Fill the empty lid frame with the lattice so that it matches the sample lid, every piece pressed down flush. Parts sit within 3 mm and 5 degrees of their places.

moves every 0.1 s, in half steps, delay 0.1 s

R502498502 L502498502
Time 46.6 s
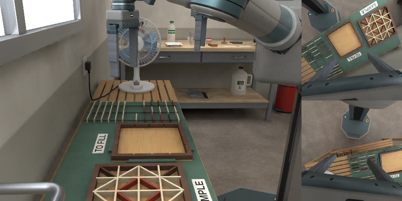C519 R558545552500600500468500405128e557490635 L484548454500600500468500405128e538493389

B500502504
B499507515
L504498498 B497513529
B495519542
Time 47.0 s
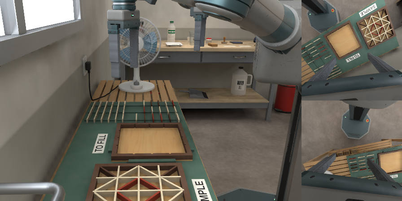C519 R556545547500600500472500404128e551490629 L487548445500600499472500404128e543493381

R504498492 B494525554
B493530564
B492532570
B491533573
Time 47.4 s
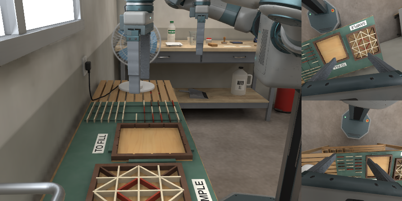C519 R552545517500600500490500400128e532490598 L503549405500600500490500400128e569494353

B491533574
B492532571
B493529564
B494525555
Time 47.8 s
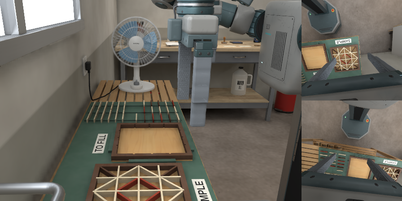C519 R554545484500600500511500401128e518490560 L529549364500600501511501401128e605494328

B495520544
B497514531
L500496506 B498507516
hold
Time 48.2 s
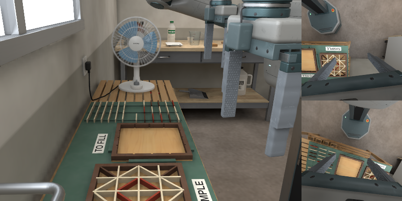C519 R557545469500600501521501402128e514490541 L544549347500600501521501402128e623493319

hold
hold
hold
hold
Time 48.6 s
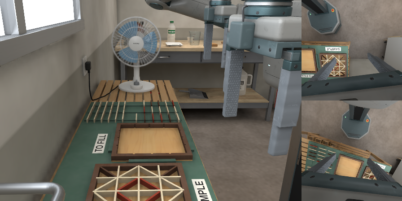C519 R557545470500600500521500402128e514490541 L544548348500600500521500402128e623494319

hold
hold
hold
hold
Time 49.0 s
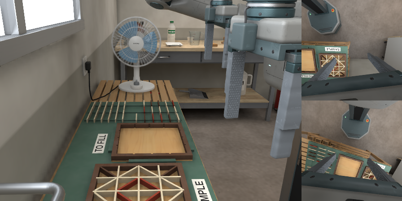C519 R557545470500600500521500402128e514490541 L544548348500600500521500402128e623494319

hold
hold
R488508512500512500460
R472520524500522500460
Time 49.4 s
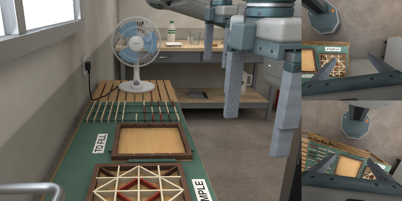C519 R557545470500600500519500402128e514490542 L544549348500600500521500402128e623494319

R450538542500534500460
R434550554500542500460
R424558562500546500460
R420560564500548500460
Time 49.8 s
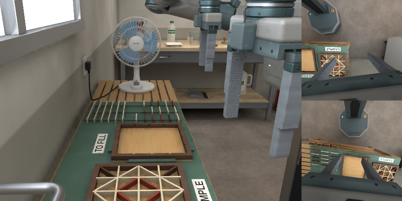C519 R546553477501600500497500400050e513497554 L544548348500600500521500402128e623494319

R420560564500548502467
R420560562500548502500e514548590
R420560562500548502500e518546586
R420560562500548502500e520546580
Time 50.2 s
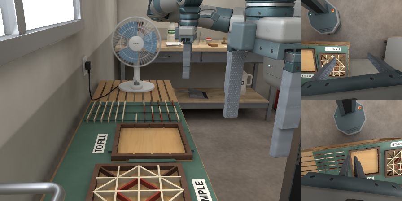C519 R532563488501600500469500405017e515506570 L544548348500600500521500402128e623493319

R420562564500548502500e522546574
R418560564500548502500e524544570
R418562564500548502500e526538566
R418560564500548502500
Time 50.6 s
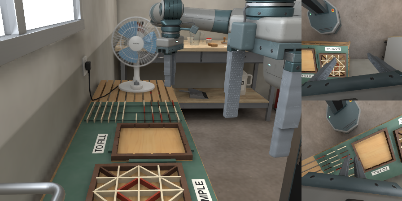C519 R518574498501600500443500418017e519513583 L544549348500600500521500402128e623494319

R420560564500546502500
R420560564500546502500
R420560562500546502500
R418560562500548502500
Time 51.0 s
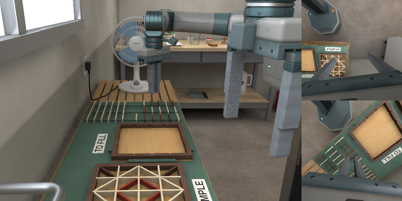C519 R506583507501600500425500434017e523518590 L544548348500600500521500402128e623494319

R418560562500548502500
R418562564500548502500
R420560564500548502500
R422558562500548502500
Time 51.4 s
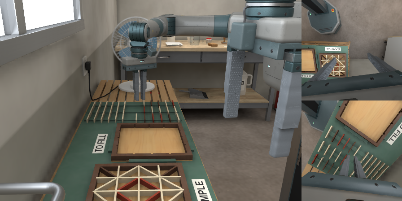C519 R490595519501600500408501461017e527525596 L544548348500600500521500402128e623494319

R428554556500548502500
R436546548500546502500
R452536538500540502500
R466524526502534502500e498508494
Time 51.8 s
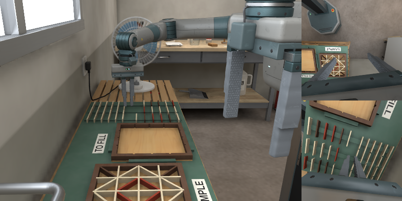C519 R479604527501600499401501487017e528529597 L544548348500600500521500402128e623494319

R482512516502522502500e498498496
R492504506e498498496
hold
hold
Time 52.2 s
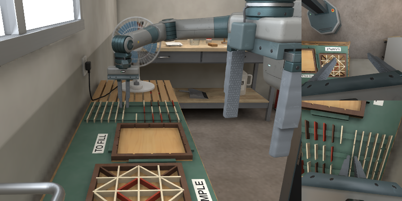C519 R476606529500600500400500497017e527529597 L544548348500600500521500402128e623494319

hold
hold
hold
R504498502
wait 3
R500510500
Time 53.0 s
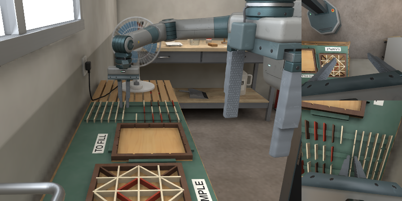C519 R476606529500600500400500497017e527529597 L544548348500600500521500402128e623494319

R498522500
R498530500
R498524500
R500514500
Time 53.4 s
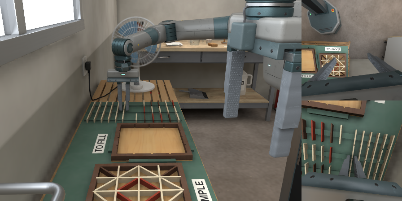C519 R476610529500600500400500497017e527531596 L544548348500600500521500402128e623494319

hold
hold
R502498500498498500483
hold
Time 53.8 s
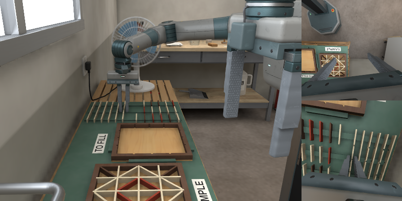C519 R476611529500600500400500496008e527531596 L544548348500600500521500402128e623494319

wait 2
R502496502
R502482502
R504466500
R512454486
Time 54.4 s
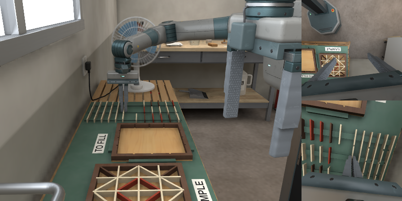C519 R476609529500600500400500496004e527531597 L544548348500600500521500402128e623494319

R522454468
R540462440
R554474416
R566484398
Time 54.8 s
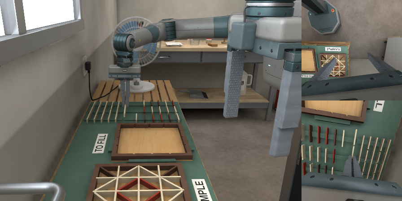C519 R480602523500600500400500496004e525528594 L544548348500600500521500402128e623494319

R569492390e464498434
R573496386
R573498384
R575498384
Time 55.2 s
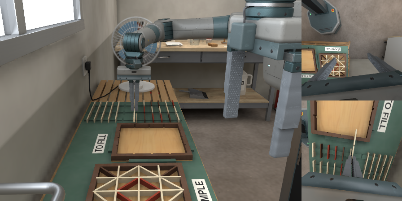C519 R491601504500600500400500496004e519528582 L544549348500600500521500402128e623494319

R575500386
R573498386500502500500
R573498386
R571498390
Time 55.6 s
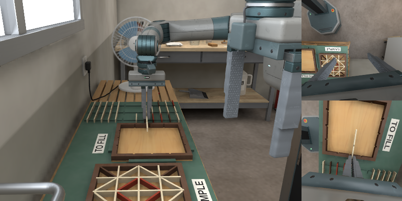C519 R504601484500600500400500496004e514530566 L544548348500600500521500402128e623494319

R568500396
R560502410
R550506426
R536512450
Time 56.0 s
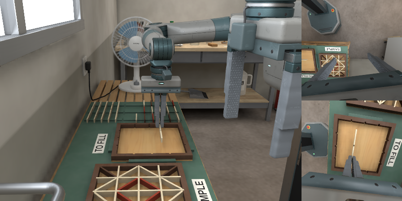C519 R514601468500600501400500497004e511531553 L544549348500600500521500402128e623494319

R522516470
R512512486
hold
hold
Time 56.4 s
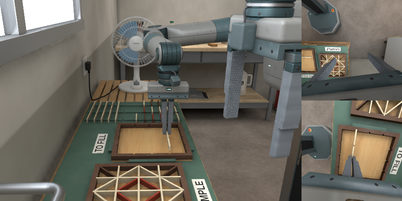C519 R518604461500600500400500497004e511534545 L544549348500600500521500402128e623494319

hold
R500502502
R500508502
R500512502
R502514502
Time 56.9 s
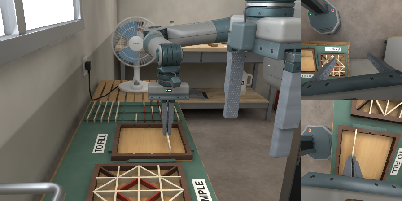C519 R518605461500600500400500497004e511535545 L544548348500600500521500402128e623494319

R502514502
R502518502
R502522502e502510494
R502524502e502510492
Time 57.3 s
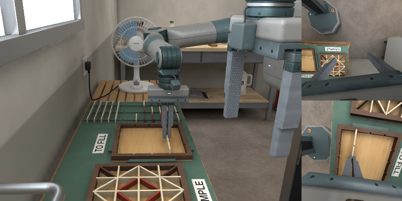C519 R518608461500600499400500497005e511536546 L544548348500600500521500402128e623494319

R502520502e500504498
Re500508498
hold
R502516502500498500500
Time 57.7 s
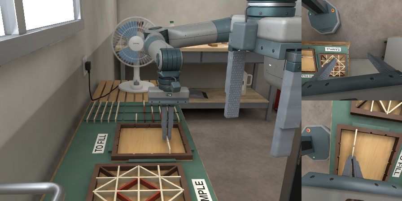C519 R518608460500600500400500497004e511535545 L544549348500600500521500402128e623494319

hold
hold
R502504504
R502490504
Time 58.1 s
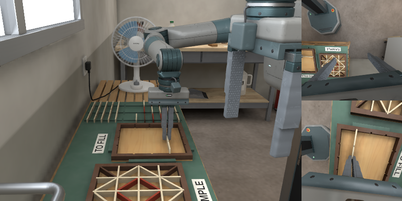C519 R518608460499600500400499496004e511535545 L544548348500600500521500402128e623494319

R502470504
R502450502
R504450502
R500466502
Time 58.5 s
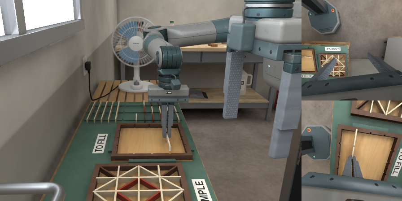C519 R518604461500600500400500496004e510532545 L544549348500600500521500402128e623494319

R488484502
R474494500
R476506502
R486516502
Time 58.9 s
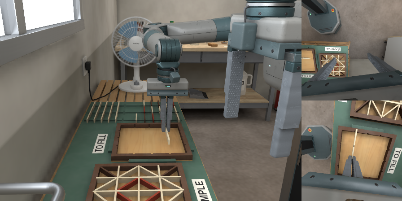C519 R516601460500600500400500496004e510531545 L544548348500600500521500402128e623494319

R496522502
R500524502
R502522502
R502518502
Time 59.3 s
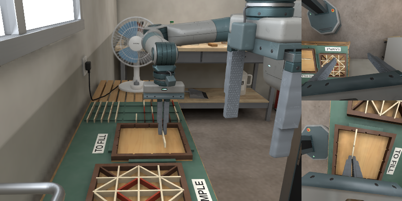C519 R515605460500600500400500496004e511533545 L544548348500600500521500402128e623494319

R502512502
R502506502498500500510
R502502502498500500507
hold
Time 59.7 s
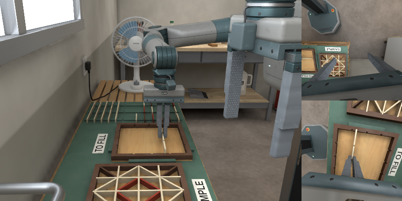C519 R515607460500600500400500496013e511534545 L544549348500600500521500402128e623494319

R502494502
R502490502
hold
hold
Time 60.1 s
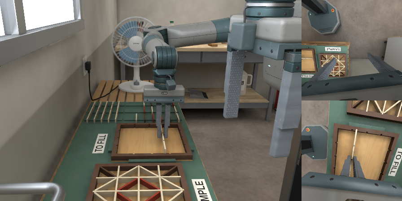C519 R515606460500600500400500496011e511534546 L544548348500600500521500402128e623494319

hold
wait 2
R502498502500500500488
hold
hold
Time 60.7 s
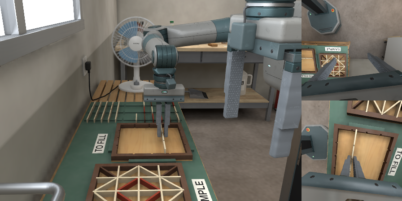C519 R515606460500600500400500496004e511534545 L544548348500600500521500402128e623494319

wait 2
R500490502
R504484502
R516486502
R528492502
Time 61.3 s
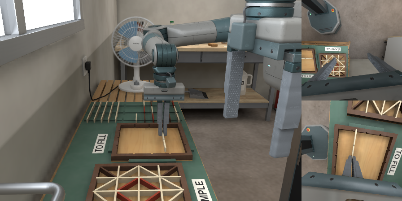C519 R515604461500600500400500496004e511533545 L544549348500600500521500402128e623494319

R526498502
hold
hold
hold
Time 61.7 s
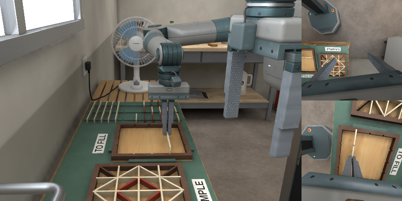C519 R518604461500600500400500496004e511533545 L544548348500600500521500402128e623494319

hold
R502500504
R502502504
R502508504
R502510504
R502514504
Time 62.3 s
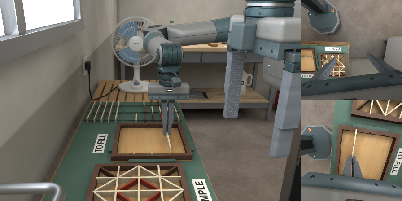C519 R518605461500600500400500496004e511534545 L544548348500600500521500402128e623494319

R502516502
R502520502
R502524502
hold
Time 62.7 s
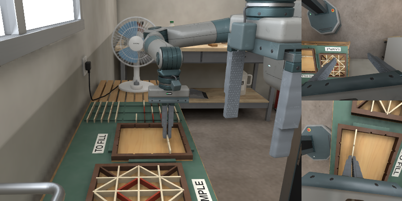C519 R519608461500600500400500496004e511536545 L544549348500600500521500402128e623494319

hold
hold
R502500502
hold
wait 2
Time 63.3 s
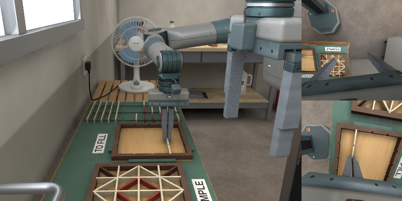C519 R519610461500600500400500496004e511537545 L544548348500600500521500402128e623494319

R502502502
R500504502
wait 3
R502506502500500500513
hold
R502504502
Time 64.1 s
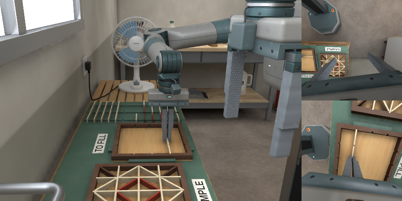C519 R518610461500600500400500496017e511537545 L544549348500600500521500402128e623494319

hold
R502494502
R502480502
R498464504
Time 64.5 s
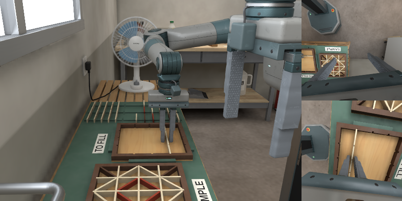C519 R519610461500600500400500496017e511537545 L544548348500600500521500402128e623494319

R490454516
R478454532
R458462556
R440472574
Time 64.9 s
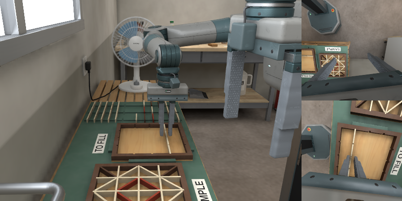C519 R516604464500600500400500496017e511532550 L544549348500600500521500402128e623494319

R428486590
R422494598
R418496602
R418498602
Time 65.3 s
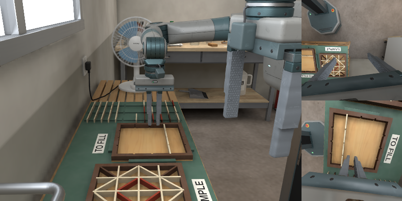C519 R506601476500600500400500496017e513531561 L544548348500600500521500402128e623494319

R416498604e522490574
R418498604e522486568
R418498604
R418498602
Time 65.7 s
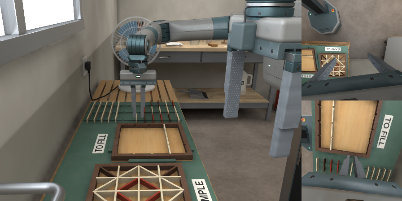C519 R489601496500600500400500496017e517528578 L544548348500600500521500402128e623494319

R418498602
R418498602
R420498600
R424500594
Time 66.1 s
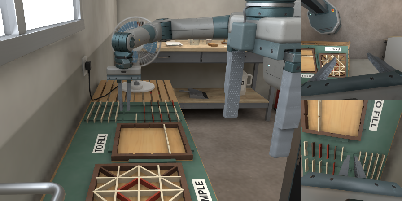C519 R475601513500600500400500496017e521528586 L544549348500600500521500402128e623494319

R434506582
R448514568
R464522548
R478524532
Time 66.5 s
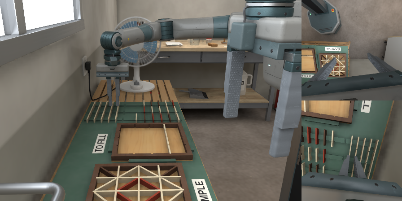C519 R464603526500600500400500496017e522529589 L544548348500600500521500402128e623494319

R490518516
hold
hold
hold
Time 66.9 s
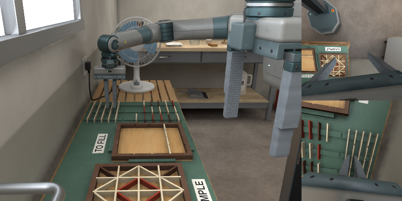C519 R462606529500600500400500496017e523530589 L544548348500600500521500402128e623494319

R500510500
R498520500
R500524500
R500520502
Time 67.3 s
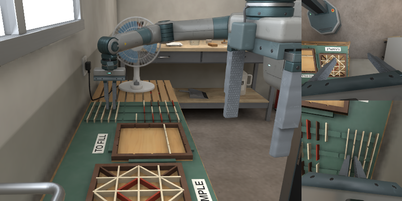C519 R462608529500600500400500496017e523531588 L544548348500600500521500402128e623494319

R502512502
hold
hold
R502500500500500500483
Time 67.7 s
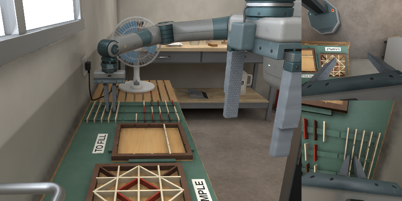C519 R462610529500600500400500496017e523532588 L544548348500600500521500402128e623494319

hold
hold
hold
R502494500
R502480500
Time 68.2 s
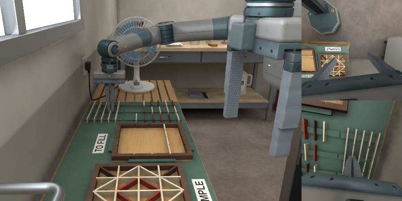C519 R462610529500600500400500496004e522532588 L544548348500600500521500402128e623494319

R504464498
R512454486
R522452470
R538462442
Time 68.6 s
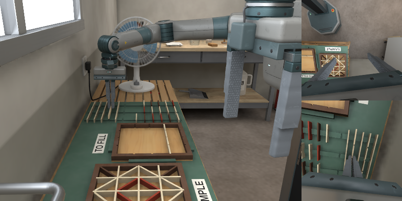C519 R463604527500600500400500496004e522529588 L544548348500600500521500402128e623494319

R554474418e484486470
R566486398
R571492390
R575496386
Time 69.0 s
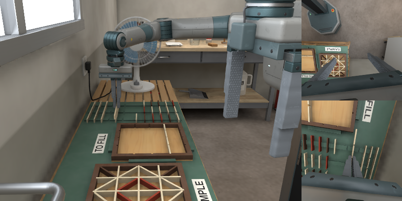C519 R473601511500600500400500496004e519527582 L544548348500600500521500402128e623494319

R575498386
R575500386
R575500386
R575498386
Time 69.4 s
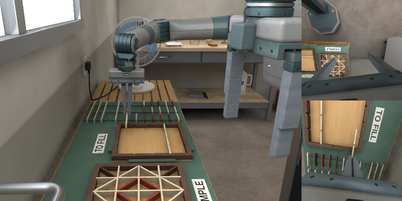C519 R485601491500600501400500496004e515529571 L544548348500600500521500402128e623494319

R575498386
R571498388
R569498394
R560502410
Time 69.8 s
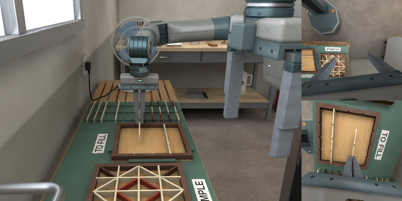C519 R497601472500600501400500496004e511530555 L544549348500600500521500402128e623494319

R550506426e492502430
R534512450e496504452
R522514470e498506466
R512510486e500510482
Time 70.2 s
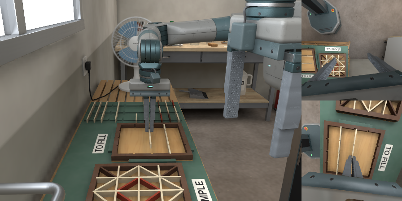C519 R504603461500600500400500496004e510530546 L544548348500600500521500402128e623494319

hold
R502500500
hold
hold
hold
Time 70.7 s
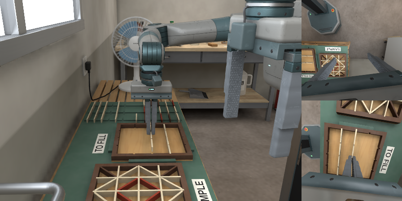C519 R505603460500600500400500496004e510531545 L544549348500600500521500402128e623494319

hold
hold
R500498504
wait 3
R502502504
R502508504
R504512504
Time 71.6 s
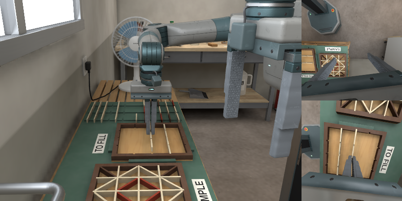C519 R504603460500600500400500496004e510531545 L544549348500600500521500402128e623494319

R502514502
R502514502
R502516502
R502522502
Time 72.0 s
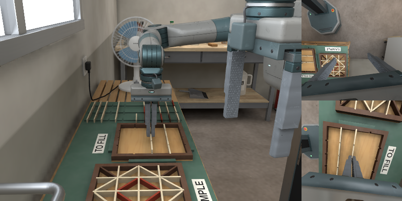C519 R505606461500600501400500496004e511533545 L544548348500600500521500402128e623494319

R502524502
R502518502
hold
hold
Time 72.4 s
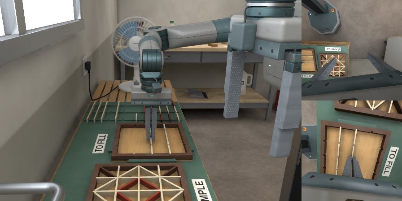C519 R505609461500600500400500496004e511535546 L544548348500600500521500402128e623494319

hold
R502502504500500500513
hold
hold
hold
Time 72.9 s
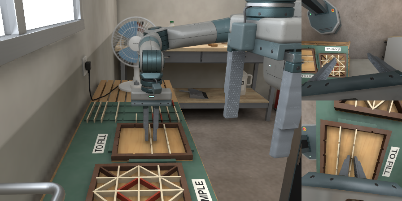C519 R505610461500600500400500496017e511535546 L544549348500600500521500402128e623494319

R502488502
R502472502
R494458508
R484454522
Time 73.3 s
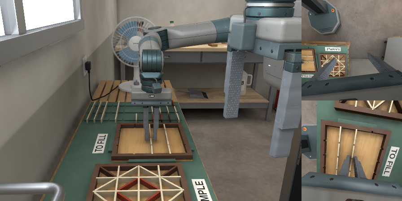C519 R505608461500600500400500496017e511533546 L544548348500600500521500402128e623494319

R466460542500500502500
R448470566
R434482584
R424490596
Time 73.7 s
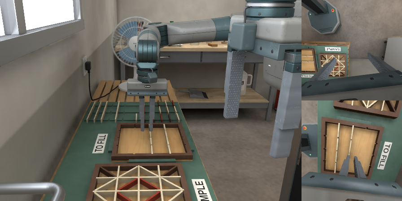C519 R498601468499600500400499496017e511530554 L544549348500600500521500402128e623494319

R420496600
R418498602500502502500
R418498602
R418498602
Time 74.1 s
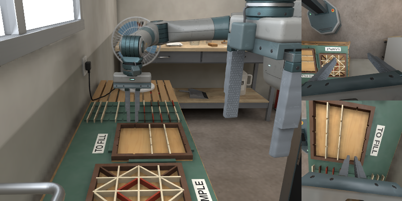C519 R485601485499600500400499496017e514529567 L544548348500600500521500402128e623494319

R418498602500500502500
R418498602
R418498604500500504500
R418498604
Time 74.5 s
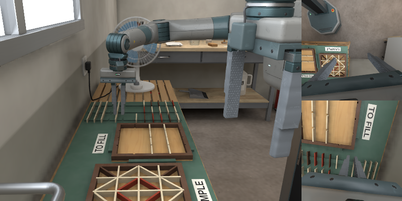C519 R472601500499600499400499496017e516528574 L544548348500600500521500402128e623494319

R418498602
R422498598
R430502588
R440510576502500504500
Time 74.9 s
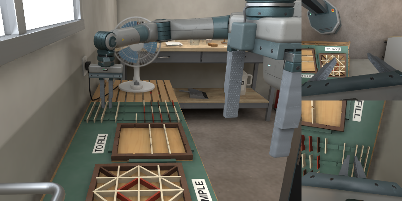C519 R456601519498600499400498496017e518528580 L544548348500600500521500402128e623494319

R456518558
R470526538
R484524522
hold
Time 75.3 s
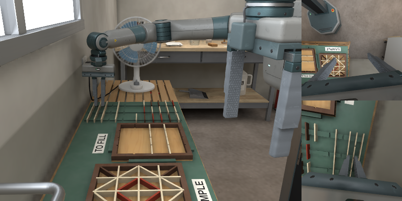C519 R449604528497600500400497496017e519530580 L544548348500600500521500402128e623494319

hold
hold
hold
hold
R500508500
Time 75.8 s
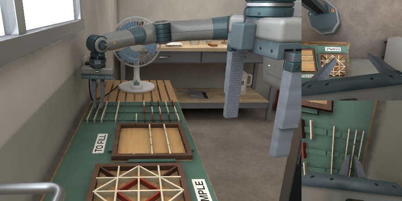C519 R448606529496600500400496496017e519530580 L544548348500600500521500402128e623494319

R498518500
R498524498
R500520500
R502512500
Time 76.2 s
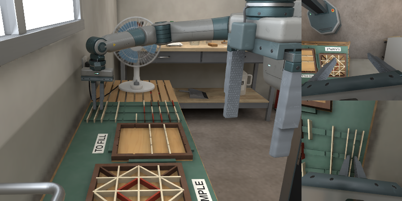C519 R448609528497600500400497496017e518532579 L544548348500600500521500402128e623494319

hold
R502500502
R502498502500500500483
hold
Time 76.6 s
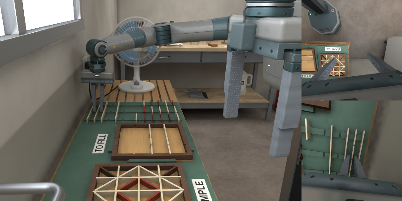C519 R448610528496600500400496496017e518532579 L544548348500600500521500402128e623494319

hold
hold
R502496502
R502482502e496484496
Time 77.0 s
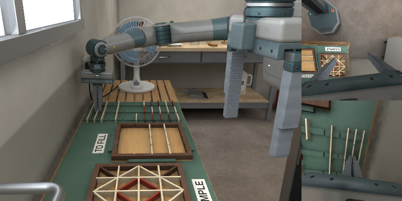C519 R448610528497600500400497496004e518532579 L544548348500600500521500402128e623494319

R504464498e496480496
R510452486e496474496
R524452468
R540464442
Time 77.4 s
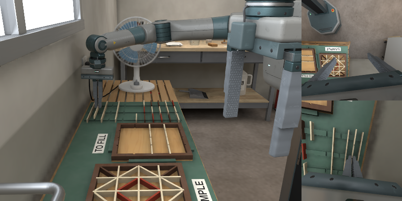C519 R449604526496600500400496496004e518528579 L544548348500600500521500402128e623494319

R554474416500500498500
R566486398
R571492390
R575496386498500498500
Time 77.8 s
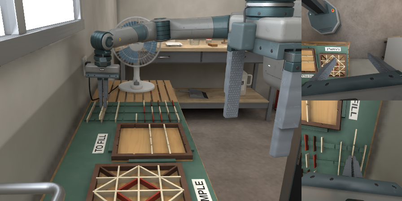C519 R457601513497600500400497496004e517527577 L544548348500600500521500402128e623494319

R575498386498500496500
R575498386
R575498386
R575498386
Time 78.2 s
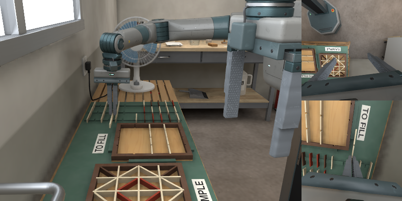C519 R471600491498600500400498497004e513528565 L544548348500600500521500402128e623494319

R575498386
R573498390500500498500
R570500396
R560504412
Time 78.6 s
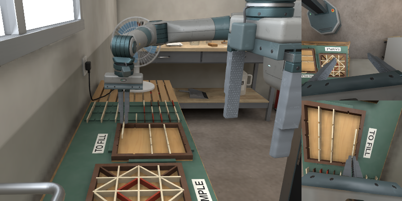C519 R484600471499600500400499497004e511529552 L544549348500600500521500402128e623494319

R550508428498498498500
R534512450
R522512468
R512510486
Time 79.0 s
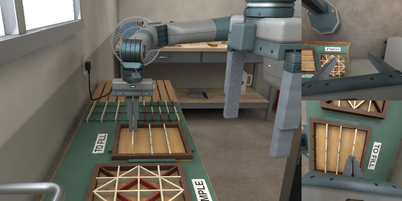C519 R490602461500600500400500496004e510531544 L544549348500600500521500402128e623494319

R506504496
hold
hold
R502504502
R502508502
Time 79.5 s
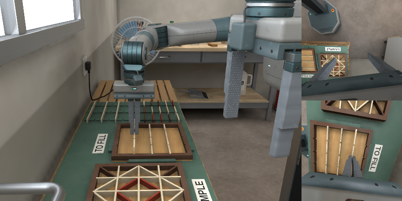C519 R491603460500600500400500496004e510531543 L544548348500600500521500402128e623494319

R502512502
R502512502
R502514502
R502518502
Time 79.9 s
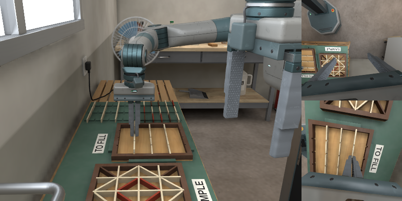C519 R491605460500600500400500496004e510532543 L544549348500600500521500402128e623494319

R502522504
R502522502
hold
R502506502
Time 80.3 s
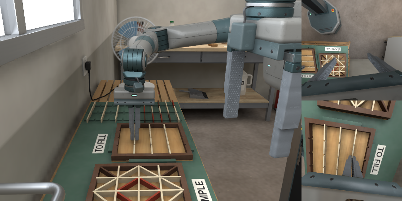C519 R491609460500600500400500496004e511535543 L544548348500600500521500402128e623494319

hold
hold
R502504502500500500513
hold
hold
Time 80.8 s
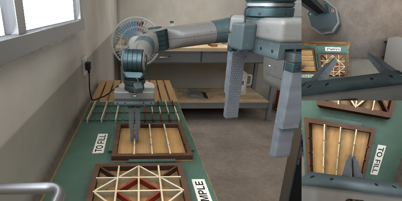C519 R491609460500600500400500496017e511535543 L544549348500600500521500402128e623494319

hold
R502494502
R502480502
R500464506
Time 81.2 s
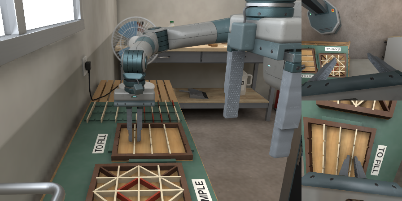C519 R491609460500600500400500496017e511535543 L544548348500600500521500402128e623494319

R494456518
R488458538e498470528
R480468566
R472478592
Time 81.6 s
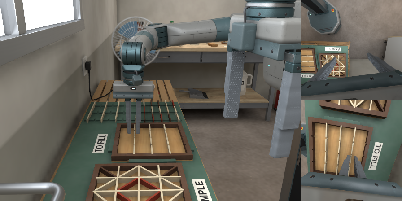C519 R489602465499600500400499496017e511530548 L544549348500600500521500402128e623494319

R465486612
R461494622
R459496624
R459498624
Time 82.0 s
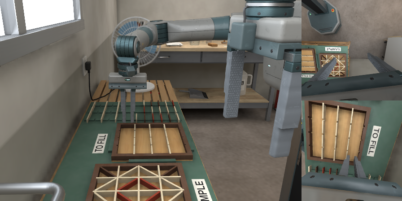C519 R482601484499600499400499496017e513529564 L544548348500600500521500402128e623494319

R459498624
R461498626
R461498622
R463500616500502500500
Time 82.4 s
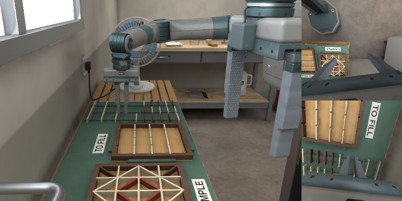C519 R475601505500600499400500496017e518528579 L544548348500600500521500402128e623494319

R466506600
R474514582
R482522558502500500500
R490526538
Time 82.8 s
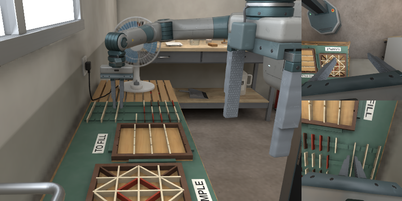C519 R470603520500600499400500497017e522529588 L544548348500600500521500402128e623494319

R496520520
hold
hold
hold
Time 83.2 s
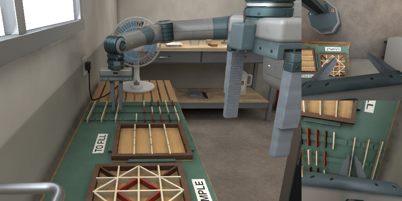C519 R469606522500600500400500496017e523530589 L544548348500600500521500402128e623494319

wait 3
R500498500
hold
R502498500
R502498500
hold
hold
R502508500
R502518500
R502524500
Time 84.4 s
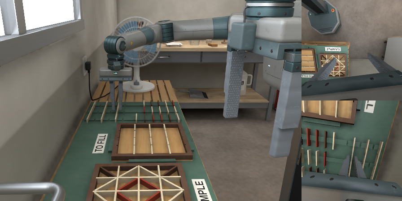C519 R469606522500600500400500496017e523531588 L544548348500600500521500402128e623494319

R500520500
R500512500
hold
hold
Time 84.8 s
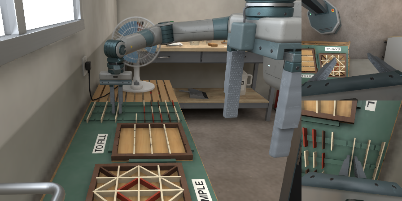C519 R469610522500600500400500496017e522532588 L544548348500600500521500402128e623494319

R502500502500500500483
hold
hold
hold
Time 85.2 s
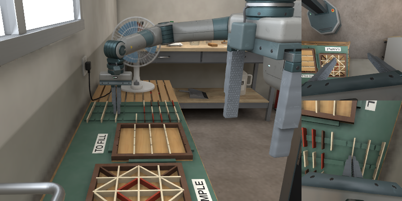C519 R469610522500600500400500496004e522532588 L544548348500600500521500402128e623494319

R502496502e500492500
R502480502
R504464500
R506452488500512500500
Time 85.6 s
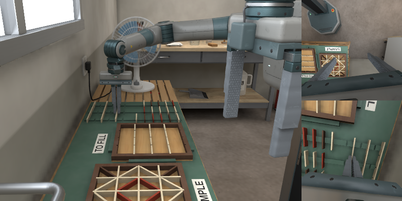C519 R469608522500600500400500496004e522530588 L544548348500600500521500402128e623494319

R512454474500524500500
R520464454500536500500
R526474436500542500500
R532484422500546500500
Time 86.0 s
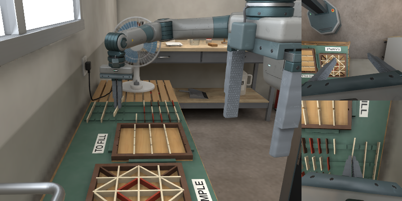C519 R472601515500600500401500514004e521528585 L544548348500600500521500402128e623494319

R534492416500548500500
R536496412498548500500
R538498412498546500500
R538498412498546500500
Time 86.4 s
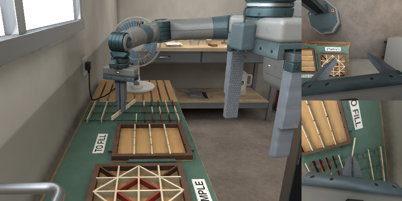C519 R477600502500600500407500538004e518528578 L544549348500600500521500402128e623494319

R538498412500548500500
R538498412500548500500
R536498412500548500500
R536498412498548500500e482502424
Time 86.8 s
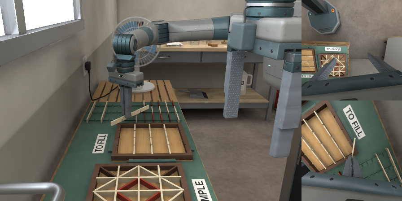C519 R483600485500600500424500565004e513530565 L544549348500600500521500402128e623494319

R536498412498548500500
R536498412498548500500
R536500414500548500500
R536500414500548500500
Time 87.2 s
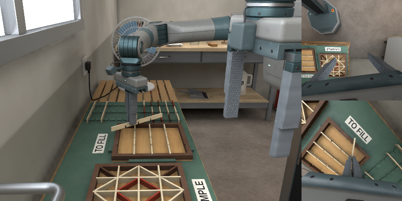C519 R489600470500600500445500584004e511530552 L544548348500600500521500402128e623494319

R536498414500548500500
R536498416498548502500
R534498420498546502500
R530502430500546502500
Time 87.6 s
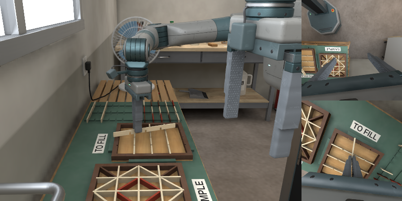C519 R495601455500600500471500596004e510531539 L544549348500600500521500402128e623493319

R524506444500544500500
R518512462500536500500
R512514478498526500500
R508510490498514500500
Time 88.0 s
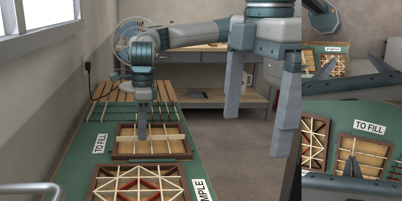C519 R498602447500600500493500600004e511533531 L544549348500600500521500402128e623493319

R504504496
R502500500500502500500
hold
hold
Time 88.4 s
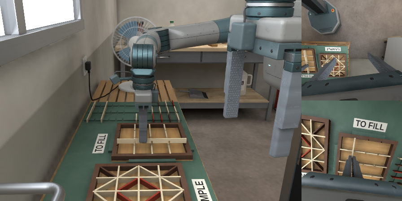C519 R499603446500600500496500600004e511534531 L544548348500600500521500402128e623493319

hold
hold
R500498504
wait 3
R500502504
R500506504
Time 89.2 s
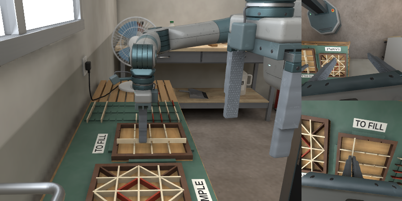C519 R498603446500600500496500600004e511534531 L544549348500600500521500402128e623493319

R500512504
R500514502
R500516502
R502518502
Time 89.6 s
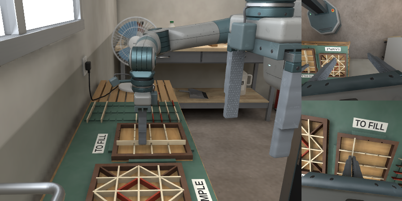C519 R498605446500600500496500600004e511535531 L544548348500600500521500402128e623493319

R502522502
R502524502
R500518502
hold
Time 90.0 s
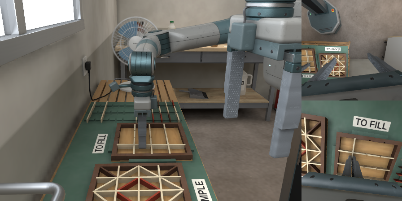C519 R498609446501600500496500600004e511537530 L544549348500600500521500402128e623493319

hold
hold
hold
R502504502500500502513
hold
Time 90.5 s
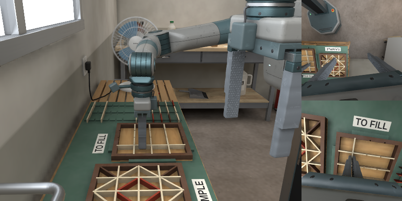C519 R498609446500600500496500600009e511537530 L544548348500600500521500402128e623493319

hold
hold
R502492504
R502478502
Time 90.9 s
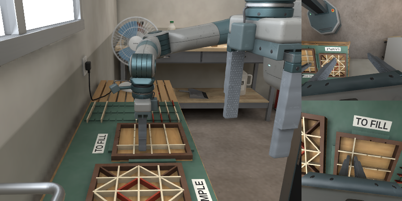C519 R498610446500600500496500600017e511538531 L544548348500600500521500402128e623493319

R500464504500498500500
R494456514500488500500
R486458528500476500500
R476468550500466500500
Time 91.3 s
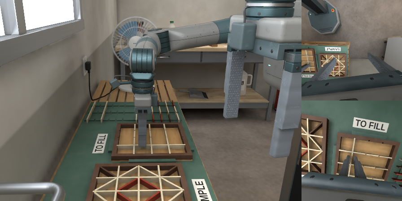C519 R497604447500600500492500600017e511534532 L544549348500600500521500402128e623493319

R466476566500458500500
R456486582500454500500
R454492588500452500500
R452498590500452500500
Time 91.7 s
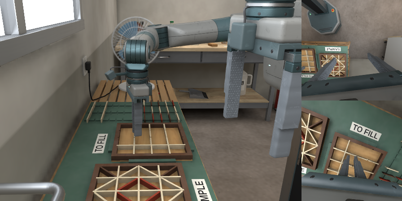C519 R491601458499600500468500595017e510531543 L544548348500600500521500402128e623493319

R452498590500452500500
R450498590500452500500
R450498592500454500500
R450498592500454500500
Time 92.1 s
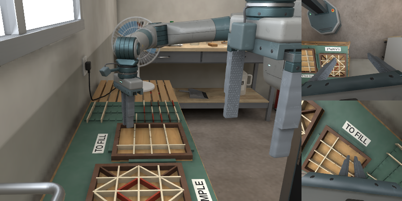C519 R483601473500600500443500582017e512530556 L544548348500600500521500402128e623494319

R450498592500452500500
R452498592500452500500
R452498592500452500500
R452498592500452500500
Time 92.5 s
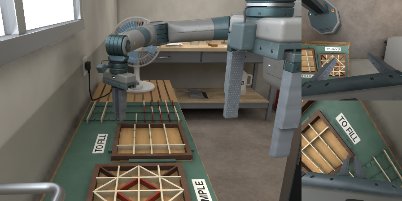C519 R474601489500600500422500563017e514529566 L544548348500600500521500402128e623494319

R450498590500452500500
R450498590502452502500
R450498590502452502500
R452498588500452502500
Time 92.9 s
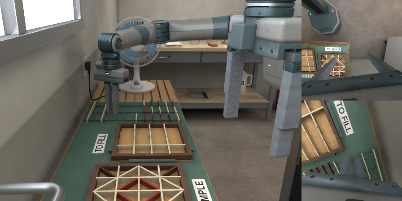C519 R465601504500600500408500539017e516529574 L544548348500600500521500402128e623494319

R456500584500454500500
R462506572500454500500
R468514560500456500500
R478522542500464500500
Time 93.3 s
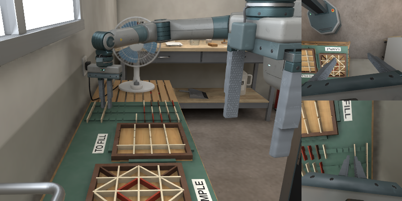C519 R458601517500600500401500512017e518529578 L544548348500600500521500402128e623494319

R488526528500474502500
R496520516502484502500
hold
R500502502500498500500
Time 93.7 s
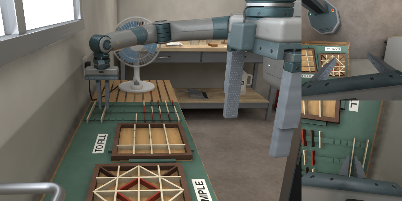C519 R455605522500600500400500497017e518530579 L544548348500600500521500402128e623494319

hold
hold
hold
hold
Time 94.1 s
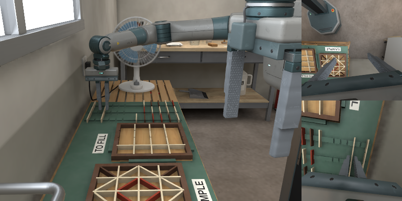C519 R455606522500600500400500497017e518530579 L544548348500600500521500402128e623494319

hold
R504498500
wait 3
R500508502
R500518500
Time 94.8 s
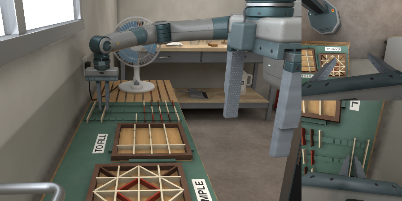C519 R455606522500600500400500497017e518530579 L544548348500600500521500402128e623494319

R500524500
R502520500
R502512502
hold
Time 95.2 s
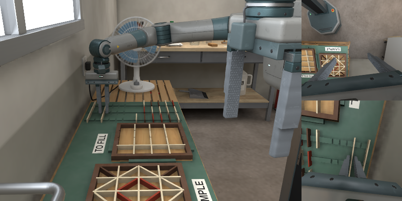C519 R455610521500600500400500497017e518532579 L544548348500600500521500402128e623494319

hold
R502500502500500500483
hold
hold
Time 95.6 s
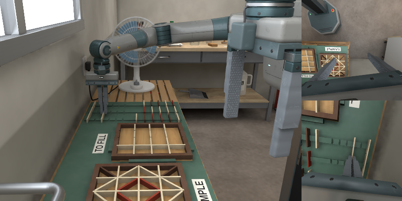C519 R455610522500600500400500496004e518532578 L544548348500600500521500402128e623494319

hold
R502496500
R502480500
R504464498
R510452492500512500500
R518452482500524500500e496476496
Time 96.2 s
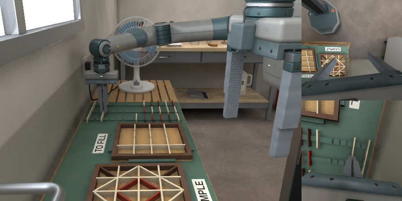C519 R455607521500600500400500497004e518530579 L544548348500600500521500402128e623494319

R528462464500536500500e496478492
R538474450500542500500
R546484436500546500500
R550492430500546500500
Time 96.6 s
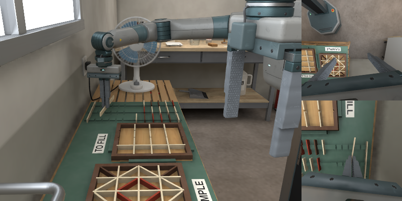C519 R459601516500600500401500514004e518527578 L544548348500600500521500402128e623494319

R552496428500548500500
R552498430500548500500
R552500430498548500500
R552500428498548500500
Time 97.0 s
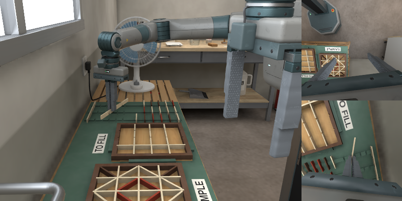C519 R468600502499600501410499544004e516528573 L544548348500600500521500402128e623494319

R552500430498548498500
R554498428500548498500
R554498430500548498500
R554498428500548500500
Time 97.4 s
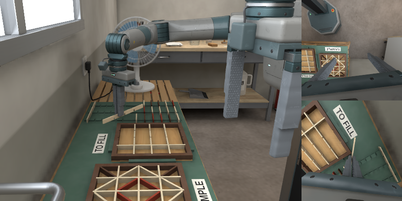C519 R477600490500600500426500568004e514529566 L544548348500600500521500402128e623494319

R552498430500548500500
R552498430498546500500
R552498430498546500500
R552498430500548500500
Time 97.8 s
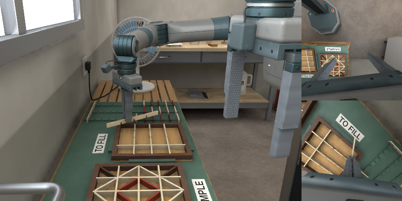C519 R486600478500600500448500585004e512531558 L544549348500600500521500402128e623494319

R550498430500548500500
R548500434500548500500
R542502444500546500500e496506452
R536506456498544500500e496504456
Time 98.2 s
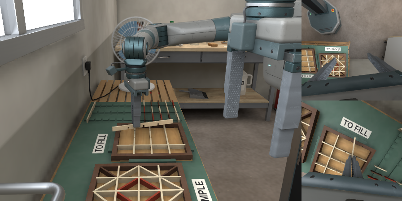C519 R494601466500600500474500597004e511532548 L544549348500600500521500402128e623494319

R524512470498536500500e498506468
R516514482498526500500e500512480
R510512492500516500500
hold
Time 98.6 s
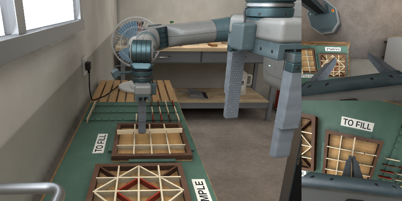C519 R498603460500600500494500600004e511533544 L544548348500600500521500402128e623494319

hold
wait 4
R500498504
hold
hold
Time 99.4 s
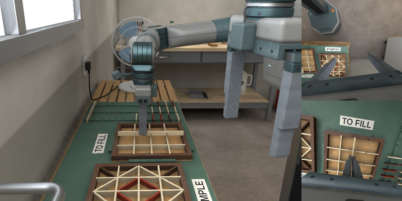C519 R498603460500600500496500600004e511533544 L544549348500600500521500402128e623494319

hold
R500502502
R500506504
R500510504
R500512502
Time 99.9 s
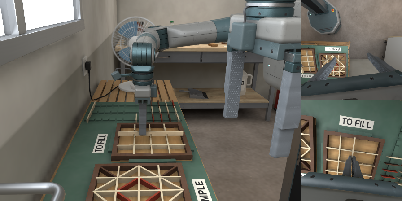C519 R498604460500600500496500600004e511534544 L544549348500600500521500402128e623494319

R502516502
R502518502
R502524502
R502524502
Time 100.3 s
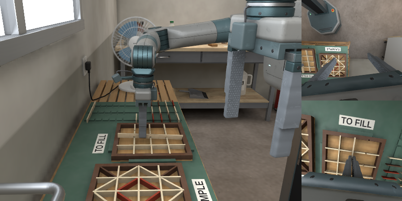C519 R498607460500600500496500600004e511535544 L544548348500600500521500402128e623494319

R502518502
R502508502
hold
hold
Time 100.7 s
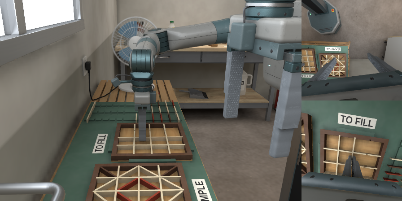C519 R498609460500600500496500600004e511537544 L544548348500600500521500402128e623494319

hold
R502502502500500502513
hold
hold
hold
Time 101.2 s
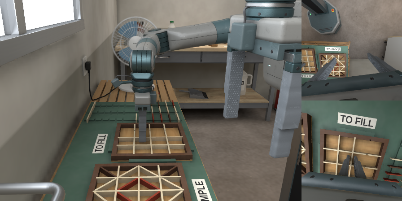C519 R498610460500600500496500600017e511537544 L544549348500600500521500402128e623494319

R502494502
R500480502
R500464504500498500500
R492456512500488502500
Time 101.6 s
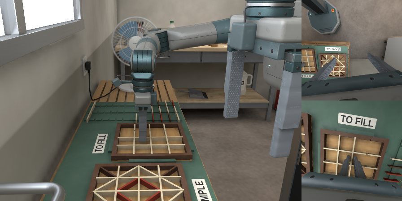C519 R498608460500600500496500600017e511535544 L544548348500600500521500402128e623494319

R484458524502476502500
R468468542504464504500
R454476556506458504500
R442488568506454506500
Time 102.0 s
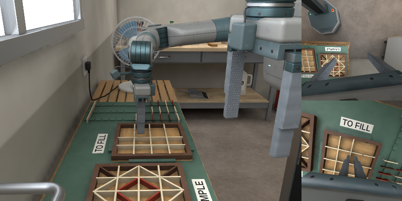C519 R494602464498600501481498598017e511531548 L544548348500600500521500402128e623494319

R438494572504454506500
R436496574504452506500
R436496574506452506500
R436498576506452506500
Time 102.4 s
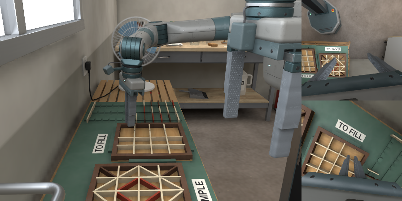C519 R483601476494600503455495589017e512529557 L544548348500600500521500402128e623494319

R436498576506454506500
R436498576506454506500
R436498576506454506500
R436498574504452506500
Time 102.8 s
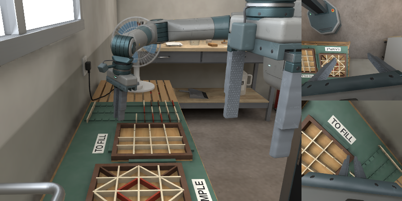C519 R474601487490599504435490576017e513527563 L544549348500600500521500402128e623494319

R436498574504452506500
R436498574504452506500
R436498572506452508500
R434498574506452508500
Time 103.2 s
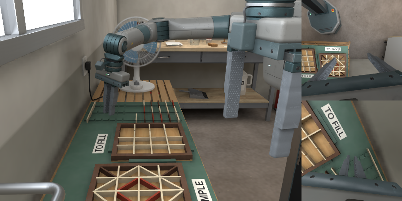C519 R461601501486599504415486551017e515526572 L544548348500600500521500402128e623494319

R436496572506452508500
R438496572506454506500
R442498568504454506500
R450506560504454506500
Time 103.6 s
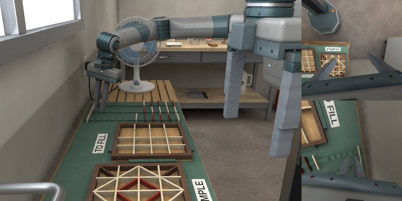C519 R450601513481598502405481525017e517526577 L544548348500600500521500402128e623494319

R458516548504456506500
R472524532504464506500
R482528522504474504500
R492520510
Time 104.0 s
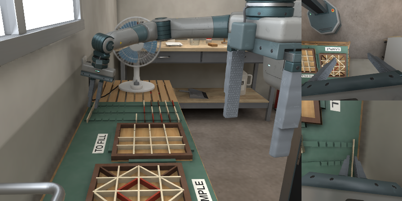C519 R443603520479598500402479503017e518527580 L544548348500600500521500402128e623494319

R498512506
R500502502500498502500
hold
hold
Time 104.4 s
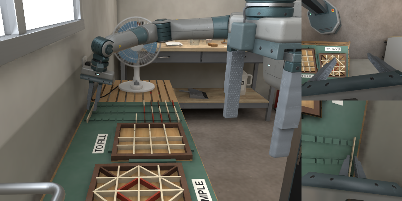C519 R442606521477597499403477497017e519528581 L544548348500600500521500402128e623494319

R498506500
R496516498500498500500
R494522498
R496520500
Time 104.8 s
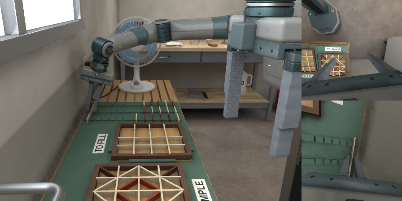C519 R441608521477597499403477496017e518530579 L544548348500600500521500402128e623494319

hold
hold
R502500502
R502500502500500500483
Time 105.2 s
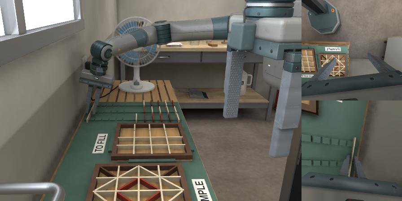C519 R441610521477597499403477496017e518530579 L544548348500600500521500402128e623494319

hold
hold
hold
R500494500
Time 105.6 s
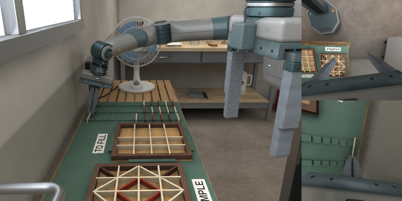C519 R441610521478597499403478496004e518531579 L544548348500600500521500402128e623494319

R500480500
R500464500500502502500e496478496
R508450494498512500500
R522450488496524496500
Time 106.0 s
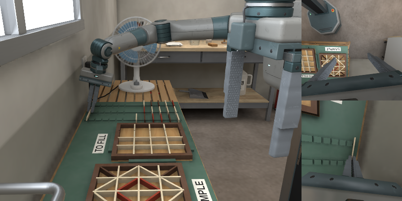C519 R441605521477597499403477498004e518528579 L544548348500600500521500402128e623493319

R538462474496536494500
R550474462496542494500
R560486452496546494500
R566492450494548494500
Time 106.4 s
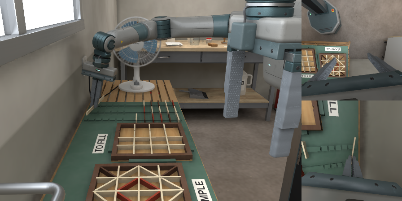C519 R448600515480598502404480521004e517525578 L544548348500600500521500402128e623493319

R568496448494548494500
R570498446494548494500
R570500446494546494500
R568500446494548494500
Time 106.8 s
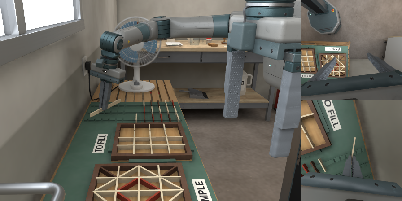C519 R460600506484599504413484547004e516526575 L544548348500600500521500402128e623493319

R568500446494548494500
R568498446494548494500
R568498448494548494500
R568498446494548492500e490506466
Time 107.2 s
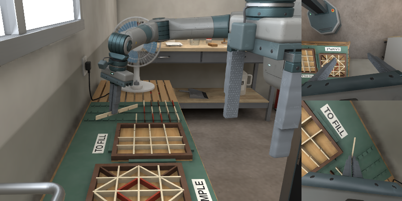C519 R471600496488599504430489570004e515527571 L544549348500600500521500402128e623493319

R570500446494546492500e490502466
R570500446494546494500e490506464
R570498446496548494500
R568498446494548494500
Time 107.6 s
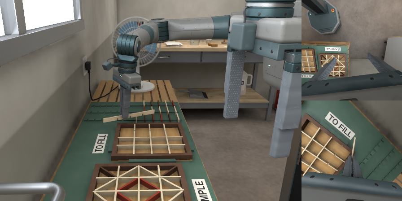C519 R482600487493600504452493587004e513528565 L544549348500600500521500402128e623494319

R566498448494548494500
R564500450494546494500
R554504458494546494500
R546508464496544494500
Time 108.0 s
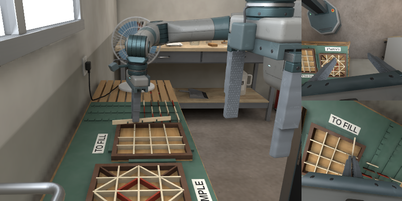C519 R493601478497600502477498597004e512530560 L544548348500600500521500402128e623494319

R532512476496536494500
R522514484496526496500
hold
hold
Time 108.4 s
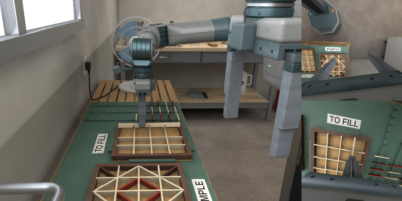C519 R497603474500600500495500600004e512533558 L544549348500600500521500402128e623494319

R502500502500502500500
hold
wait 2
R502504502
R502508502
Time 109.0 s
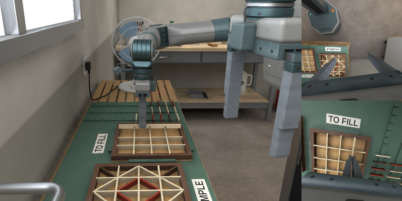C519 R497603474500600500496500600004e512533558 L544549348500600500521500402128e623494319

R502512502
R502512502
R502516502
R502518502
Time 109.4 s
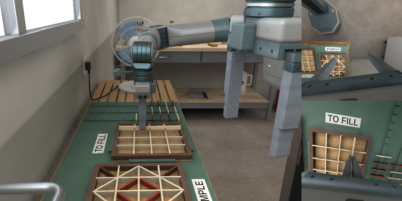C519 R497605474500600500496500600004e512534558 L544549348500600500521500402128e623494319

R502522502
R500520502
R502516502
hold
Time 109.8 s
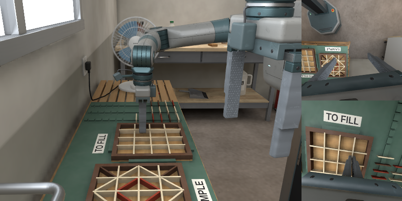C519 R497609474500600500496500600004e513536557 L544549348500600500521500402128e623494319

hold
hold
R500504502500500500513
hold
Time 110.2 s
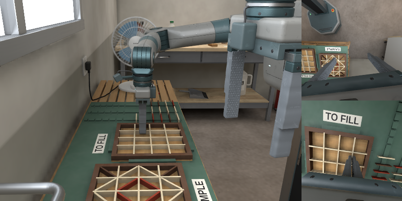C519 R497609474500600500496500600009e513536557 L544548348500600500521500402128e623494319

hold
R502498502
R502494502
R502480504
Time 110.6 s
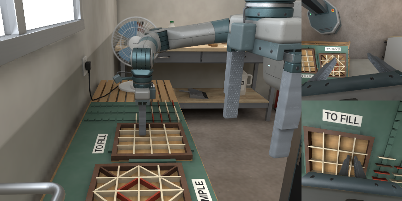C519 R497610474500600500496500600017e513537557 L544549348500600500521500402128e623494319

R502464504
R502456508498488500500
R502458514500476500500
R502468524500464500500
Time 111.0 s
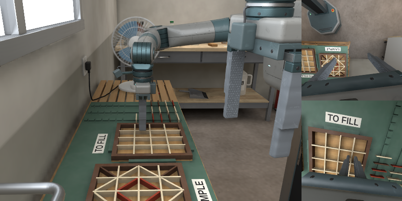C519 R497604475500600500490500600017e512533559 L544549348500600500521500402128e623494319

R504478532500458500500
R504488538500454500500
R504494542500452500500
R504498542500452500500
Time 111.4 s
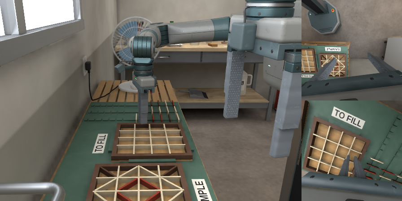C519 R498601480500600500465500594017e513531564 L544548348500600500521500402128e623494319

R502498544500452500500
R504500542500452500500e510490538
R504498544500452500500
R504498542500452500500
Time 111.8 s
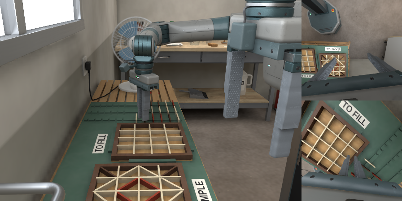C519 R498601487500600500440500580017e515530571 L544548348500600500521500402128e623494319

R502498544500454500500
R502498544500454500500
R502498544500454500500
R504498544500452500500
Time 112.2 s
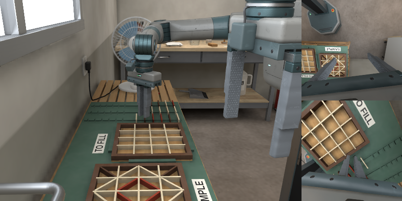C519 R498601494500600500420500560017e517529578 L544549348500600500521500402128e623494319

R504498544500452500500
R504500544500452500500
R504500542500452500500
R504500540500452500500
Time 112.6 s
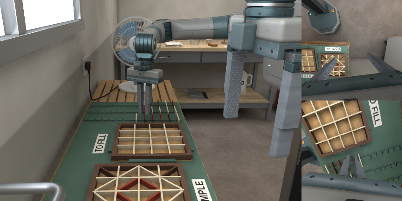C519 R499601501499600500408500538017e520529583 L544548348500600500521500402128e623494319

R502500538500452500500
R502506534500454500500
R502512530502458500500
R504522522502466500500
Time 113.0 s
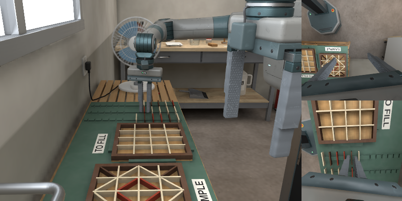C519 R499602507500600500400500508017e523529589 L544548348500600500521500402128e623494319

R502526514500474500500
R502520508500484500500
R502510504
hold
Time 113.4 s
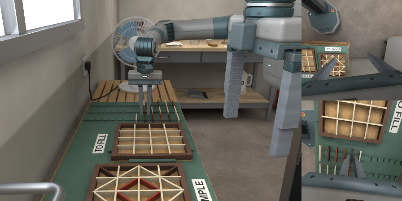C519 R499606509500600500400500496017e524530590 L544548348500600500521500402128e623494319

hold
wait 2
R500508500
R500516500
R500522502
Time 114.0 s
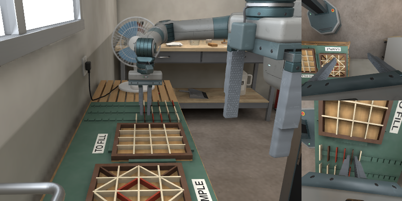C519 R499607509500600500400500496017e523531590 L544548348500600500521500402128e623494319

R500520502
R502514502
hold
hold
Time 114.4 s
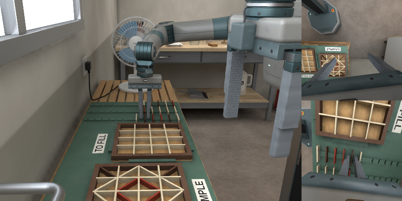C519 R499610509500600500400500496017e524532590 L544548348500600500521500402128e623494319

R502500502500500500483
hold
hold
hold
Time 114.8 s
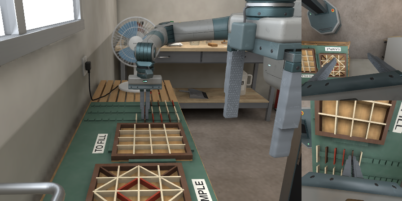C519 R499610509500600500400500496004e524533590 L544548348500600500521500402128e623494319

R500494502
R500480502e496484496
R500464498
R498454482500508500500
R494454462500518500500
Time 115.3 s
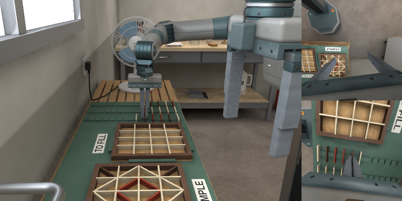C519 R499607509500600500400500496004e523529589 L544548348500600500521500402128e623494319

R488464428500528500500
R482474402500534500500
R477484378500536500500
R473492368498538500500
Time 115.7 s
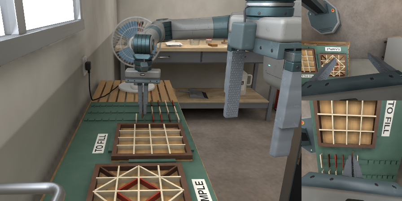C519 R496601496500600501401500513004e517528575 L544548348500600500521500402128e623494319

R475496364498538502500
R473498364498538502500
R473498362498538502500e477500362
R473498364498538502500
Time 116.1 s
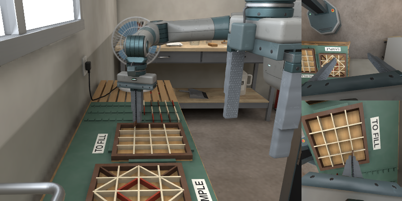C519 R491601473501600500406500534004e511529552 L544549348500600500521500402128e623494319

R473498368500538502500
R475500374500538502500
R479504392498536504500
R484508412498534504500
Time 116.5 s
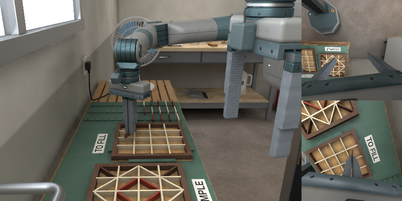C519 R487601450501600501416501555004e510529529 L544549348500600500521500402128e623493319

R488512440498528504500
R492514464498520502500
R496510484498512502500
R500504494
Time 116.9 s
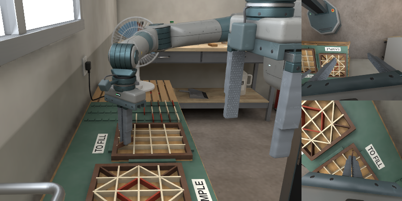C519 R485603440500600500426500567004e512531521 L544549348500600500521500402128e623493319

R502500500500502500500
R502498502
hold
hold
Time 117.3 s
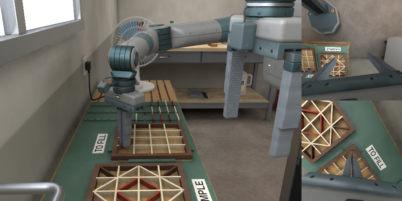C519 R485603439500600500427500568004e512531520 L544548348500600500521500402128e623493319

R502504502
R502510502
R502516502
R502518502
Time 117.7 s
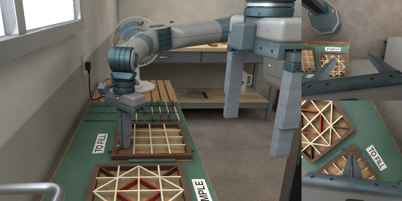C519 R485605439500600500427500568004e512532520 L544548348500600500521500402128e623493319

R502524502
R502528502
hold
R502510502
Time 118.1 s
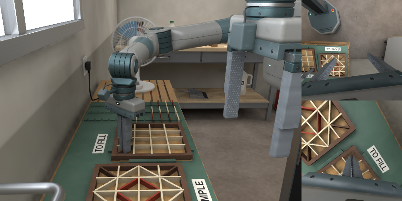C519 R485609439500600500427500568004e512534519 L544548348500600500521500402128e623493319

hold
hold
R500502502500500500513
hold
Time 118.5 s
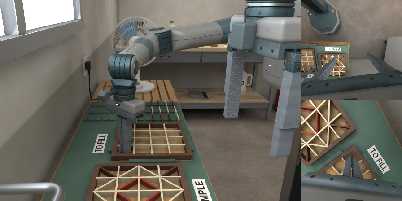C519 R485609439500600500427500568017e512534519 L544548348500600500521500402128e623493319

R502500502
hold
R502494504
R502480502
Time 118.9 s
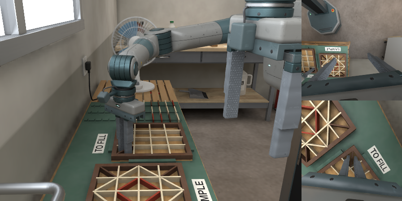C519 R485610439500600500427500568017e512534519 L544548348500600500521500402128e623493319

R502464506
R504456520498492500500
R504458542500482500500
R506468574500472500500
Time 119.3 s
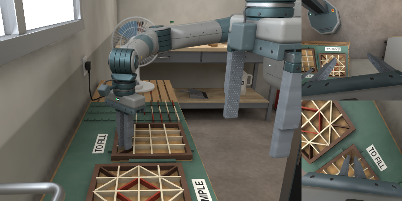C519 R485604442500600500424500565017e511531523 L544549348500600500521500402128e623493319

R508476602500466500500
R513486624500462500500
R515494636500462498500
R515498640500462498500
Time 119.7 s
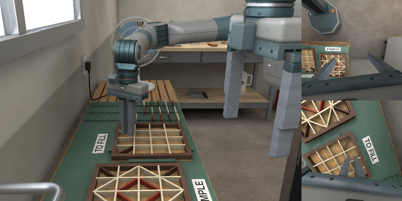C519 R486601460499600500412499548017e510529543 L544548348500600500521500402128e623493319

R515500640500462498500
R515500640502462498500
R515500640502462498500
R513500636502462498500
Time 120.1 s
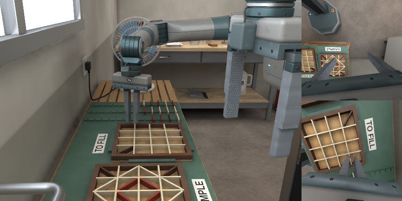C519 R488601484499600500404499527017e513529565 L544548348500600500521500402128e623494319

R513500630500464498500
R513506612500464498500
R510514592500466500500
R506522564502472500500
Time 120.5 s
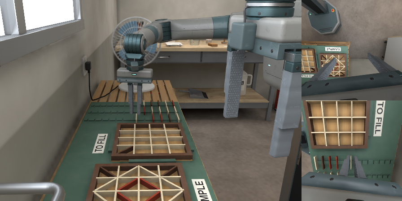C519 R490602503500600499400500506017e520529583 L544548348500600500521500402128e623494319

R504526542502480500500
R502520522502488500500
R502510510
hold
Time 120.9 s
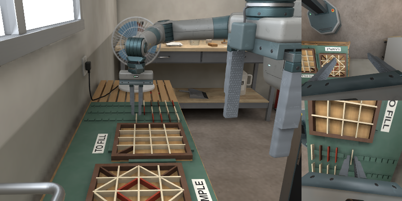C519 R490606508500600500400500497017e522530587 L544548348500600500521500402128e623494319

hold
R502508500
R502518502
R502524502
R500520502498498500500
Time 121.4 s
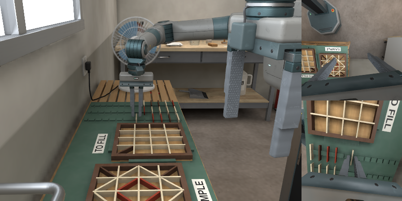C519 R490608509500600500400500496017e522531587 L544548348500600500521500402128e623494319

R500512502
hold
R502500502500500500500
R502498500500500500483
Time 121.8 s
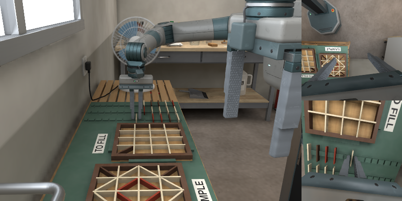C519 R490610509500600500400500495017e522532587 L544548348500600500521500402128e623494319

hold
hold
hold
R502496502e496492494
R502482502
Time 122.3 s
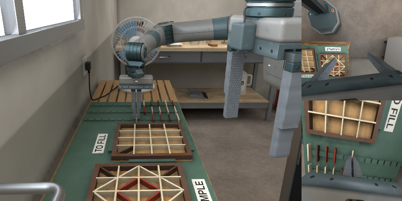C519 R490610508500600500400500495004e522532587 L544548348500600500521500402128e623494319

R502466500
R504454484500492500500
R508454462500482500500
R512464430500472500500
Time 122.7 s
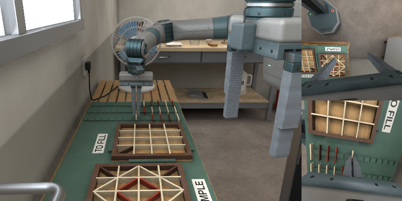C519 R490606508500600500400500495004e522529587 L544548348500600500521500402128e623494319

R512474402500466500500
R515484380500464500500
R517492370500462500500
R517496366500462500500
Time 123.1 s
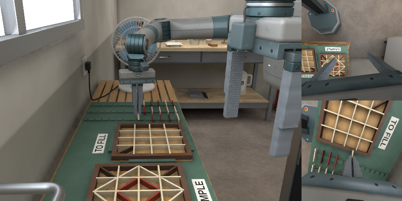C519 R492601493500600500403500477004e516527575 L544548348500600500521500402128e623494319

R517498364500462500500
R517498364498464502500
R519498366498464502500e485500372
R517498370498464502500e491496374
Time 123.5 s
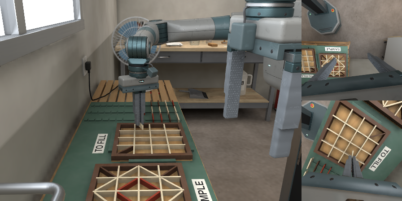C519 R495601467500600500412501453004e510528548 L544549348500600500521500402128e623493319

R517498376498462502500
R515502392498464502500
R512506412498466500500
R508512440500472500500
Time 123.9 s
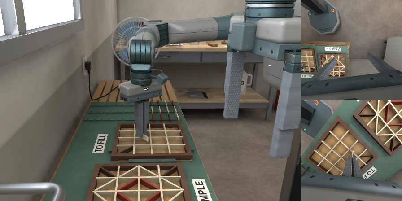C519 R498601446500600500424500435004e510528529 L544549348500600500521500402128e623493319

R506514464500480500500
R504510484498488502500
hold
hold
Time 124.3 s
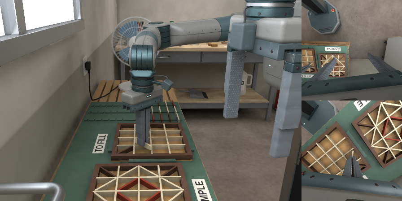C519 R499603439500600500432500427004e511529524 L544549348500600500521500402128e623493319

R502500502500500500500
hold
hold
R500504502
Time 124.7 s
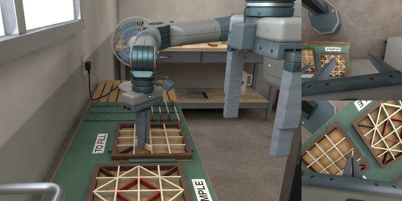C519 R499603439500600500432500427004e511529524 L544548348500600500521500402128e623493319

R500510504
R500514504
R500518504
R500524502
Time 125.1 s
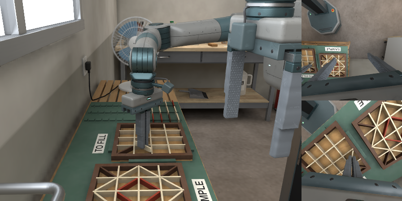C519 R498605440500600500432500427004e511530524 L544549348500600500521500402128e623493319

R502528502
R502520500
R502510502
hold
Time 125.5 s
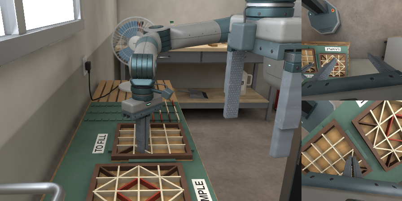C519 R498609440500600500432500427004e511532523 L544548348500600500521500402128e623493319

hold
hold
R502504502500500500513
hold
hold
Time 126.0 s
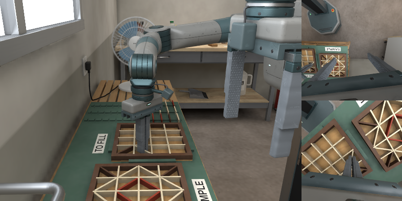C519 R498610439500600500432500427017e512533523 L544549348500600500521500402128e623494319

hold
R502488504
R502472504
R504458510500504500500
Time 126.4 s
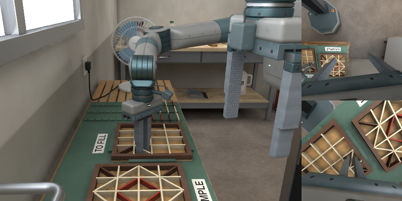C519 R498609440500600500432500427017e511532524 L544548348500600500521500402128e623493319

R512454524500512500500
R524460550500520500500
R540472578500528500500
R550482600500532500500
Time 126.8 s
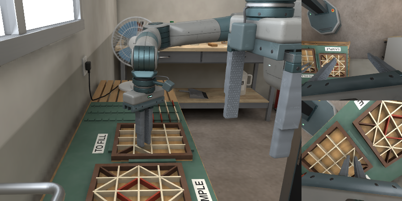C519 R501602444499600500427500432017e510528531 L544549348500600500521500402128e623493319

R557490614500532498500
R559496620500532498500
R561498622500532498500
R563500622500534498500
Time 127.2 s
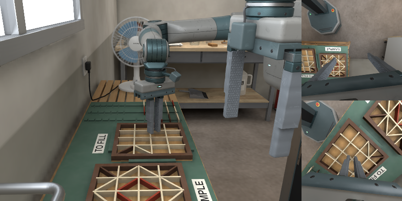C519 R510601463499600499415499447017e511528551 L544548348500600500521500402128e623494319

R563500622502534498500
R563500622502534498500
R563500622502534498500
R561500622500532498500
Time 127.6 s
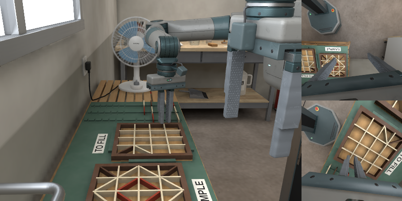C519 R520601483499600500406499465017e515529571 L544548348500600500521500402128e623494319

R559500618500532498500e545498610
R553504606500532498500
R546510590502532498500
R536520568502528498500
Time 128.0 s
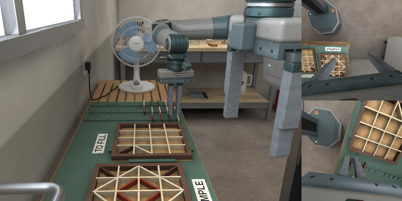C519 R529601502499600499401499483017e523529589 L544548348500600500521500402128e623494319

R524526546502522498500
R514524526500514500500
R508514514500508500500
R504506506
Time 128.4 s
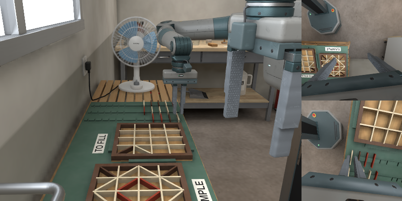C519 R533605510500600500400500496017e526532594 L544548348500600500521500402128e623494319

hold
hold
hold
hold
R500508502
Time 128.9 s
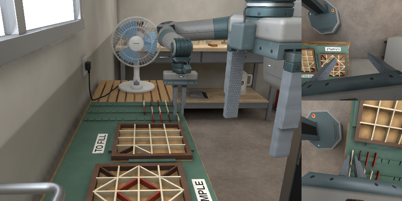C519 R533606510500600500400500497017e526532594 L544548348500600500521500402128e623494319

R500518502
R500524502
R502522502
hold
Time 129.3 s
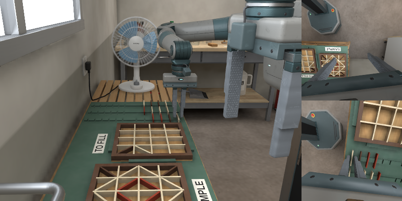C519 R533609510500600500400500497017e527534594 L544548348500600500521500402128e623494319

R502506502
hold
R502498502500500500483
hold
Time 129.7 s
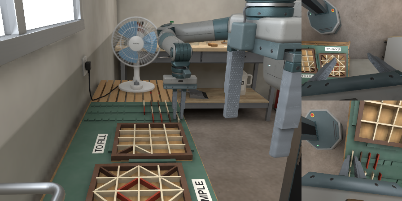C519 R533610510500600500400500496004e527535595 L544548348500600500521500402128e623494319

R502498502
hold
R502496502
R502482502
R500464498
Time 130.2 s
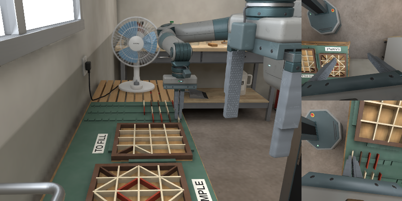C519 R533609510500600500400500496004e527535595 L544548348500600500521500402128e623494319

R496454486500508500500
R492454466500516500500e474470462
R482464438500524500500
R476474414500528500500
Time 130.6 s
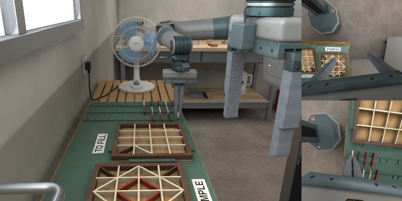C519 R531602505500600500400500504004e523530590 L544548348500600500521500402128e623494319

R470486396500532500500
R467492388500532500500
R467496384500532500500
R467498382498532502500
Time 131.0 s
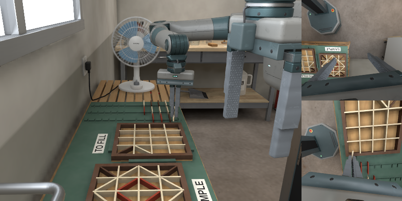C519 R526600487501600501403501523004e515531571 L544549348500600500521500402128e623494319

R467498382498534502500
R467500382498534502500
R467498384498532502500e483498386
R467500384498532502500
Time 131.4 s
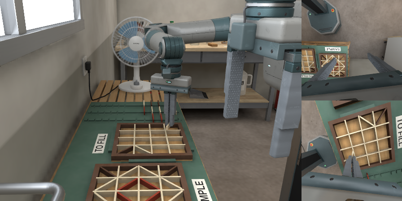C519 R520601466501600501409500541004e511532550 L544549348500600500521500402128e623494319

R467498386498532502500
R467500392498532502500
R472502408498532502500
R478506426498530502500
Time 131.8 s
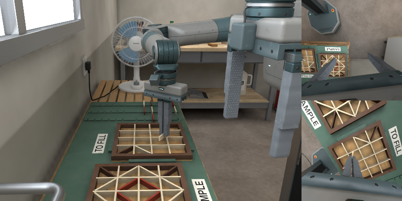C519 R515601447501600501418500558004e510532532 L544549348500600500521500402128e623494319

R484512448498524502500
R490514468498518502500
R496510486
hold
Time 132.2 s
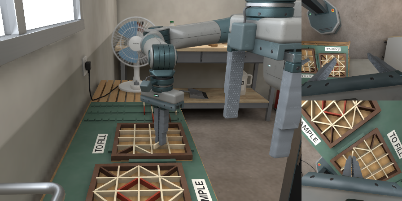C519 R512603440500600500426500567004e511533525 L544549348500600500521500402128e623494319

hold
hold
R502504500
R500510500
R500516500
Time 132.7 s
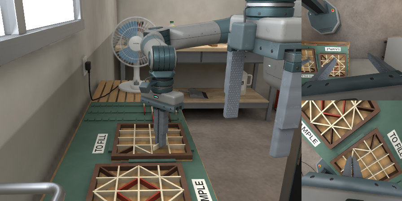C519 R512604440500600500426500568004e511534525 L544548348500600500521500402128e623494319

R500518502
R502524502
R502530502
R502528502
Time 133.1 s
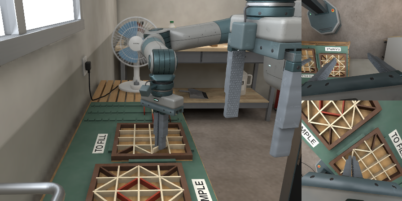C519 R512607440499600499426500568004e512536525 L544548348500600500521500402128e623494319

R502520500
hold
hold
R502504502498500502513
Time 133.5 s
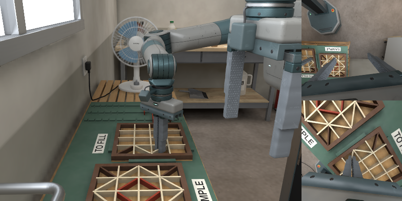C519 R512609440500600501426500568004e512537525 L544548348500600500521500402128e623494319

hold
hold
hold
R500494502
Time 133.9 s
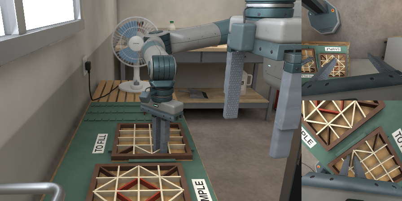C519 R512610440500600500426500568017e512537525 L544549348500600500521500402128e623494319

R500480502500500500500
R502464504
R504456520500492500500
R510458542500482500500
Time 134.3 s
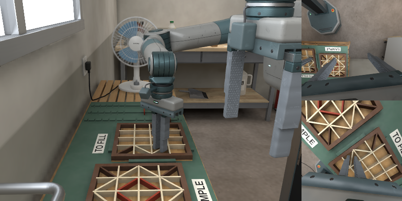C519 R512605440500600500426500567017e511535526 L544549348500600500521500402128e623494319

R514468574500472500500
R518478604500466500500
R523488626500464500500
R525494636500462498500
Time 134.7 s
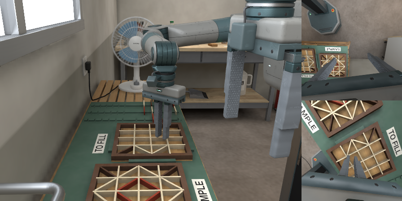C519 R515601455499600500415499553017e510532541 L544548348500600500521500402128e623494319

R527498640502462498500
R529500640502462498500
R529500642502462498500
R529500642502462498500
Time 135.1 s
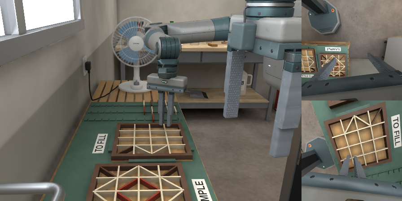C519 R519601479499600499405499532017e513531564 L544548348500600500521500402128e623494319

R527500638502464498500e543488632
R525502630502464500500e547488622
R523506612500464500500e549492608
R518514592500466498500e544498586
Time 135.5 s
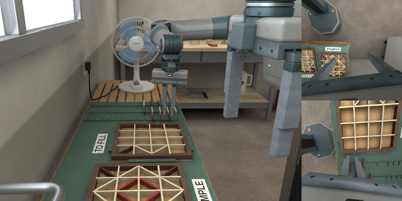C519 R522601498499600500401499514017e519530581 L544548348500600500521500402128e623494319

R512522566502472498500e532506558
R508528542502480498500
R506520522502488500500
hold
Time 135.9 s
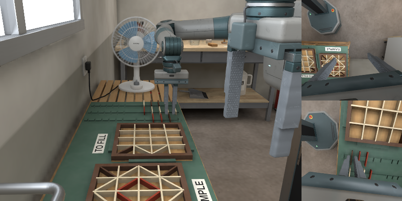C519 R524605509500600500400500498017e525530593 L544549348500600500521500402128e623494319

R502502504
R502500502500500500500
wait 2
R500508502
R500518504
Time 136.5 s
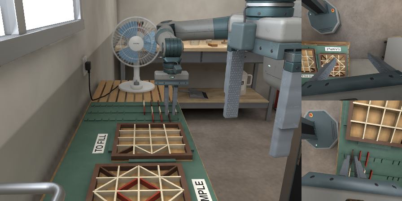C519 R524606510500600500400500496017e526531594 L544548348500600500521500402128e623494319

R502522504
R502522504
hold
hold
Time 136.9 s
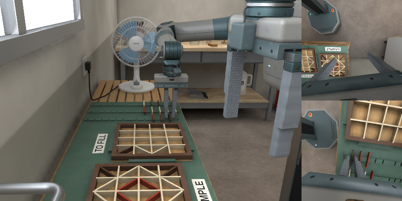C519 R524610510500600500400500496017e526533594 L544548348500600500521500402128e623494319

hold
R502500502500500500483
hold
hold
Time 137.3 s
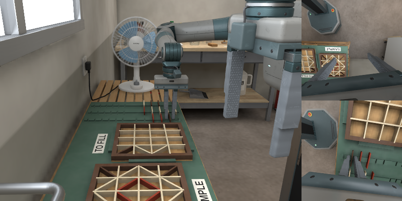C519 R524610510500600500400500496004e526534594 L544548348500600500521500402128e623494319

hold
R502496500
R502482500
R502464498500498500500
R502454484500490500500
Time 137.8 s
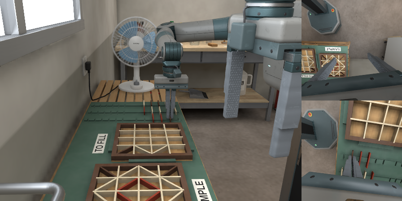C519 R524608510500600500400500496004e526532594 L544549348500600500521500402128e623494319

R502454462500480500500
R504464428500472500500
R504474400500466500500e448486398
R503486380500464500500e445494378
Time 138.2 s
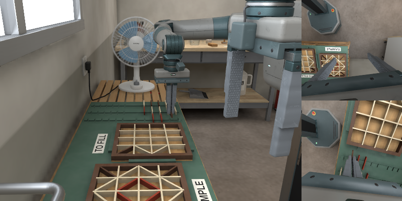C519 R525601500500600500402500482004e520529584 L544548348500600500521500402128e623494319

R503492370498462500500e449494364
R505496364498464500500
R505498364498464502500
R505498362498464502500
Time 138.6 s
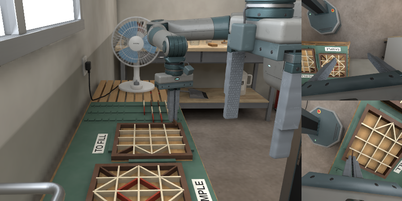C519 R525601477500600501408501461004e512529560 L544549348500600500521500402128e623494319

R505498364498462502500
R505498368498462500500
R503498376498462500500
R503502392498464500500
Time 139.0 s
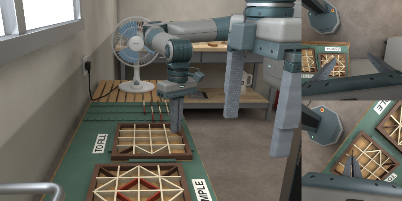C519 R526601454500600501419501442004e510529537 L544549348500600500521500402128e623494319

R504508412498466502500
R504512440498472502500
R502514464498480502500
R502510484498488500500
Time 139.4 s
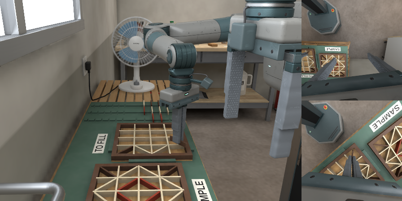C519 R526603441500600501430500428004e511530525 L544549348500600500521500402128e623494319

R502506494
hold
hold
hold
R500502502
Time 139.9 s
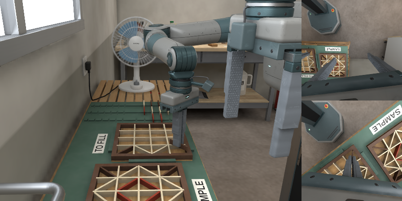C519 R526604440500600500432500427004e511531524 L544548348500600500521500402128e623494319

R500508504
R500514504
R500518502
R500524502
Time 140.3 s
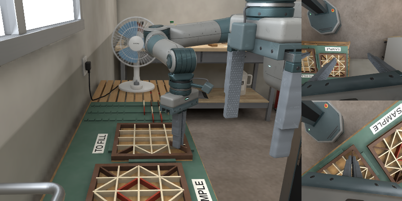C519 R526605440500600500432500427004e511532524 L544548348500600500521500402128e623494319

R500532502
R502530502
R502516500
hold
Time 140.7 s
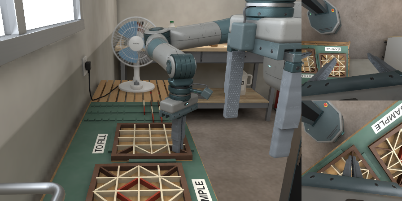C519 R526609440500600501432500427004e512534524 L544549348500600500521500402128e623494319

hold
hold
R502504502498500500513
hold
hold
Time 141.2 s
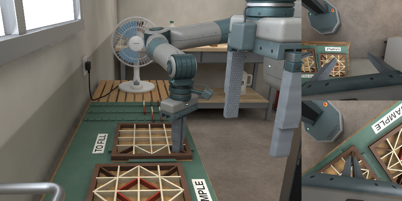C519 R526610440500600500432500427017e512535524 L544549348500600500521500402128e623494319

hold
R502488502
R500472502
R498458510500504500500
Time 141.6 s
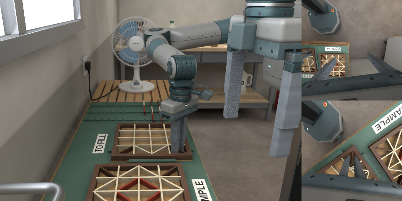C519 R526609440500600500432500427017e511534524 L544548348500600500521500402128e623494319

R496456528500512500500
R490462556500518500500
R484472586500524500500
R479482612500528500500
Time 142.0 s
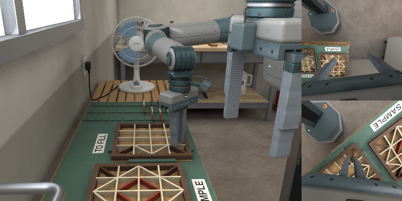C519 R525602446499600500427499432017e510530532 L544549348500600500521500402128e623494319

R477492626500530498500
R475496632500530498500e509492630
R475500634502528498500
R475498636502528500500
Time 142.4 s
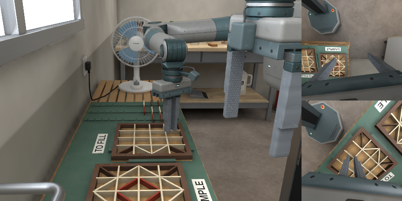C519 R520601467500600499416500445017e511529554 L544548348500600500521500402128e623494319

R475500636502528500500
R475498636500530500500
R475498636500530500500
R475498636500530500500
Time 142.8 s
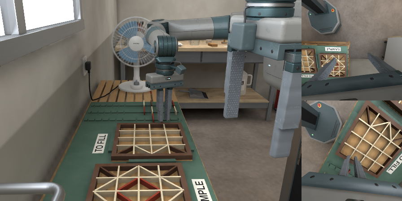C519 R515601489500600500408499460017e517528578 L544549348500600500521500402128e623494319

R475500634502528500500e557488620
R475500632502528500500
R475498628502528500500
R479502616500528500500
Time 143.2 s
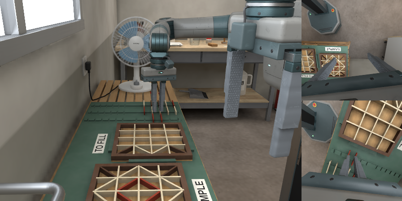C519 R511601512500600500403500476017e528527598 L544548348500600500521500402128e623494319

R480510600500528500500
R486518576500524500500
R490524550502520500500
R496522528502512500500
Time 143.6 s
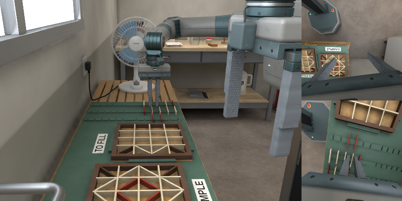C519 R507603528500600499400500492017e536527609 L544548348500600500521500402128e623494319

hold
R500506506500502500500
hold
hold
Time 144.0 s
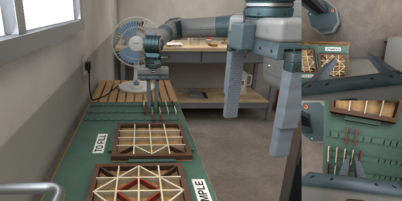C519 R507606530500600500400500496017e537528609 L544548348500600500521500402128e623494319

hold
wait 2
R502498498
hold
hold
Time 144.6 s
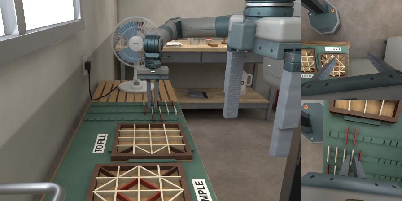C519 R507606530500600500400500496017e537528609 L544548348500600500521500402128e623494319

hold
hold
R500510502
R500520502
R500524502
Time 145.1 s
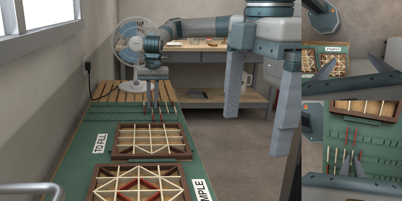C519 R506607530500600500400500496017e537529609 L544548348500600500521500402128e623494319

R502522502
hold
hold
hold
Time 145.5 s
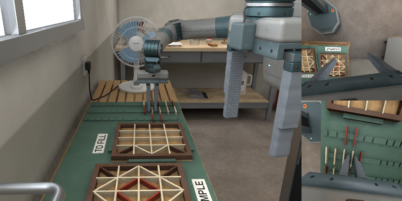C519 R507610530500600500400500496017e537531609 L544548348500600500521500402128e623494319

R500498500500500500483
hold
hold
hold
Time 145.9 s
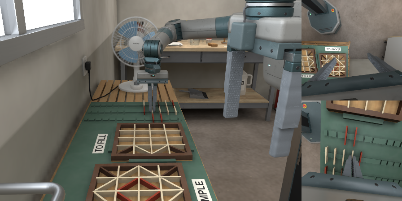C519 R506610530500600500400500496004e537531609 L544548348500600500521500402128e623494319

R502496502
R502482502
R502466498500498502500
R498454484500492502500
R492454462500484500500e470474468
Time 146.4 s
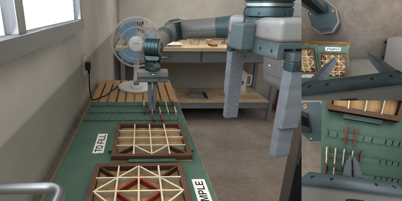C519 R506607530500600500400500495004e536529609 L544548348500600500521500402128e623494319

R482464432500476498500e450480440
R472474404500470498500
R467486384500468500500
R465492374500468502500
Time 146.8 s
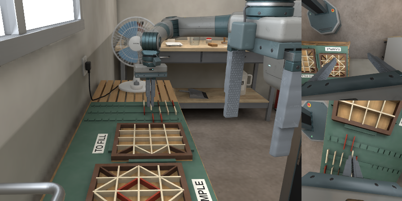C519 R504601521500600500401500484004e530526601 L544548348500600500521500402128e623494319

R465496370500468502500
R465496368500466502500
R465498368498466502500
R463498368498468502500
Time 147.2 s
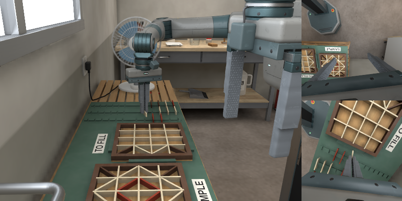C519 R497601496501600501407501462004e516527575 L544548348500600500521500402128e623494319

R463498370498468502500
R463498370498468502500e469496364
R463498374498468502500
R465498380498468502500
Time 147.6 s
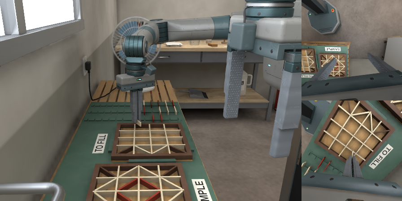C519 R490601473501600501416501445004e511527552 L544549348500600500521500402128e623494319

R472502396498468502500
R478506416498470502500
R484512444498476502500
R490514466500482502500
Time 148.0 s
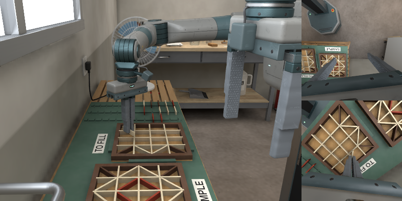C519 R485601455501600500428501431004e510528536 L544549348500600500521500402128e623494319

R494510486
hold
R500500500
hold
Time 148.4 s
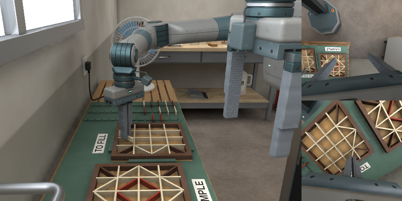C519 R484603452500600500432500427004e510528533 L544548348500600500521500402128e623494319

hold
R502504504
R502510504
R502516504
R502518502
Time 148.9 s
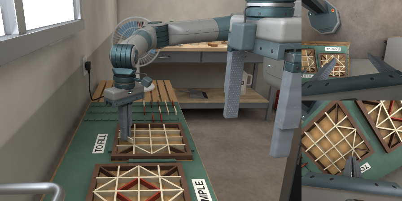C519 R484605452500600500432500427004e510529533 L544548348500600500521500402128e623494319

R502524502
R502530502
R502530502
hold
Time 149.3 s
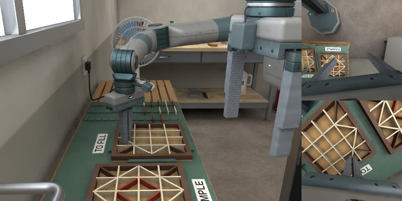C519 R484609452500600500432500427004e510531533 L544549348500600500521500402128e623494319

hold
R500502502498500500513
hold
hold
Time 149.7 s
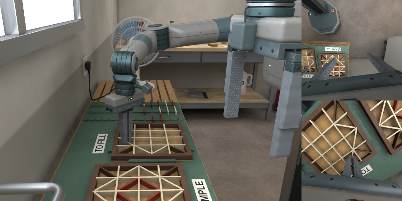C519 R484610452500600500432500427017e511532533 L544549348500600500521500402128e623494319

R502498502
R504494502
R502480502
R502464504
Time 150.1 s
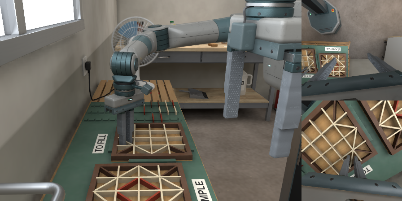C519 R484609452500600500432500427017e510532533 L544548348500600500521500402128e623494319

R508454516500508500500
R516456534500518500500
R526466562500528500500
R534478584500534500500
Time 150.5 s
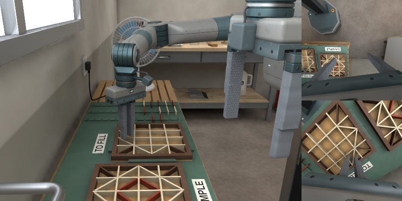C519 R486602457500600500426500433017e510528539 L544549348500600500521500402128e623494319

R540486602500538500500
R547494610500538498500
R549496614500538498500
R551498614500538498500
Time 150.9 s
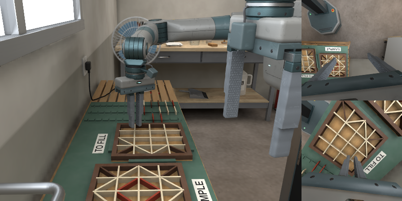C519 R493601474499600500413499451017e512527558 L544548348500600500521500402128e623494319

R551498614500538498500
R549500614500538498500
R547500612500538498500
R545502606502538498500
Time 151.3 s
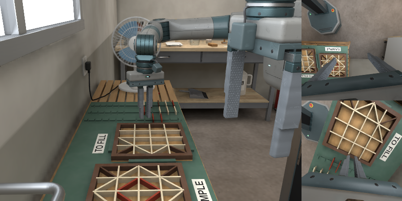C519 R501601493499600499404499471017e517528577 L544548348500600500521500402128e623494319

R540506592502536498500
R534514574502534498500e532502566
R524522552500528500500
R514526534500520500500
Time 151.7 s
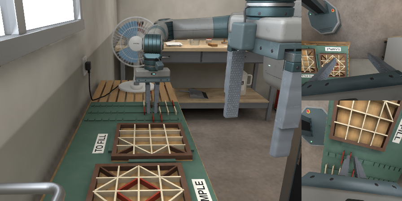C519 R507603507499600500400499491017e523528590 L544548348500600500521500402128e623494319

R508522518500512500500
hold
hold
hold
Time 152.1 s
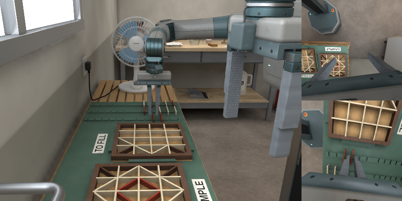C519 R507606509499600500400499497017e525530592 L544549348500600500521500402128e623494319

hold
R502508504
R500516504
R500522504
R500520502
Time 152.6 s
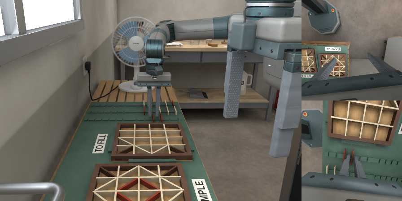C519 R507608509500600500400500497017e525531592 L544548348500600500521500402128e623494319

hold
hold
hold
R502500502500500500483
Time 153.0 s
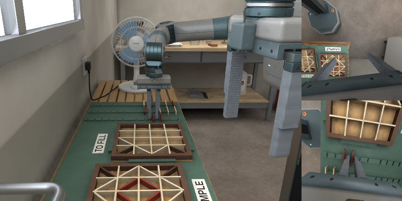C519 R507610509500600500400499496017e525532592 L544548348500600500521500402128e623494319

hold
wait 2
R502496502
R502482502
R502464498500498500500
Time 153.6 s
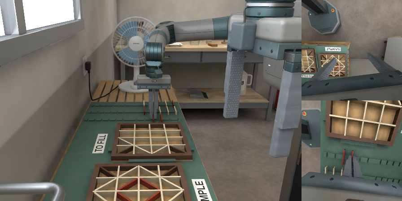C519 R507609509500600500400500496004e525532592 L544549348500600500521500402128e623494319

R498454484500488500500
R494452462500478500500
R490464430500468498500
R486474404500462500500
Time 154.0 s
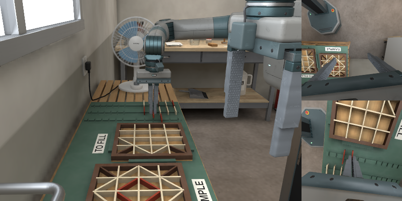C519 R506602504500600500401500486004e522528587 L544548348500600500521500402128e623494319

R481486382500458500500
R479492372500456502500e453496376
R479496368500456502500e459498370
R479498368498456502500e467496370
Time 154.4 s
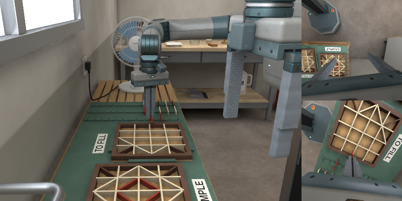C519 R503600483500600501408500462004e514528567 L544549348500600500521500402128e623493319

R479498372498456500500
R481500380498456500500
R484502396498458502500
R488506414498460502500
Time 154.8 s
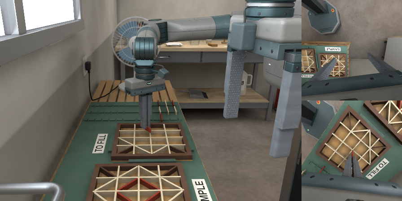C519 R499601462501600501421501439004e510527546 L544549348500600500521500402128e623493319

R490512440498468502500
R494514464500476502500
R498512484500486502500
hold
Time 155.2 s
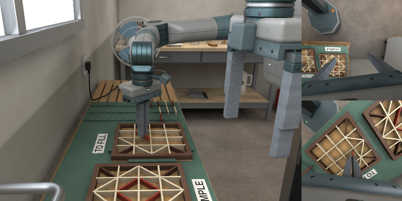C519 R498603453500600500431500427004e510528537 L544549348500600500521500402128e623493319

hold
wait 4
R500498504
hold
hold
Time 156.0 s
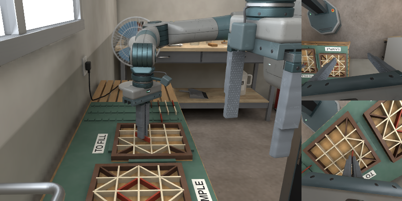C519 R498603453500600500432500427004e510529537 L544549348500600500521500402128e623493319

hold
R502502504
R502508504
R502514504
R502518502
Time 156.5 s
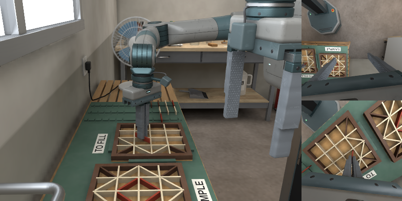C519 R498605453500600500432500427004e510529537 L544549348500600500521500402128e623493319

R502524502
R502530502
R500526502
R500512502498500500500
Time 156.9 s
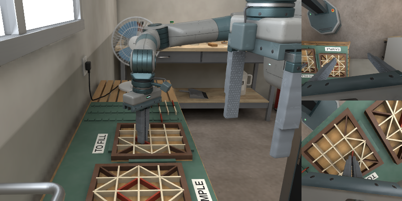C519 R498609453500600501432500427004e510532537 L544549348500600500521500402128e623493319

R502504502
hold
hold
R502504502500500498513
hold
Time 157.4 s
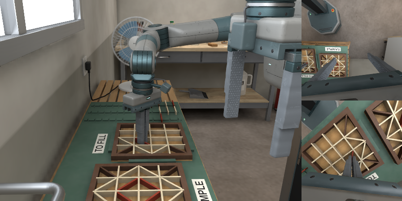C519 R498609453500600500432500427004e510532537 L544548348500600500521500402128e623493319

hold
hold
R502492502
R502478502
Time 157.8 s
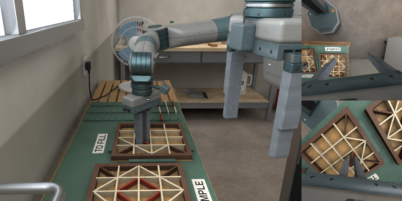C519 R498610453500600500432500427017e511533537 L544549348500600500521500402128e623493319

R502464506
R508456520500510502500
R514458540500522502500
R524466572500534500500
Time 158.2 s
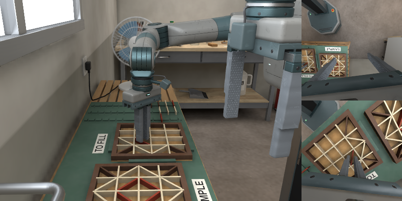C519 R498604455500600500430500429017e510529540 L544549348500600500521500402128e623493319

R532478600500540500500
R541488622500542498500
R545494632500544498500
R545498636500544498500
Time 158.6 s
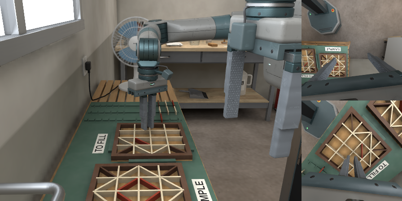C519 R504601471499600500415499447017e512528559 L544548348500600500521500402128e623493319

R547500636500544498500
R545500632500544500500e543496628
R543500626500544498500
R537506608500542498500
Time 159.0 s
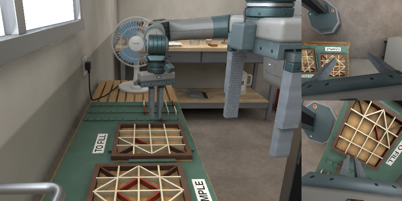C519 R511601494499600499405499470017e519528581 L544549348500600500521500402128e623494319

R530514590502540498500
R522524564502532498500
R514528542502524500500
R508520522500514500500
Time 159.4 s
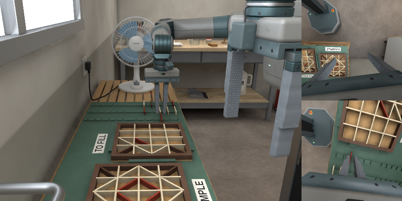C519 R515603508500600500400500492017e525530593 L544548348500600500521500402128e623494319

hold
R502502502500502500500
hold
hold
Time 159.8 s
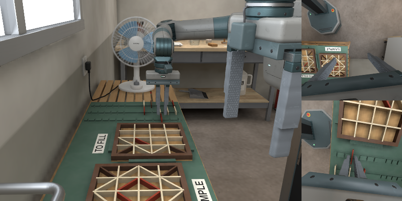C519 R516606510500600500400500496017e526530594 L544548348500600500521500402128e623494319

R502498502
R502504502
R500512502
R500520500
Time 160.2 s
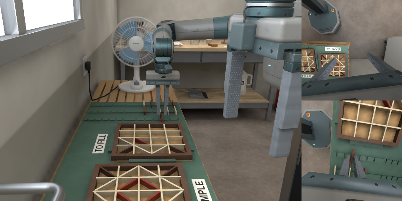C519 R516606510500600500400500496017e526531594 L544548348500600500521500402128e623494319

R500522500
R502518500
hold
hold
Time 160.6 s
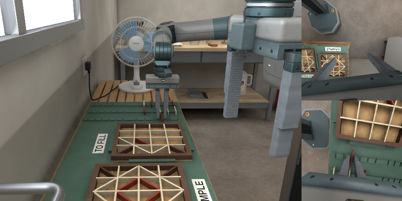C519 R516610509500600500400500496017e526533593 L544548348500600500521500402128e623494319

hold
R500498502500500500483
hold
hold
hold
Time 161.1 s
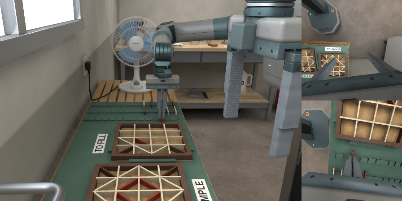C519 R516610510500600500400500496004e526533593 L544548348500600500521500402128e623494319

R502490502
R502474502
R502458492500506500500
R500452474500516500500
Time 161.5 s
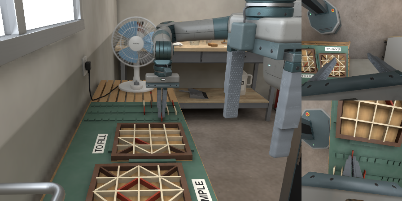C519 R516607509500600500400500497004e526531594 L544548348500600500521500402128e623494319

R498458446500526500500e468480446
R496468418500536500500e456484416
R493480394500540500500
R493490378500542500500
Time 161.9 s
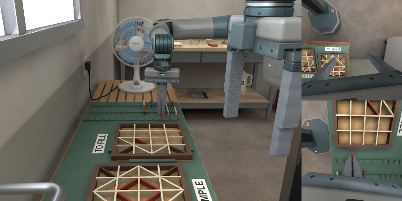C519 R515601497500600500401500516004e519528582 L544548348500600500521500402128e623494319

R491496372500544500500
R491498368498544502500
R491498370498544502500
R491498376498544502500
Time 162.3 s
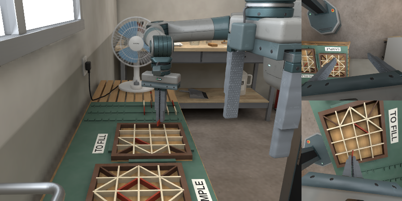C519 R513600475500600501409500540004e512530560 L544549348500600500521500402128e623494319

R493500388498542502500
R496504406498542502500
R496510428498536502500
R498514454498528502500
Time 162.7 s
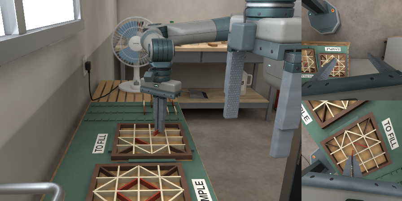C519 R512601457500600500421500562004e510532542 L544549348500600500521500402128e623494319

R500512474498518500500
R502508490
R500502498500504500500
hold
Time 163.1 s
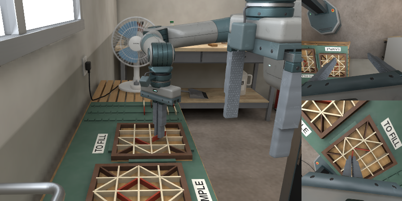C519 R512603454500600500426500568004e511534539 L544548348500600500521500402128e623493319

hold
R502504502
R502510502
R502516502
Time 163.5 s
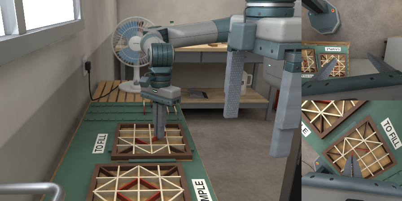C519 R512604454500600500427500568004e511534539 L544548348500600500521500402128e623494319

R500518502
R500524502
R502528502
R502522502
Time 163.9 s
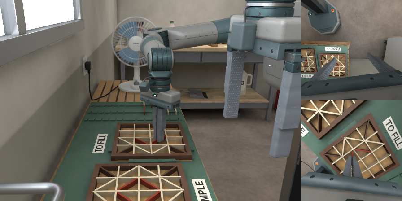C519 R512608454500600500426500568004e511536539 L544548348500600500521500402128e623494319

hold
hold
hold
hold
R500502502498500500513
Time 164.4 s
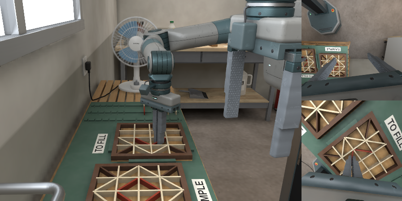C519 R512609454500600500426500568004e511537539 L544548348500600500521500402128e623494319

hold
hold
R502498502
R502488502
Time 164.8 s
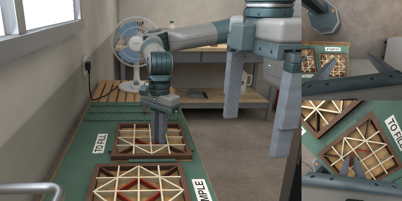C519 R511610454500600500426500568017e511537539 L544549348500600500521500402128e623494319

R502472502
R502458512500496500500e496472506
R502456528500488500500e496468522
R504464556500480500500
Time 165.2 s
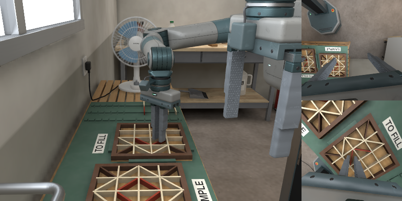C519 R512604455500600500425500566017e511534541 L544548348500600500521500402128e623493319

R504474584500474500500
R509482608500470500500
R509490624500468500500
R509496630500466500500
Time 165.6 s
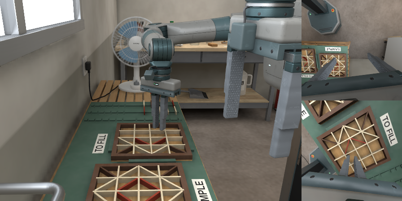C519 R512601468500600500416500555017e511531551 L544549348500600500521500402128e623493319

R509498632502466500500
R509500632502468498500
R509500632502468498500
R509500632502468498500e551484622
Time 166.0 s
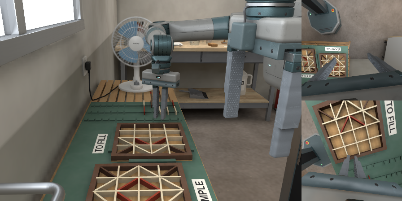C519 R513601493500600500406500535017e518530579 L544548348500600500521500402128e623494319

R511498634500468500500
R509498632500468500500
R509498626500468500500
R507502614502468500500
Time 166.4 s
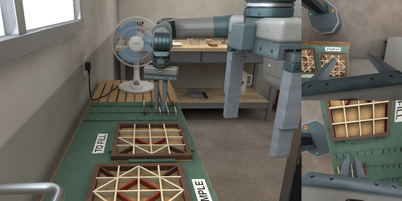C519 R514601515500600499401500516017e529528600 L544548348500600500521500402128e623494319

R506510596502468500500
R506518574502472500500
R504526550502478500500
R502524528502486500500
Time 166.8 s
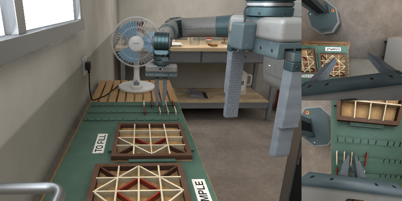C519 R515604529499600500400499499017e538528611 L544548348500600500521500402128e623494319

R502516512
R502506504500498500500
hold
hold
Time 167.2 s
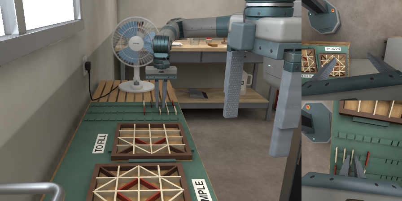C519 R515606531500600500400500496017e539529612 L544548348500600500521500402128e623494319

hold
hold
hold
R502498498
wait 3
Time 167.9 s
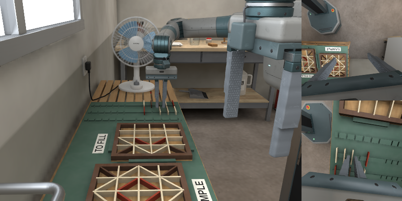C519 R515606530500600500400500496017e539529612 L544548348500600500521500402128e623494319

hold
R500508502
R498518502
R500524502
R500522502
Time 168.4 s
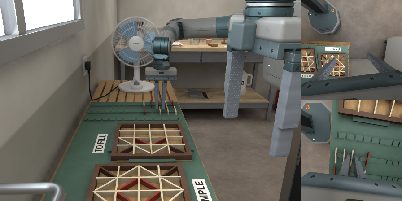C519 R515608531500600500400500496017e539530611 L544548348500600500521500402128e623494319

R502514502
hold
hold
R502498500500500500483
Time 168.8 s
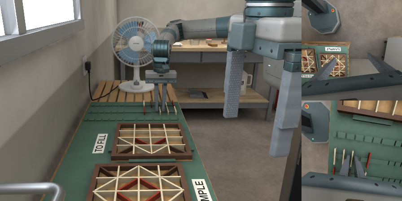C519 R515610531500600500400500496017e539531611 L544548348500600500521500402128e623494319

hold
hold
hold
R500496502
R502482502
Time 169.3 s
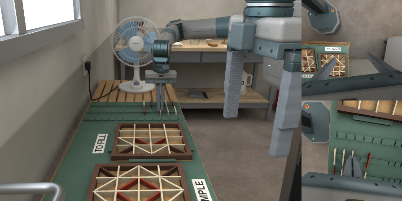C519 R515610531500600500400500496004e539531611 L544548348500600500521500402128e623494319

R502464498e496478500
R504454484500508500500
R506454464500516500500
R510464434500524500500
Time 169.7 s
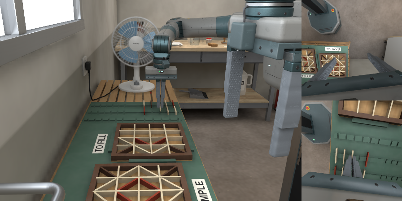C519 R515604528500600500400500500004e537528610 L544548348500600500521500402128e623494319

R514474406500530500500
R517486386500532500500
R519492376500532500500e425508388
R519496372498532500500e429506376
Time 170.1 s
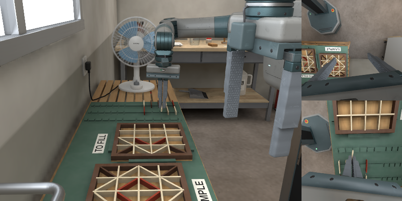C519 R517601511500600501402500518004e526528595 L544548348500600500521500402128e623494319

R519498370498532500500
R519498370498534500500
R519498372498534500500
R519498372498534500500
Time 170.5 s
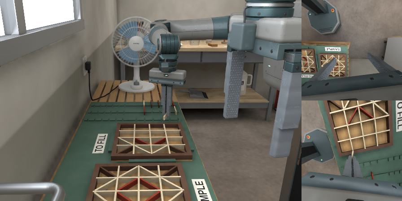C519 R521600488500600500407500537004e516530573 L544549348500600500521500402128e623494319

R519498372498532500500
R519498376500532500500
R519500384500532502500
R516504398498532502500
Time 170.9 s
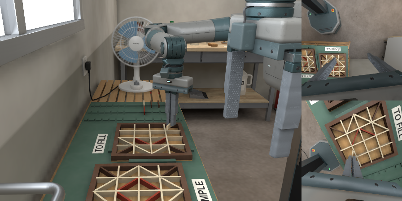C519 R524600467501600501416500554004e511532550 L544549348500600500521500402128e623494319

R514508416498530502500
R510512442498524500500
R508514466498518500500
R504510484
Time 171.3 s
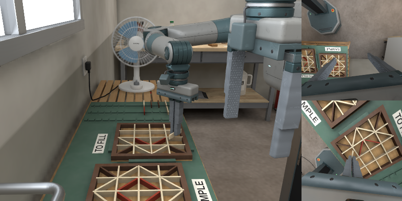C519 R525603455500600500425500567004e511534538 L544549348500600500521500402128e623494319

hold
hold
hold
R502504502
R500510502e500498500
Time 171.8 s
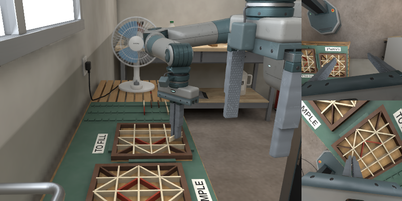C519 R525603454500600500427500568004e511535538 L544548348500600500521500402128e623494319

R500516504500502500500e502506496
R500518504e502508498
R502524504
R502530502
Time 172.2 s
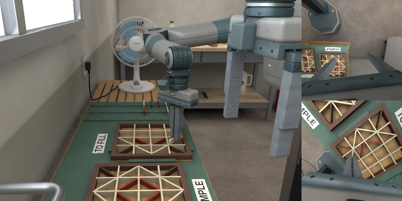C519 R525606454500600500427500568004e511536538 L544548348500600500521500402128e623493319

R502528502
hold
hold
hold
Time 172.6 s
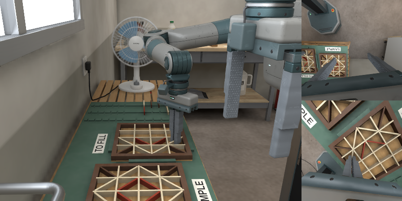C519 R525609454501600501427500568004e511538538 L544549348500600500521500402128e623493319

R500506502498500502513
hold
hold
R502496502
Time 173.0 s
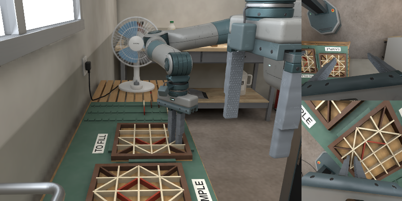C519 R525610454500600500427500568017e511538538 L544549348500600500521500402128e623494319

R502486502
R502470502
R502460510500496500500
R502456528500488500500
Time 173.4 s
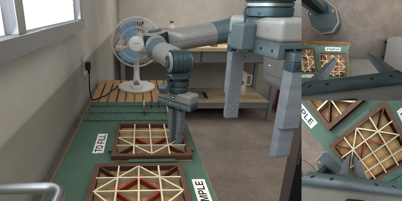C519 R525606454500600500427500568017e511536538 L544548348500600500521500402128e623493319

R500462554500478500500
R500472584500472500500
R499484608500468500500
R499492624500468500500
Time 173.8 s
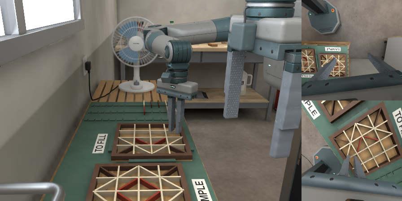C519 R525602464500600500419500559017e511533545 L544549348500600500521500402128e623493319

R499496630502468500500
R501498632502468500500
R501498632502468500500e539488632
R501500632500466498500e547482630
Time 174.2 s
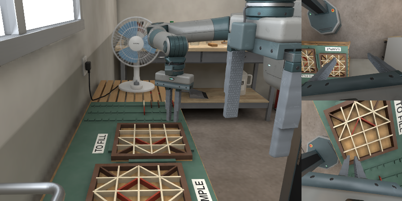C519 R525601488499600500408499540017e516531573 L544548348500600500521500402128e623494319

R499500634500466498500e557482632
R501500632500468498500
R501498630502468500500
R501498626502468500500
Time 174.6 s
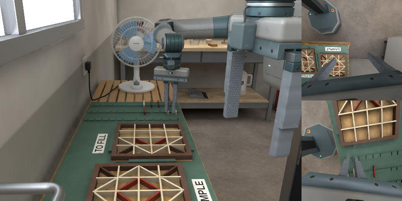C519 R524601507500600499403500524017e523529590 L544548348500600500521500402128e623494319

R499502614502468500500
R500510598502468500500
R500520574502472500500
R500526550500478500500
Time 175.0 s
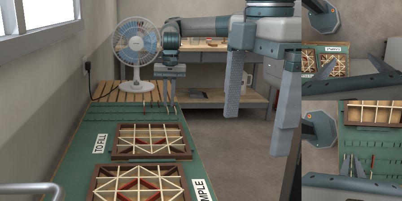C519 R524603527500600500400500503017e538528611 L544548348500600500521500402128e623494319

R500524528500486500500
hold
hold
R502500502
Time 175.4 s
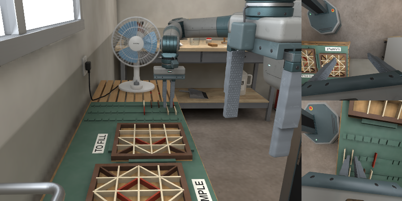C519 R524606531500600500400500496017e541529614 L544548348500600500521500402128e623494319

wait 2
R502508502
R500518502
R500524502
R500520500
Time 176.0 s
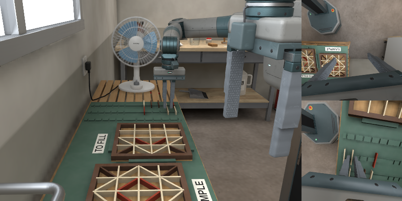C519 R524608531500600500400500497017e541530614 L544548348500600500521500402128e623494319

R502512500
hold
hold
R502500502500500500483
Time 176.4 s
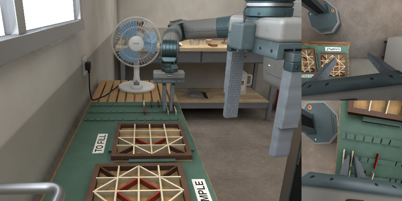C519 R524610531500600500400500496017e541531614 L544548348500600500521500402128e623494319

hold
hold
hold
R502496500
R502482500e496486498
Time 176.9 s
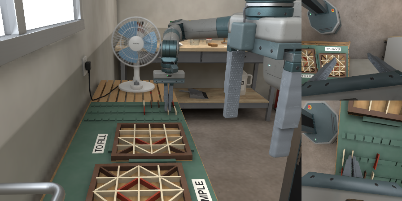C519 R523610531500600500400500496004e541531614 L544548348500600500521500402128e623494319

R500464498
R494454486500508500500
R482452470500516500500
R466464444500524500500
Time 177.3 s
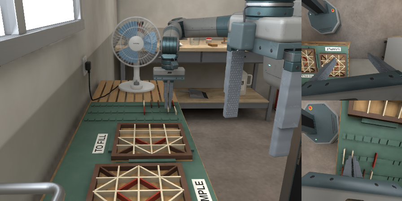C519 R523605530500600500400500499004e539528612 L544548348500600500521500402128e623493319

R452474420500530500500
R442486404500532500500
R436492396500532502500
R433496392500532502500e431504392
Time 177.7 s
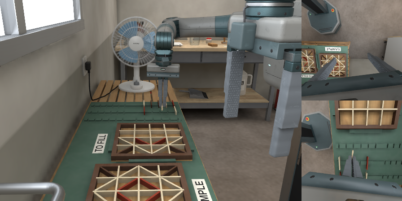C519 R515601517501600500401501516004e528528598 L544549348500600500521500402128e623493319

R433498390500532502500e435500386
R433498390500534502500
R433498390498534502500
R433498392498534502500
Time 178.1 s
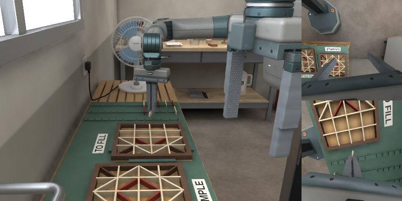C519 R504601500501600501405500532004e520528583 L544549348500600500521500402128e623494319

R435498394498532502500
R438498396498532502500
R440500402500532504500
R448504414500532504500
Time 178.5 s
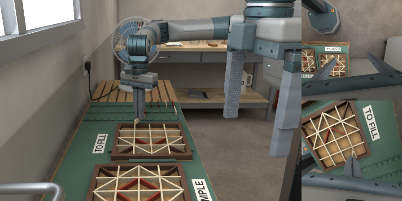C519 R492600479501600500415501552004e512529559 L544549348500600500521500402128e623494319

R456508430500530502500
R470512452498524502500
R482514472498518502500
R492510488
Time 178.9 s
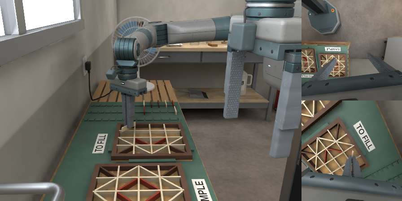C519 R485602467501600501425500566004e511530548 L544549348500600500521500402128e623494319

hold
hold
hold
R500504504
R500510504
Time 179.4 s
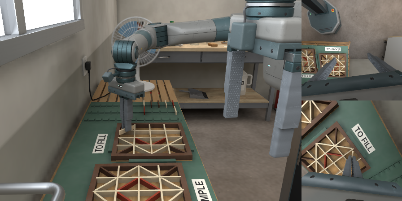C519 R484603466500600500427500568004e511531547 L544548348500600500521500402128e623494319

R502516504
R502520502
R502524502
R502528502
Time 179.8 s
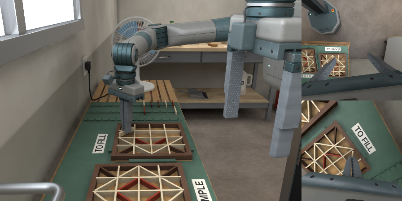C519 R484606466500600500427500568004e511533547 L544548348500600500521500402128e623494319

R502522502
hold
hold
hold
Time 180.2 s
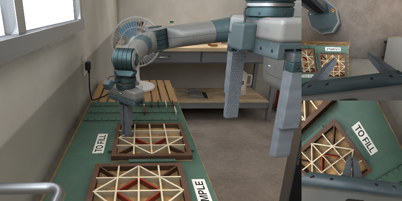C519 R484609466500600500427500568004e511534547 L544548348500600500521500402128e623494319

hold
R500504502500502500513
hold
hold
R502496502
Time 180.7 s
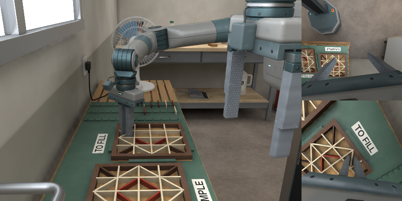C519 R484610466500600501427500568017e511535547 L544549348500600500521500402128e623494319

R504486502
R502470504
R504458512498494500500
R506456528498486500500
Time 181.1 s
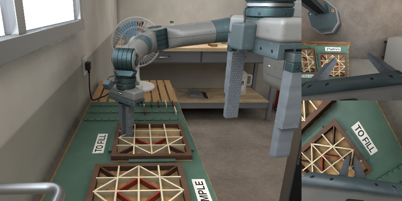C519 R484607466500600500427500568017e511533547 L544548348500600500521500402128e623494319

R514462552500476500500
R520472580500468500500
R524482604500464500500
R529492620500462500500e525486612
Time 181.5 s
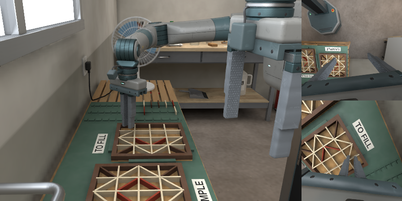C519 R486602476499600500418499557017e512529560 L544549348500600500521500402128e623494319

R531496626500462498500
R531498628500464498500
R533500628500464498500
R531500628502464498500
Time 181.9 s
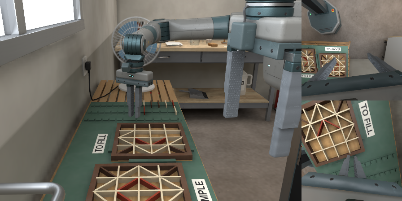C519 R490601497499600499407500538017e519528580 L544548348500600500521500402128e623494319

R531498626502462498500
R531498622502462498500
R529502610500462500500
R524510594500464500500
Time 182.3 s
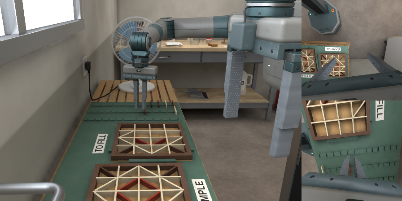C519 R495601518500600500401500516017e528527599 L544548348500600500521500402128e623494319

R518518570500470500500
R510526548502476498500
R506524526502484500500
R504516512
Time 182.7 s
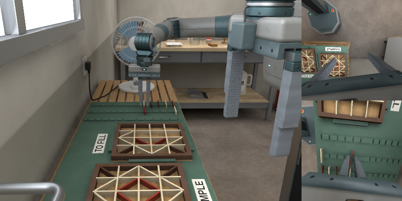C519 R498604529500600500400500499017e534528606 L544548348500600500521500402128e623494319

hold
hold
R502498502
hold
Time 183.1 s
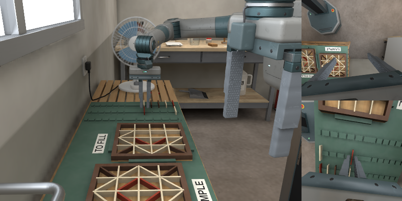C519 R498606530500600500400500497017e534529606 L544548348500600500521500402128e623494319

R500500502
R500508502
R500516502
R500522502
R500520502
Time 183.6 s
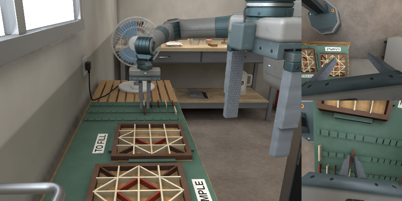C519 R498608530500600500400500497017e534530606 L544548348500600500521500402128e623494319

R502514502e498500498
hold
hold
R502498500500498500483
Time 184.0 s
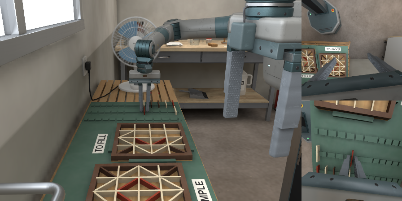C519 R498610530500600500400500497017e534530606 L544548348500600500521500402128e623494319

hold
hold
hold
R502496502
R502480502
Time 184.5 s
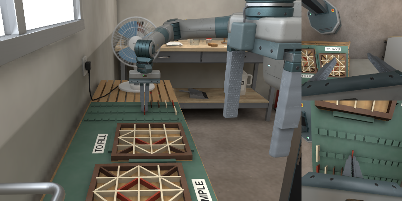C519 R498610530500600500400500496004e534530606 L544548348500600500521500402128e623494319

R502464500498502500500
R502454484498510500500
R500454464500520500500
R500464434500528498500
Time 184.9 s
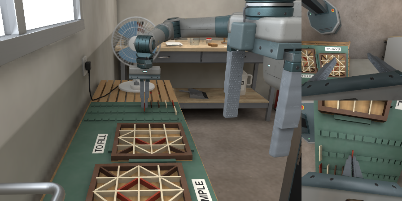C519 R498604528500600500400500501004e533527605 L544548348500600500521500402128e623494319

R500474410500534500500
R499486390500536500500
R501492380500538500500
R501496376500538500500e441506392
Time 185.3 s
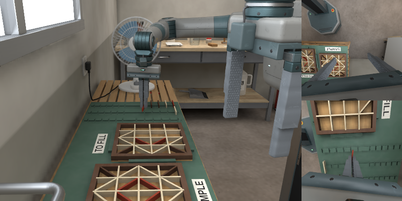C519 R498601511500600500402500521004e524528592 L544549348500600500521500402128e623494319

R501498374500538500500e445504386
R501498376500538502500e451504384
R501498376498536502500e457506382
R501498380498536502500
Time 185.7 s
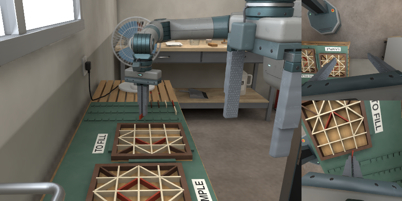C519 R498600489500600501410500543004e515528572 L544549348500600500521500402128e623494319

R501500386498536502500
R502502402498536502500
R502508420498534500500
R500512446498528500500
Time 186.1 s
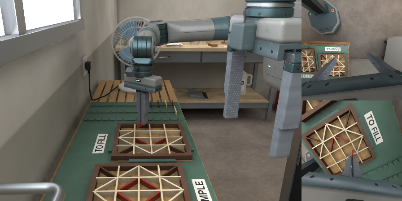C519 R498601471500600500420500561004e511530555 L544549348500600500521500402128e623494319

R500514466498522500500
R500510484
R502504496500506502500
hold
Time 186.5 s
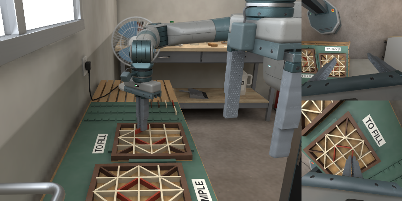C519 R497603467500600500427500568004e511531551 L544548348500600500521500402128e623494319

R502498502
hold
hold
R502504504
R502510506
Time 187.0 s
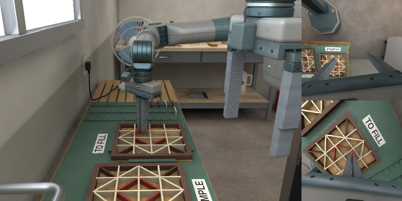C519 R498603467500600500427500568004e511531551 L544549348500600500521500402128e623494319

R502516506
R502520504
R502524502
R502530502
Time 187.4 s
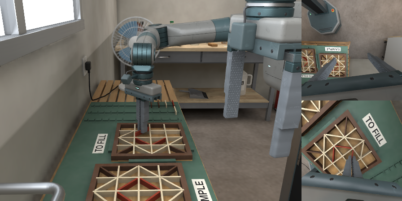C519 R498606467500600500427500568004e511533551 L544548348500600500521500402128e623494319

R502522502
hold
hold
hold
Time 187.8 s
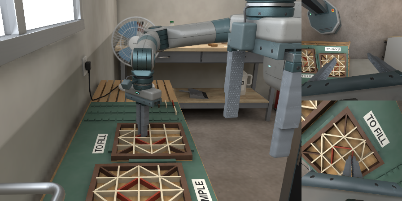C519 R498609467500600500427500568004e511535551 L544548348500600500521500402128e623494319

hold
R502504502500500500513
hold
hold
R502496502498500500500
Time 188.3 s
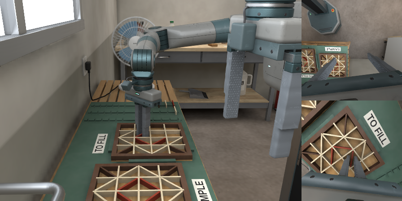C519 R498610467500600501427500568017e511535551 L544549348500600500521500402128e623494319

R502486502
R502470502
R504458510500496500500
R510456526500490500500
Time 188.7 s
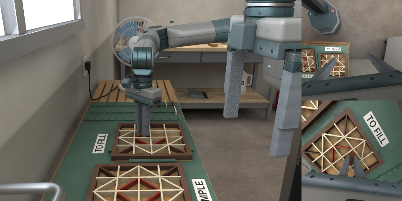C519 R498606467500600500427500568017e511533552 L544548348500600500521500402128e623494319

R522462552500482500500
R534474582500476500500
R543482606500472500500
R549490620500470500500
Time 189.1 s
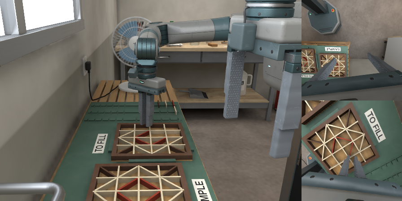C519 R502601479499600500419500558017e513530564 L544549348500600500521500402128e623494319

R551496626500470498500e539490620
R553498628502470498500
R553500630502472498500
R553500630502472498500
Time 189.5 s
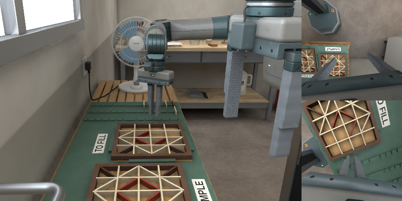C519 R511601500499600500410499543017e520528585 L544548348500600500521500402128e623494319

R553500630500472498500
R553500628500470498500
R553500628500470500500
R553498628502470500500e595484614
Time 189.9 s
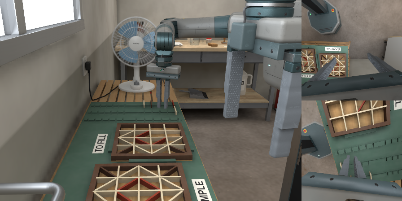C519 R519601522499600499404500527017e534528606 L544548348500600500521500402128e623494319

R553498626502470500500
R551498622502472498500
R547504610500472498500
R538510594500472498500
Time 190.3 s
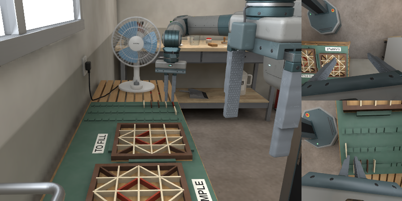C519 R527601542499600500400499510017e552525624 L544548348500600500521500402128e623494319

R530520570500476498500
R520526548502482500500
R512524526502488500500
R506516512
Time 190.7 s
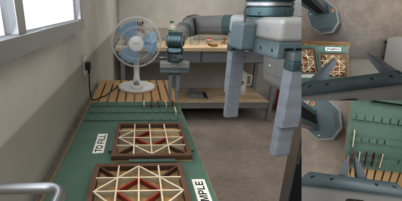C519 R531605552500600500400500498017e562525631 L544548348500600500521500402128e623493319

hold
hold
hold
R500506502
R498514502500498500500
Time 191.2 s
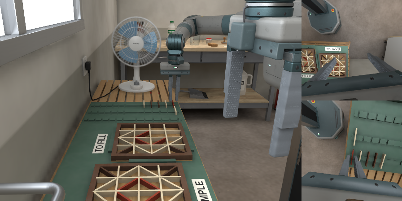C519 R531606553500600500400500497017e563526631 L544548348500600500521500402128e623493319

R498520500
R500520500
R502514500
hold
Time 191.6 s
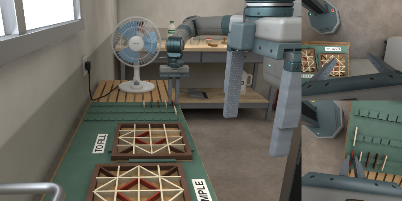C519 R531610553500600500400500496017e562527630 L544548348500600500521500402128e623494319

hold
R502498500500500500483
hold
hold
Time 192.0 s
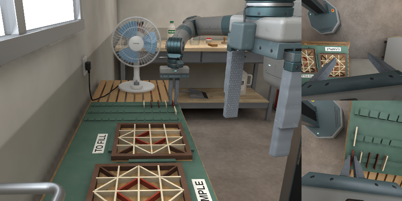C519 R531610553500600500400500496004e562527630 L544548348500600500521500402128e623494319

hold
R502496502
R502482502
R500466498
R498454484500494502500
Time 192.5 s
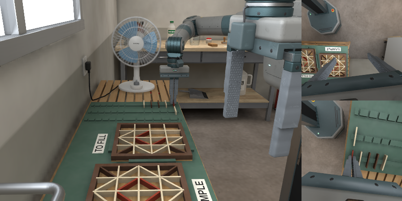C519 R531607553500600500400500496004e562526631 L544548348500600500521500402128e623494319

R494454464500486500500
R486464434500478500500e430494454
R480476408500474500500e404498430
R475486388500472500500e388500411
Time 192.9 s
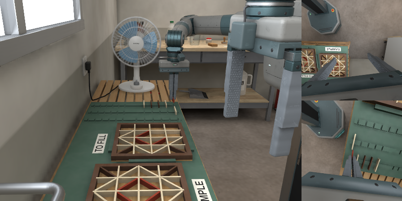C519 R529601544500600500401500485004e553525624 L544548348500600500521500402128e623494319

R473492378500472500500e386506399
R471496376500470500500e391510393
R471498374498470500500e399508384
R473498374498470500500
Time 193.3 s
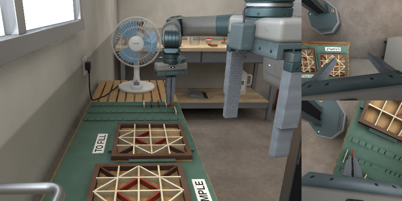C519 R524600523500600501405501468004e534526606 L544548348500600500521500402128e623493319

R473498374498472502500
R473498374498472502500
R471498374498472502500
R471498374498470500500
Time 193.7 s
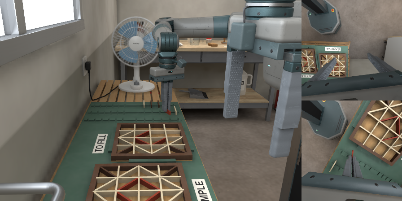C519 R519600501500600500412500453004e521527586 L544548348500600500521500402128e623494319

R471498376498470500500e451502374
R473500380500470502500e457496376
R475500386498472502500
R480504402498472502500
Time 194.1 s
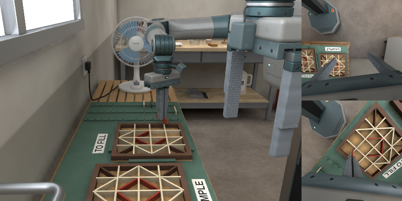C519 R514601480500600501421501438004e513527564 L544549348500600500521500402128e623494319

R482504420498474502500
R488510444498478502500
R494514466498484502500
R498510484
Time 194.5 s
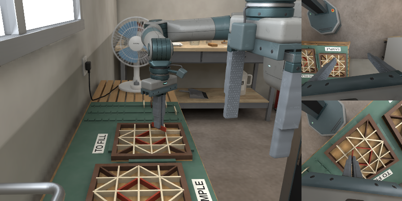C519 R512602468500600500431500428004e511528553 L544549348500600500521500402128e623494319

R500506496500496500500
hold
hold
hold
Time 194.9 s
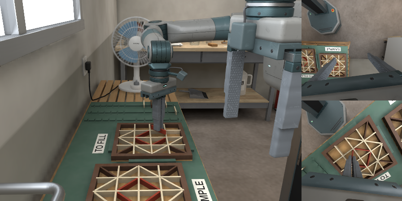C519 R511603467500600500432500427004e511529552 L544548348500600500521500402128e623494319

R500504502
R500508502
R500514504
R500518504
R500524502
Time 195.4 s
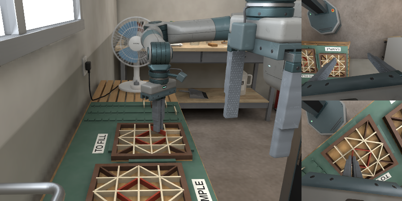C519 R511605467500600500432500427004e511530552 L544549348500600500521500402128e623494319

R500528502
R502522502
hold
hold
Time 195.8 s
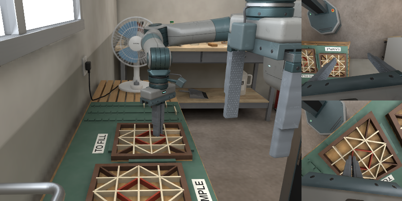C519 R511609468500600500432500427004e511532552 L544548348500600500521500402128e623494319

hold
R502502502500500500513
hold
hold
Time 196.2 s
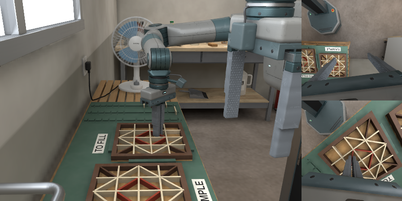C519 R511609468500600500432500427017e511533552 L544549348500600500521500402128e623494319

hold
R502488502
R502472502
R504460510500504500500
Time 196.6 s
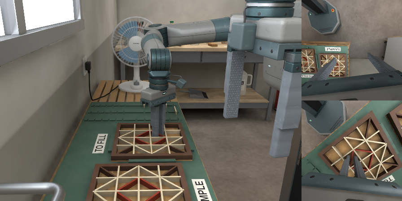C519 R511609468500600500432500427017e511532552 L544548348500600500521500402128e623494319

R510458526500514500500
R518464554500524500500
R528474582500532500500
R535484606500536500500
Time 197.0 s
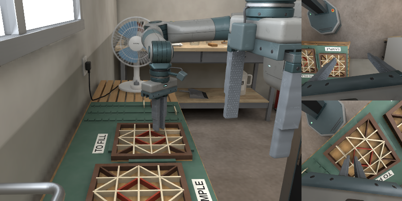C519 R513602473500600500426500433017e512529560 L544549348500600500521500402128e623494319

R541492620500536500500
R543496626500536498500e541498622
R545498628500538498500e549498624
R547500628500538498500e557496624
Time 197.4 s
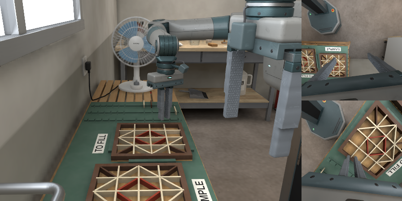C519 R519601492499600500413499451017e519528580 L544548348500600500521500402128e623494319

R547500628500538500500e565496622
R545500626500538500500
R543498622502538498500
R539502610502536498500
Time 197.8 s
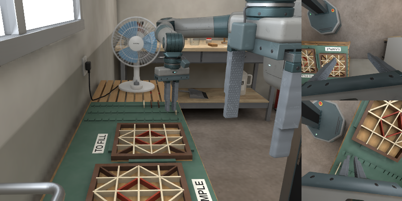C519 R526601514499600499404499472017e531528602 L544549348500600500521500402128e623494319

R532510594502534498500
R524518570500530500500
R516526548500524500500
R510524528500516500500
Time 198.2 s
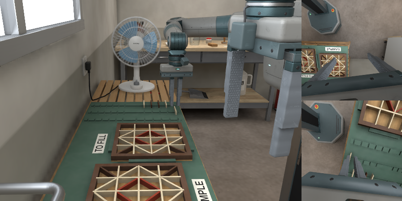C519 R531603529500600499400500491017e541529614 L544548348500600500521500402128e623494319

hold
R504506504502504500500
hold
R502498500
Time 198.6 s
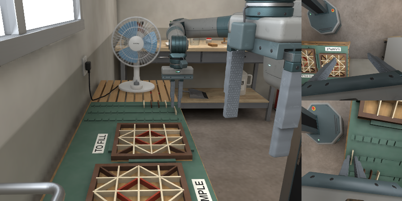C519 R532606531500600500400500496017e543530615 L544548348500600500521500402128e623494319

hold
R500500502
R500508502
R500518502
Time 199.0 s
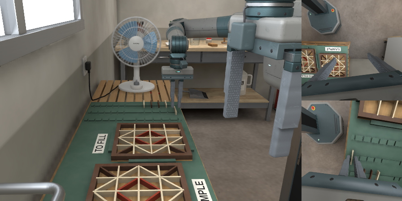C519 R532606531500600500400500496017e542530615 L544548348500600500521500402128e623494319

R500522502
R502522502
hold
R502506500
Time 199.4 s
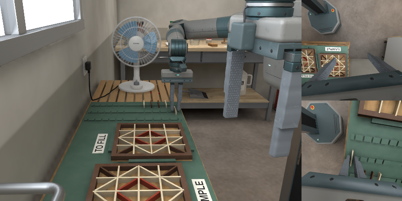C519 R532610532500600500400500496017e543532615 L544548348500600500521500402128e623494319

hold
R502500500500500500483
hold
R502498502
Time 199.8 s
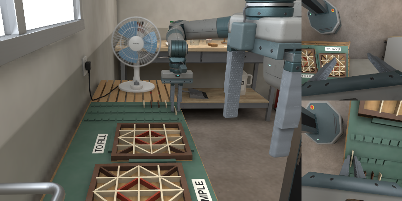C519 R532610531500600500400500496004e542532615 L544548348500600500521500402128e623494319

hold
R502494502
R502480500
R500466498498498500500e498478502
R500456484500490500500
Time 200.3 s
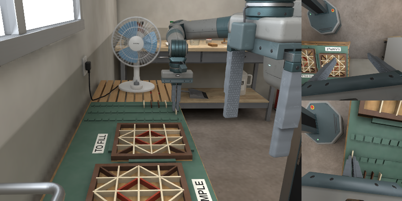C519 R532608531500600500400500496004e543530615 L544548348500600500521500402128e623494319

R498456466500482500500
R494464434500472500500
R490474410500468500500
R487486390500464500500
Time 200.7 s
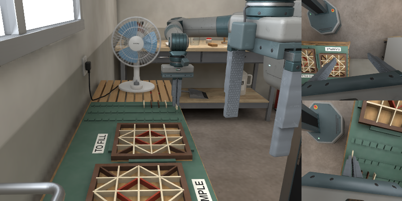C519 R531602524500600500401500485004e535528607 L544548348500600500521500402128e623494319

R487492380500462500500e415500378
R487496376498462500500e423500372
R487498374498462500500e431500372
R489498374498462500500
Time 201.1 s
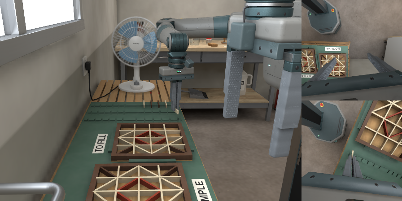C519 R529601504500600500407500464004e521528586 L544548348500600500521500402128e623494319

R489498376498462502500
R489498380498464502500
R489500386498464502500
R490502402498464500500
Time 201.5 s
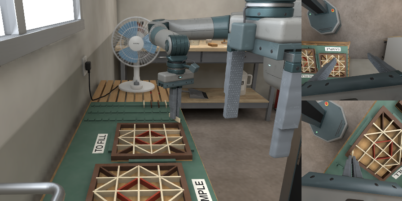C519 R526601483500600500417500444004e513529564 L544549348500600500521500402128e623494319

R492506420498466500500
R494512446498472500500
R498514466498480502500
R500512484500488502500
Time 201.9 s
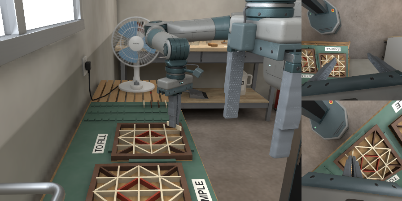C519 R525602469501600500429500429004e511530553 L544549348500600500521500402128e623493319

hold
hold
hold
hold
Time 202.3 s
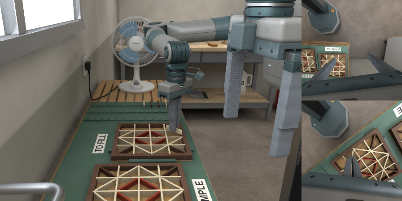C519 R525603468500600500432500427004e511530551 L544548348500600500521500402128e623493319

hold
hold
R500498504
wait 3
R502502502
R502508502
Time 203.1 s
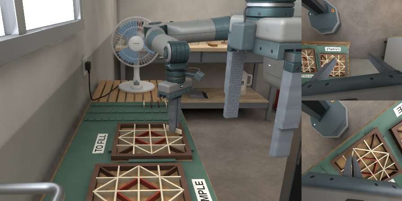C519 R525603468500600500432500427004e511530552 L544549348500600500521500402128e623494319

R502514502
R502520502
R502526502
R502528502
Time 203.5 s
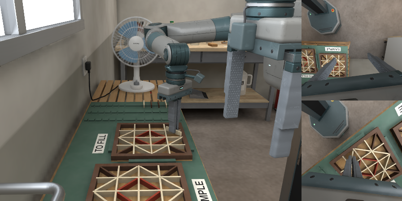C519 R525606468500600500432500427004e511532551 L544548348500600500521500402128e623493319

R502528502
hold
hold
hold
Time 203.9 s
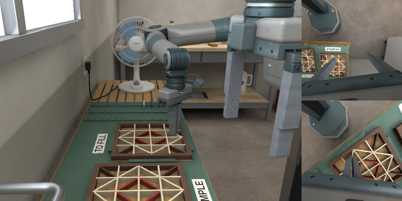C519 R525609468500600500432500427004e512534552 L544548348500600500521500402128e623493319

hold
hold
R500504504500500500513
hold
hold
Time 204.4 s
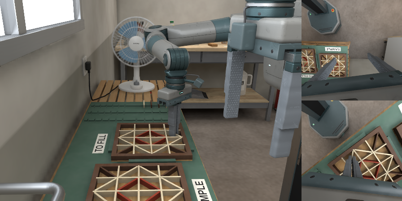C519 R525610468501600500432500427017e512535552 L544549348500600500521500402128e623494319

hold
R504486502
R502470502
R500458510500504502500e496466508
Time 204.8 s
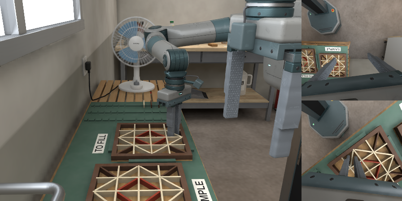C519 R525609468500600500432500427017e511534552 L544548348500600500521500402128e623494319

R496456526500510500500e500468520
R490462552500518500500e506476548
R484472580500524500500e514484578
R478484604500528500500e522486602
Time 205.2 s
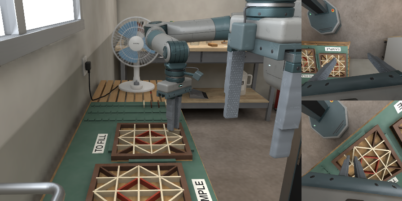C519 R524602473500600500427500432017e512529559 L544548348500600500521500402128e623493319

R477492618500528500500
R475496624500528500500
R475498624500528500500
R475498624500530500500
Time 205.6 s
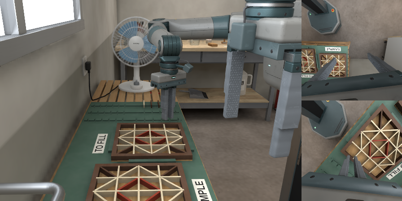C519 R519601493500600500417499445017e518527580 L544548348500600500521500402128e623494319

R475498626500530500500
R475498626500530500500
R475500626502528500500e566490602
R475500626502528500500e570488598
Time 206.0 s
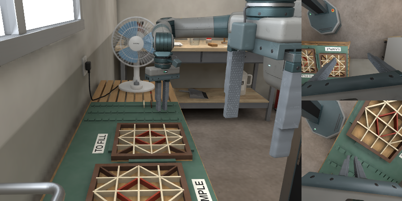C519 R514601514500600499408499460017e529527600 L544548348500600500521500402128e623494319

R475500626502528500500e572488590
R475498624500530500500
R477498620500530500500
R479502608500530500500
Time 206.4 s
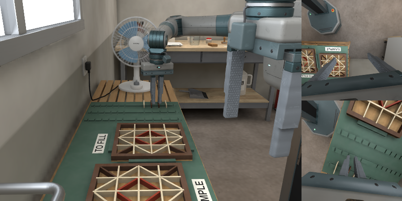C519 R510601535500600499403500476017e543525616 L544548348500600500521500402128e623493319

R482510592502528500500
R486518570502524500500
R490526546502518500500
R496524526500512500500
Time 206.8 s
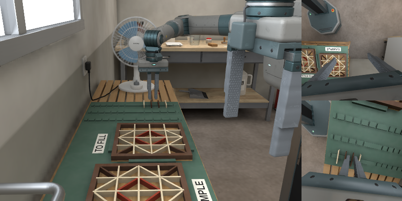C519 R507603550500600500400500492017e550526622 L544548348500600500521500402128e623493319

R498516512
hold
R502500502
hold
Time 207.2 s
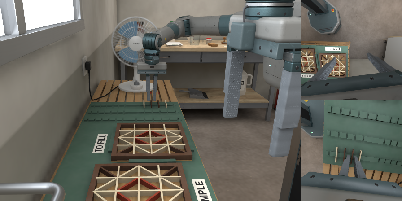C519 R506606552500600500400500496017e551526623 L544548348500600500521500402128e623493319

hold
R502498500
hold
R502498498
hold
R502498498
hold
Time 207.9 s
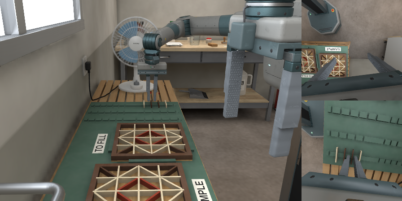C519 R506606552500600500400500496017e551526623 L544548348500600500521500402128e623493319

hold
R500508500
R500518500
R500524500
R500520500
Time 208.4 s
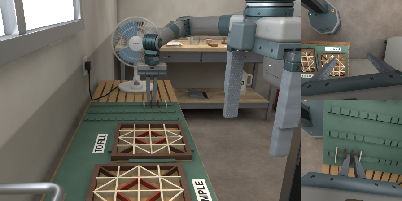C519 R506608551500600500400500496017e551527623 L544548348500600500521500402128e623493319

R500512500
hold
hold
R502500500500500500483
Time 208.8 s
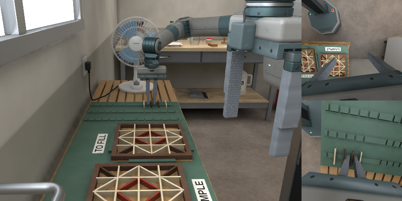C519 R506610551500600500400500496017e551528622 L544548348500600500521500402128e623493319

hold
hold
hold
R502496502
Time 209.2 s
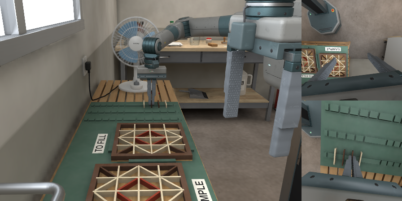C519 R506610551500600500400500496004e551528622 L544548348500600500521500402128e623493319

R502480502
R502464498
R498454484500492502500e486480490
R492454466500484502500
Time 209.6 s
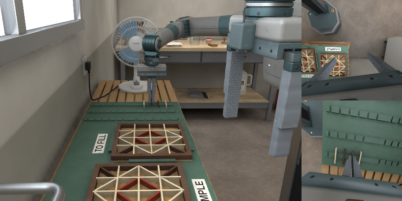C519 R506606551500600499400500496004e551527623 L544548348500600500521500402128e623493319

R482464438502476500500
R474474412500470500500
R465484392500468500500
R463492384500468500500
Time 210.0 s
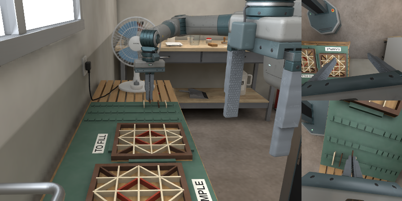C519 R501601538500600500402500479004e540525613 L544548348500600500521500402128e623493319

R463496380500468500500e416500400
R463498380500468502500
R463498380500466502500
R463498380498468502500
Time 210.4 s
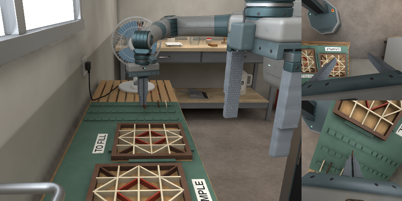C519 R495600517500600501408500461004e526525596 L544548348500600500521500402128e623494319

R463498380498468500500
R463498382498468502500
R465498384500466502500
R467498390500468502500
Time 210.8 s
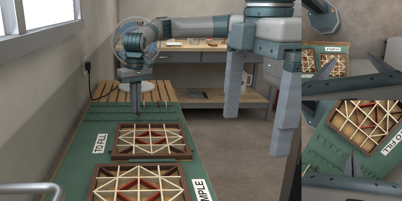C519 R488600497500600500417501444004e517526577 L544549348500600500521500402128e623494319

R472502404500468502500
R476506424498470502500
R484512448498476502500
R490514468498482502500
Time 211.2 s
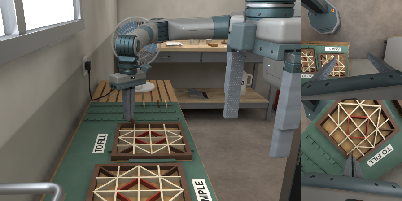C519 R484601482500600500429500430004e513527562 L544549348500600500521500402128e623494319

R496510486
hold
hold
R502500502
hold
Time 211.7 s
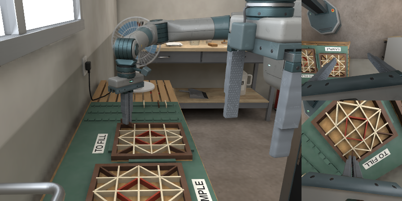C519 R483603480499600500432500427004e512528560 L544548348500600500521500402128e623494319

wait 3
R502498504
hold
hold
R502504502
R504510502
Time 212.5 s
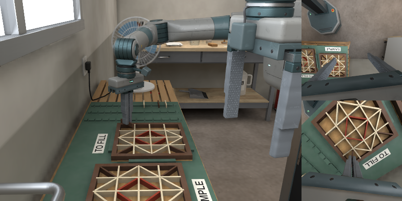C519 R483603480499600500432500427004e512528561 L544548348500600500521500402128e623494319

R504516502
R502520502
R502524502
R502530502
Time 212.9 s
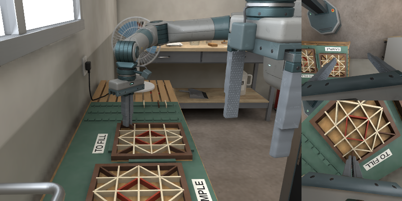C519 R483606480499600500432500427004e512530560 L544548348500600500521500402128e623494319

R500530502
hold
hold
hold
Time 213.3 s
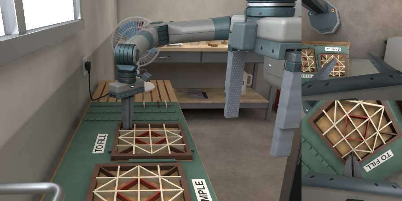C519 R483608480499600500432499427004e512531560 L544548348500600500521500402128e623493319

hold
hold
R502502504
R502488504
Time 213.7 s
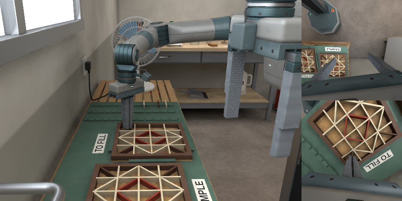C519 R483608480500600500432499427004e512531560 L544549348500600500521500402128e623494319

R502468504
R502450504e496470496
R502450504500500500500e496466496
R504466504e498478498
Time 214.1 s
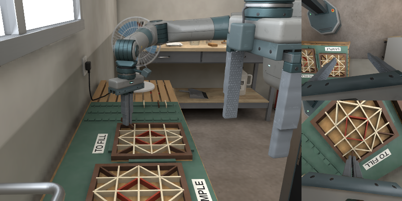C519 R483603480499600500432499427004e512529560 L544549348500600500521500402128e623494319

R510484514
R518494522
R518508520
R514516512
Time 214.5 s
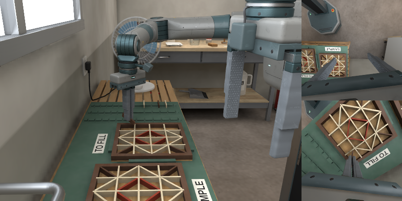C519 R485600483499600500432500427004e513526563 L544548348500600500521500402128e623494319

R506524506
R502524502
R500520502
R500516502
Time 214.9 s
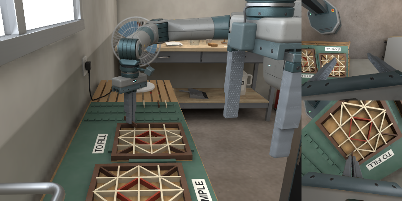C519 R486604483500600500432500427004e513528564 L544549348500600500521500402128e623494319

R502514502
R500514502500500500510
R500512502500500500508
hold
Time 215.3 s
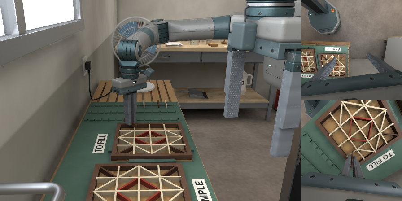C519 R486606483500600500432500427012e513529564 L544549348500600500521500402128e623494319

R502498502
hold
R502492502
R502490502
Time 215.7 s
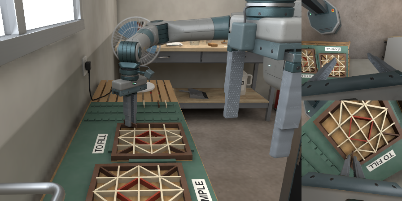C519 R486606483500600500432500427012e513529564 L544548348500600500521500402128e623494319

hold
hold
hold
hold
R500498502500500500488
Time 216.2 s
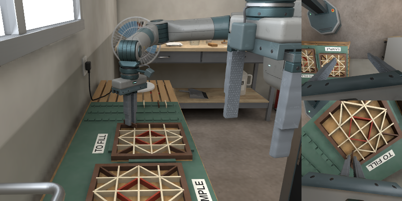C519 R486605483500600500432500427012e513529564 L544548348500600500521500402128e623494319

hold
hold
R502498502
R502494502
R502486502
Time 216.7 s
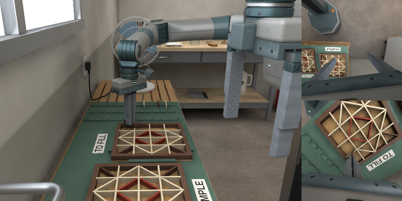C519 R486605483500600500432500427004e513528564 L544549348500600500521500402128e623494319

R496484496
R486490486
R484496482
R488498488
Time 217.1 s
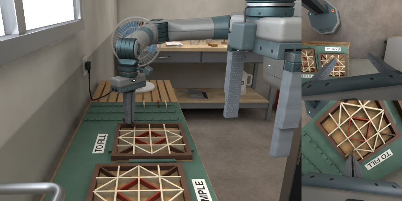C519 R484603481500600500432500427004e512528561 L544548348500600500521500402128e623494319

hold
hold
R502498502
hold
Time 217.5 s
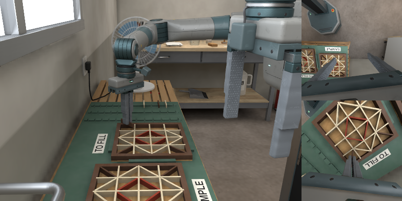C519 R483603480500600500432500427004e512528561 L544548348500600500521500402128e623494319

hold
R500506502
R500512502
R502520502
R502522502
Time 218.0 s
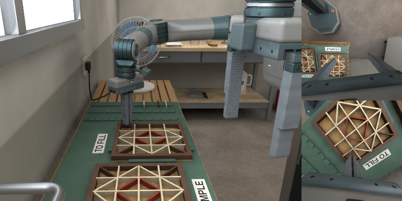C519 R483604480500600500432500427004e512529560 L544549348500600500521500402128e623494319

R502516502
R502512504
hold
hold
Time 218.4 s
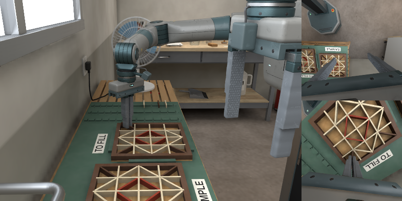C519 R483607480500600500432500427004e512530560 L544549348500600500521500402128e623494319

hold
R502502504
R502506504
R502510504
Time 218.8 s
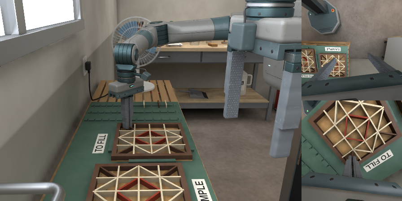C519 R483607480500600499432500427004e512530560 L544548348500600500521500402128e623494319

R500514504
hold
hold
hold
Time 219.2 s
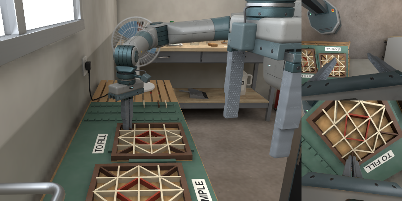C519 R483609480500600499432500427004e512531560 L544548348500600500521500402128e623494319

R500504504502500502513
hold
hold
hold
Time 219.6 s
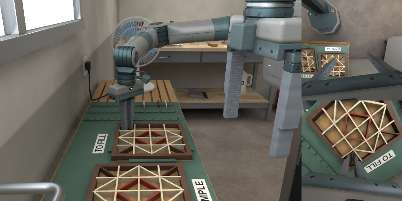C519 R483610480500600500432500427017e513531560 L544549348500600500521500402128e623494319

R504488500
R504472502
R504460512500506500500
R506456530500514500500
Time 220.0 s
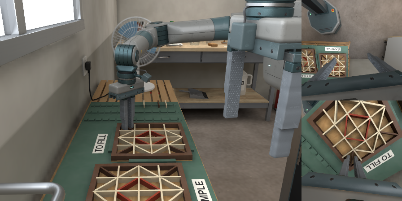C519 R483606481500600500431500427017e512529561 L544549348500600500521500402128e623494319

R512462560500524500500
R520472590500530500500
R525482618500536498500
R529490634500538498500
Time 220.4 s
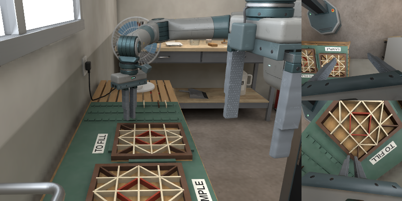C519 R486601493499600500421500439017e516527573 L544549348500600500521500402128e623494319

R529496640500538498500
R531500642500538500500e561490622
R531500642500536500500e567494616
R531498642500536500500e573492612
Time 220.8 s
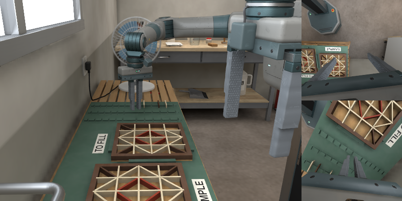C519 R490601517499600500409499458017e526526595 L544548348500600500521500402128e623494319

R531498640500538498500
R531500636500538498500
R527504622500538498500
R522510604500536500500
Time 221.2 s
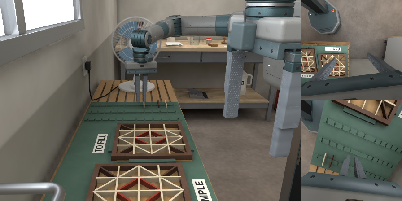C519 R495601540500600499402500480017e540525613 L544548348500600500521500402128e623494319

R518518578502530500500
R512526554502524500500
R508524530502516500500
hold
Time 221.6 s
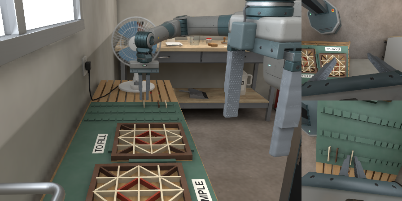C519 R497605551500600500400500495017e547526619 L544548348500600500521500402128e623494319

R502506506500504500500
R502500502
hold
hold
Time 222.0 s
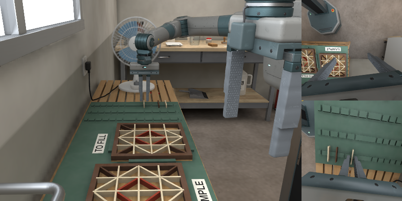C519 R497606552500600500400500497017e547527620 L544548348500600500521500402128e623494319

hold
hold
R502498498
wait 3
R500508500
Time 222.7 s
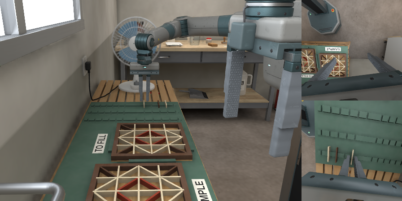C519 R497606551500600500400500497017e547527620 L544548348500600500521500402128e623494319

R498516500500498500500
R498522500
R500520500
hold
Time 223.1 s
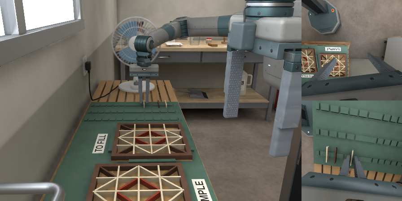C519 R497609551500600500400500496017e547528619 L544548348500600500521500402128e623494319

R502506500
hold
R502500500500500500483
hold
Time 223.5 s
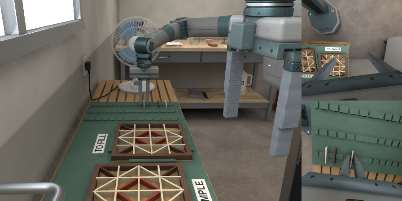C519 R497610551500600500400500496012e547528619 L544548348500600500521500402128e623494319

hold
hold
R502494500
R502480502
R502464498500502500500
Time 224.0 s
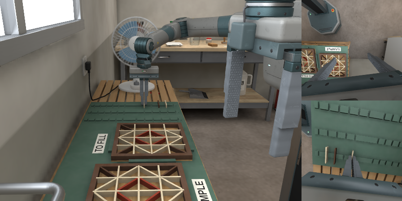C519 R497609551500600500400500496004e547528619 L544548348500600500521500402128e623494319

R502454482500510500500e488478492
R502454460500518500500
R500464428500528500500
R500474400500534500500
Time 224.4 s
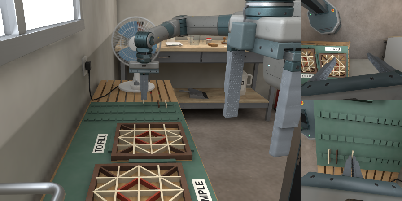C519 R497602545500600500400500505004e543525616 L544548348500600500521500402128e623494319

R501486378500536500500
R501492366500536500500
R501496362500536500500
R501498360498538500500e423504388
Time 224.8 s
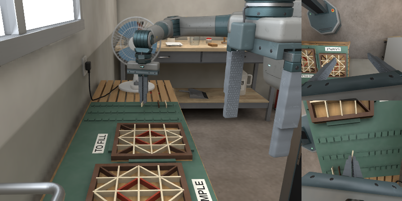C519 R497600524500600501403500526004e530526601 L544548348500600500521500402128e623494319

R501498360498538502500e429506384
R501498362498538502500e435504380
R501498366498538502500
R501498374498538500500
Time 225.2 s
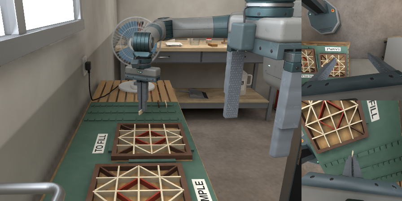C519 R497600500500600501412500547004e519527582 L544549348500600500521500402128e623494319

R501502390498536500500
R502508410498534500500
R502512438500528502500
R502514462500520502500
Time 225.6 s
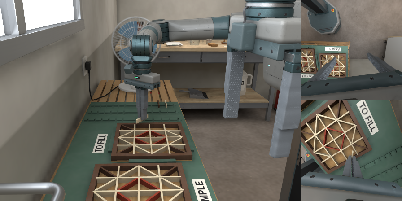C519 R497602483500600500423500564004e514529566 L544549348500600500521500402128e623494319

R502510484500512502500
R502506494
R502500500498502500500
hold
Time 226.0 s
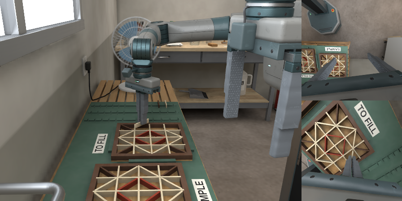C519 R497603481500600500427500568004e513530564 L544548348500600500521500402128e623494319

hold
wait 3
R500498504
hold
hold
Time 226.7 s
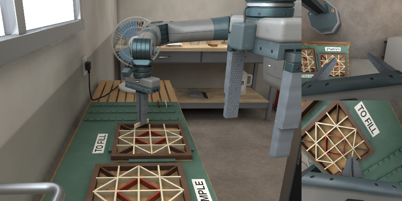C519 R497603481500600500427500568004e513530564 L544549348500600500521500402128e623494319

hold
R502506502
R502512502
R502516502
R500518502
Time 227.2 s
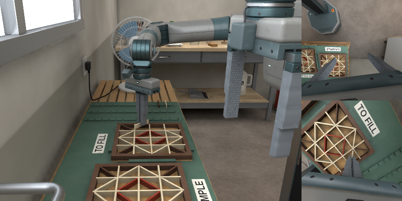C519 R497605481500600500427500568004e513531564 L544549348500600500521500402128e623494319

R502524502
R502530502
R502526504
hold
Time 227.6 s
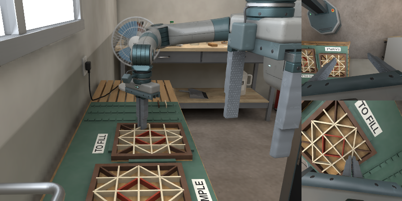C519 R497609481500600500427500568004e514534564 L544549348500600500521500402128e623494319

hold
hold
hold
R500504502500500500513
hold
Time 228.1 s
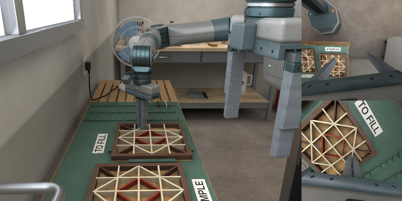C519 R497609481500600500427500568006e514534564 L544549348500600500521500402128e623494319

hold
hold
R502494502
R502480502
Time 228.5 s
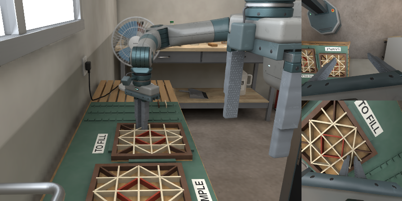C519 R497610481500600500427500568017e514534564 L544549348500600500521500402128e623494319

R502464506
R508456518500492500500
R514456538500484500500
R526468566500474500500
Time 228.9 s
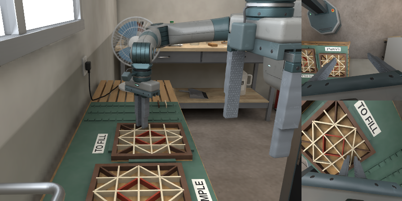C519 R497605482500600500425500566017e514531567 L544549348500600500521500402128e623494319

R534478590500470500500
R541488608500468500500
R545494618500468500500e547486610
R547496622500468500500
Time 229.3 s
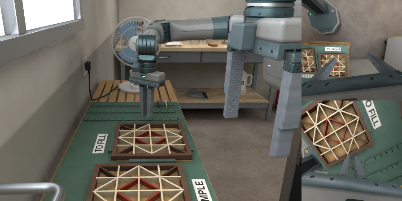C519 R503601497499600500415500552017e520528583 L544548348500600500521500402128e623494319

R547498622500468498500
R547498622500466498500
R547500624502466498500
R549500624502468500500
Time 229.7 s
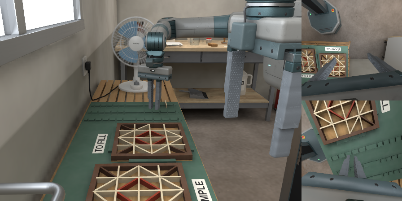C519 R510601518499600499406500535017e532527603 L544548348500600500521500402128e623494319

R549500622502468500500
R547498618502468498500
R543500612500468498500
R536506598500468498500
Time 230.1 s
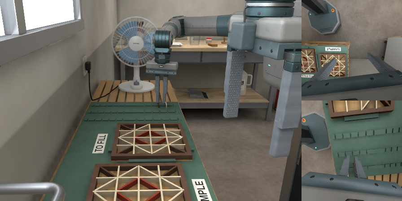C519 R518601538499600500401499516017e548526620 L544548348500600500521500402128e623494319

R532516580500470500500
R522524556502476500500
R514526536502482500500
R508520518
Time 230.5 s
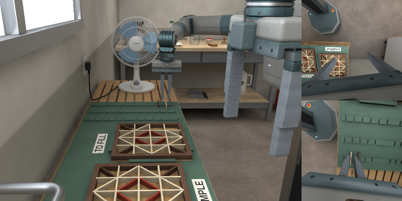C519 R522603550500600500400500501017e557526627 L544548348500600500521500402128e623494319

hold
hold
hold
hold
hold
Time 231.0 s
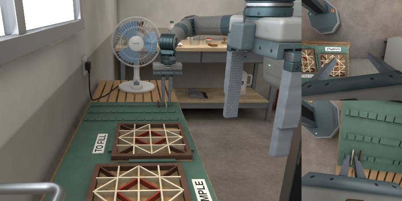C519 R523606553500600500400500497017e559526629 L544548348500600500521500402128e623494319

R500498498
hold
hold
R502498500
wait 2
R500508500e496494500
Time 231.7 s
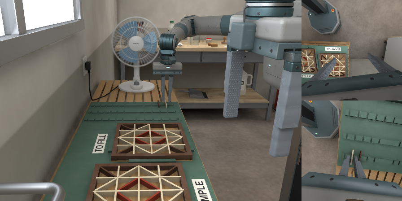C519 R523606552500600500400500497017e559526628 L544548348500600500521500402128e623494319

R500516500500498500500e492500494
R500522502
R502520500
R502514502
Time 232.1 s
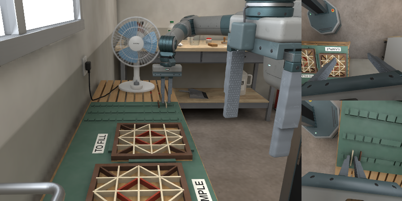C519 R523609552500600500400500496017e558526628 L544548348500600500521500402128e623494319

hold
hold
R502498500500500500483
hold
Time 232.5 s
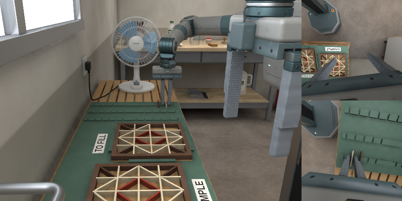C519 R523610552500600500400500496017e558527628 L544548348500600500521500402128e623494319

hold
hold
R502496500
R502482500
R502464498
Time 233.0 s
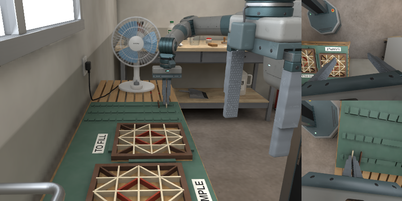C519 R523609552500600500400500496004e558527628 L544548348500600500521500402128e623494319

R498454482500492500500
R496454460500482500500
R488464426500472500500
R484476398500466500500
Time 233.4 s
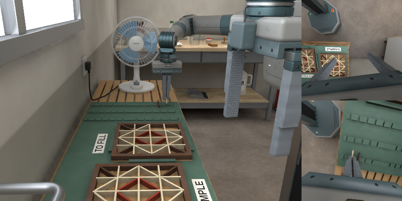C519 R522602546500600500401500487004e553525625 L544548348500600500521500402128e623494319

R479486376500464500500e390502403
R477492364500462500500e387500393
R479496360498462500500e393502383
R479498360498462500500e401508372
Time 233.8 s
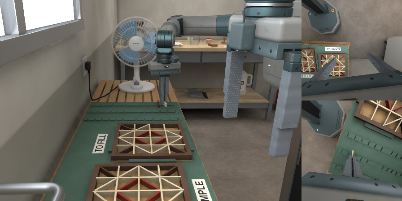C519 R518600524500600501406501466004e535525607 L544548348500600500521500402128e623494319

R479498360498462502500e411508370
R477498360498462502500e419504364
R477498364498464502500
R479498372498464502500
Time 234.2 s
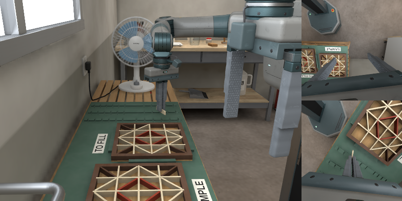C519 R514601501500600500416501446004e520526585 L544549348500600500521500402128e623494319

R483502390498464502500
R486506410498466500500
R492512438498472500500
R494514462498480500500
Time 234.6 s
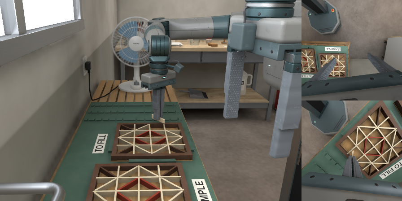C519 R511602484501600500428501430004e514527568 L544549348500600500521500402128e623494319

R498512482500488502500
hold
hold
hold
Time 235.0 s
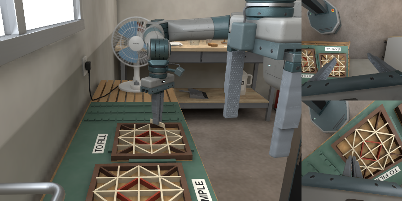C519 R511603481500600500432500427004e514528566 L544548348500600500521500402128e623494319

hold
hold
R502498504
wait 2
R502504504
R500510504
R500516504
R500518502
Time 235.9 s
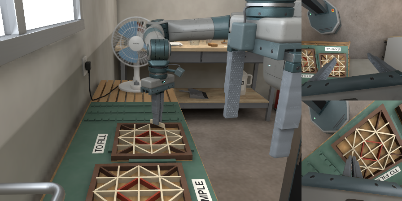C519 R511604481500600500432500427004e514529566 L544549348500600500521500402128e623494319

R502524502
R502530502
R502526504
hold
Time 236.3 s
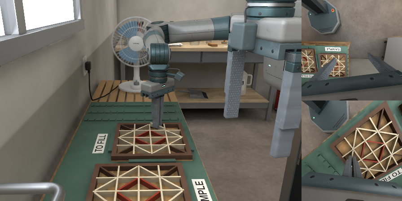C519 R511609481500600500432500427004e514532566 L544549348500600500521500402128e623494319

hold
R502502502500500500513
hold
hold
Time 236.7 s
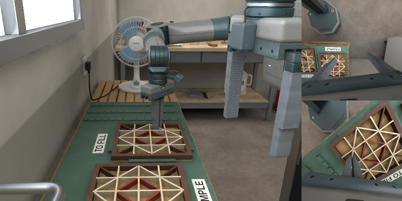C519 R511609481500600500432500427016e514532566 L544548348500600500521500402128e623494319

R502498502
R502494502
R502480502
R502464506500502500500
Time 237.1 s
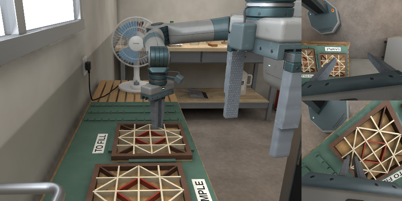C519 R511609481500600500432500427017e514532566 L544548348500600500521500402128e623494319

R502458520500510500500
R504460542500518500500
R504470576500528500500
R508478604500534500500e534484598
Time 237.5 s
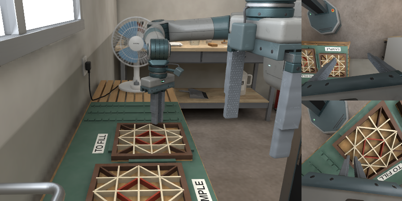C519 R511602487500600500426500433017e515528572 L544549348500600500521500402128e623494319

R509488626500536500500e549488620
R509494636500538500500e559490624
R511498640500538500500e569496624
R511498642500538498500e579492626
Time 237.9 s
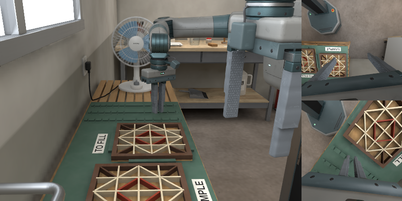C519 R512601509499600500413499451017e525526593 L544549348500600500521500402128e623494319

R511498642500538498500
R511498642500538500500
R511500638502536500500
R509500630502536500500
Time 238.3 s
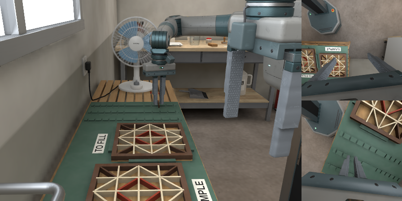C519 R513601533500600499404499471017e541525614 L544548348500600500521500402128e623494319

R509506612502536500500
R506514592500534500500
R506522564500528500500
R504526542500522500500
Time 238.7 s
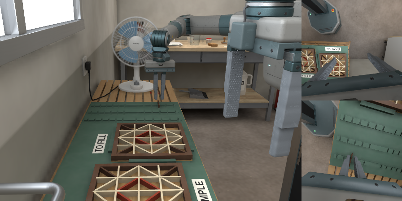C519 R514603550500600499400500491017e554525625 L544548348500600500521500402128e623494319

R502520520
R500510508502506500500
hold
hold
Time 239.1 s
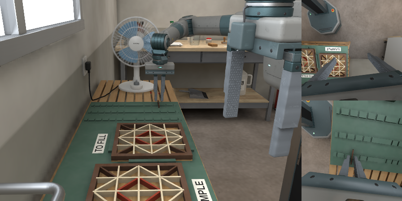C519 R514606552500600500400500497017e555526626 L544548348500600500521500402128e623494319

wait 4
R502498498
hold
hold
hold
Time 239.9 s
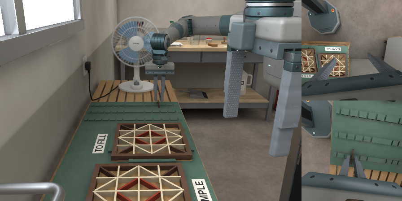C519 R514606552500600500400500497017e555526626 L544548348500600500521500402128e623494319

R500508502
R500518502
R500524502500498500500
R502522500
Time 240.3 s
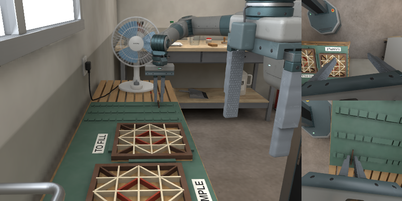C519 R514608552500600500400500496017e555527626 L544548348500600500521500402128e623494319

hold
hold
R502500500
R502500500500500500483
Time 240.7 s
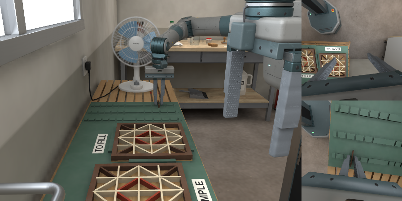C519 R514610552500600500400500496017e555528625 L544548348500600500521500402128e623494319

hold
hold
hold
R502496500
R502482500
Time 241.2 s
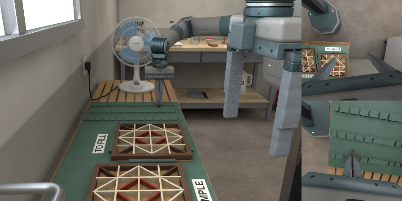C519 R514610552500600500400500496004e554528625 L544548348500600500521500402128e623494319

R502464498498502500500e500482502
R504454482498510500500
R508452462500520500500
R512462428500528500500
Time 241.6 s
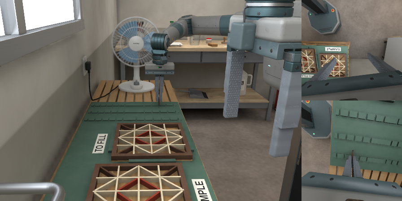C519 R515604549500600500400500501004e553525625 L544548348500600500521500402128e623494319

R516474400500534500500
R519486378500536500500
R521494366500536500500e402508402
R521498362500536500500
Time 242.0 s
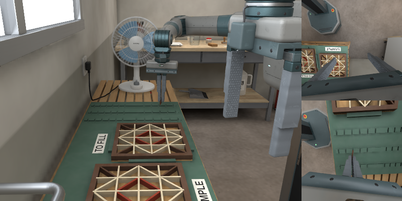C519 R517601531500600500402500521004e539526612 L544548348500600500521500402128e623494319

R521498362500538500500
R523498362498538500500
R523498362498538500500
R521498366498538500500e431514368
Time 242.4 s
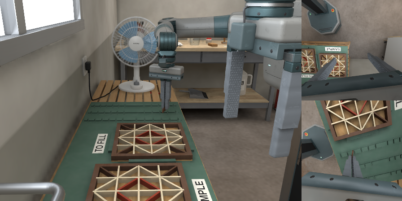C519 R521601507500600500409500542004e524529591 L544549348500600500521500402128e623494319

R519500372498538500500e441512372
R517502390498536500500e455512386
R516508410498534502500e468512406
R512512438498528502500e480512434
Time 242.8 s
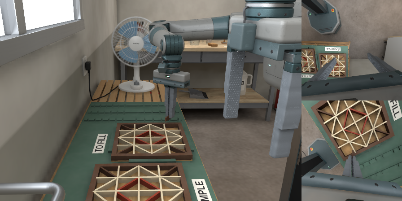C519 R524601487500600500420500560004e515530571 L544549348500600500521500402128e623494319

R508514462498520500500e490516458
R504510484498512500500
hold
hold
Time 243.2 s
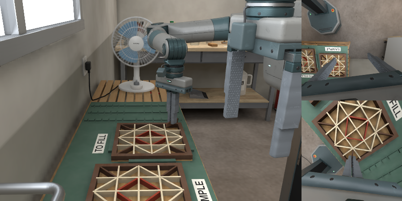C519 R524603482500600500426500568004e514532566 L544548348500600500521500402128e623494319

hold
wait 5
R502504502
R502510502
R502516502
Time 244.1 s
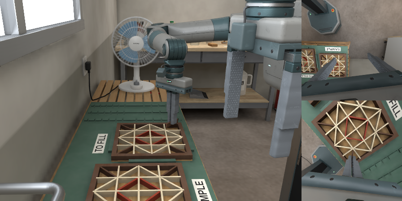C519 R524604482500600500426500568004e514533566 L544549348500600500521500402128e623494319

R502520502
R502526504
R502528504
R500522502
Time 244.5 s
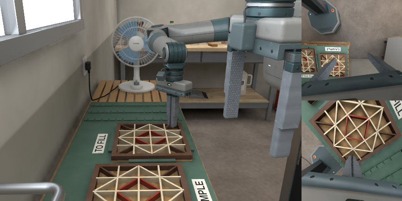C519 R524607482500600500426500568004e515536566 L544549348500600500521500402128e623494319

hold
R500504502
hold
hold
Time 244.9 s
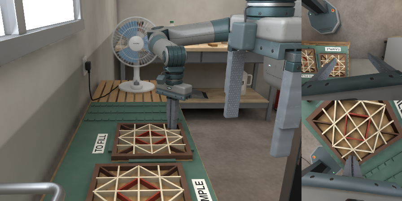C519 R524609482500600500426500568004e515536566 L544548348500600500521500402128e623494319

R500504502500500500513
hold
hold
hold
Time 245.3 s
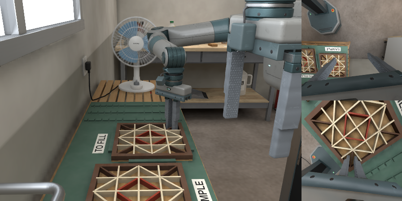C519 R524610482500600500427500568017e515537566 L544549348500600500521500402128e623494319

R504486502
R502470502
R502450502500500502508
R500432502
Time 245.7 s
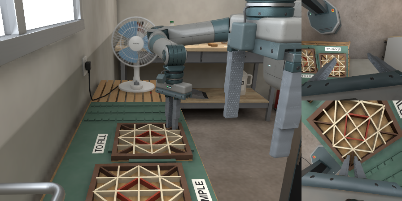C519 R524606482500600500426500568024e514534566 L544548348500600500521500402128e623494319

R498428498500496500540
R492438492500486500540
R482448484500474500540
R470446476500466500540
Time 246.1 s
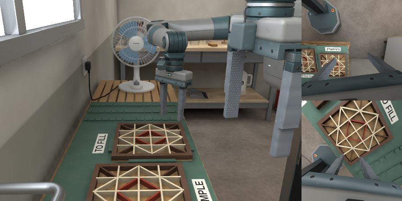C519 R523595481499600500422500563094e513528565 L544548348500600500521500402128e623494319

R464438468500460500534
R460432466500458500500
R460430464500458500500e492452462 Le496500500
R460428464500458500500
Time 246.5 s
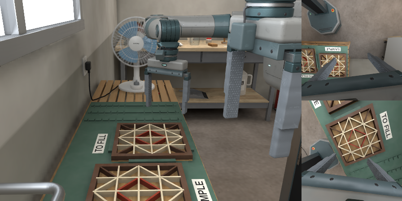C519 R516585475500600500409500542128e512521560 L544549348500600500521500402128e623494319

R460430464500460500500
R460430464500458500500
R462434466500458500500
R466440470500458500500
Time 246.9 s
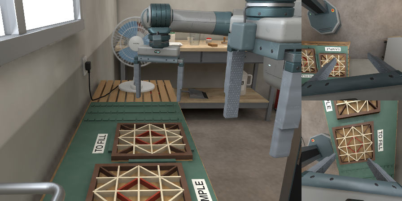C519 R509573468501600500402501519128e511513553 L544548348500600500521500402128e623494319

R472450478500462502500
R480462484500468502500
R488476490500476502500
R494488496
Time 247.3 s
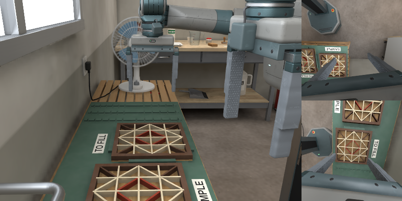C519 R505566465500600501400500498128e511510549 L544549348500600500521500402128e623494319

hold
hold
hold
R502498502
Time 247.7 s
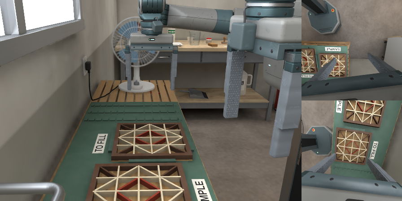C519 R504566464500600501400500496128e511509548 L544548348500600500521500402128e623494319

hold
hold
hold
hold
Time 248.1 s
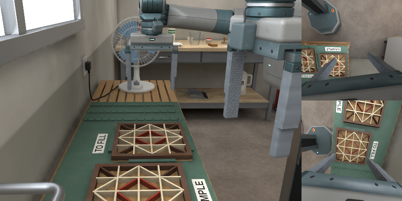C519 R504566464500600500400500496128e511509548 L544548348500600500521500402128e623494319

hold
hold
hold
hold
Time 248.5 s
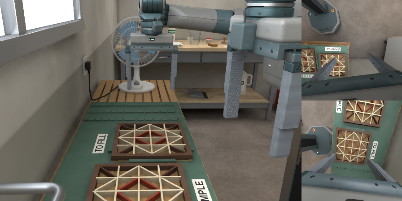C519 R504566464500600500400500496128e511509548 L544548348500600500521500402128e623494319

done
